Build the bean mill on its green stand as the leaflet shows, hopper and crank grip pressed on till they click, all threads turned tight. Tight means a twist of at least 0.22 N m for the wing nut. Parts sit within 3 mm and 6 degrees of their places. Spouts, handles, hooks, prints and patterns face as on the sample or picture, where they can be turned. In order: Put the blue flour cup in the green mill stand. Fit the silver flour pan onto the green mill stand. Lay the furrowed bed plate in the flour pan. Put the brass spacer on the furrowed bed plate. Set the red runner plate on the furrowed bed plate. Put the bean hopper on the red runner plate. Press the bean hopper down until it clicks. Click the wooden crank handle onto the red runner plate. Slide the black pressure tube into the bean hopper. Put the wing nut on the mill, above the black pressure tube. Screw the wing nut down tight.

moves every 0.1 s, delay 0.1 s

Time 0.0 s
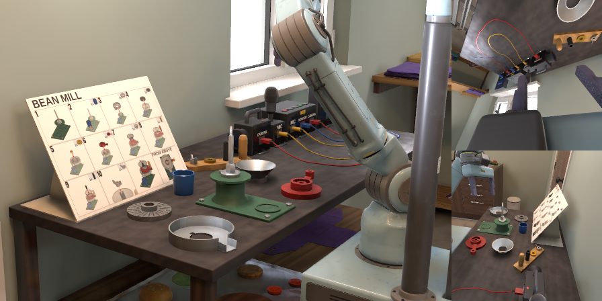C515 R553565715504593537410519461072e538541619

hold
B500497500
B500489500
B500477500
B500466500
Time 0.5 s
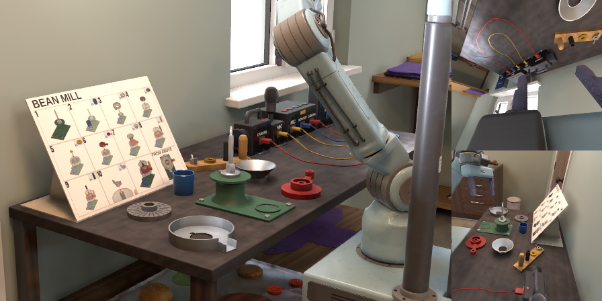C515 R554565717504593537410519461072e539541620

B500456500
B500448500
B500442500
B500439501
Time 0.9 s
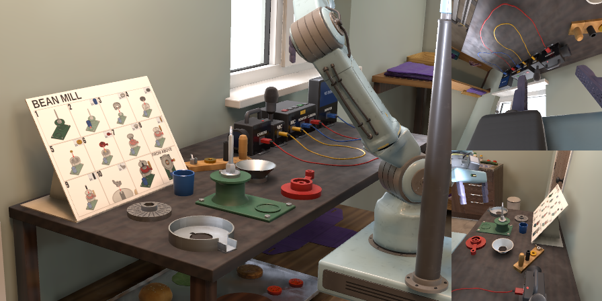C515 R566565734504593537410519461072e550541635

B500437501
B500438500
B500439500
B499445500
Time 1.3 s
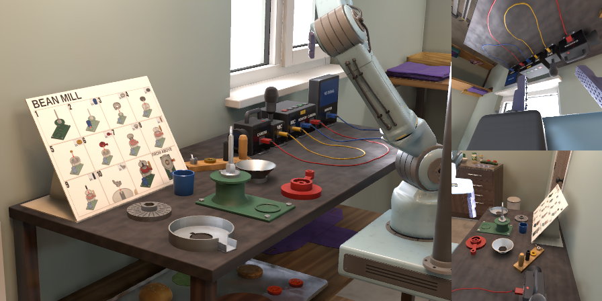C515 R582565757504593537410519461072e566541658

B499451500
B501459500
B501467500
B499479500
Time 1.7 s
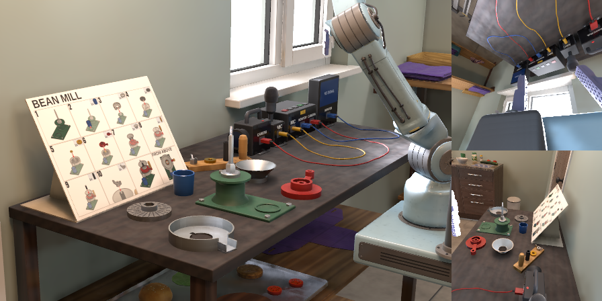C515 R593565774504593536410519461072e578541676

B499491500
hold
hold
hold
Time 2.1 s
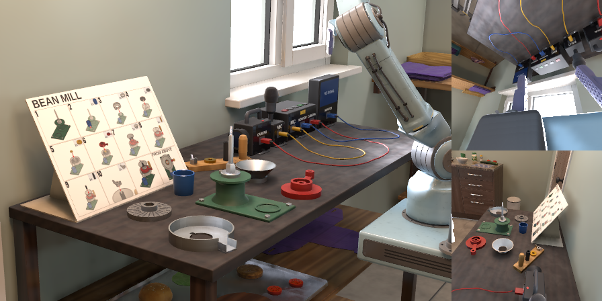C515 R596565777504593537410519461072e582541681

hold
R497500497500498499500
R493500494501495498500
R487501488502491497500
R482501484502487495500
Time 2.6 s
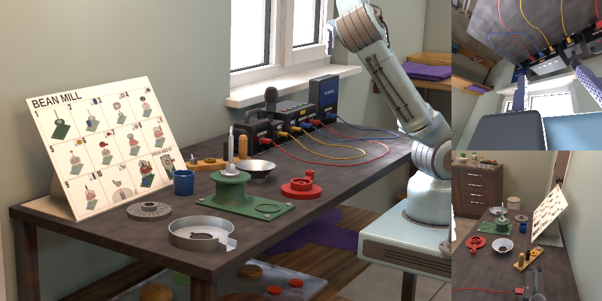C515 R594565775504593537412521458072e581542679

R477501480502485494500
R476502479503484494500
R476503478503483494500
R476503478502483493500
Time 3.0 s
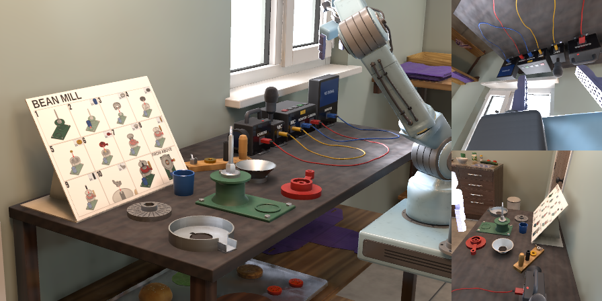C515 R585566768503591541425529441072e582544668

R475504479502483493500e508503477
R475506479503483494500e509503478
R476507479503483494500
R476507478503483493500
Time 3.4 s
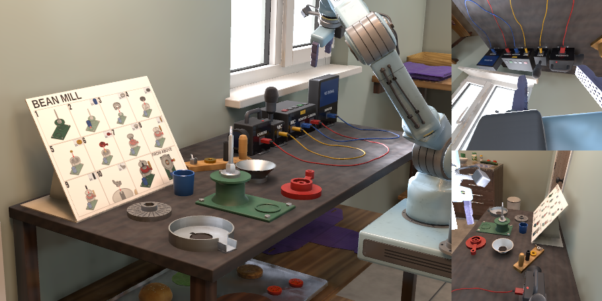C515 R574568759501589545446539425072e584546658

R476507479502484493500
R476508479502483494500
R476509479503483494500
R476509478503483494500
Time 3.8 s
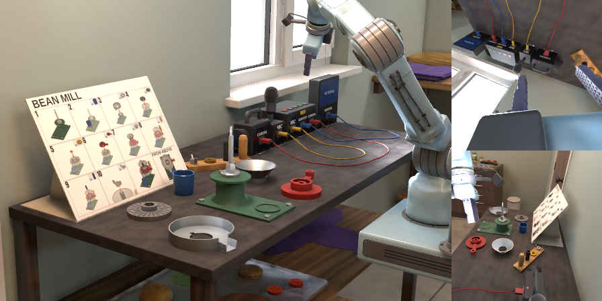C515 R563571750498588548471546416072e587548650

R475509478502483494500
R476509479503483493500
R476509479503483493500e509501490
R476510479503483494500
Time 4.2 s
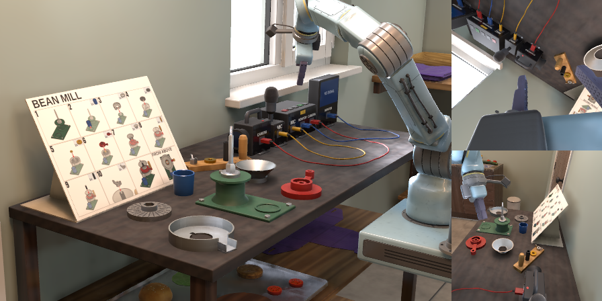C515 R552575741494586551499551414072e589550643

R477510479502484494500
R476510479502484493500
R476510479503483494500
R477511479503483494500
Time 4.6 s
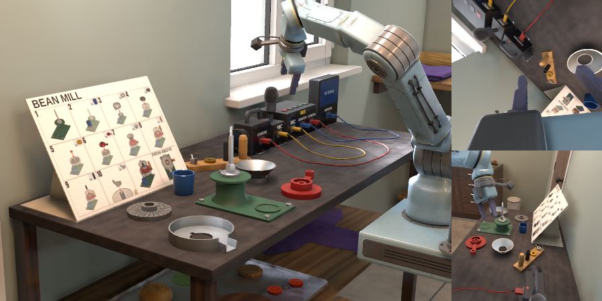C515 R541579732490585552525553419072e592551639

R476511479502483493500
R476511479502483493500
R477512479503483494500
R476512478503483494500
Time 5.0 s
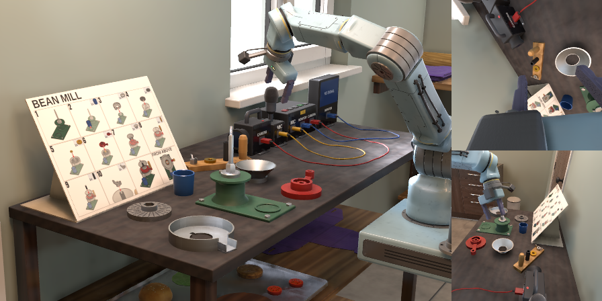C515 R530584723485584551551551431072e593552637

R477512479502483494500
R477512479502483494500
R477512479503483494500
R477513479503483493500
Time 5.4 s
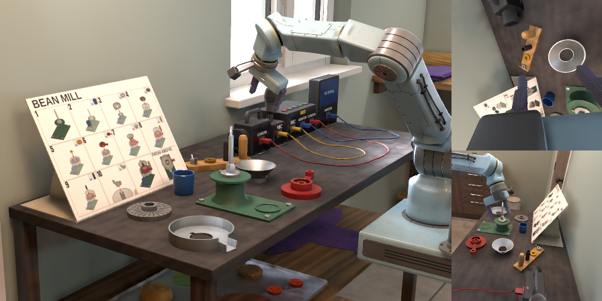C515 R519590714479584550571548449072e593552637

R477513480503483493500
R477513480502483494500
R477514479502483494500
R478514479503483494500
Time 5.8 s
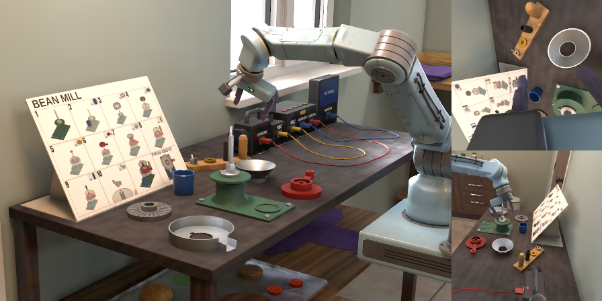C515 R508595705475585547587541472072e591553638

R478514479503483494500
R478514479502483493500
R477515480502483493500
R478515480503484494500
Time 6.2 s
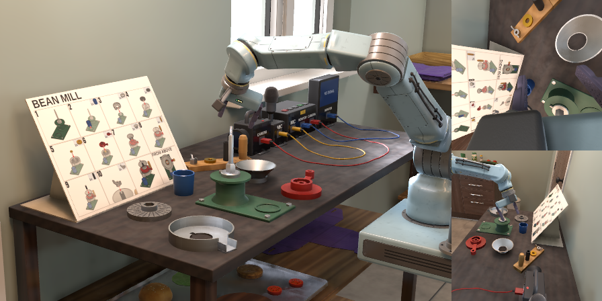C515 R498602696472586544595532497072e586555640

R479516480503483494500
R479517480503483494500
R479517481502483494500
R479518480502483493500
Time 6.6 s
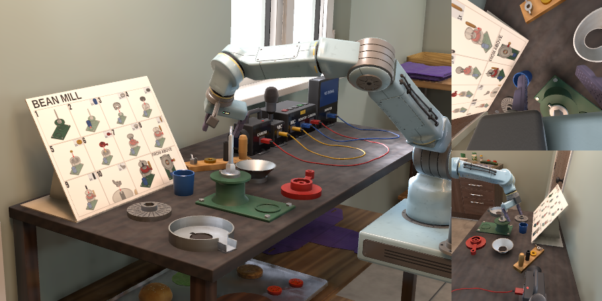C515 R488609688470587540595522522072e581559641

R480519482503483493500
R481520481503483494500
R481520482502483494500
R481521483502483494500
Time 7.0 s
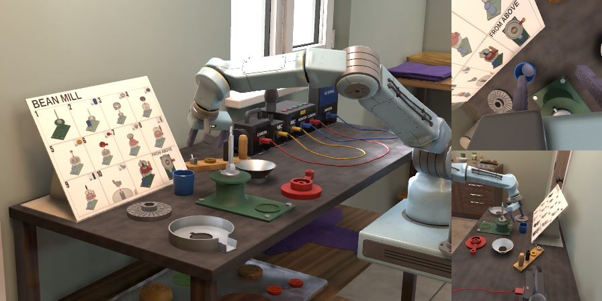C515 R479617680469588535587511547072e574564644

R483521485502484494500
R485519485502486495500
R489513490502490497500
R494508494501494498500
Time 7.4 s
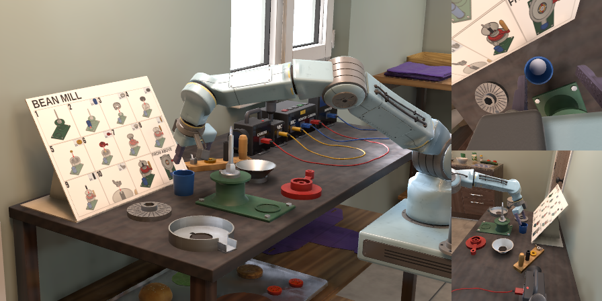C515 R471626673470590531574502567072e567570647

R497503497500497499500
hold
hold
hold
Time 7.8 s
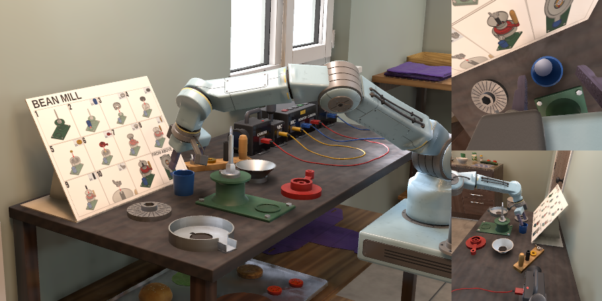C515 R469628671470591530570500571072e565572648

hold
R500505501
R500511502
R500516503
R500516503
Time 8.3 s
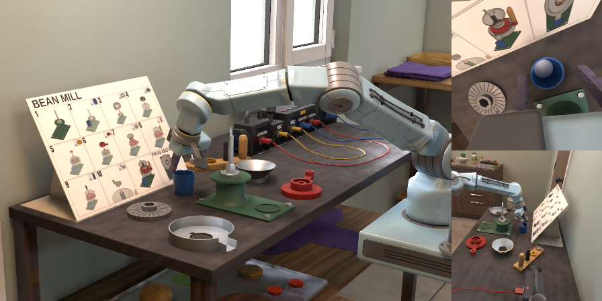C515 R469631672470591530570500571072e565573647

R501514502
R501511502
R501506501
hold
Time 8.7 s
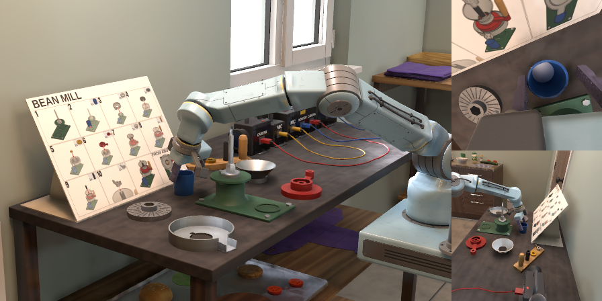C515 R469637673470591530570500571072e564574647

hold
R500500500500500500480
hold
hold
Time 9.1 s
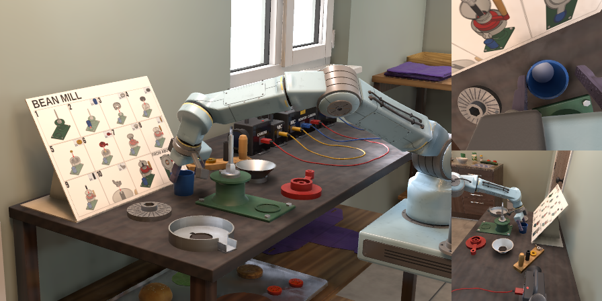C515 R470637673470591530570500571068e564574647

hold
hold
hold
R500494498
R500488495500499500500
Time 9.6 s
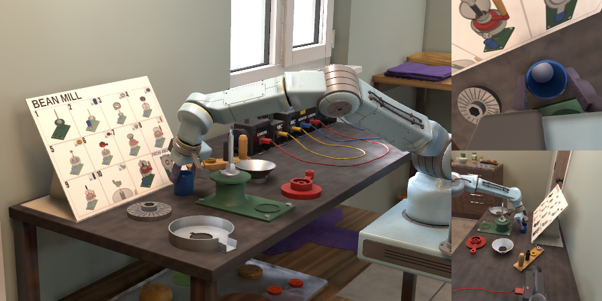C515 R470637673470591530570500571055e564574647

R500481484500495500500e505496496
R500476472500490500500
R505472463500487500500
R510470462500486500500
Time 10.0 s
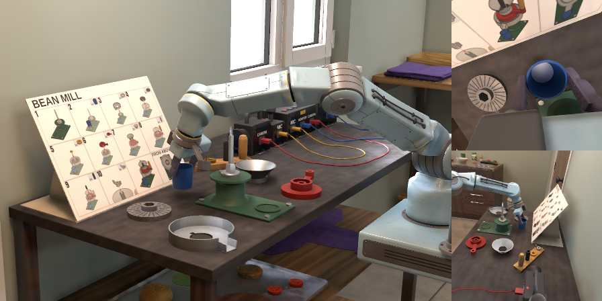C515 R469629666468591527565500576055e566572645

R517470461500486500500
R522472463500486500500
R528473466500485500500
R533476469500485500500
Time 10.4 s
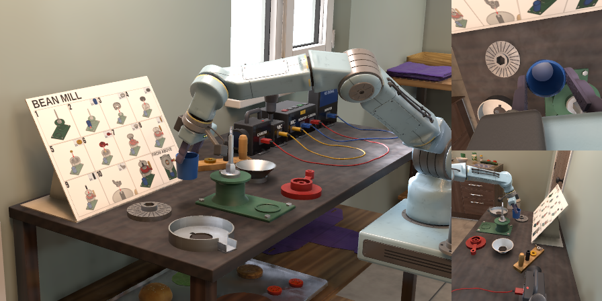C515 R476616649462591519547500588054e576563642

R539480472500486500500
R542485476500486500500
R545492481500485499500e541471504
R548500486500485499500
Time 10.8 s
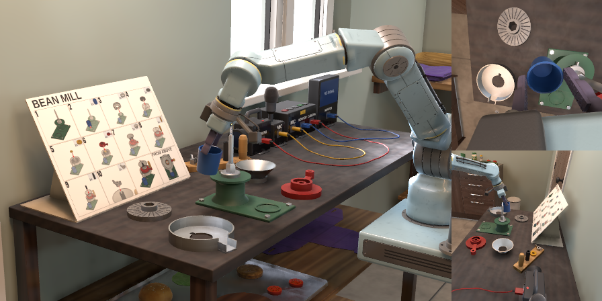C515 R492608636459590511526500597054e593549641

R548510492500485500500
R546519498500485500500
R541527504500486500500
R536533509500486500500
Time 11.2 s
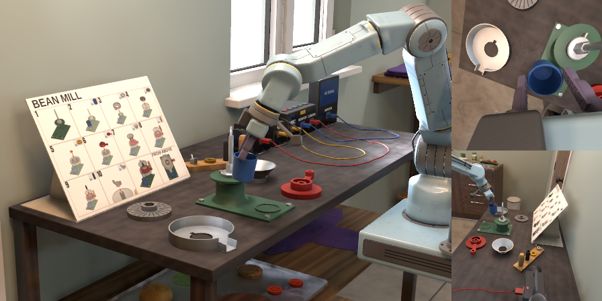C515 R512612631458591501503500600054e609538646

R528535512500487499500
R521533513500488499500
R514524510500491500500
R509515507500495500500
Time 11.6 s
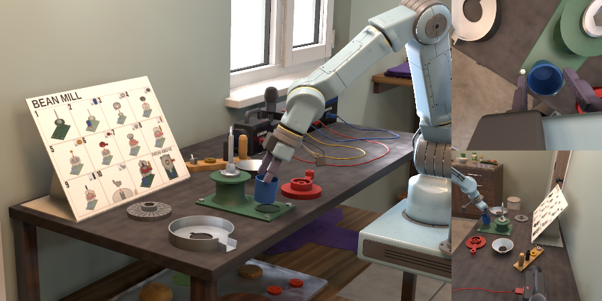C515 R525626635459591492483501598054e611533655

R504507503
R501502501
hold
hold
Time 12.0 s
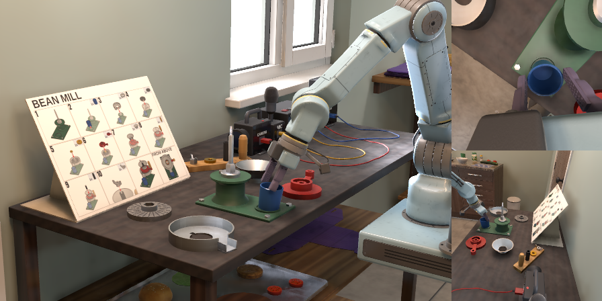C515 R528630637459591490478501598054e610532657

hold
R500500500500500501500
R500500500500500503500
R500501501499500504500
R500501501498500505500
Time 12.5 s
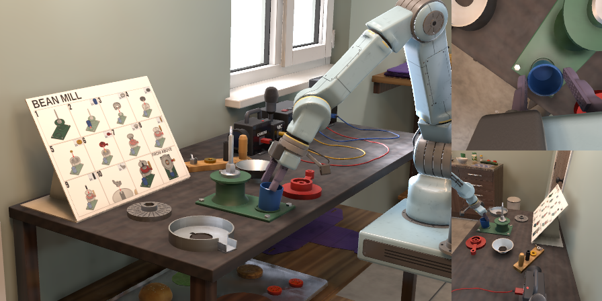C515 R528630637456589490478500598054e611532657

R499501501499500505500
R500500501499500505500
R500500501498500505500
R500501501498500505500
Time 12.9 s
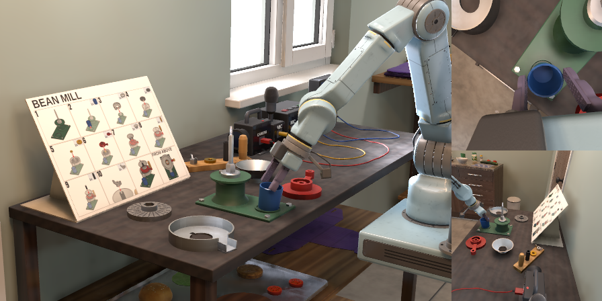C515 R528630637449585488478500598054e612532658

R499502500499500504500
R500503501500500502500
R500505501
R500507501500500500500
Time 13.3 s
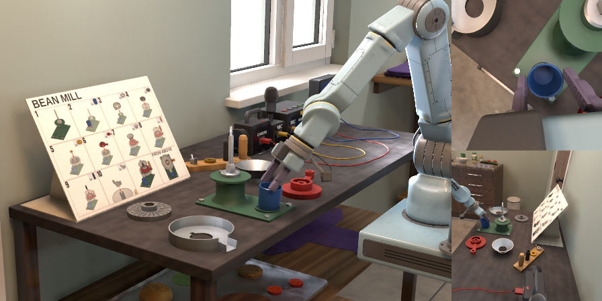C515 R528630637445582487478500597054e612531659

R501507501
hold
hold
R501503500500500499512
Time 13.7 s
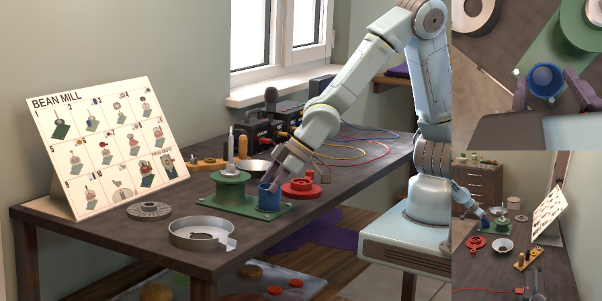C515 R527631637444582487477500597054e611531659

hold
hold
hold
hold
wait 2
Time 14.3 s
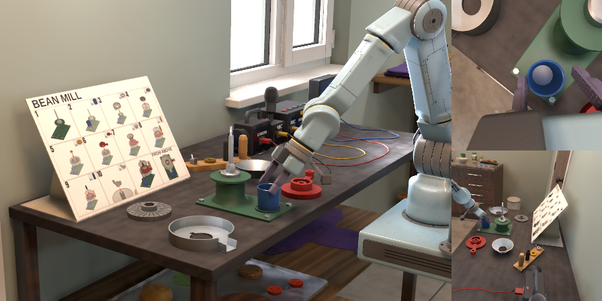C515 R528632637445582487477500597066e611532659

hold
R502495499
R504488498
R504476497
R500470496500499499500
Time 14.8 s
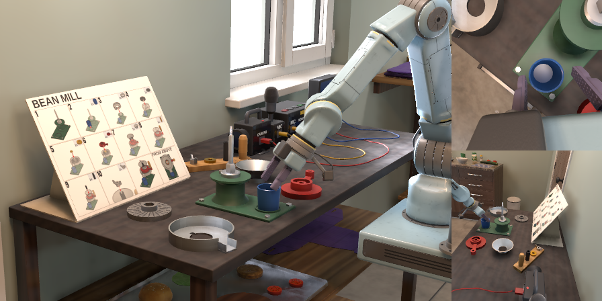C515 R529628637445582487477500597066e613531659

R483477489501496498500e500501497
R465492482502493497485e476511488
R456505478502492496500
R456510478501492497467
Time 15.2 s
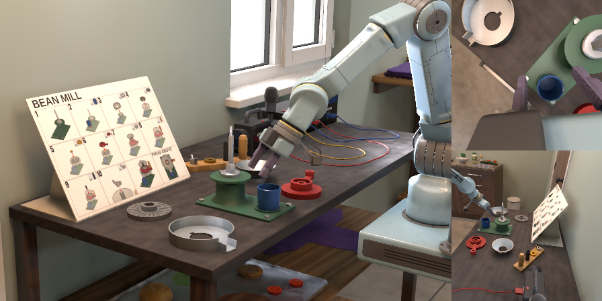C515 R519621631449585485470499595064e613532657

R456514478501492497500
R457516478501492497472
R457518478501493497500
R458519479501493497500
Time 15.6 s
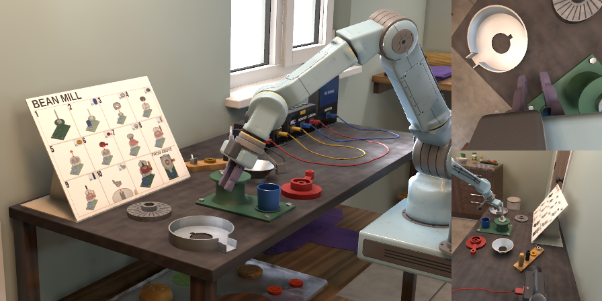C515 R499627622456587481459499591020e594542652

R461518480501493497500
R466515483501493497500
R476511488501495498500
R485507493
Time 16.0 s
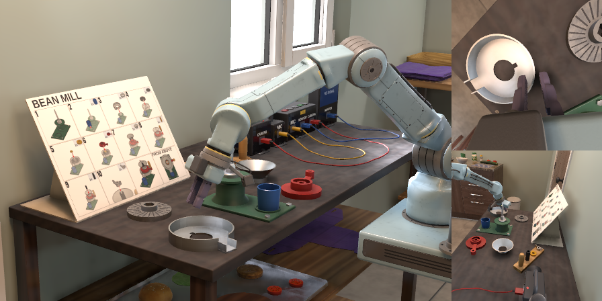C515 R483634615462590478450500587020e576557649

R493503496500499500500
hold
hold
hold
hold
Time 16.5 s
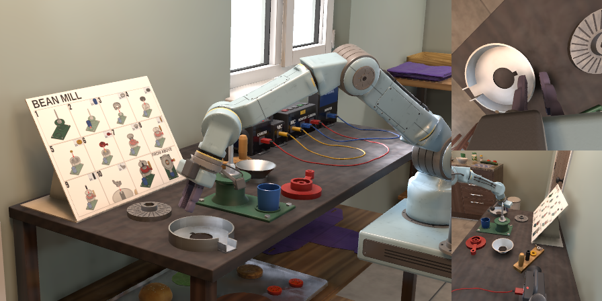C515 R480635614463590478449500586020e573562648

hold
hold
R500500499
R499500499
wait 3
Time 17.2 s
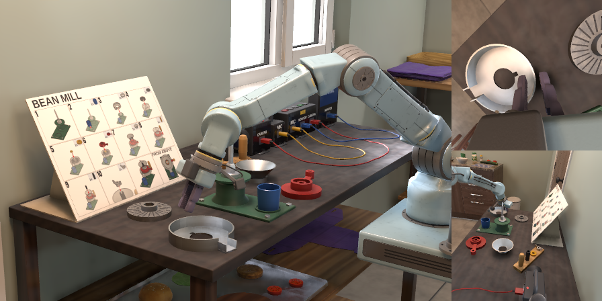C515 R480635613463590478449500586020e572562648

R499505501
R498510503
R497515504e497506498
R497515504500500501500
R498515502
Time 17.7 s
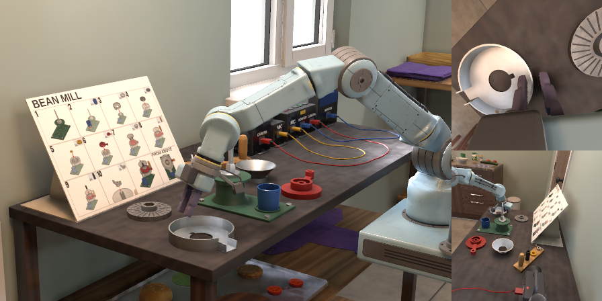C515 R479639615463590478449500586020e571564648

R498512503
hold
R500502500
hold
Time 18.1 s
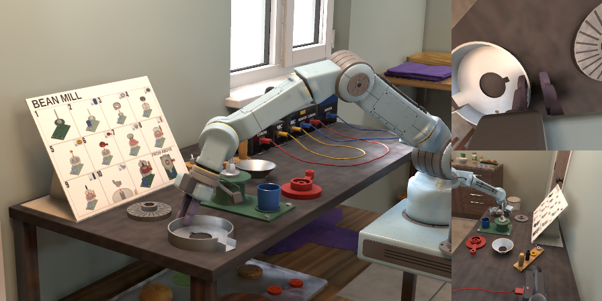C515 R479644616462590478449500586020e570566648

R500500500500500500480
R500500500
hold
hold
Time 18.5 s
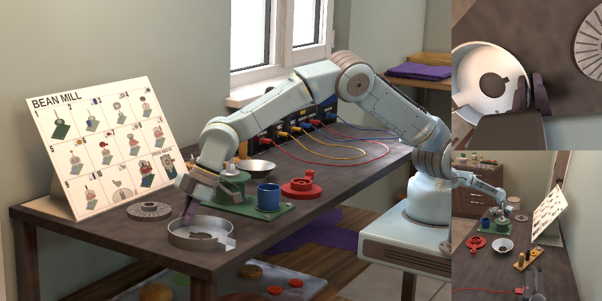C515 R479644616462590478449500586005e570566648

hold
hold
hold
hold
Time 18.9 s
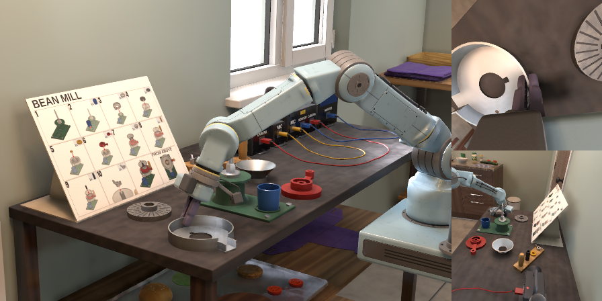C515 R479644616462590478449499586004e570566648

R500494500
R500486501
R501474505500499500500
R503464511499498500500
R503457517499497500500
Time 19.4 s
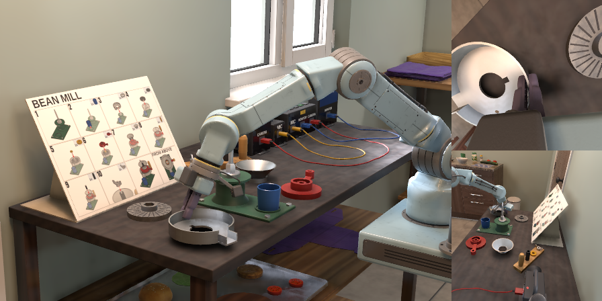C515 R479638616462590478448499586004e571563649

R504455520500497499500
R505455523500497499500
R506456526500497500500
R506458529500497500500
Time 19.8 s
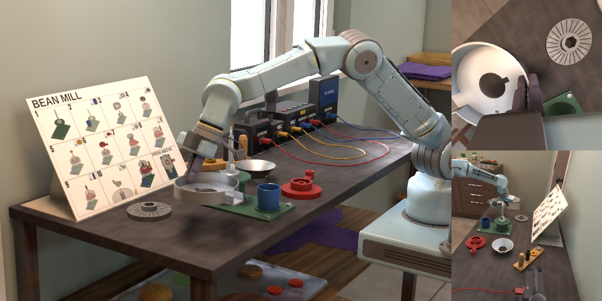C515 R481619625463590476444500583004e576553657

R507459530499497500500
R507461533499497500500e512483519
R507463535500497500500e512485519
R507466536500497500500e511486521
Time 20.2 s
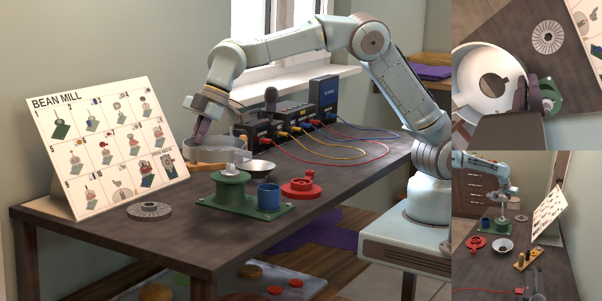C515 R485601638464590474441499580004e582544666

R508470540500497499500
R509477543500497499500
R509485544500497500500
R509500540499497500500
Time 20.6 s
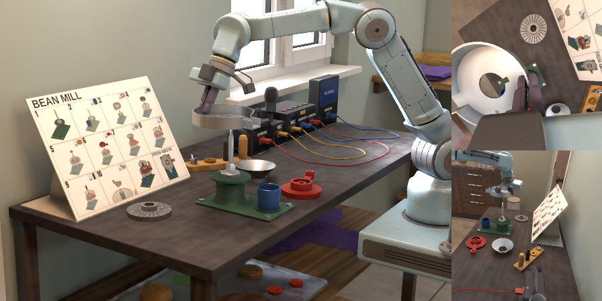C515 R489588655466590473437499577004e587538675

R507514533499497500500
R504517522
R503512512500499499500
R502506505
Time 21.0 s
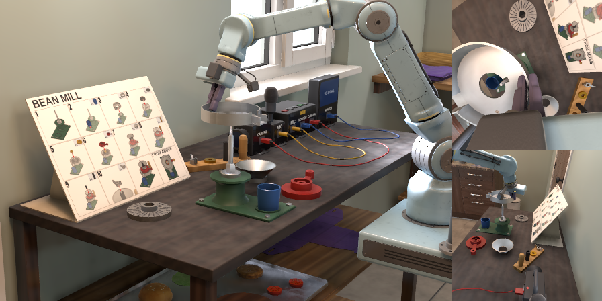C515 R492591670466590471434499575004e590536683

R501502502
hold
hold
hold
R500504499
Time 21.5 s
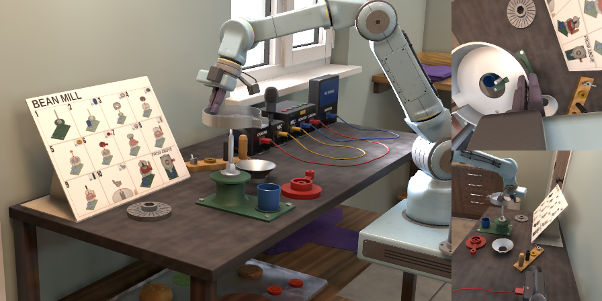C515 R493593671467590471433499574004e590535683

R499511499
R499517499
R500522500
R500528500
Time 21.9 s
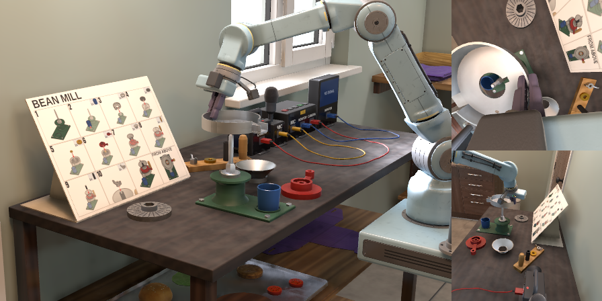C515 R493597671467590471433499574004e589536683

R500532500
R500533500
R501533501e490506497
R500531501
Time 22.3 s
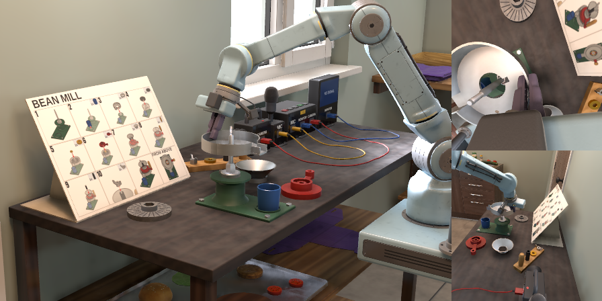C515 R492611671467590471433499574004e586538683

R500527500
R500519500
R501512500
R501507500
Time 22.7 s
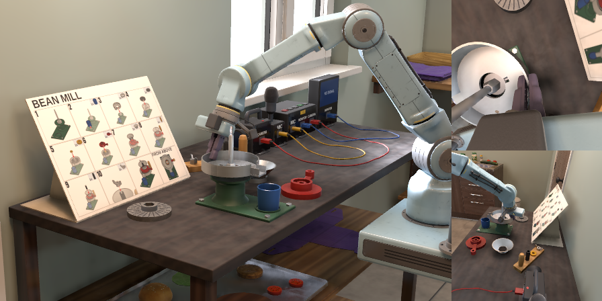C515 R492623671467590471433499574004e582541683

R500506500
R500506500
R500506500
hold
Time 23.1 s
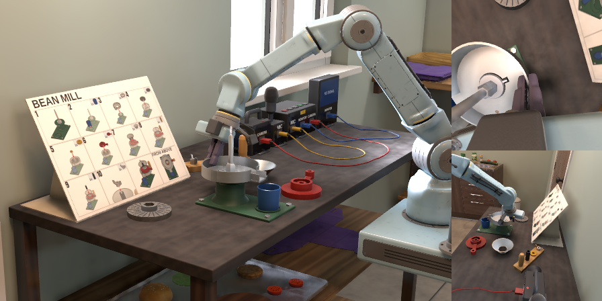C515 R493626671467590471433499574004e581541683

hold
R500502500500500500511
hold
hold
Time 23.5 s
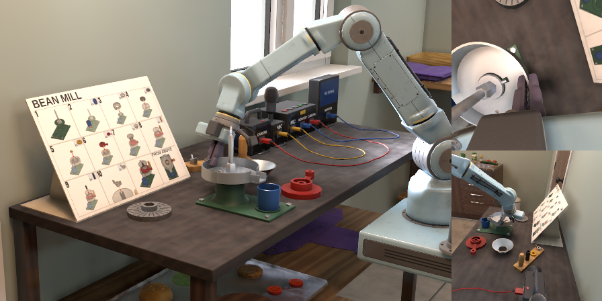C515 R493627671467590471433500574008e581542683

hold
R500499500
R502495500
R503489500501499500500
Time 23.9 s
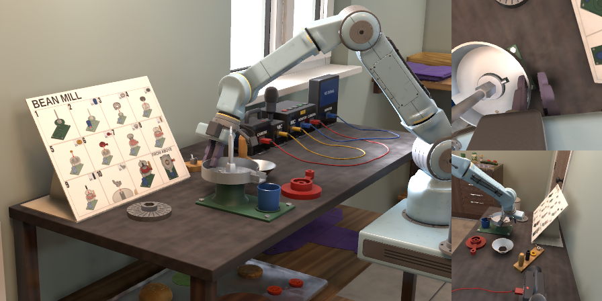C515 R493627671467590471433500574017e581542683

R500483501503496500500
R496480503505492500500
R491485503507489501500
R486493503509487501500
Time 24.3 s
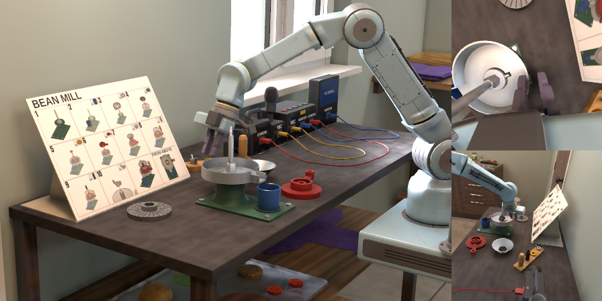C515 R492619672469591473427496568017e583540683

R484498500510485501500
R485500498510485501500
R485501497510485502500
R485503495510486501505
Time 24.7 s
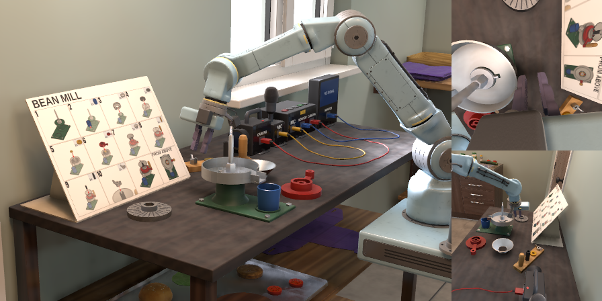C515 R485618672474595481414486549017e577545682

R486504494510486501500
R486504493510485501508
R487504493510485502500
R487506491510486502505
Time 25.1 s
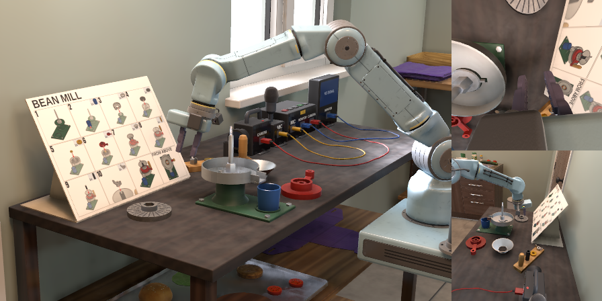C515 R479620670476597490406479526026e571550679

R488506491510486501500
R488506491510486501505
R489506490510485501500
R489507489510485501505
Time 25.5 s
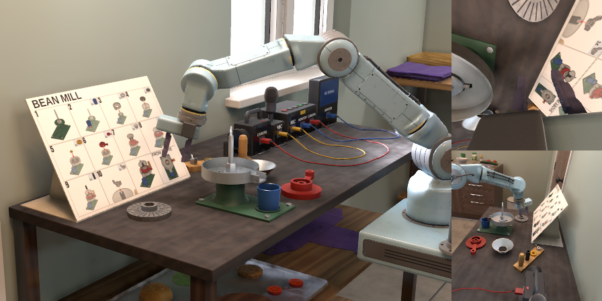C515 R473622666476597500403476501037e566557675

R489507490510486501500e493515486
R490507490510486501505e494514485
R491506489510485502500
R491506489510485502504
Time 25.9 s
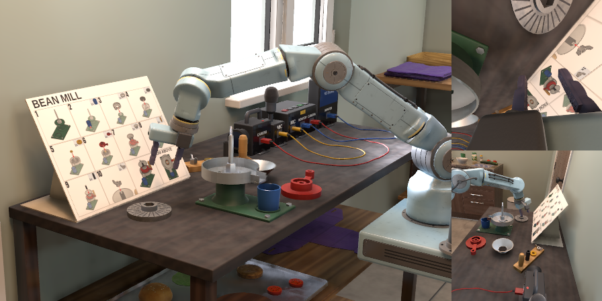C515 R469625661474596509406477476047e562563669

R492507487510486501500
R492507487510486501500
R492506487510486501503
R493506488510486501500
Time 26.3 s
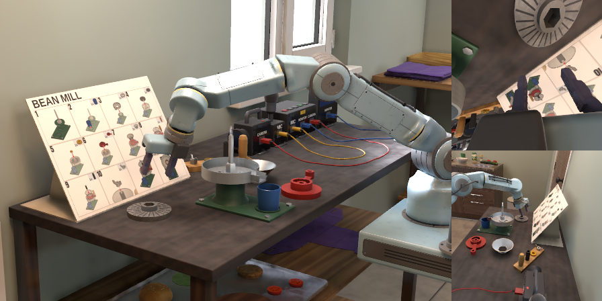C515 R465628656470594517414481452053e560569664

R494507486510485501500
R494506486509485501500
R495506486509485501500
R496506486510486501500
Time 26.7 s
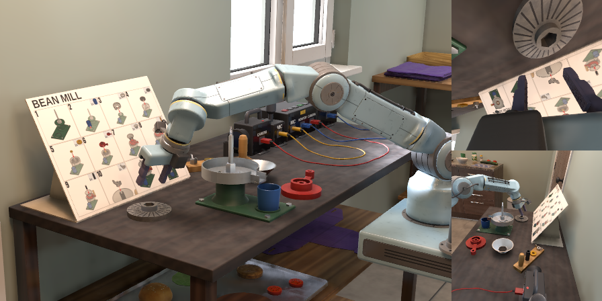C515 R462631650464590524427489432054e558574659

R497505486509487501500
R497505488508488501500
R499502491506491501500
R500501494504495501500
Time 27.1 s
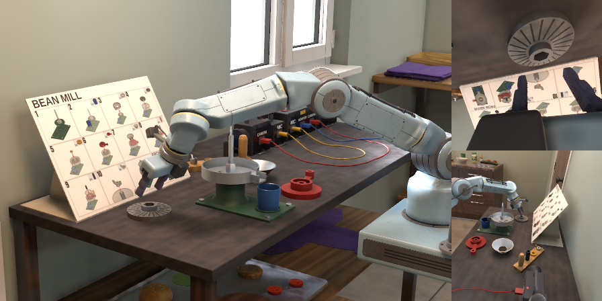C515 R460633644458587528442498418054e558577655

R499501498
hold
hold
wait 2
R499505501
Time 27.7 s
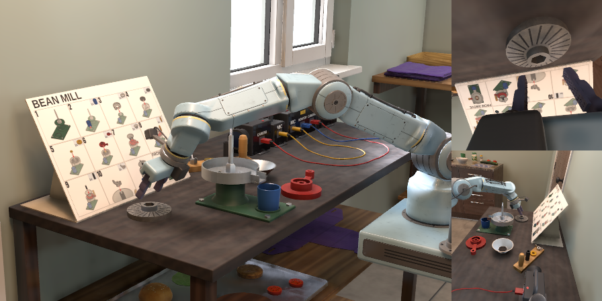C515 R460633644457586529444500417054e559577653

R498510501
R498515500
R498515499500499500500
R498514498
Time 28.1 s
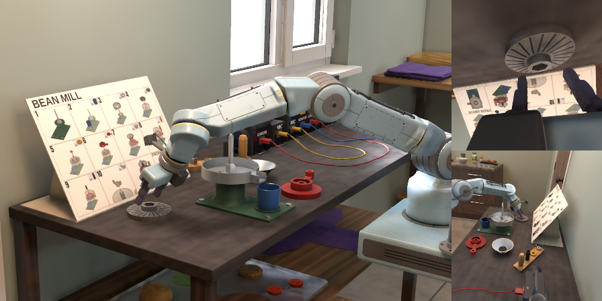C515 R459638644457586529444500417054e558579653

R499511499
R500507499
hold
hold
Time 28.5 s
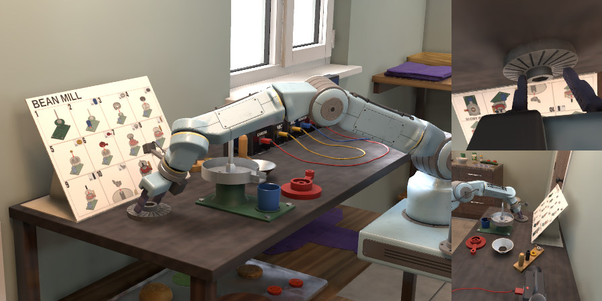C515 R459642643457586528445500417054e557581653

R500499500500500500460
R500499500500500500460
R500500500500500500460
R500500500500500500460
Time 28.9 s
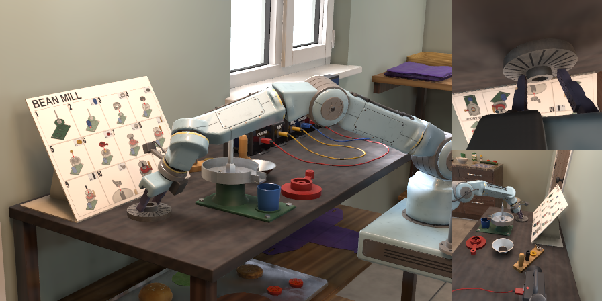C515 R459642643457586528445500417040e557581653

R500500500500500500490
R500500500500500500490
R500500500500500500490
hold
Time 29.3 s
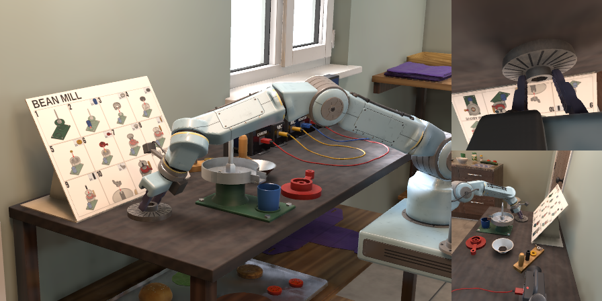C515 R459642643457586528445500417038e557581653

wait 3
R500494500
R501486501
R504472502500499500500
R508460504499497501500
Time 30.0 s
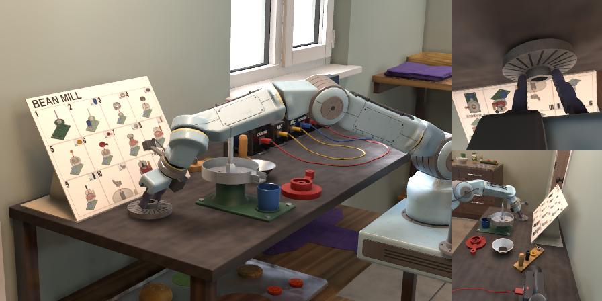C515 R459639644457586529445501416038e557581653

R513451506499496501500
R517448509500496501500
R520449511500496501500
R523453512499496500500
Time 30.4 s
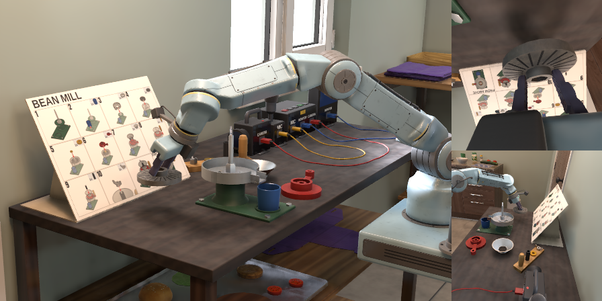C515 R466619646455586526450500413038e564566657

R526455514499496500500
R528457515500497500500e532464513
R531460517500497501500e535465514
R534463518500496501500e537466518
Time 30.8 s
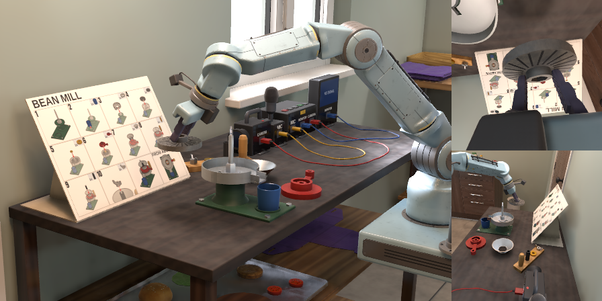C515 R477601652454586523455500410038e577550663

R538468521500496500500e539467521
R540475521499496500500
R539487521499496500500
R536499519500497500500
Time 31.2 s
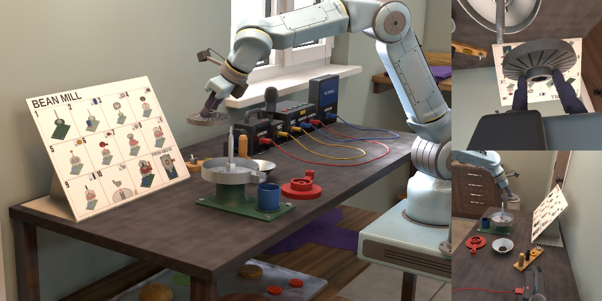C515 R494589661452586520462500408038e594535671

R526505513500498500500
R516504508
R507501504
hold
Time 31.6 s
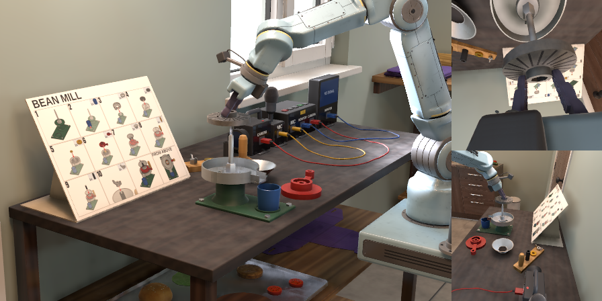C515 R504591666452586519464500407038e605529676

hold
R500499500499499501500
hold
hold
R501497499
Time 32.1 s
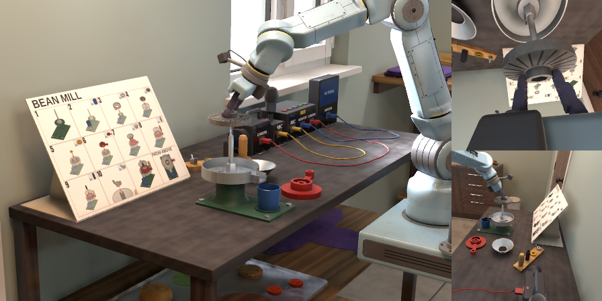C515 R504591666452586518465500406038e606529677

hold
hold
hold
R503500497500501500500
R505503495
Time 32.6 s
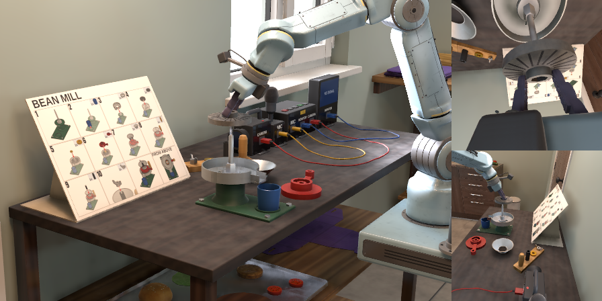C515 R505591666452586518465500406038e606529677

R504507496500501501500
R502510499
R501517500
R501523500
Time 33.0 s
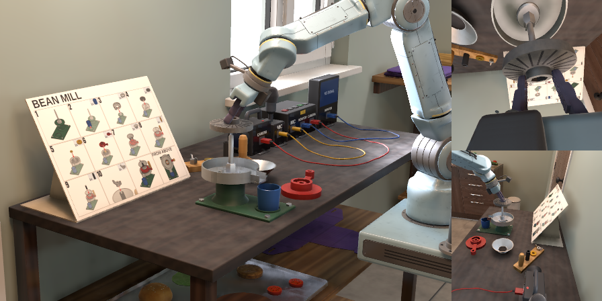C515 R506596664451585519463500407038e606529676

R501528500
R501530499
R501529499
R501525500
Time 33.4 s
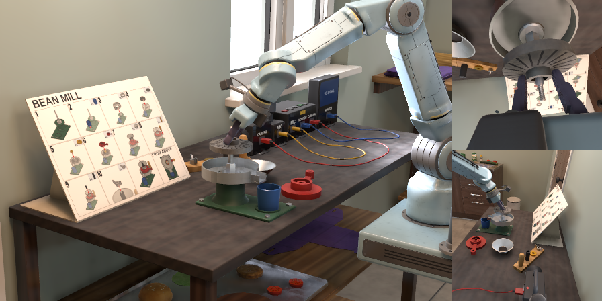C515 R506609664452585519463500407038e602531674

R501516500e495504493
R501509500
R501504500
R501504501
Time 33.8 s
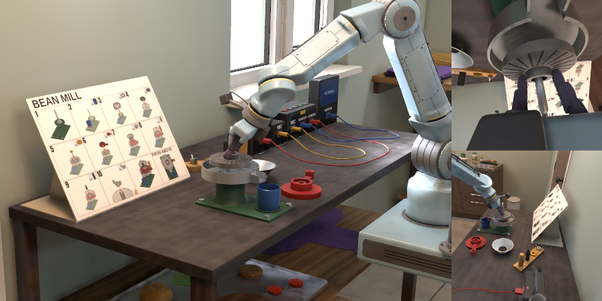C515 R506616664452585519464500407038e599533671

R500506500
R500508500
R501509500
R501507500
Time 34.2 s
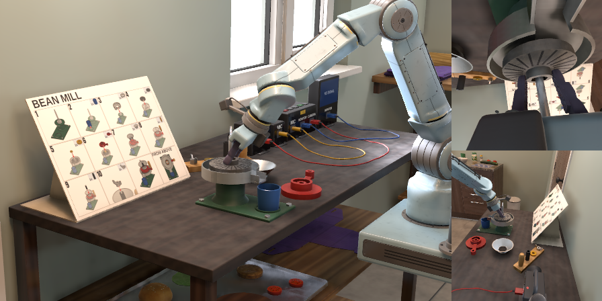C515 R506621664452585519463500407038e598534670

R501503499
hold
hold
R500501500500500500512
hold
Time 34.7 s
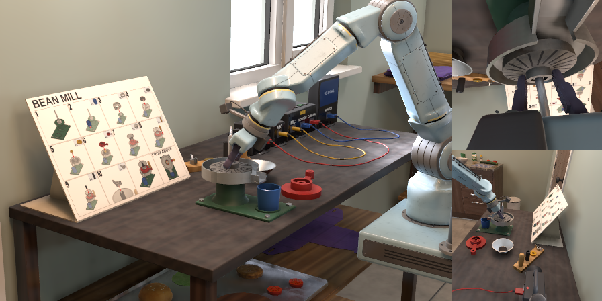C515 R506622664451585519463500407038e597534670

hold
hold
R501498500
R503493501
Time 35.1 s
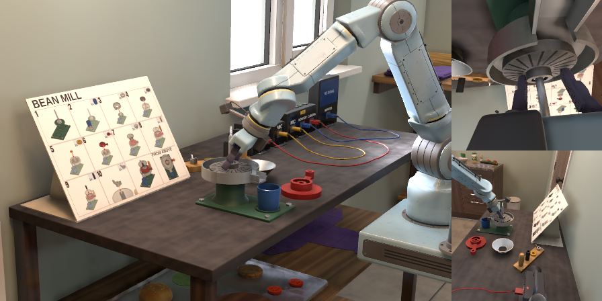C515 R506622664451585519463500407050e597534670

R504482502500501500500
R502469503500503500500
R498459504500505500500
R492453507500508499500
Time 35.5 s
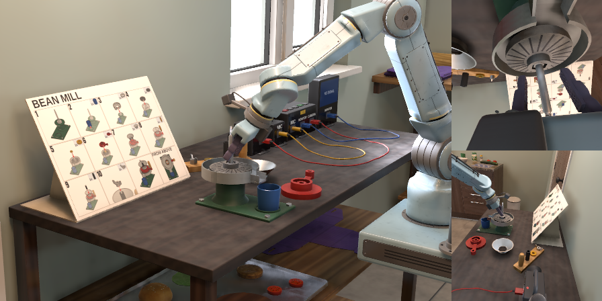C515 R507614665452585520462500408050e601532672

R487453513500510499500
R484456519500511500500
R483465528500511500497
R481478537500511500500e487505502
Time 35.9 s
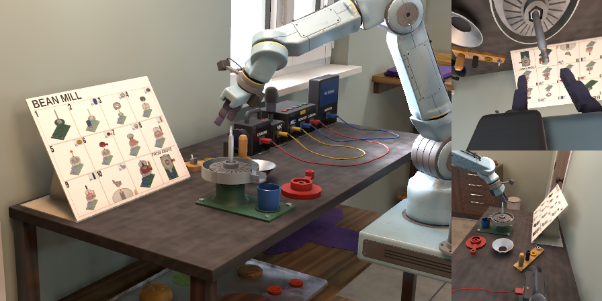C515 R502594671456586526449500414050e602531675

R481493545500511500500
R484509545500511500500
R487521546501511500497
R490528542501510500500
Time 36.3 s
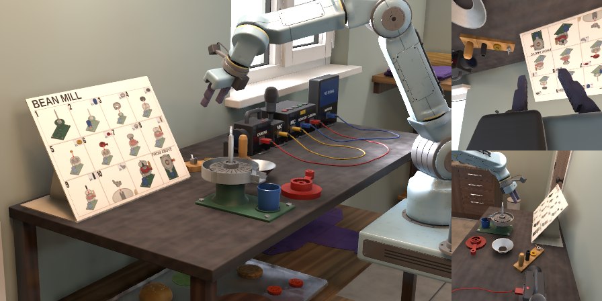C515 R495590689461586533435500424047e595533677

R493532540500510501500
R496535539500510501500
R498536537500510500497
R499537537500511500500
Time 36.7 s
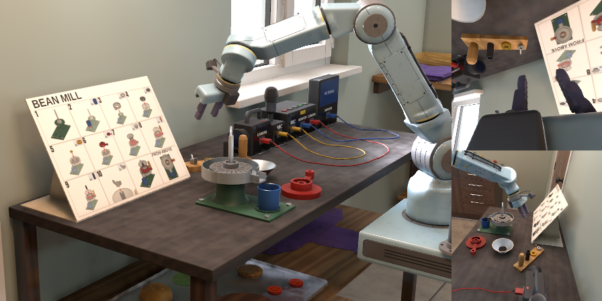C515 R493604707466585539424500435044e588537680

R501537537500510500500
R503536536500510500500
R505534534500510500500e482513503
R507532532500509500500
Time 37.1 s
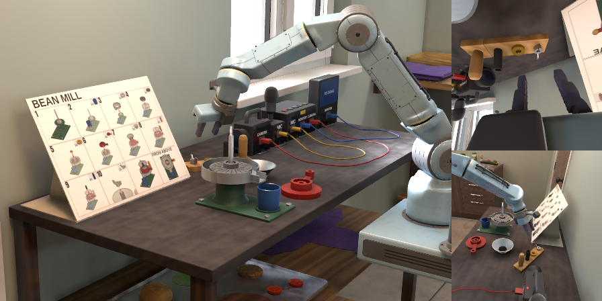C515 R493620723473586544415500448041e579543684

R506524525500507500500
R505516518500505500500
R503508510
hold
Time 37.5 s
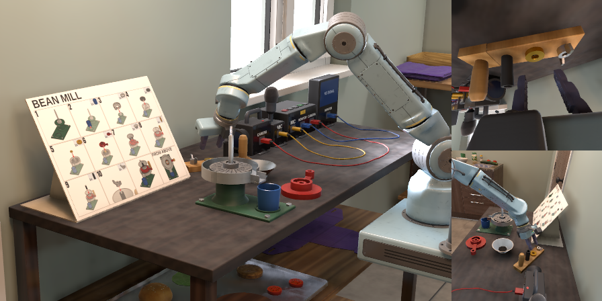C515 R496631735478586547409500458041e574547686

hold
hold
hold
hold
R498505500
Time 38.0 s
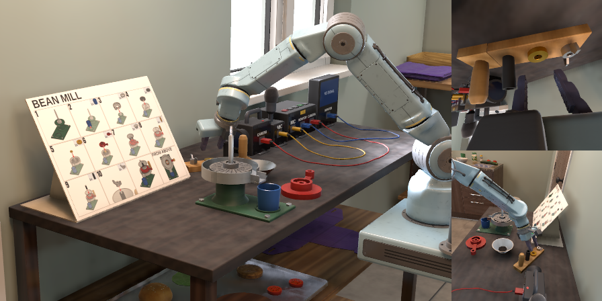C515 R497632736478586547409500458041e574547686

R497511500
R497515500
R497515500
R498514500
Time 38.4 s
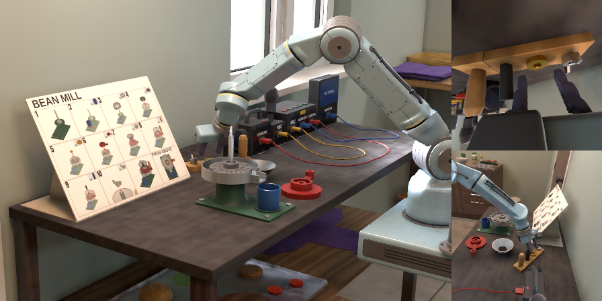C515 R496637736478586547409500458041e571549686

R499511500
R500506500
hold
hold
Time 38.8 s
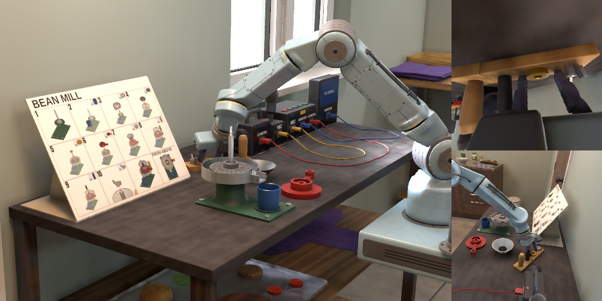C515 R495641736478586547409500458041e569552686

R500500500501500500460
hold
hold
hold
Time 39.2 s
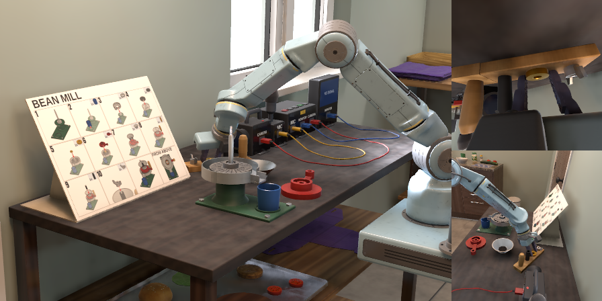C515 R495641736478585547409500458033e569552686

hold
hold
hold
hold
R500495499
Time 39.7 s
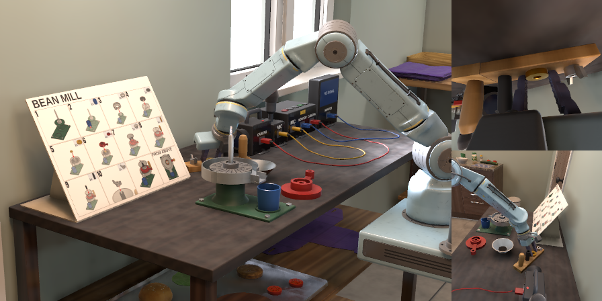C515 R495641736479585547409500458032e569552686

R500488497
R502480488500498500500
R504475478500495500500
R506470469500493500500
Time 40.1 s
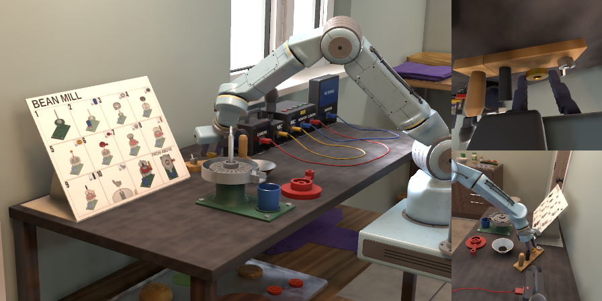C515 R495635732477585547410500456032e571549685

R507469465500492500500
R507468463500492500500
R507469463500492500500
R508470462500492500500e524486489
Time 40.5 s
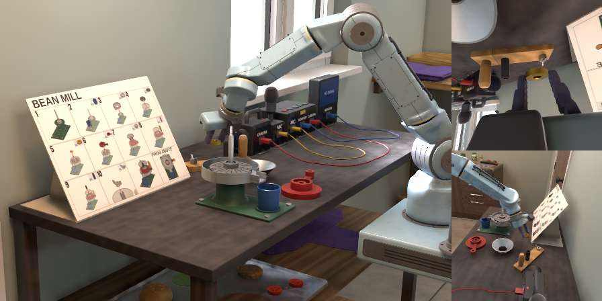C515 R498621716472585544416500445032e582541681

R508471461500492500500
R508471460500492499500
R507472460500492499500
R508474458500491500500
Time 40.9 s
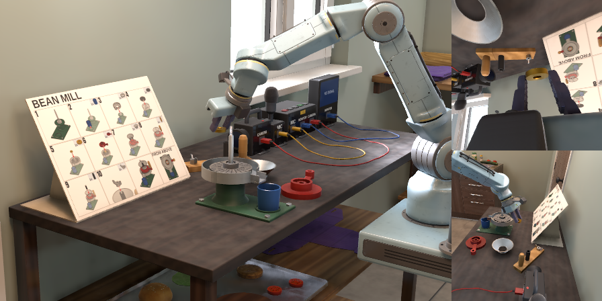C515 R501608699467585540424501435032e592535676

R508476458500491500500
R508478458500492500500
R508482456500492500500
R509487458500493500500
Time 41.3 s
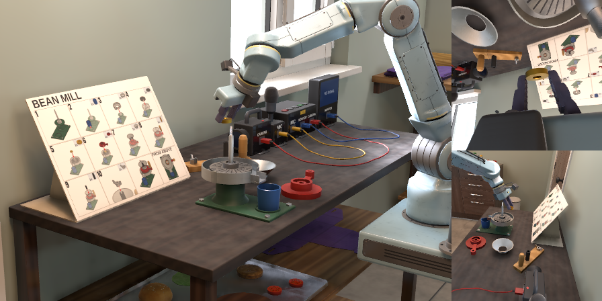C515 R504598680462585536433501426032e600532674

R508493463500494500500
R505497473500495500500
R503498483
R501499493500499500500
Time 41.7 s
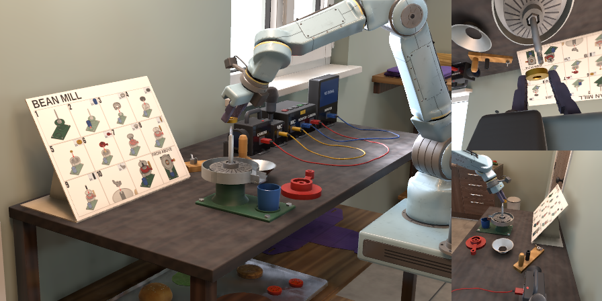C515 R506595666459585532440501420032e603531670

hold
hold
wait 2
R500502498499500500500
R501505496499499500500
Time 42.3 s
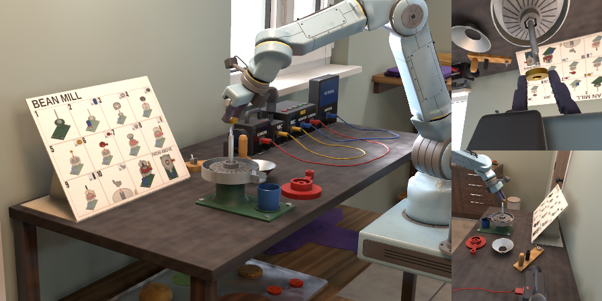C515 R506595665459585532440501420032e603531670

R501507497
R500508498
R500511499
R500513500
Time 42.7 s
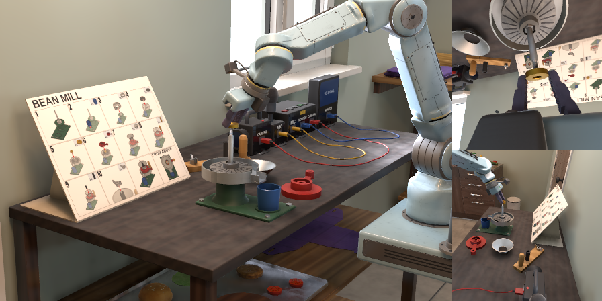C515 R506598663458585531441500420032e603531670

R500515500
R500517500e497503493
R500520500
R501524500
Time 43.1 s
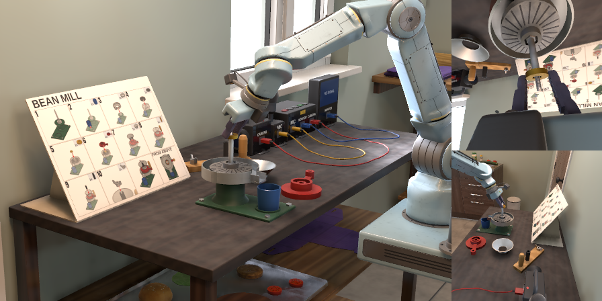C515 R506605663458586531441500420032e601532668

R500526501
R500525500
R500519500
R500513500
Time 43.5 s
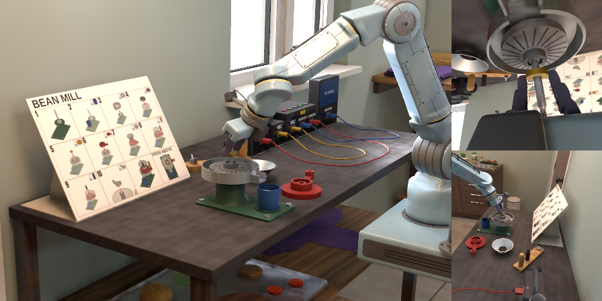C515 R507616663458586531441500420032e598535665

R500509500
R500507500
hold
hold
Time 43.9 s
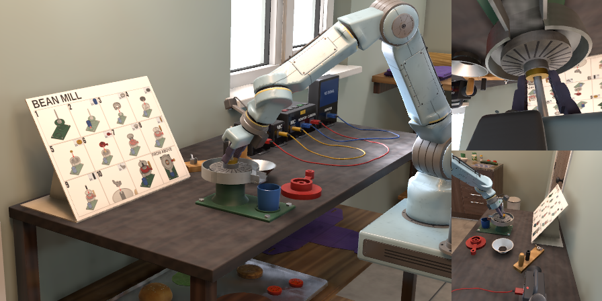C515 R506619663458585531441500420032e597536664

R500502500500500500512
hold
hold
hold
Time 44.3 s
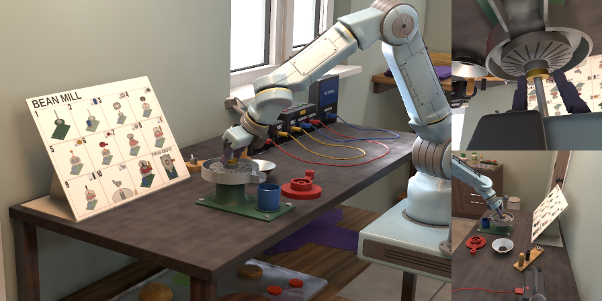C515 R507620663458585531441500420045e597536664

R501498500
R503493501
R508486499498502499500
R514479494495505498500
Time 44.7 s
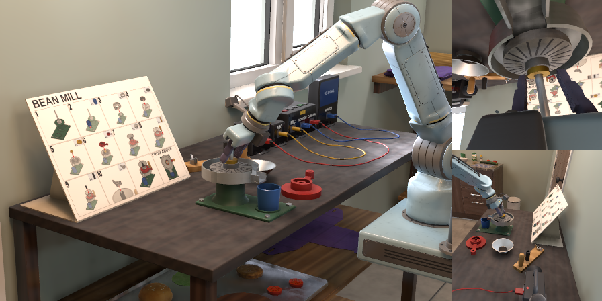C515 R508618664458586531440500420045e598535665

R518481491493509497500
R521489490490511497500
R523497492488513496500
R524500496488513496500
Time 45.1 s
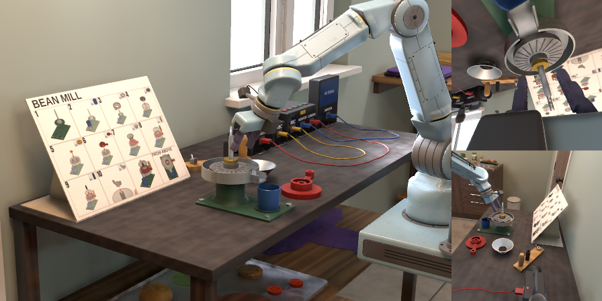C515 R516611660465591525430492429045e603531668

R524503497488513496503
R524504499488513496500
R524505502488513496505
R523507504488513495500
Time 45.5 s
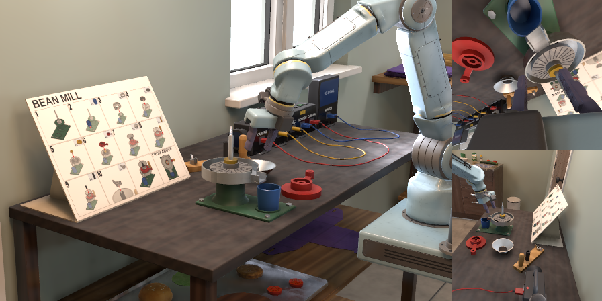C515 R526612658474596513416485447050e609528673

R523508504488513495504
R522509505488513496500
R521509506488513496505
R520509507488513496500
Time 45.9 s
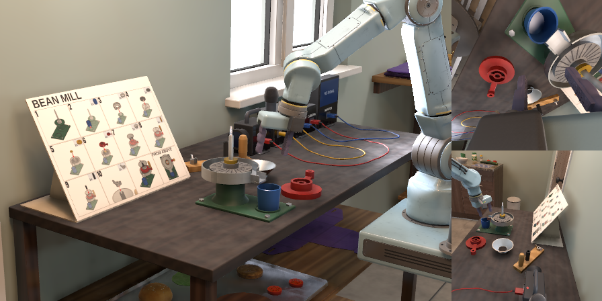C515 R537616660481598499407482468059e614526678

R520510508488513496504
R520510508489513496500
R518512509489513496504
R517512510488513496500
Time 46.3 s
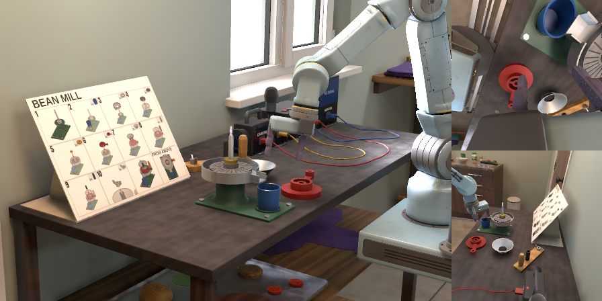C515 R545621663485598485402483491068e618524683

R516512511488513496500
R516512511488513496500
R515512511488513496500
R513513512488513496500
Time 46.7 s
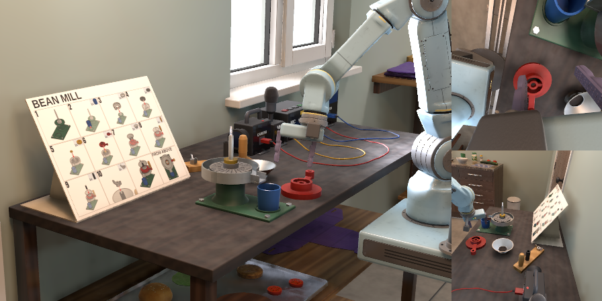C515 R553626668485594470402489513070e620523687

R511513512488512496500
R509513512489512497500
R507510510492510497500
R505506507495506498500
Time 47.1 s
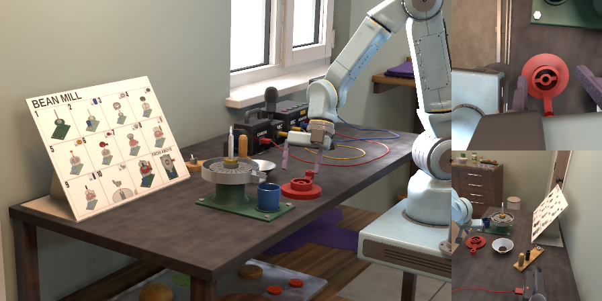C515 R558632673483589458406497533070e619524690

R503504504497503499500
hold
hold
hold
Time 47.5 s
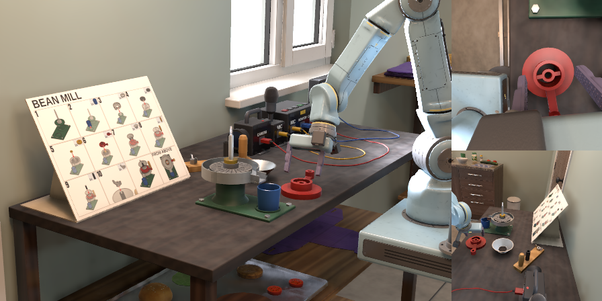C515 R559633674482587455407500537070e617524691

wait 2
R499505501e494502496
R498510503
R497514503
R497515503
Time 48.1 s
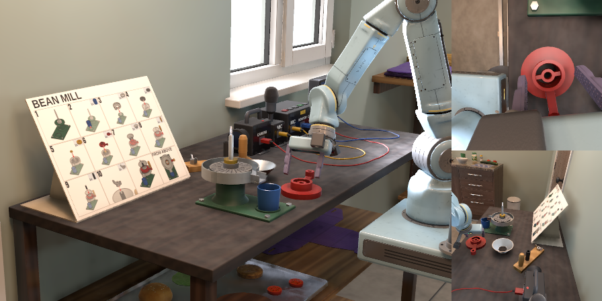C515 R558635675482587455407500537070e615525690

R497514501
R498511501
R499506501
hold
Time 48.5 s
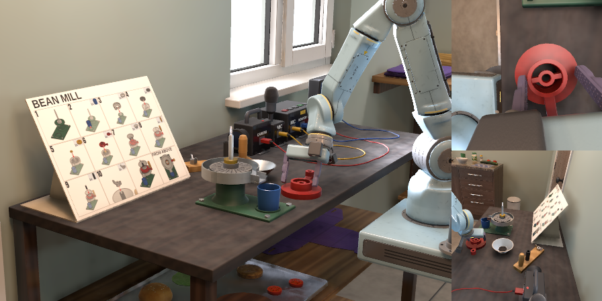C515 R557641675482587455407500537070e608527689

hold
R500500500500500500460
R500500500500500500460
R500500500500500500460
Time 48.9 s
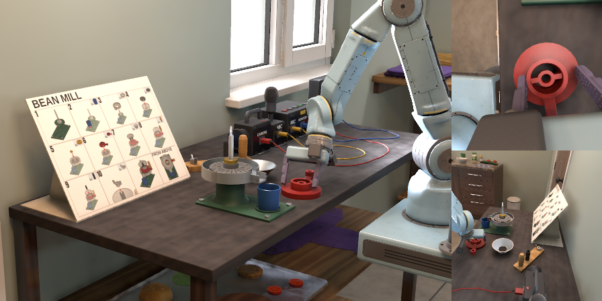C515 R557642676482587455407500537067e607527690

R500499500500500500460
R500500500500500500490
R500500500500500500490
R500500500500500500490
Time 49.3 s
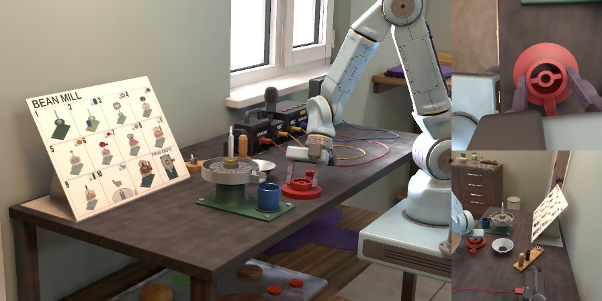C515 R557642676482587455407500537056e607527690

hold
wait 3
R500493499
R499484499
R496469499500502501500
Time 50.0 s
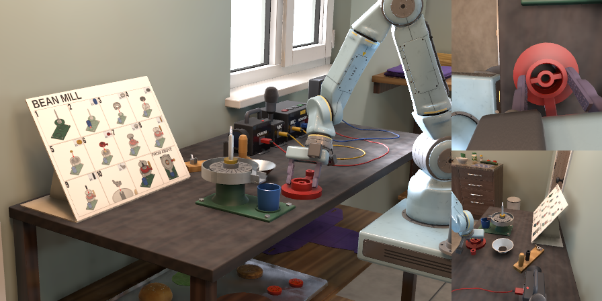C515 R557641675483587455407501537055e608527690

R493455499500503501500
R490448496500504501500
R487446494500505501500
R483446492500505501500
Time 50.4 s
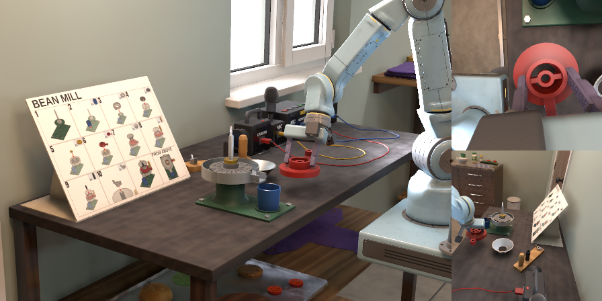C515 R554624675481587455409501541055e622523691

R479448490500504501500
R475451488500504501500
R471454486500505501500
R466459484500505501500
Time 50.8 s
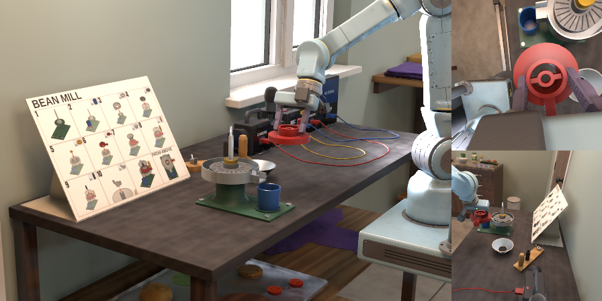C515 R545603671478587457412501547055e630522691

R462465481500504501500
R457473479500504501500
R455483478500505501500
R457497479500505501500e464511481
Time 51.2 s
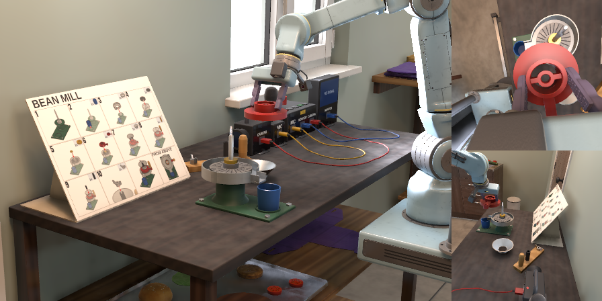C515 R528588663475588459415501553055e620524688

R462506481501504501500
R472509486501503501500
R483506493
R494502498500501502500
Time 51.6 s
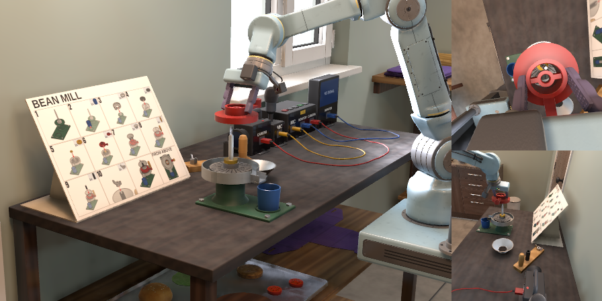C515 R512590655473588460419501558055e605529681

R499499500
hold
hold
hold
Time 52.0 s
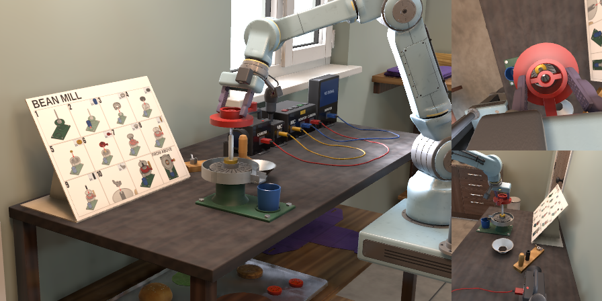C515 R510591654472587460419501559055e604529681

hold
R501502501
R501507502501500501500
R500511502
R500511502501501501500
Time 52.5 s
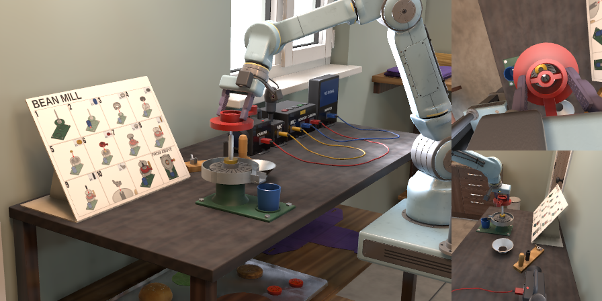C515 R510594655472587461419500559055e603529681

R501513501
R501513501
R500514501
R500514501
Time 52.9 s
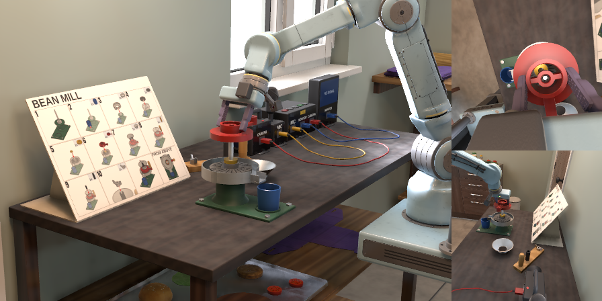C515 R510601655471588461420500560055e602530680

R501517500
R501520500
R500523501501500501500
R500521501
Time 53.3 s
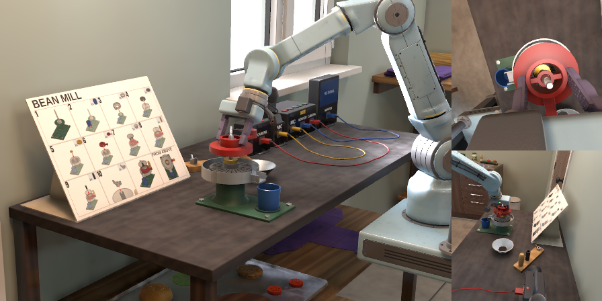C515 R510610655471588461420500560055e599531680

R501515501
R501510501
R501506501
R500504501
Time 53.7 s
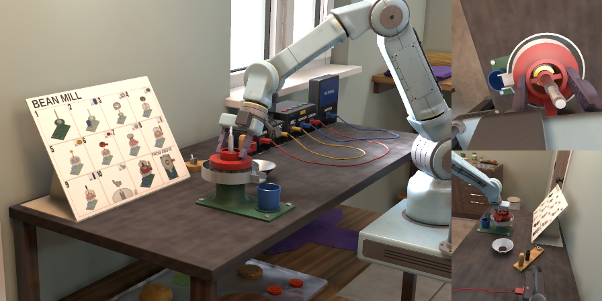C515 R510617655471587461420500560055e596533680

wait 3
R501498501
R501499501
hold
hold
R500501500500500500512
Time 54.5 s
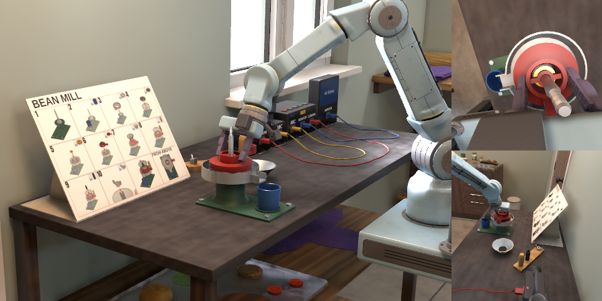C515 R510618655471587461420500559055e595533680

hold
hold
hold
R501498501
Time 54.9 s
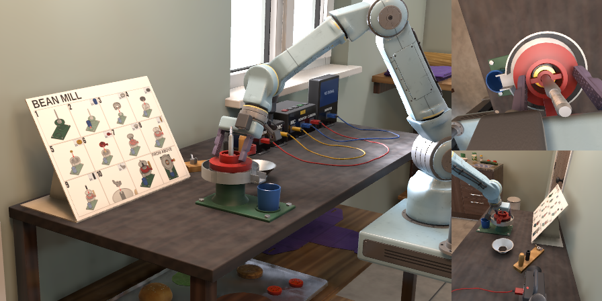C515 R510618655471587461420500559068e595533680

R503492501
R506484505499503499500
R507478512497507498500
R507478518494510498500
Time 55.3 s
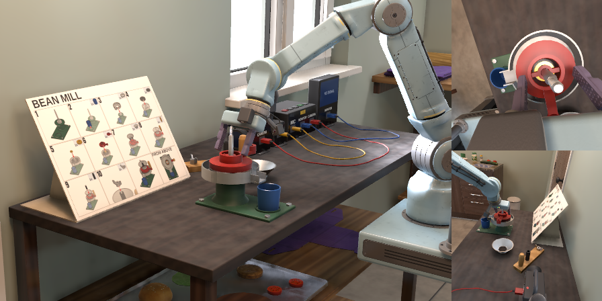C515 R512614656470587461422501562068e598532681

R506484522492513497500
R506491524492515496500
R506494525491516496500
R507496525491516497494
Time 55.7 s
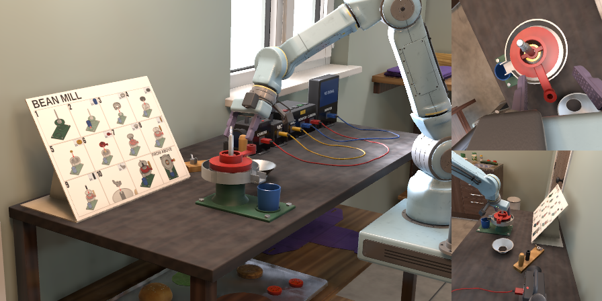C515 R515608666466584458436512576068e604528685

R506498526492516497500
R506499526492516497487e509497505
R506500526491516497500e507497504
R506502525491515496491
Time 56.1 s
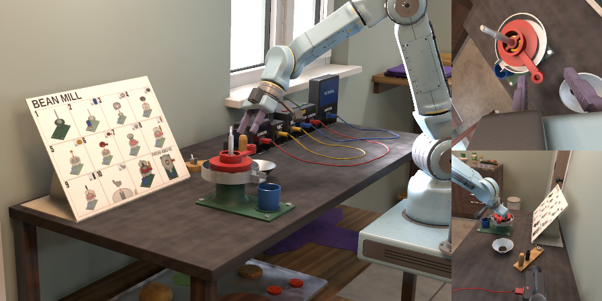C515 R518607678458579456457526587054e609527689

R506503527492516496500
R506504526492516497490
R506505525491516497500
R506508525491515496490
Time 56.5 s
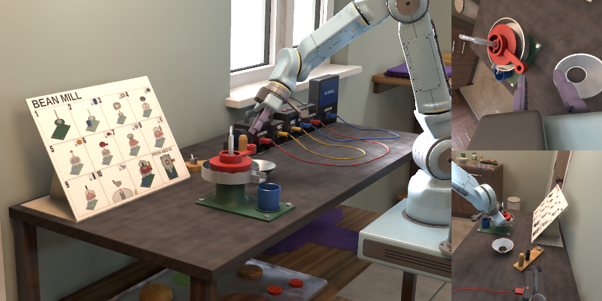C515 R521608689451576457481539590038e612525691

R506509524492515497500
R505511524492516497491
R506512524492516496500
R505514523491515496497
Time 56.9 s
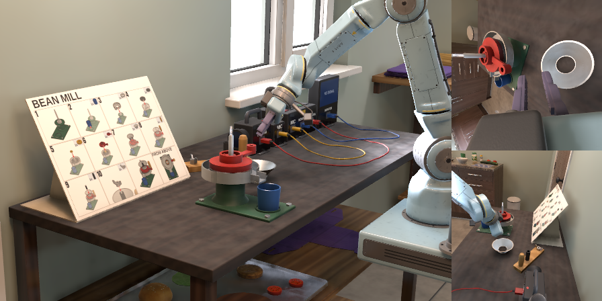C515 R524612700444572459504551586022e612526694

R505516521491516497500
R504518519492516497500
R504520517492516497500
R503521515492515497500
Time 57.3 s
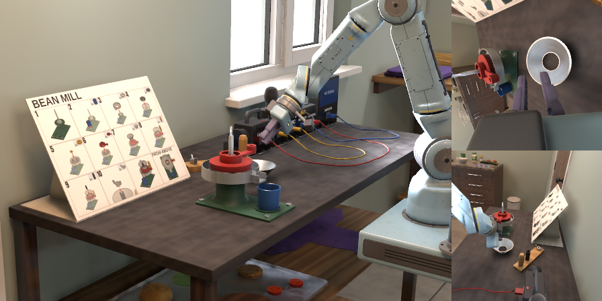C515 R527620708438570464526562574020e609527696

R502521512492514497500
R502518509494511497500
R501512506496508498500
R501506503
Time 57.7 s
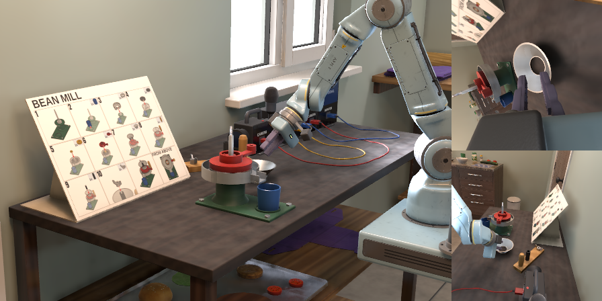C515 R528628713435569469542567561020e602529698

R500502500499501500500
hold
R500500500
hold
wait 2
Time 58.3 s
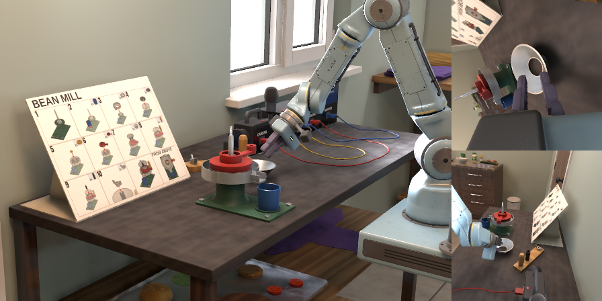C515 R528629714434568469544568559020e601530699

R502504501
R504508503
R506513505
R506516506500500499500
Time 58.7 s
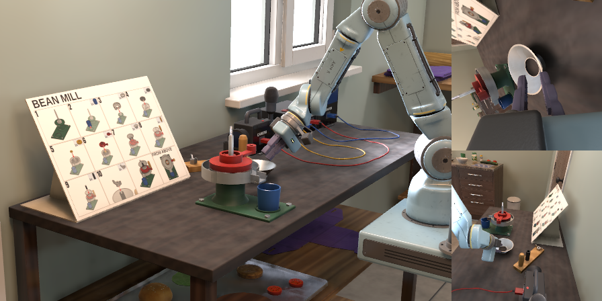C515 R529631715434568469543568559020e600530699

R501516503
R496514499
R494511498
R495508498
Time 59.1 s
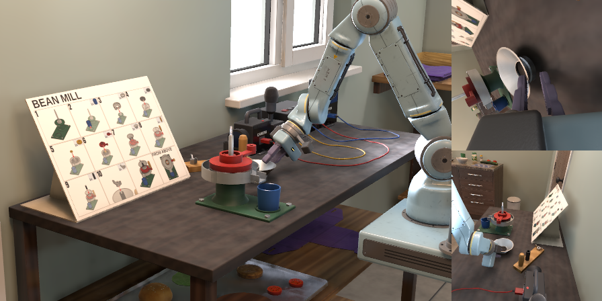C515 R529638715435569469544568559020e594533701

R497504499
hold
R500501500
R500501500500500500480
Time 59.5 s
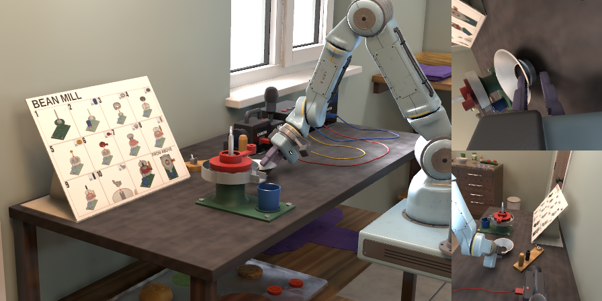C515 R528639715435569469544568559020e592535701

hold
R500500500
hold
hold
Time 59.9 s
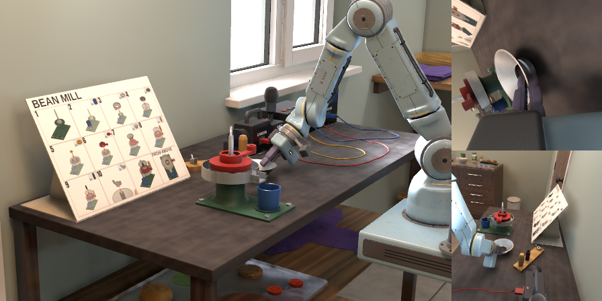C515 R528640715435569469544568559004e591535701

hold
hold
hold
R500493500
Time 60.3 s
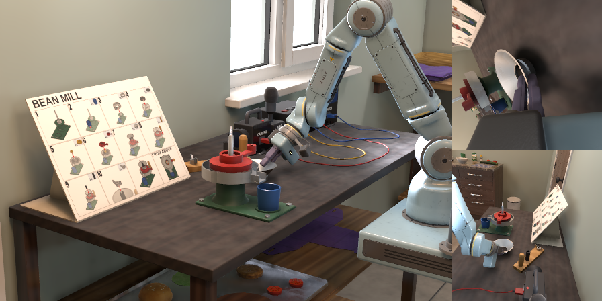C515 R528640715435569469544568559003e591535701

R500484499
R499472497
R497461494
R497452490
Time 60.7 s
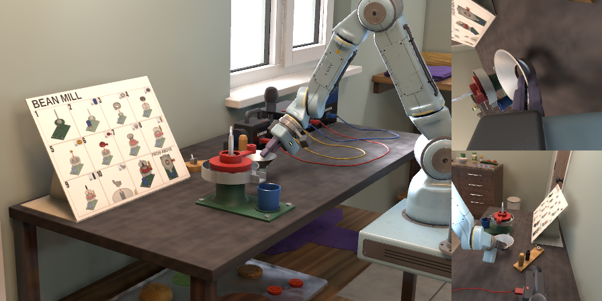C515 R528631714435569469544568559003e598531700

R496448486
R494448482
R492451479
R491453474
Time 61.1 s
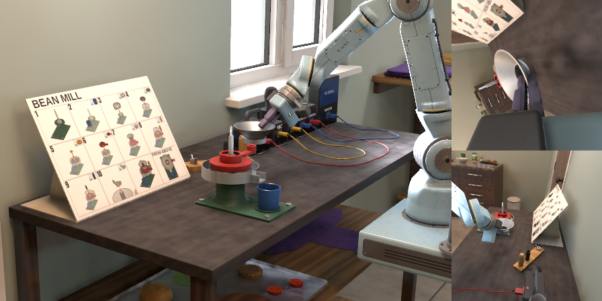C515 R525609707435569469544568559003e615525696

R490456471
R488461465
R486466460
R484474456
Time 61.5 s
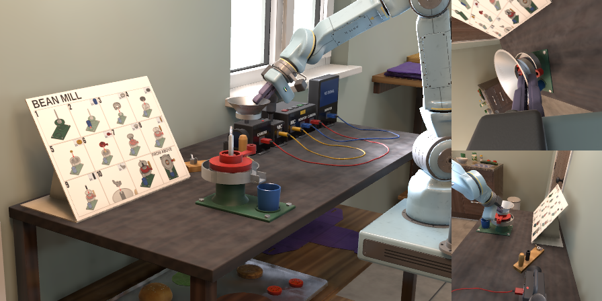C515 R520590694434569469544568559003e626522693

R484484453
R484498455500500499500
R486508460
R490511471
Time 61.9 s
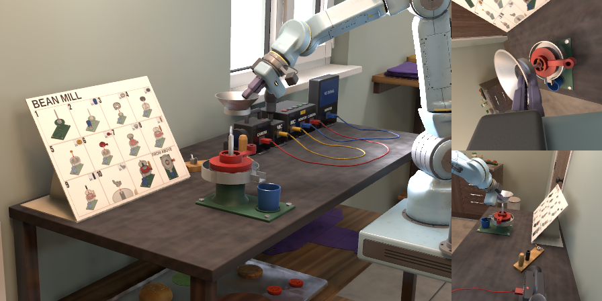C515 R512586675435570470544567559003e623523690

R495509483
R498505493
R499502498
hold
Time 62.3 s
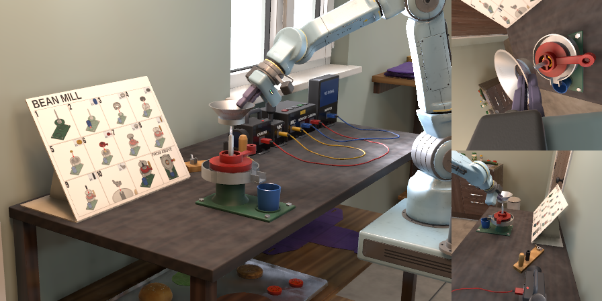C515 R510589668435570470544567559003e619524687

hold
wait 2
R500505501499500500500e499501497
R500511501
R500518499499499501500
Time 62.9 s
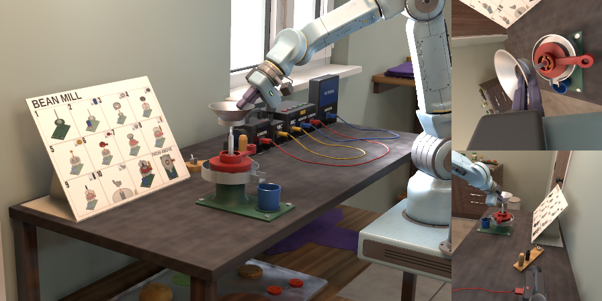C515 R510590668435569469544568559003e618524686

R500523500
R500527500
R500528500
R500524500
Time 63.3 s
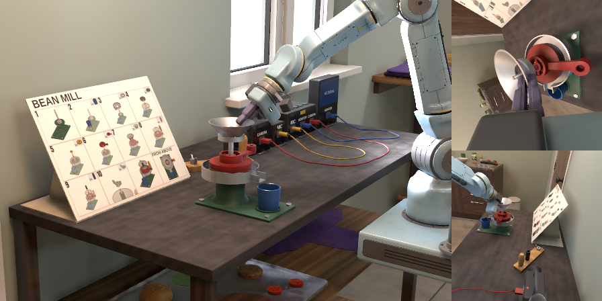C515 R509601668435569468543568559003e614525686

R500517500
R500511500
R500508500
R500506500
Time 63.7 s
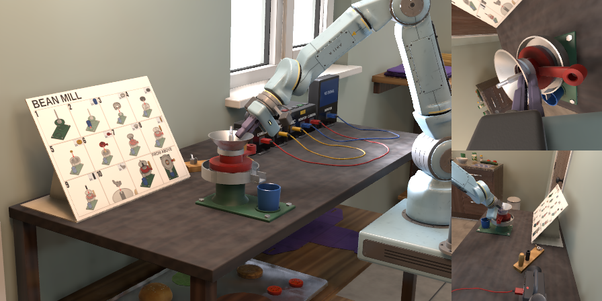C515 R509608668435569468543568559003e610526686

R500506500
hold
hold
hold
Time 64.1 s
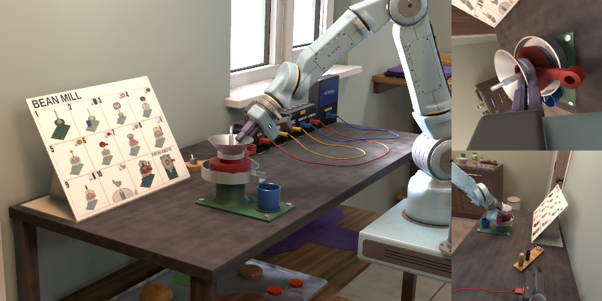C515 R509610668435569468543568559003e608527687

R500500500500500500510
hold
hold
hold
R502497501
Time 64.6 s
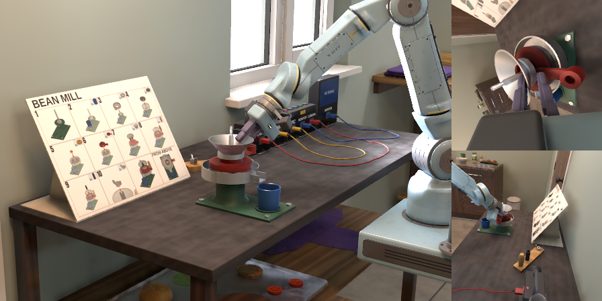C515 R509610668435569468543568559016e608527687

R505493502
R509487502501499499503
R514480503504497498500
R514481501508495497506e520495495
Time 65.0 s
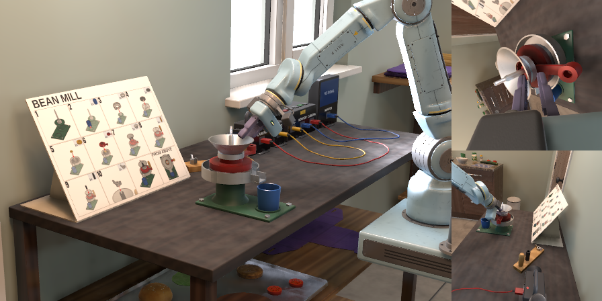C515 R512607669435569468543568559018e612526687

R507488496511494496500e510498489
R500495490513493495505e499501486
R498496489514492494500
R498496488515491494506
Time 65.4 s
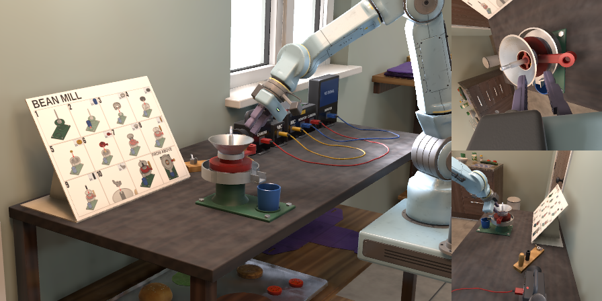C515 R515601667443577474541555572029e617525683

R497497488515491495500
R496498488515491495506
R494500487516492494500
R492501486516492494506
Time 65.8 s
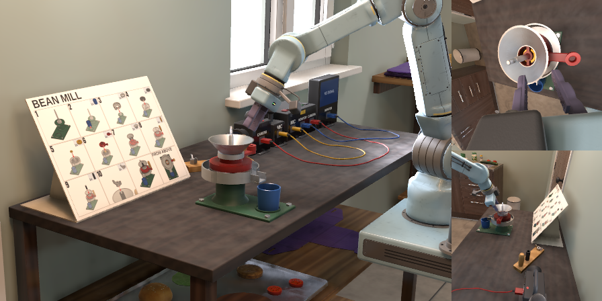C515 R514600662453587485535534587041e613526677

R490503485515491494500
R489506486514491495504
R487510487512493496500
R486514491509494496500
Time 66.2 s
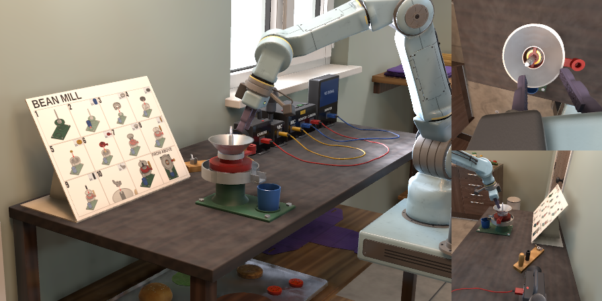C515 R509601656463593500525510596051e606531667

R485518496505497498500
R487520500502499500500
R492517501
R497514501
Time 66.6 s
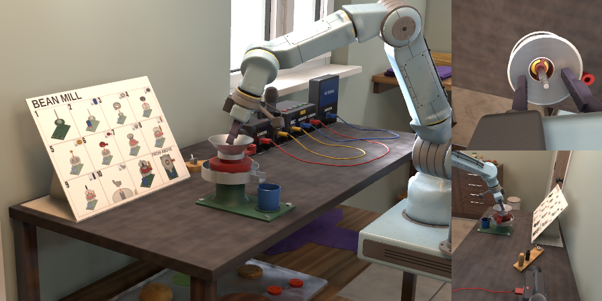C515 R503608654466594507520500598051e597536662

R500513500
R500518500
R500522500
R499523499
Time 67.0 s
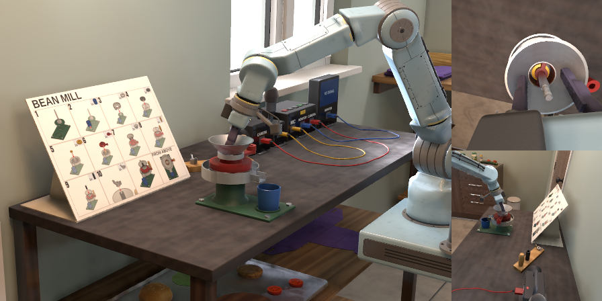C515 R502611654465593507520500598050e596537661

hold
hold
hold
R499515499
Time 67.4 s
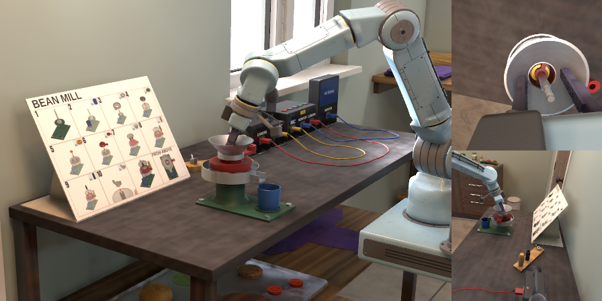C515 R502612654464593510520497598050e596537660

R500508500
R500497499
R501485499496500499503
R506470499497500499500e511492506
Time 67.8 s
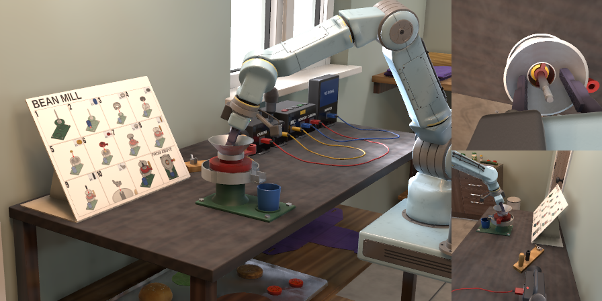C515 R502611654466594509520498598048e596537661

R510461502498501499500
R508455508498503499500
R504456518499504498500
R502463530499505498500
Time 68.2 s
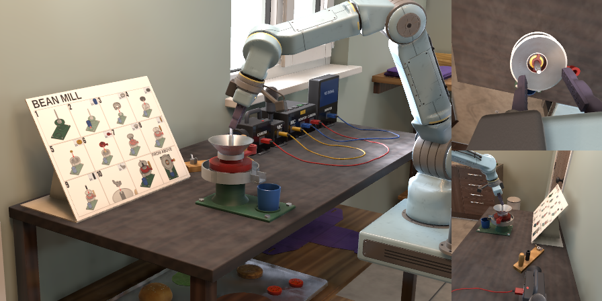C515 R505595655467594507521500598052e601534664

R502474540499505498497
R502489548499505497500
R502503549499505497495
R501514548499505497500
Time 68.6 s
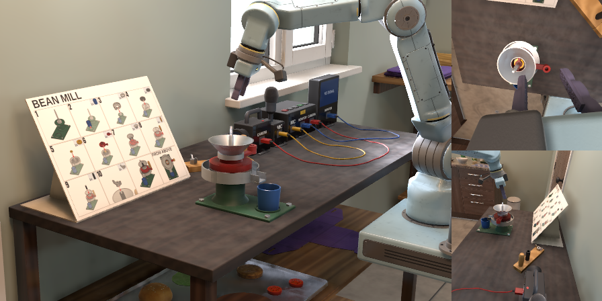C515 R507584672471595508529501596049e603531672

R501520547499505498497
R501524546499505498500
R502527544500505498496
R501529543500505498500
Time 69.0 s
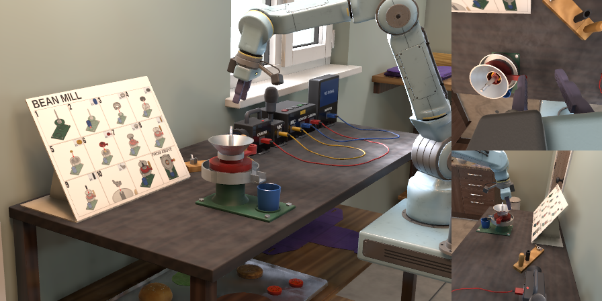C515 R508592693475597508536502593042e601531678

R502530543499505497500e485506507
R502530542499505497500
R501529541500505498500
R501529543500505498500
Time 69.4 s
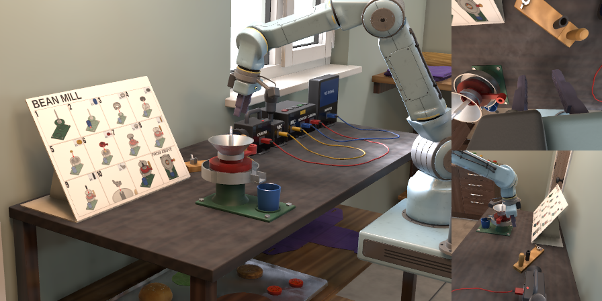C515 R510605711480598508543501590038e595533682

R502529543499505498497
R502525541499505498497
R501520537500504498500
R501514527500503499500
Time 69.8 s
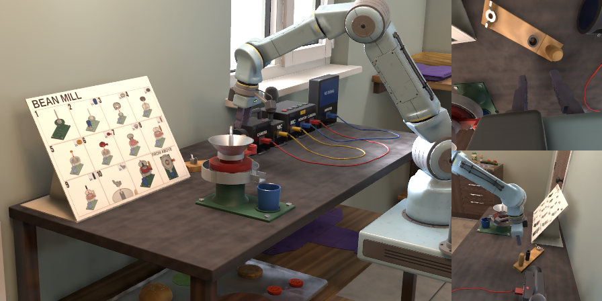C515 R511617730483598509550501587035e586537689

R501508516500502499500
R500503507
hold
R500500500
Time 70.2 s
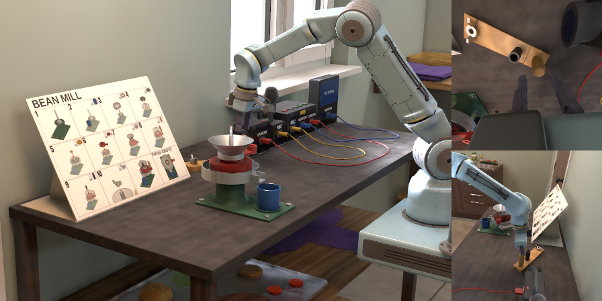C515 R512621738485599509552500585035e583540693

hold
hold
R500506501
R500513502
R500520503
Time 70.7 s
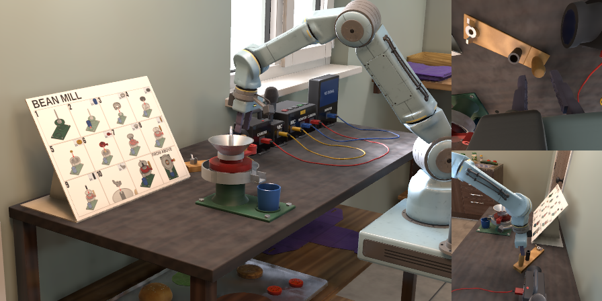C515 R512622738485598509552500585035e582540693

R501523503
R500522502
R501519501
R501517501
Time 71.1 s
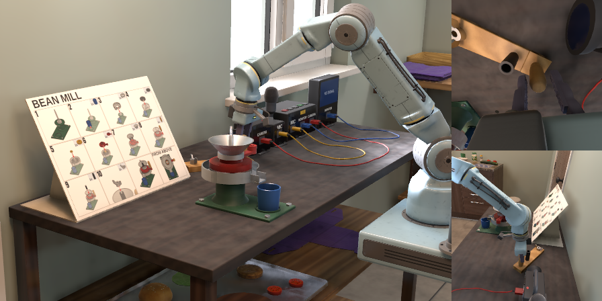C515 R512631740485599509552500585035e579543694

R501517502
R500515501e493506499
R500513501e494505498
R500508500
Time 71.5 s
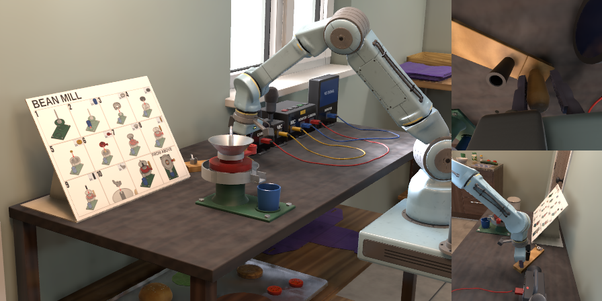C515 R512638740485599509552500585035e576545695

hold
hold
R500499500500500500465
hold
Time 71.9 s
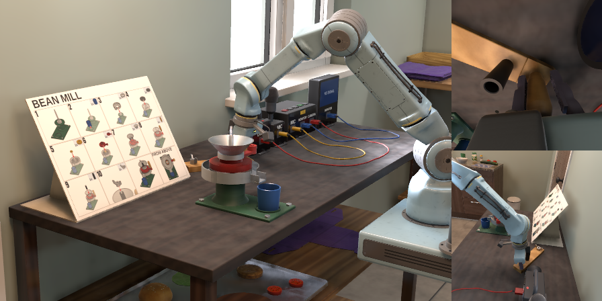C515 R512640740485598509552500585035e575546695

R500500500
hold
hold
hold
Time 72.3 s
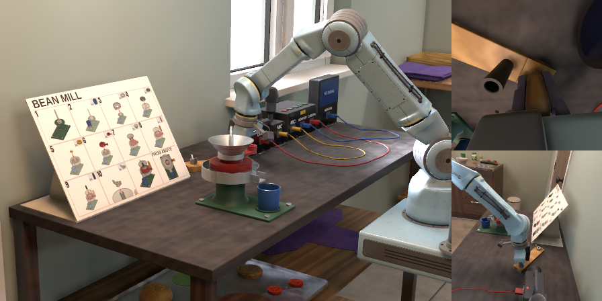C515 R512640740485598509552500585024e575546695

hold
hold
R500494500
R500487499
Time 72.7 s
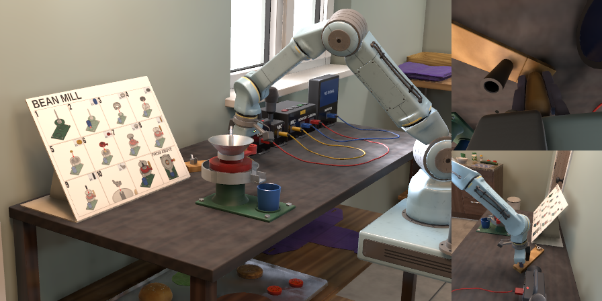C515 R512640740485599509552500585024e575546695

R501481496500499501500
R501477491500497500500
R502473479500493500500
R503472467500489500500
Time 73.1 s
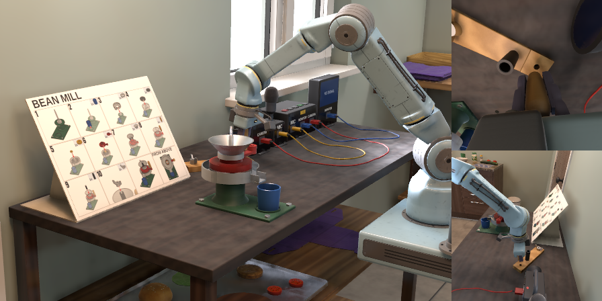C515 R513631737485598509550500587024e579543694

R505472459500487500500
R505474456500486500500
R505475455500486500500
R505476454500486500500
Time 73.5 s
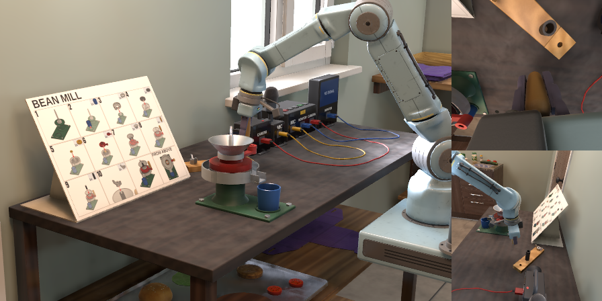C515 R514619719483598506531500595024e589536688

R505478453500486499500
R505480452500486500500
R506482451500487500500
R506485451500487500500
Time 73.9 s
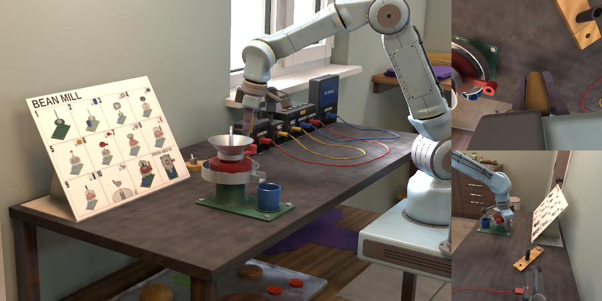C515 R515610698482598502510500599024e598531683

R505491453500487500500
R505496459499488500500
R503499469499491500500e503500490
R502500481500495500500e501501492
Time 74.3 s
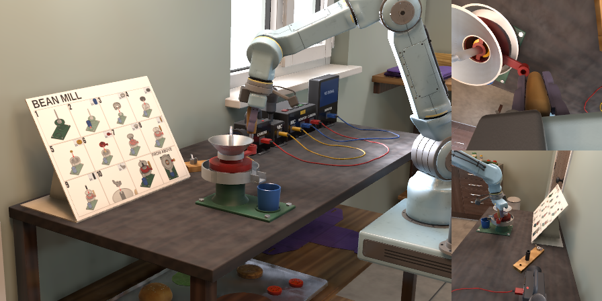C515 R517606679482598498492500600024e603530679

R501500491
hold
hold
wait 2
R500504500
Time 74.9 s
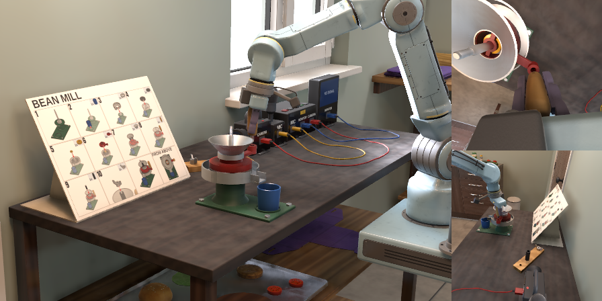C515 R517606675482598498489500599024e603530677

R500507499500500499500
R500508499
R500507500
R500507500
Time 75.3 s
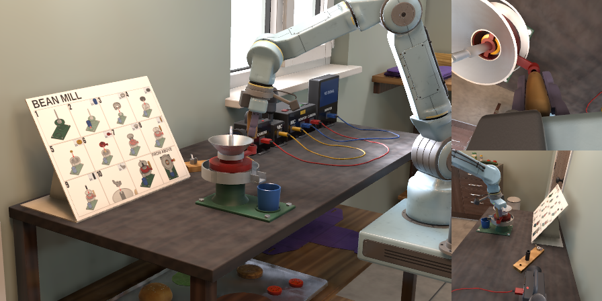C515 R517608675483599498489500599024e602530677

R500507500
R500507500
R500506500
hold
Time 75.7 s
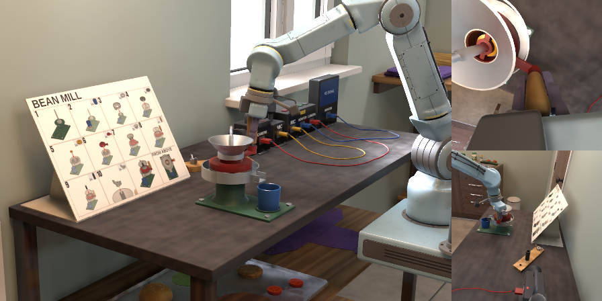C515 R517612675483599498489500599024e601531676

R500501500
hold
hold
R501501500499499501500
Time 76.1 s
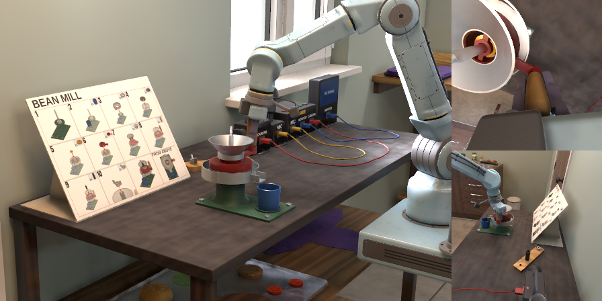C515 R517613675483599498489500599024e601531676

R501502500498499501500
R500502501497500501500
R500502501497500502500
R500503501497500502500
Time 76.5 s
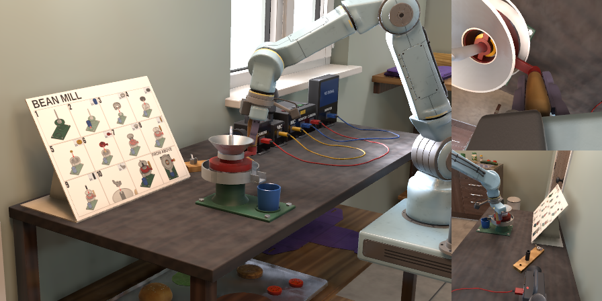C515 R517613675482598495489502599024e601530677

R500505500497500502500
R500508500497500501500
R500510500498500501500
R500513500
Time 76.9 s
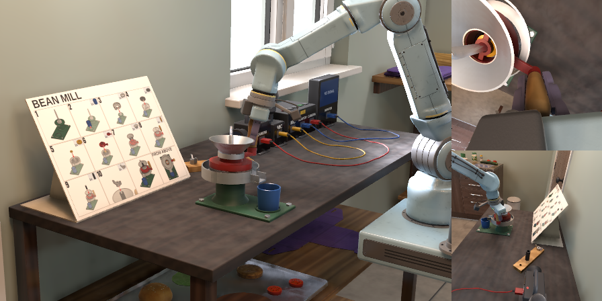C515 R517614675478597491488506599024e602530679

R500517500
R500521500500500499500
R500524500
R500524500
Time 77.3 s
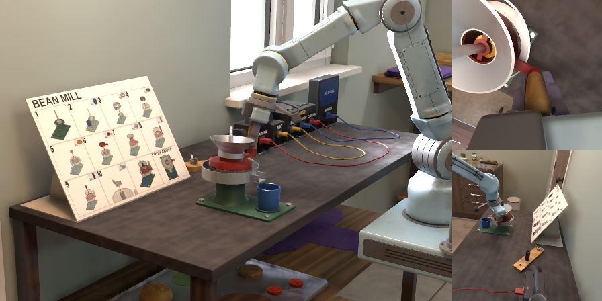C515 R517615675476597490488507599024e602530679

hold
hold
R500516500
R500510500
R500504500501501497500
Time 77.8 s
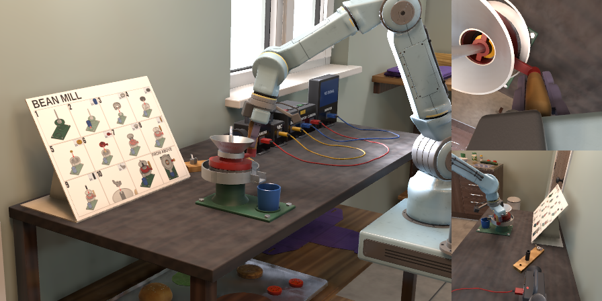C515 R517615675476597490488507599024e602530679

R500500500502501496500
R499498500504500496500
R499497500504500497500
R499498500503500498500
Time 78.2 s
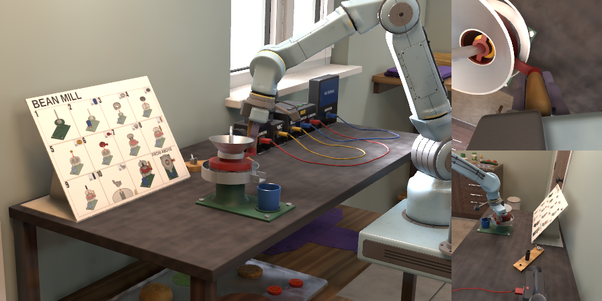C515 R517614675480598493489504599024e601530678

R499498501502500498500
hold
R500499501501500500500
hold
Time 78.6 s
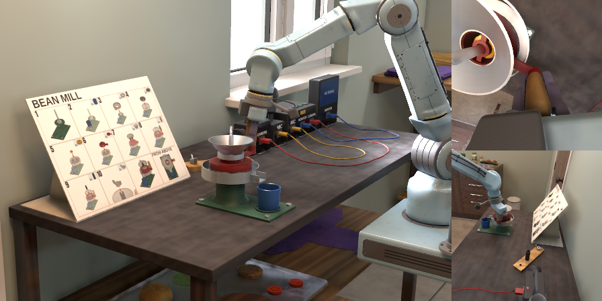C515 R517613675483598497488501599024e600531677

hold
R500500500500501499512
hold
R500500500500500500500
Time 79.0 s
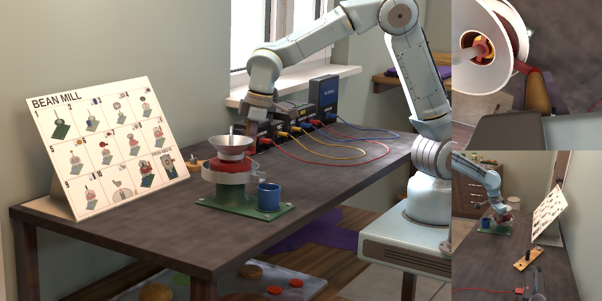C515 R517613675483598498489500599025e600531677

hold
R500499500
R501495499
R502489497
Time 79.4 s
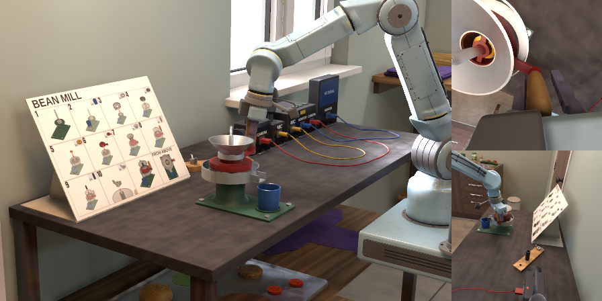C515 R517613675483598498489500599036e600531677

R503477498
R502467501
R500461508500501501500
R497462516500502502500
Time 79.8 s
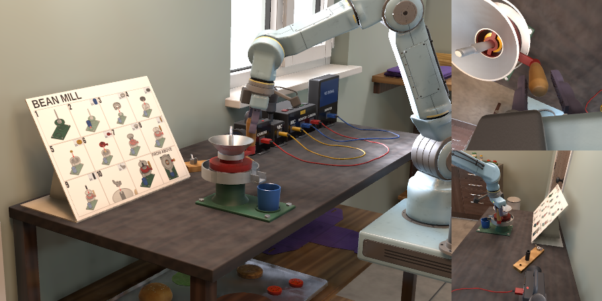C515 R518604675483598498489500599036e604529678

R492477529500504504500
R487497539500505505500
R486513543499505505500e491503506
R487522542499505505500
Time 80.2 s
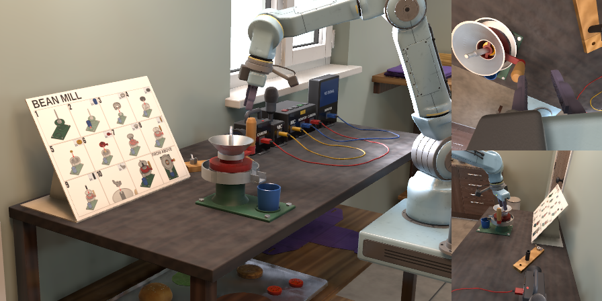C515 R515594687477597499494499600036e606528682

R487527541500505505500
R487528540501505505500
R488529539501505506500
R488529537500505506500
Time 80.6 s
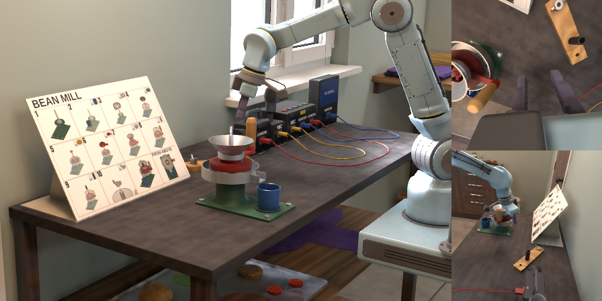C515 R510605705470595501502500600036e600530685

R488529538500505505500
R488528537500505505500
R489525536500505505500
R490520532500504504500
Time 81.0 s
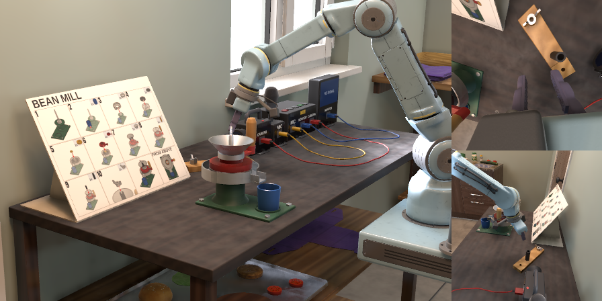C515 R505617722463593504509500600036e591534692

R493514524500503503500
R496508514500502502500
R498502506
hold
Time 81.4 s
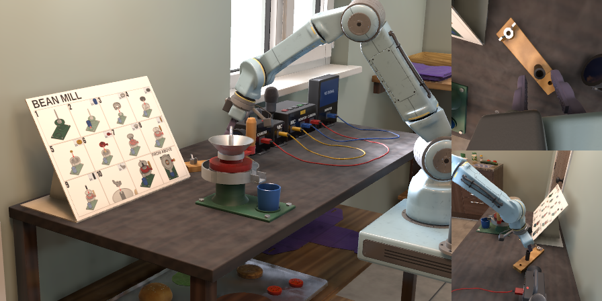C515 R502624733459591506514500599036e587538697

hold
hold
hold
R500506501
R499511502500501501500
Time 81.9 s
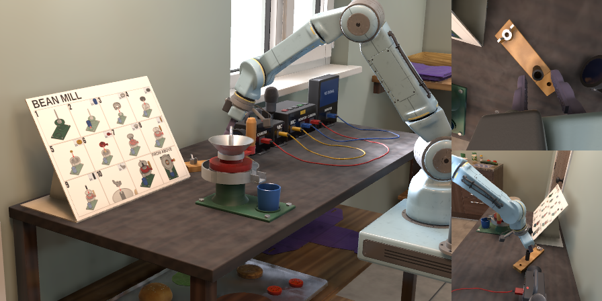C515 R502624733459591506514500599036e586538698

R499515503
R500515503
R500514504
R500512502
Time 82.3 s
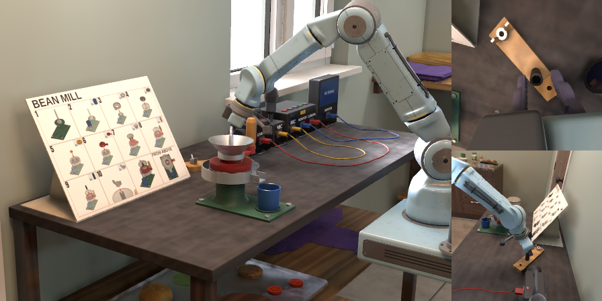C515 R502630734458591506515500599036e584539700

R501507501
hold
hold
R500500500500500500464
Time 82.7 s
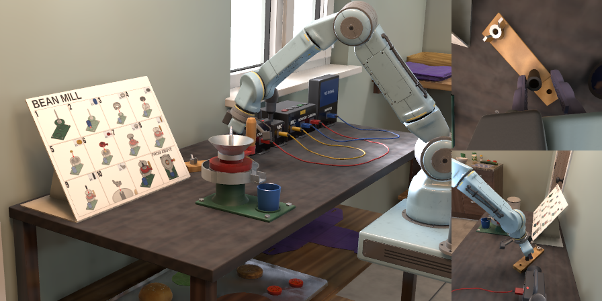C515 R502633735458591506515500599036e583540701

hold
hold
hold
hold
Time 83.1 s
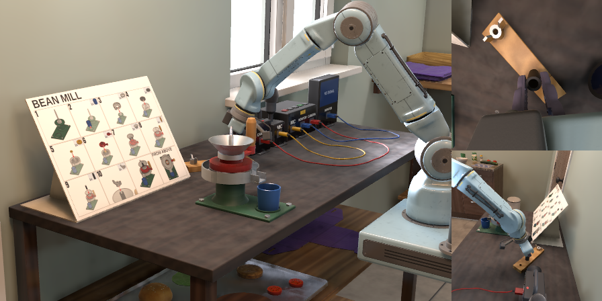C515 R502633735458591506515500599020e583540701

hold
hold
hold
R499493500
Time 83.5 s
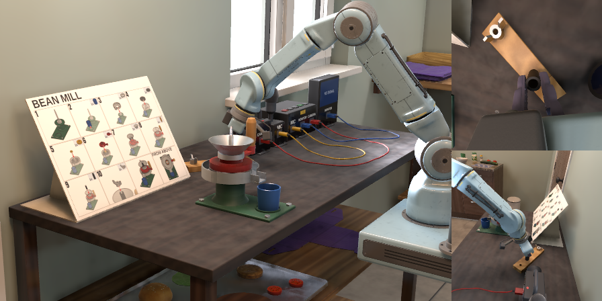C515 R502633735458591506515500599019e583540701

R500486499
R500480495
R500476489500499500500
R501472476500497500500
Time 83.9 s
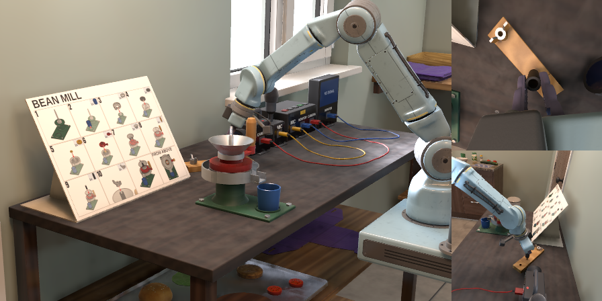C515 R502628734458590506515500599019e585539699

R502469465500497500500e518488477
R502468458500497500500
R502469456500496500500
R502470456500496500500
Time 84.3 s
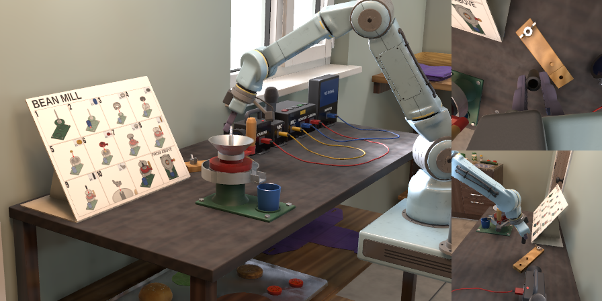C515 R502615720458590504511500599019e592534690

R502471455500496500500
R502472453500496500500
R502473453500497500500
R502475452500497499500
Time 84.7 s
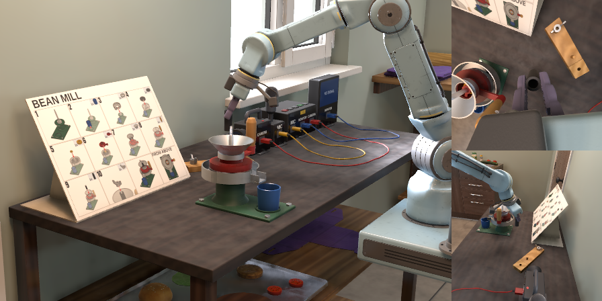C515 R502602700457590502505500600019e600530683

R502475451500496500500
R502478451500496500500
R502482449500496500500
R502488451500496500500
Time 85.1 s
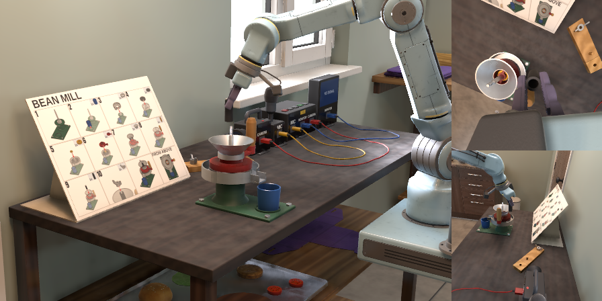C515 R503591679457590500500500600019e604529677

R502493456500497500500
R501496468500498500500
R501499479e500503490
R501500491499499500500e500502494
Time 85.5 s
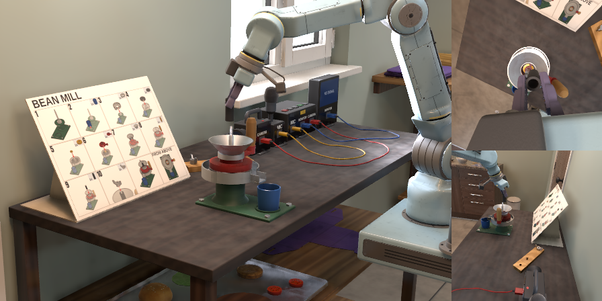C515 R503587660458591498495499600019e604530672

R500500497
hold
hold
hold
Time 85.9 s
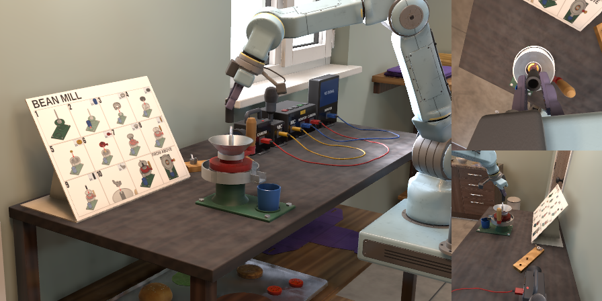C515 R503587658458591497494500600019e604531670

R502502500
R504505499
R504507499
R502508500
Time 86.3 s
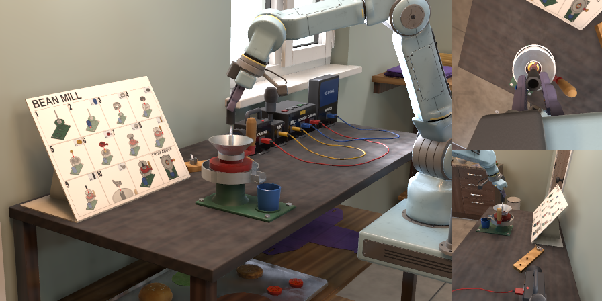C515 R504588657457590497494500600019e605531670

R500511500
R500515500
R500517500
R500518500
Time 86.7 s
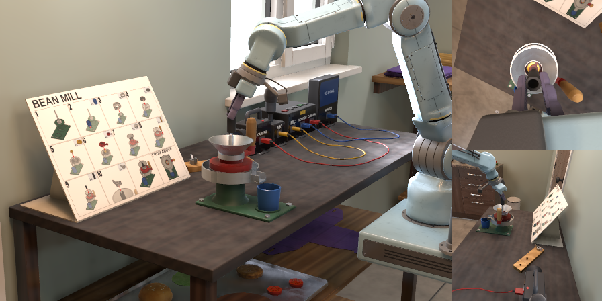C515 R504594657458590497494500600019e605531670

R500522500
R500524501
R500520500
R500515500
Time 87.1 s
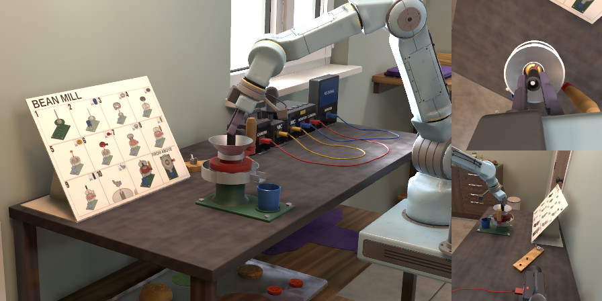C515 R504603657458591497494500600019e603532669

R500510501
R500507501
hold
hold
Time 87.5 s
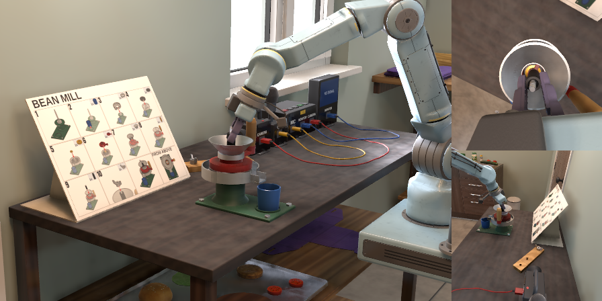C515 R504607657457590497494500600019e601533668

R500501500500500499512
hold
hold
hold
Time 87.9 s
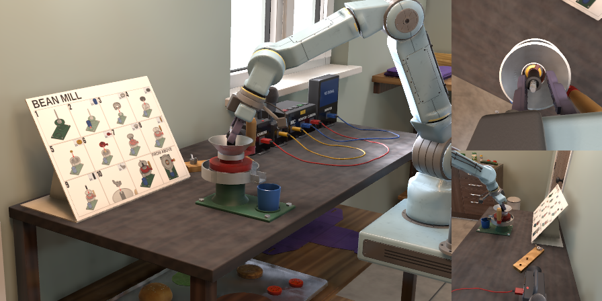C515 R504607657458591497494501600032e601533668

R500500501
R501495500
R503488499500501500500
R503476503500503500500
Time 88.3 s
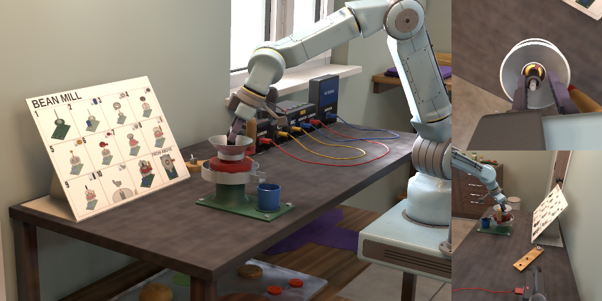C515 R504606657458591497494501600032e601533668

R500468510499506498500
R493473523498511496500
R487486531497515495500
R484500534497516495500
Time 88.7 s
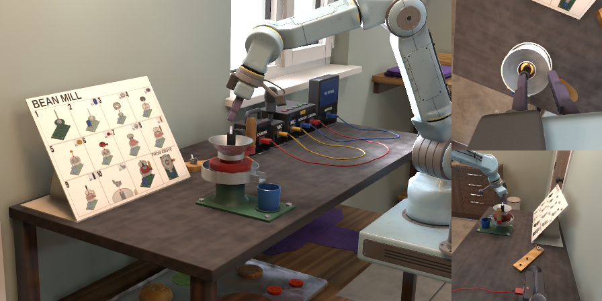C515 R503595664461592500507503600032e603531670

R483508536497517495500
R483514536497517494500e474513499
R483516536497517494500e473515500
R484519535497516495500e472516502
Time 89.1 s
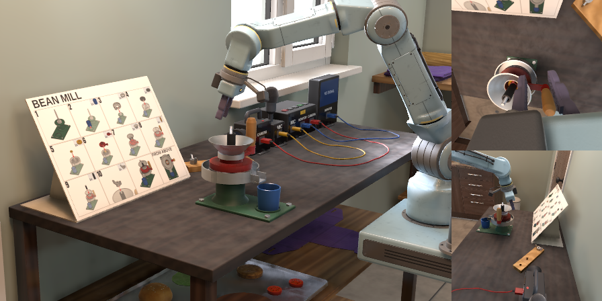C515 R496599680470595504533506594032e593536671

R485521534497516495503
R485521532497517494503
R485522533497517494500
R485524533497517495500
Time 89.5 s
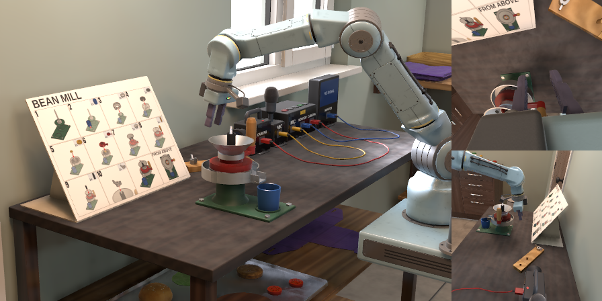C515 R490608695480598506556507582035e581543673

R485524532497517495500
R486524530497516495500
R486524531497516495500
R486525531497517495500
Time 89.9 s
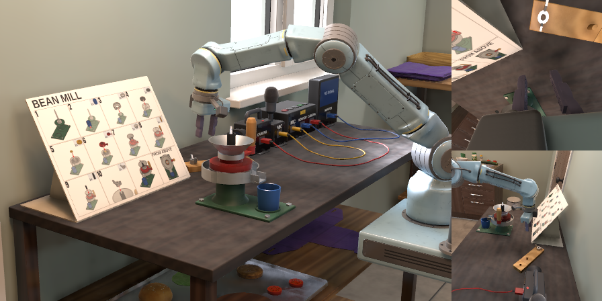C515 R484618709489599505576505565035e568554679

R486525530497517495500
R487523527497515495500
R488522525497514495500
R492516517498510497500
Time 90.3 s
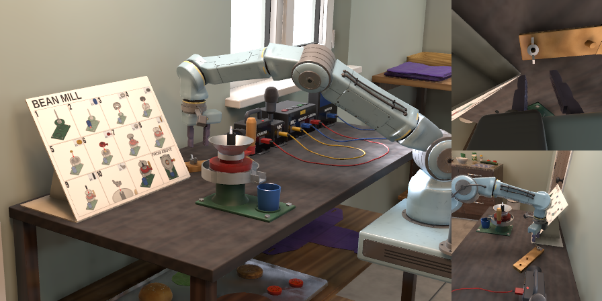C515 R479629722498600502590501545035e556568689

R495509511499506498500
R498503505
hold
hold
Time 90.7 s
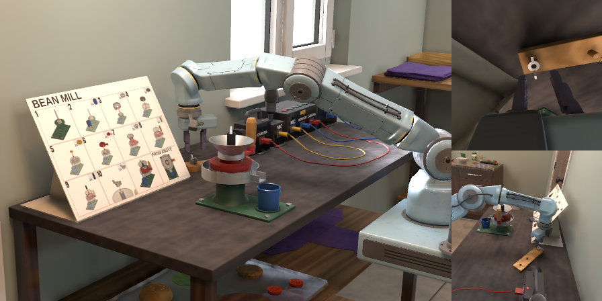C515 R477633727501600500593499537035e552575695

hold
hold
R499505500
R499511501499500501500
R500515502
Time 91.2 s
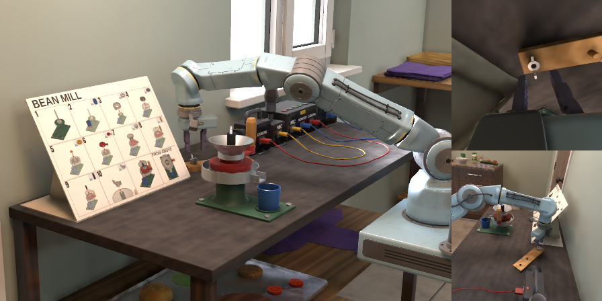C515 R477633726500600501593499537035e551575695

R501516502
R501515501
R502512501
R501506501
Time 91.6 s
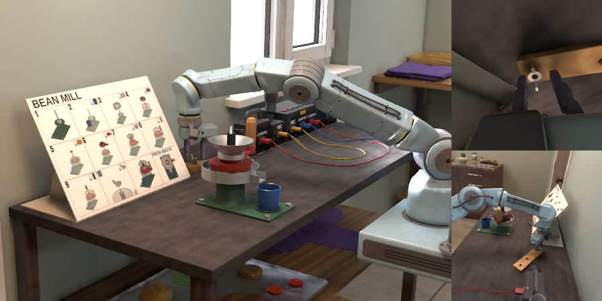C515 R477640727500600500593501537035e551577694

hold
hold
R500500500500500500465
hold
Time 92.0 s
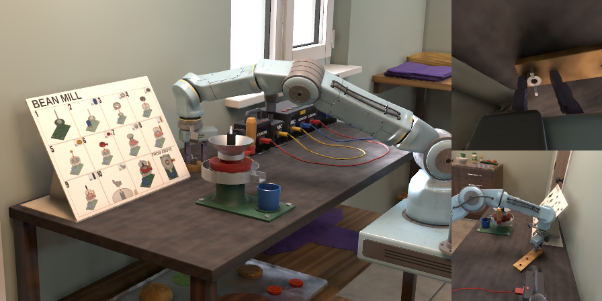C515 R477641727500600500593501537035e551577694

hold
hold
hold
hold
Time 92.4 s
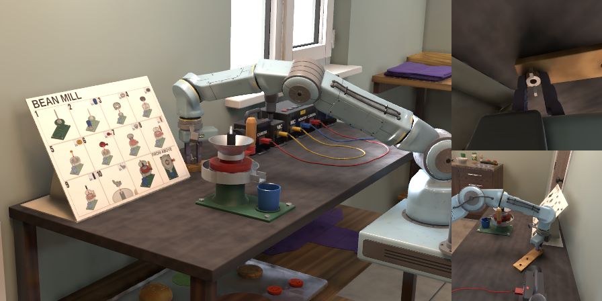C515 R477641727500600500593501537020e551577694

hold
hold
R500494499
R501488497
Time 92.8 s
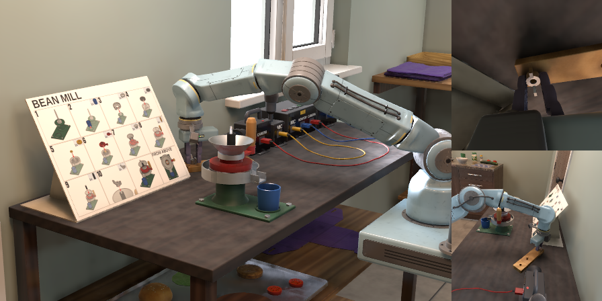C515 R477641727500600500593500537019e551577694

R505481489500502500500
R510476480500505500500
R513470472500506500500
R514468468500506500500e517477473
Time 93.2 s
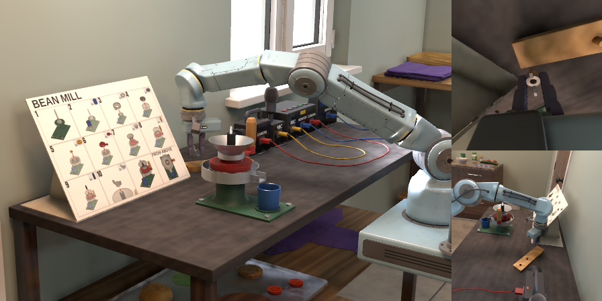C515 R480632721499600500595501533019e554571690

R515468465500507500500
R516469464500507500500
R516470465500507499500
R517471463500507499500
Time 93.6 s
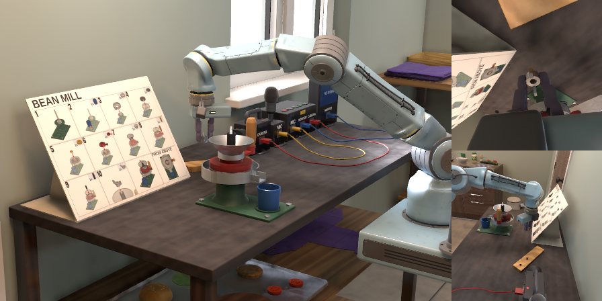C515 R486618705499600500597501523019e562561679

R516473463500507500500
R517472463500507500500
R517474462500507500500
R517476461500507500500
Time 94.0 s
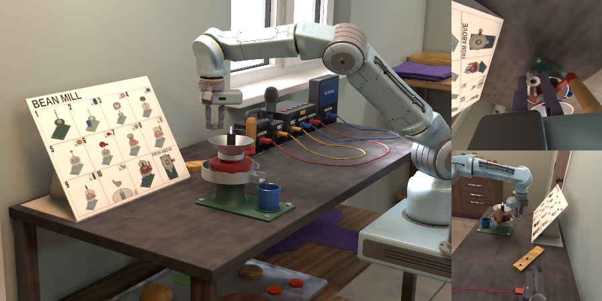C515 R493606689499600500599501512019e571553669

R518478459500507500500
R518481459500507500500
R517487462500506500500
R515493465499505500500
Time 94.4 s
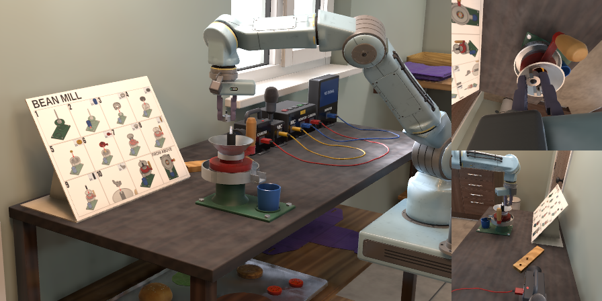C515 R500597671499600500600501501019e581547661

R511497475499504500500
R507498485
R503500493500501499500
R501500497
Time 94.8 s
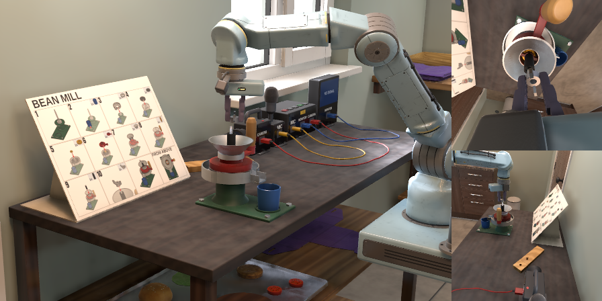C515 R504595661499600499600501496019e586546656

R500500500500500500500
hold
R500500500
hold
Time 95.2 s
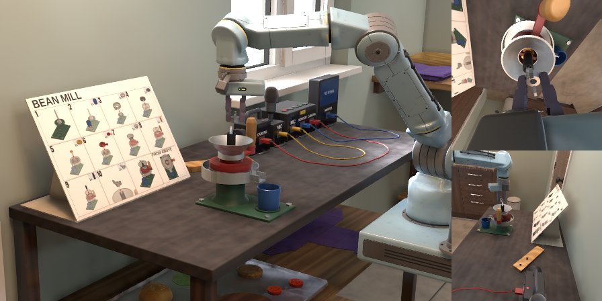C515 R504596661499600499600501496019e586546655

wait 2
R496501498
R493502497
R494505497
R498505498
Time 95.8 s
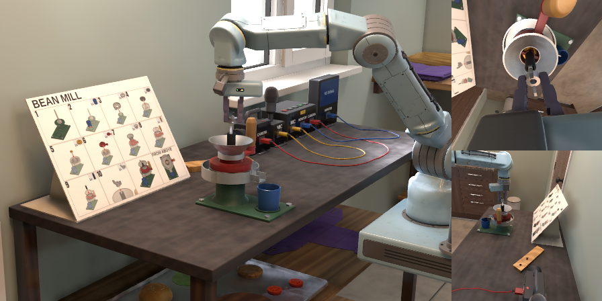C515 R503596660499600500600501496019e584547655

R499505499
R500505500e499503495
R500506500
R500507500
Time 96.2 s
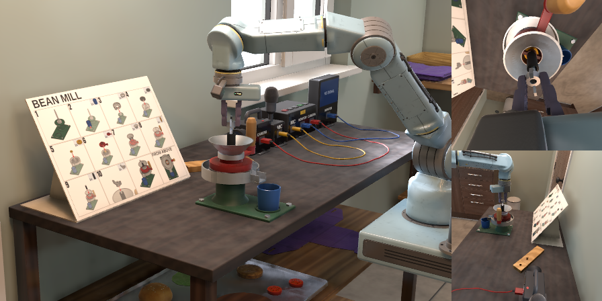C515 R502598660499600499600501496019e584548654

R500506500
R500505500
R500503500
R499502500
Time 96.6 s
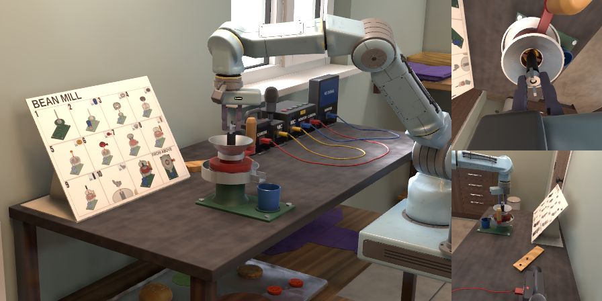C515 R502601660499600499600501496019e584549653

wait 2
R499502500500504500500
R499502500500508500500
R499502501500512500500
R499502501500515500500
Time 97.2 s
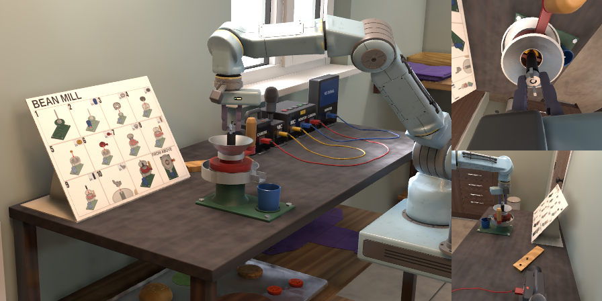C515 R502601660499600500600501490019e584549653

R499502501500517500500
R499502501500518500500
R499502501500518500500
R499502501500518500500
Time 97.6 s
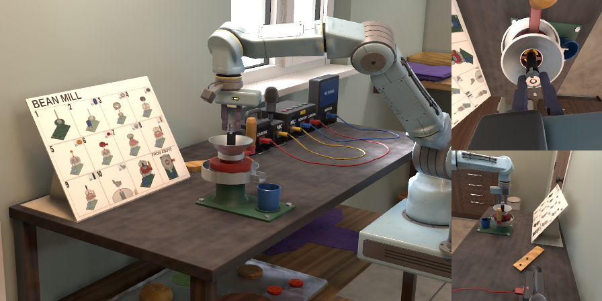C515 R502601660499600500594501467019e583550651

R499502501500517500500
R500502501500517500500
R500502501500518500500
R500502501500517500500
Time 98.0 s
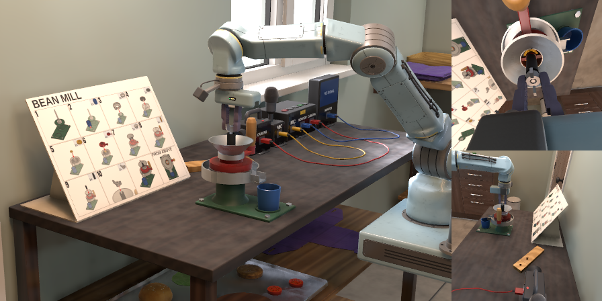C515 R502601661499600500583501444019e583551649

R499502501500514500500
R499502500500510500527
R499502500500506500500
hold
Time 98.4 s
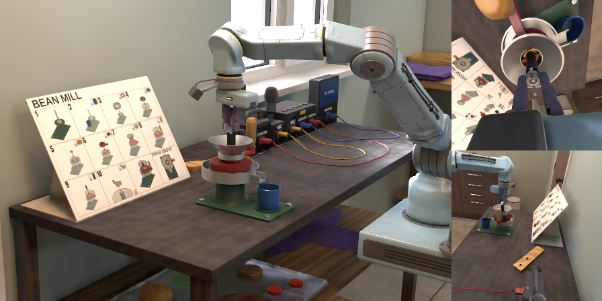C515 R503601661499600500569501428020e583553647

hold
hold
hold
R500499500
R500497502
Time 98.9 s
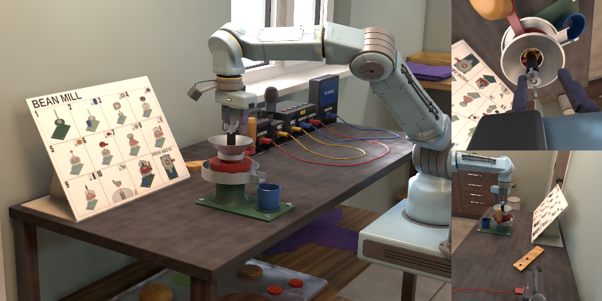C515 R502601661499600500568501427047e583553647

R500494505
R502492507
R506493507
R512495505500499499500
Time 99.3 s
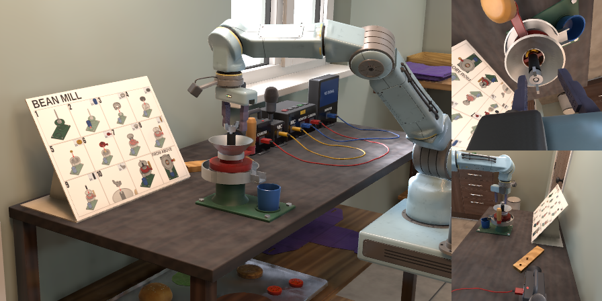C515 R503599663499600500568500427047e583552648

R516498501500497499500
R517499493500497500500
R516500486500497500500
R509500479500496500500e510500489
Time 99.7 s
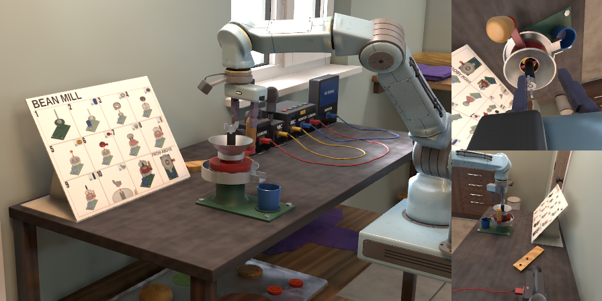C515 R509598663500600500570500429047e589548648

R501500477500496500500
R491501480500496500500
R483501486500496500500
R479501495500496500500
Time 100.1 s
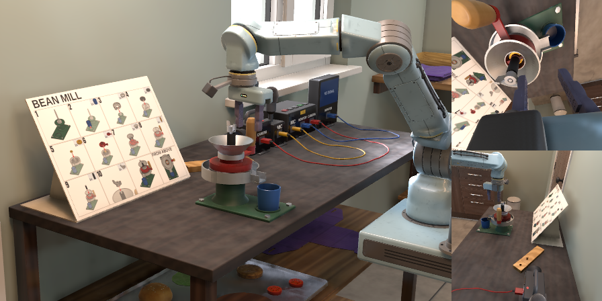C515 R509598655499600500574501433047e590549644

R479501504500496500500
R483500514500496500500
R488500520500496500500
R498500523500496500500
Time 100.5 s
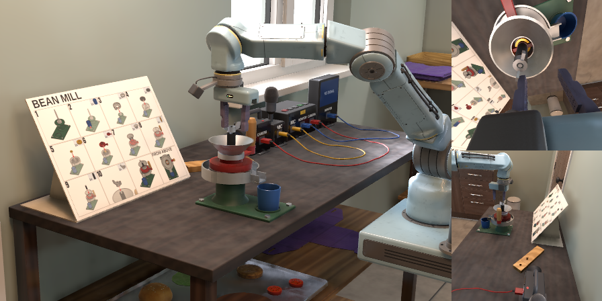C515 R501598656500600500578500438047e582553647

R508500522500496500500
R517500515500497500500
R521500508500497500500
R522500497500496500500
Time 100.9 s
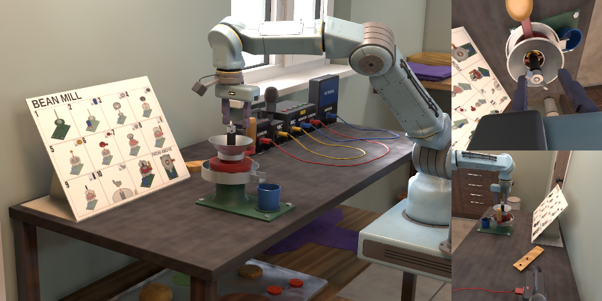C515 R504598664500600500582500442047e584550650

R519500489500496500500
R512499481500496500500
R503499477500496500500
R493500478500496500500
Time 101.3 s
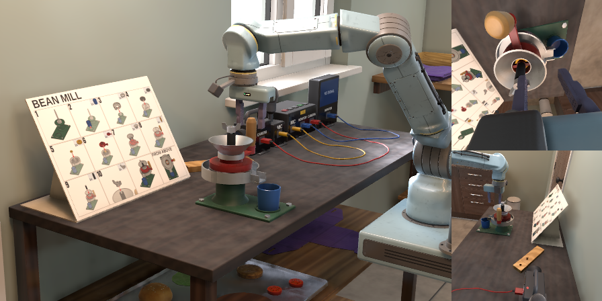C515 R511598660500600500585500447047e592545648

R486501483500497500500
R480501492500496499500
R478501501500496500500
R480501512500496500500
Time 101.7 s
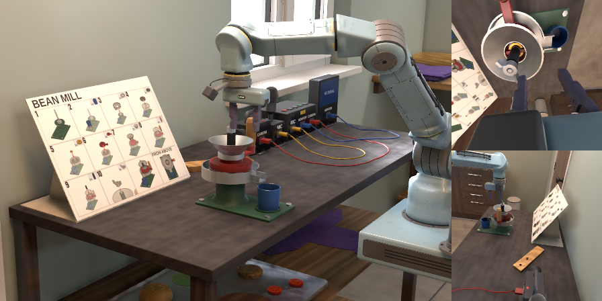C515 R506598653500600500588500452047e587549647

R487500518500496500500
R496500522500496500500
R505500522500496501500
R514500518500497500500e513489502
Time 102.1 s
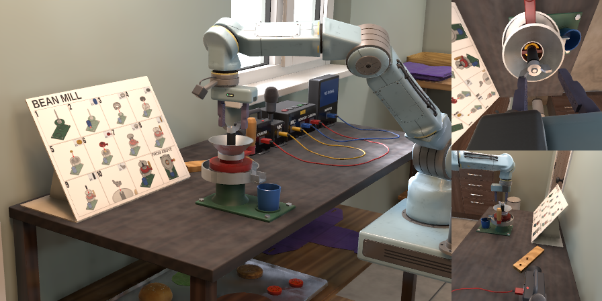C515 R500598660500600500591500458047e581551652

R520500511500497500500
R522500500500496500500
R520500492500496500500
R514500484500496500500
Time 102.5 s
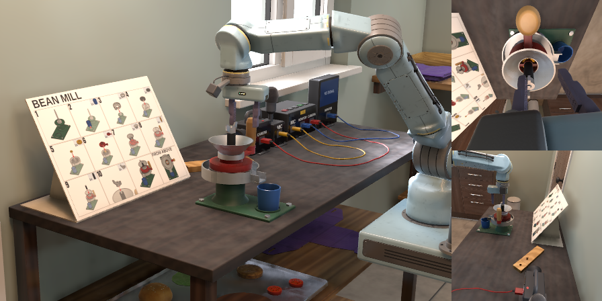C515 R508599664500600500593500463047e589546652

R507500478500496500500
R497500478500496499500
R488500481500496499500
R481501489500496500500
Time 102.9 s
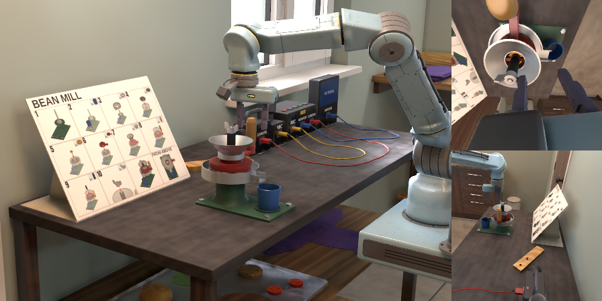C515 R511598656500600500595500468047e592545649

R478501498500496500500
R479501508500496500500
R483501516500496500500
R493500521500497501500
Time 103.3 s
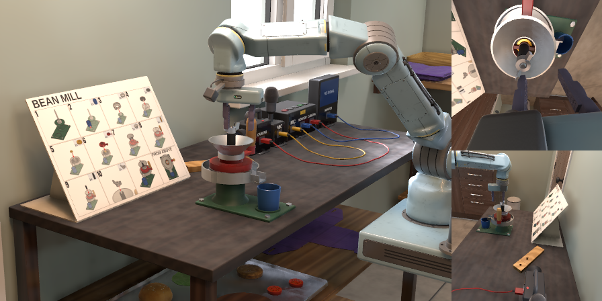C515 R502599655500600500597500474047e583550650

R502500523500497501500
R511499520500496500500
R518500514500496500500
R522500503500496500500
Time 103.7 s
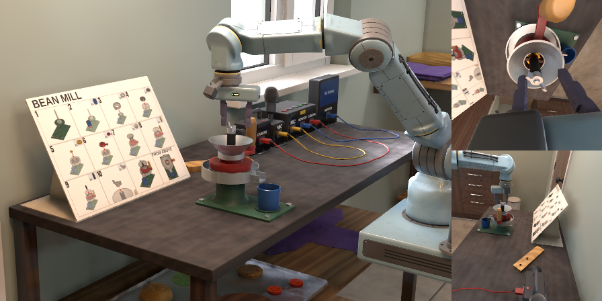C515 R503599664500600500598500480047e584548655

R522500494500496500500
R516500486500496500500
R510499479500497500500e509499490
R499500477500497499500
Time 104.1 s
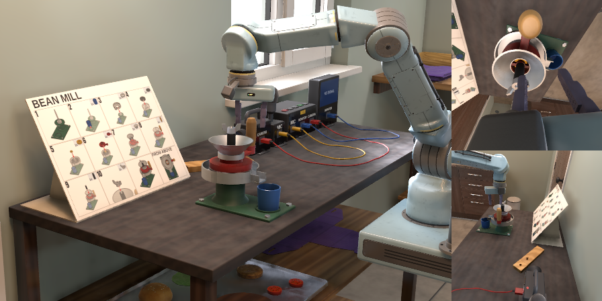C515 R511599662499600500599501486047e592542654

R491500479500496499500
R483501487500496500500
R479501495500496500500
R478501505500496500500
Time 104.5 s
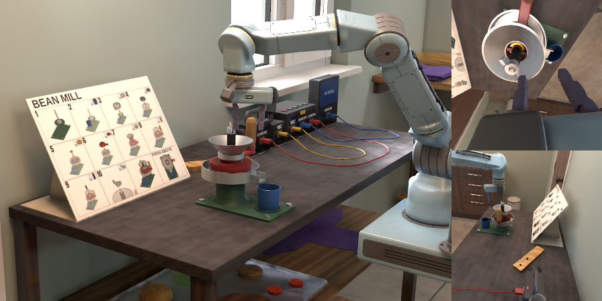C515 R508599654500600500600500491047e589546651

R481501513500496500500
R489500517500497500500
R495500517500497501500
R500500513
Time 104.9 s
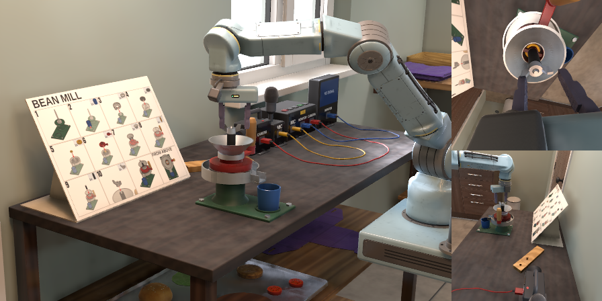C515 R500599659501600500600499497047e581550654

R502500510500499500500
R502500505
hold
hold
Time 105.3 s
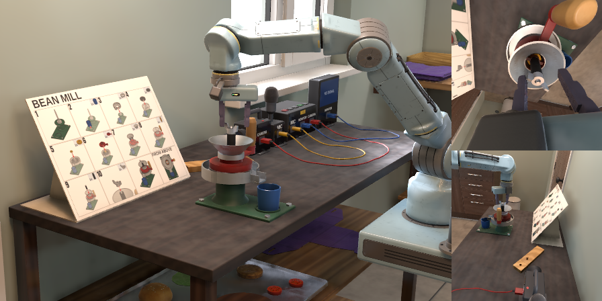C515 R501599663500600500600500499047e582549656

R501501494500498500490
R502504490500497500480
R503507491
R503509496
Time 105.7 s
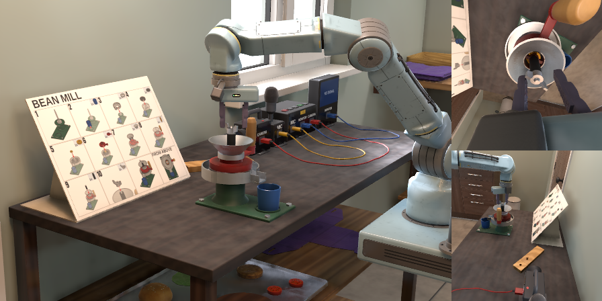C515 R501600661500600500600500501034e582549655

R502506499
hold
hold
R500500500500500500473
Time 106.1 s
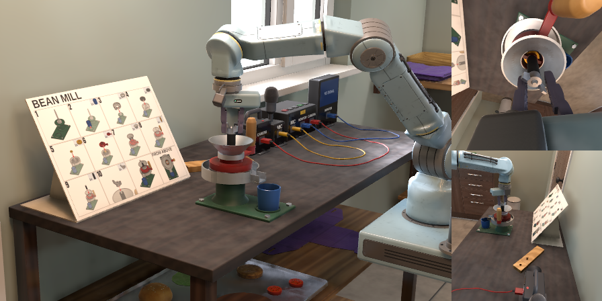C515 R502602660500600500600500501027e583549654

hold
hold
hold
hold
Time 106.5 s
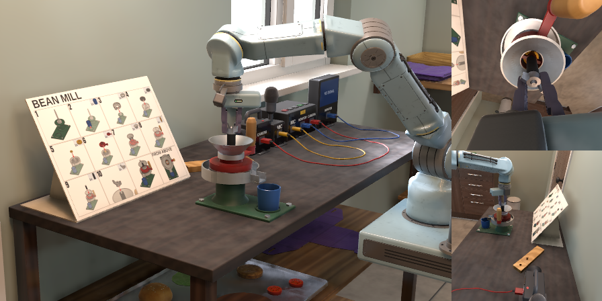C515 R502602660500600500600500501020e583548654

hold
hold
R498500500500503500500
R498500501500508500500
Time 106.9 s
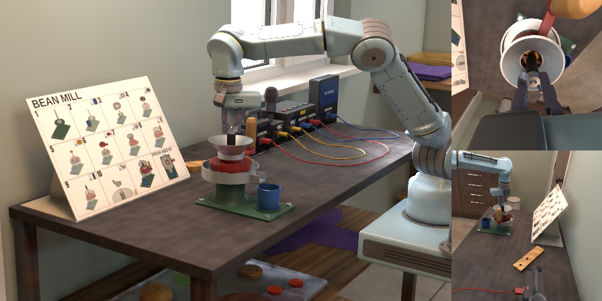C515 R502602660500600500600500501019e583548654

R498500501500512500500
R498500501500516500500
R499500502500518500500
R499500502500518500500
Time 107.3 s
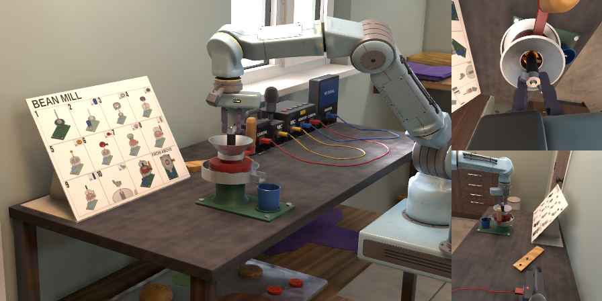C515 R502602660500600500598500481019e583549653

R499500502500518500500
R499500502500518500500e499506492
R499500502500518500500
R499500502500518500500
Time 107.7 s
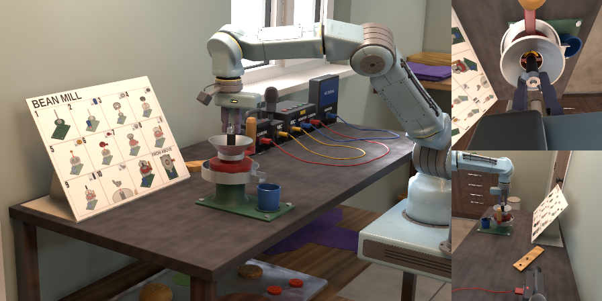C515 R502602661500600500590500456019e583551650

R499500502500518501500
R500500502500519501500
R500500502500519500500
R500500502500518500500
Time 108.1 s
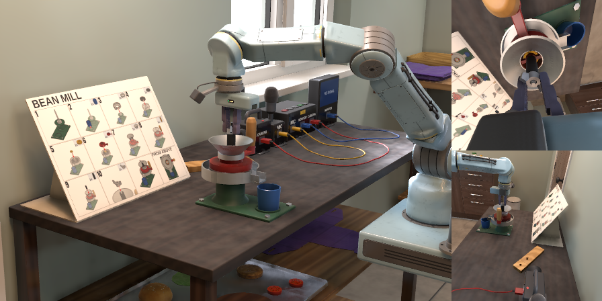C515 R503602661500600500574500433019e583552647

R500500502500518500500
R500500502500518500500
R500500502500519500500
R501500502500519500500
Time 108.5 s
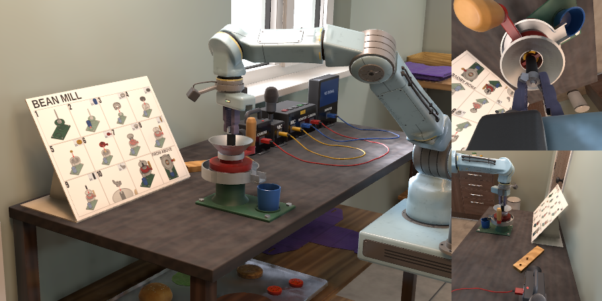C515 R503602662500600500554500416019e583554645

R501500501501519500500
R501500501501519500500
R500500501500515501500
R500500501500511501500
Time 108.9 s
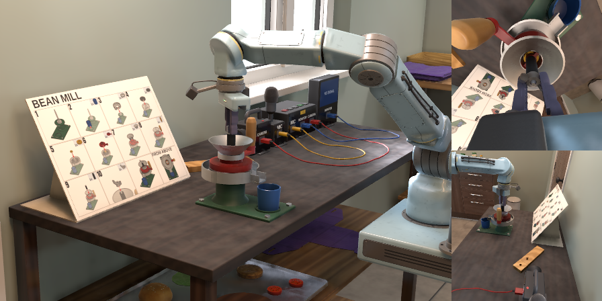C515 R504602662500600500531500405019e583556643

R500500501500507500500
hold
R499500501500503500500
hold
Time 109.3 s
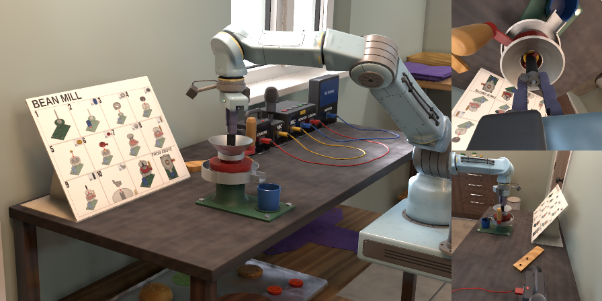C515 R504602662500600500525500403019e583556642

R499500501500502500512
hold
hold
hold
R500499500
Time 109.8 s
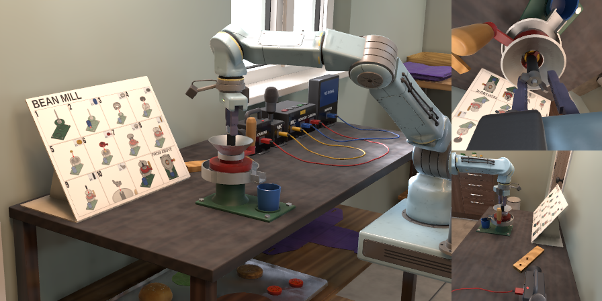C515 R504602663500600500524500403031e583557642

R500496501
R500491503
R502482503500500502500
R507474503499500504500
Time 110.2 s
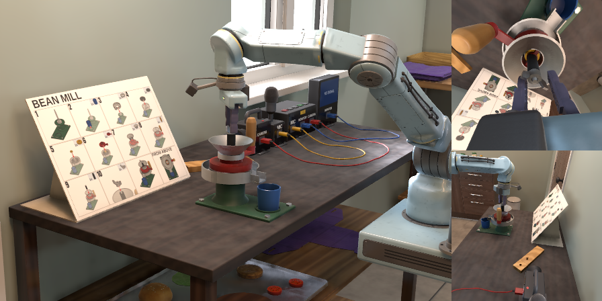C515 R504600663500600500523500403031e583556643

R516471503498500508500
R522473506497500512500e540477495
R524476505497500513500
R520481505497500511500
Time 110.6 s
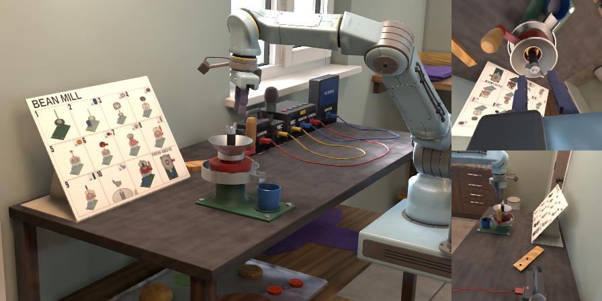C515 R510589665488599497523500403031e594548642

R514486504498500508500
R509491503499500505500
hold
hold
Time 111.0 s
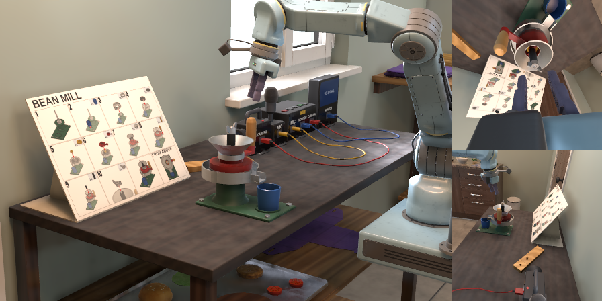C515 R517582666475597495523501403031e606542642

hold
hold
hold
hold
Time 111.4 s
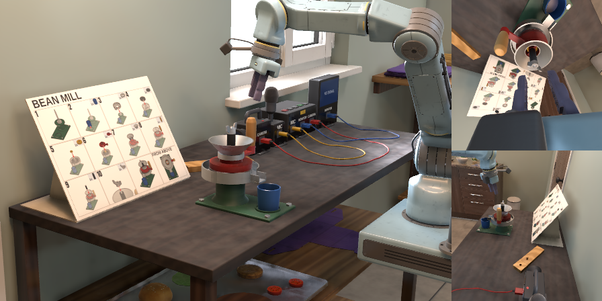C515 R517582666475597495523501403031e606541642

hold
hold
hold
hold
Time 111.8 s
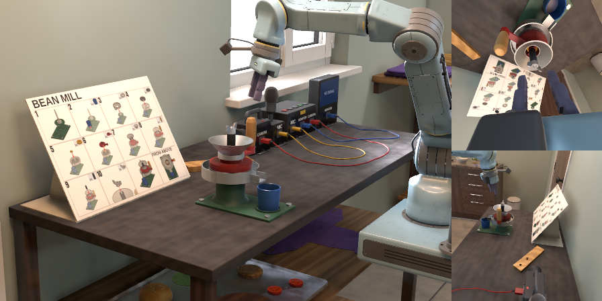C515 R517582666475597495523501403031e606541642

done
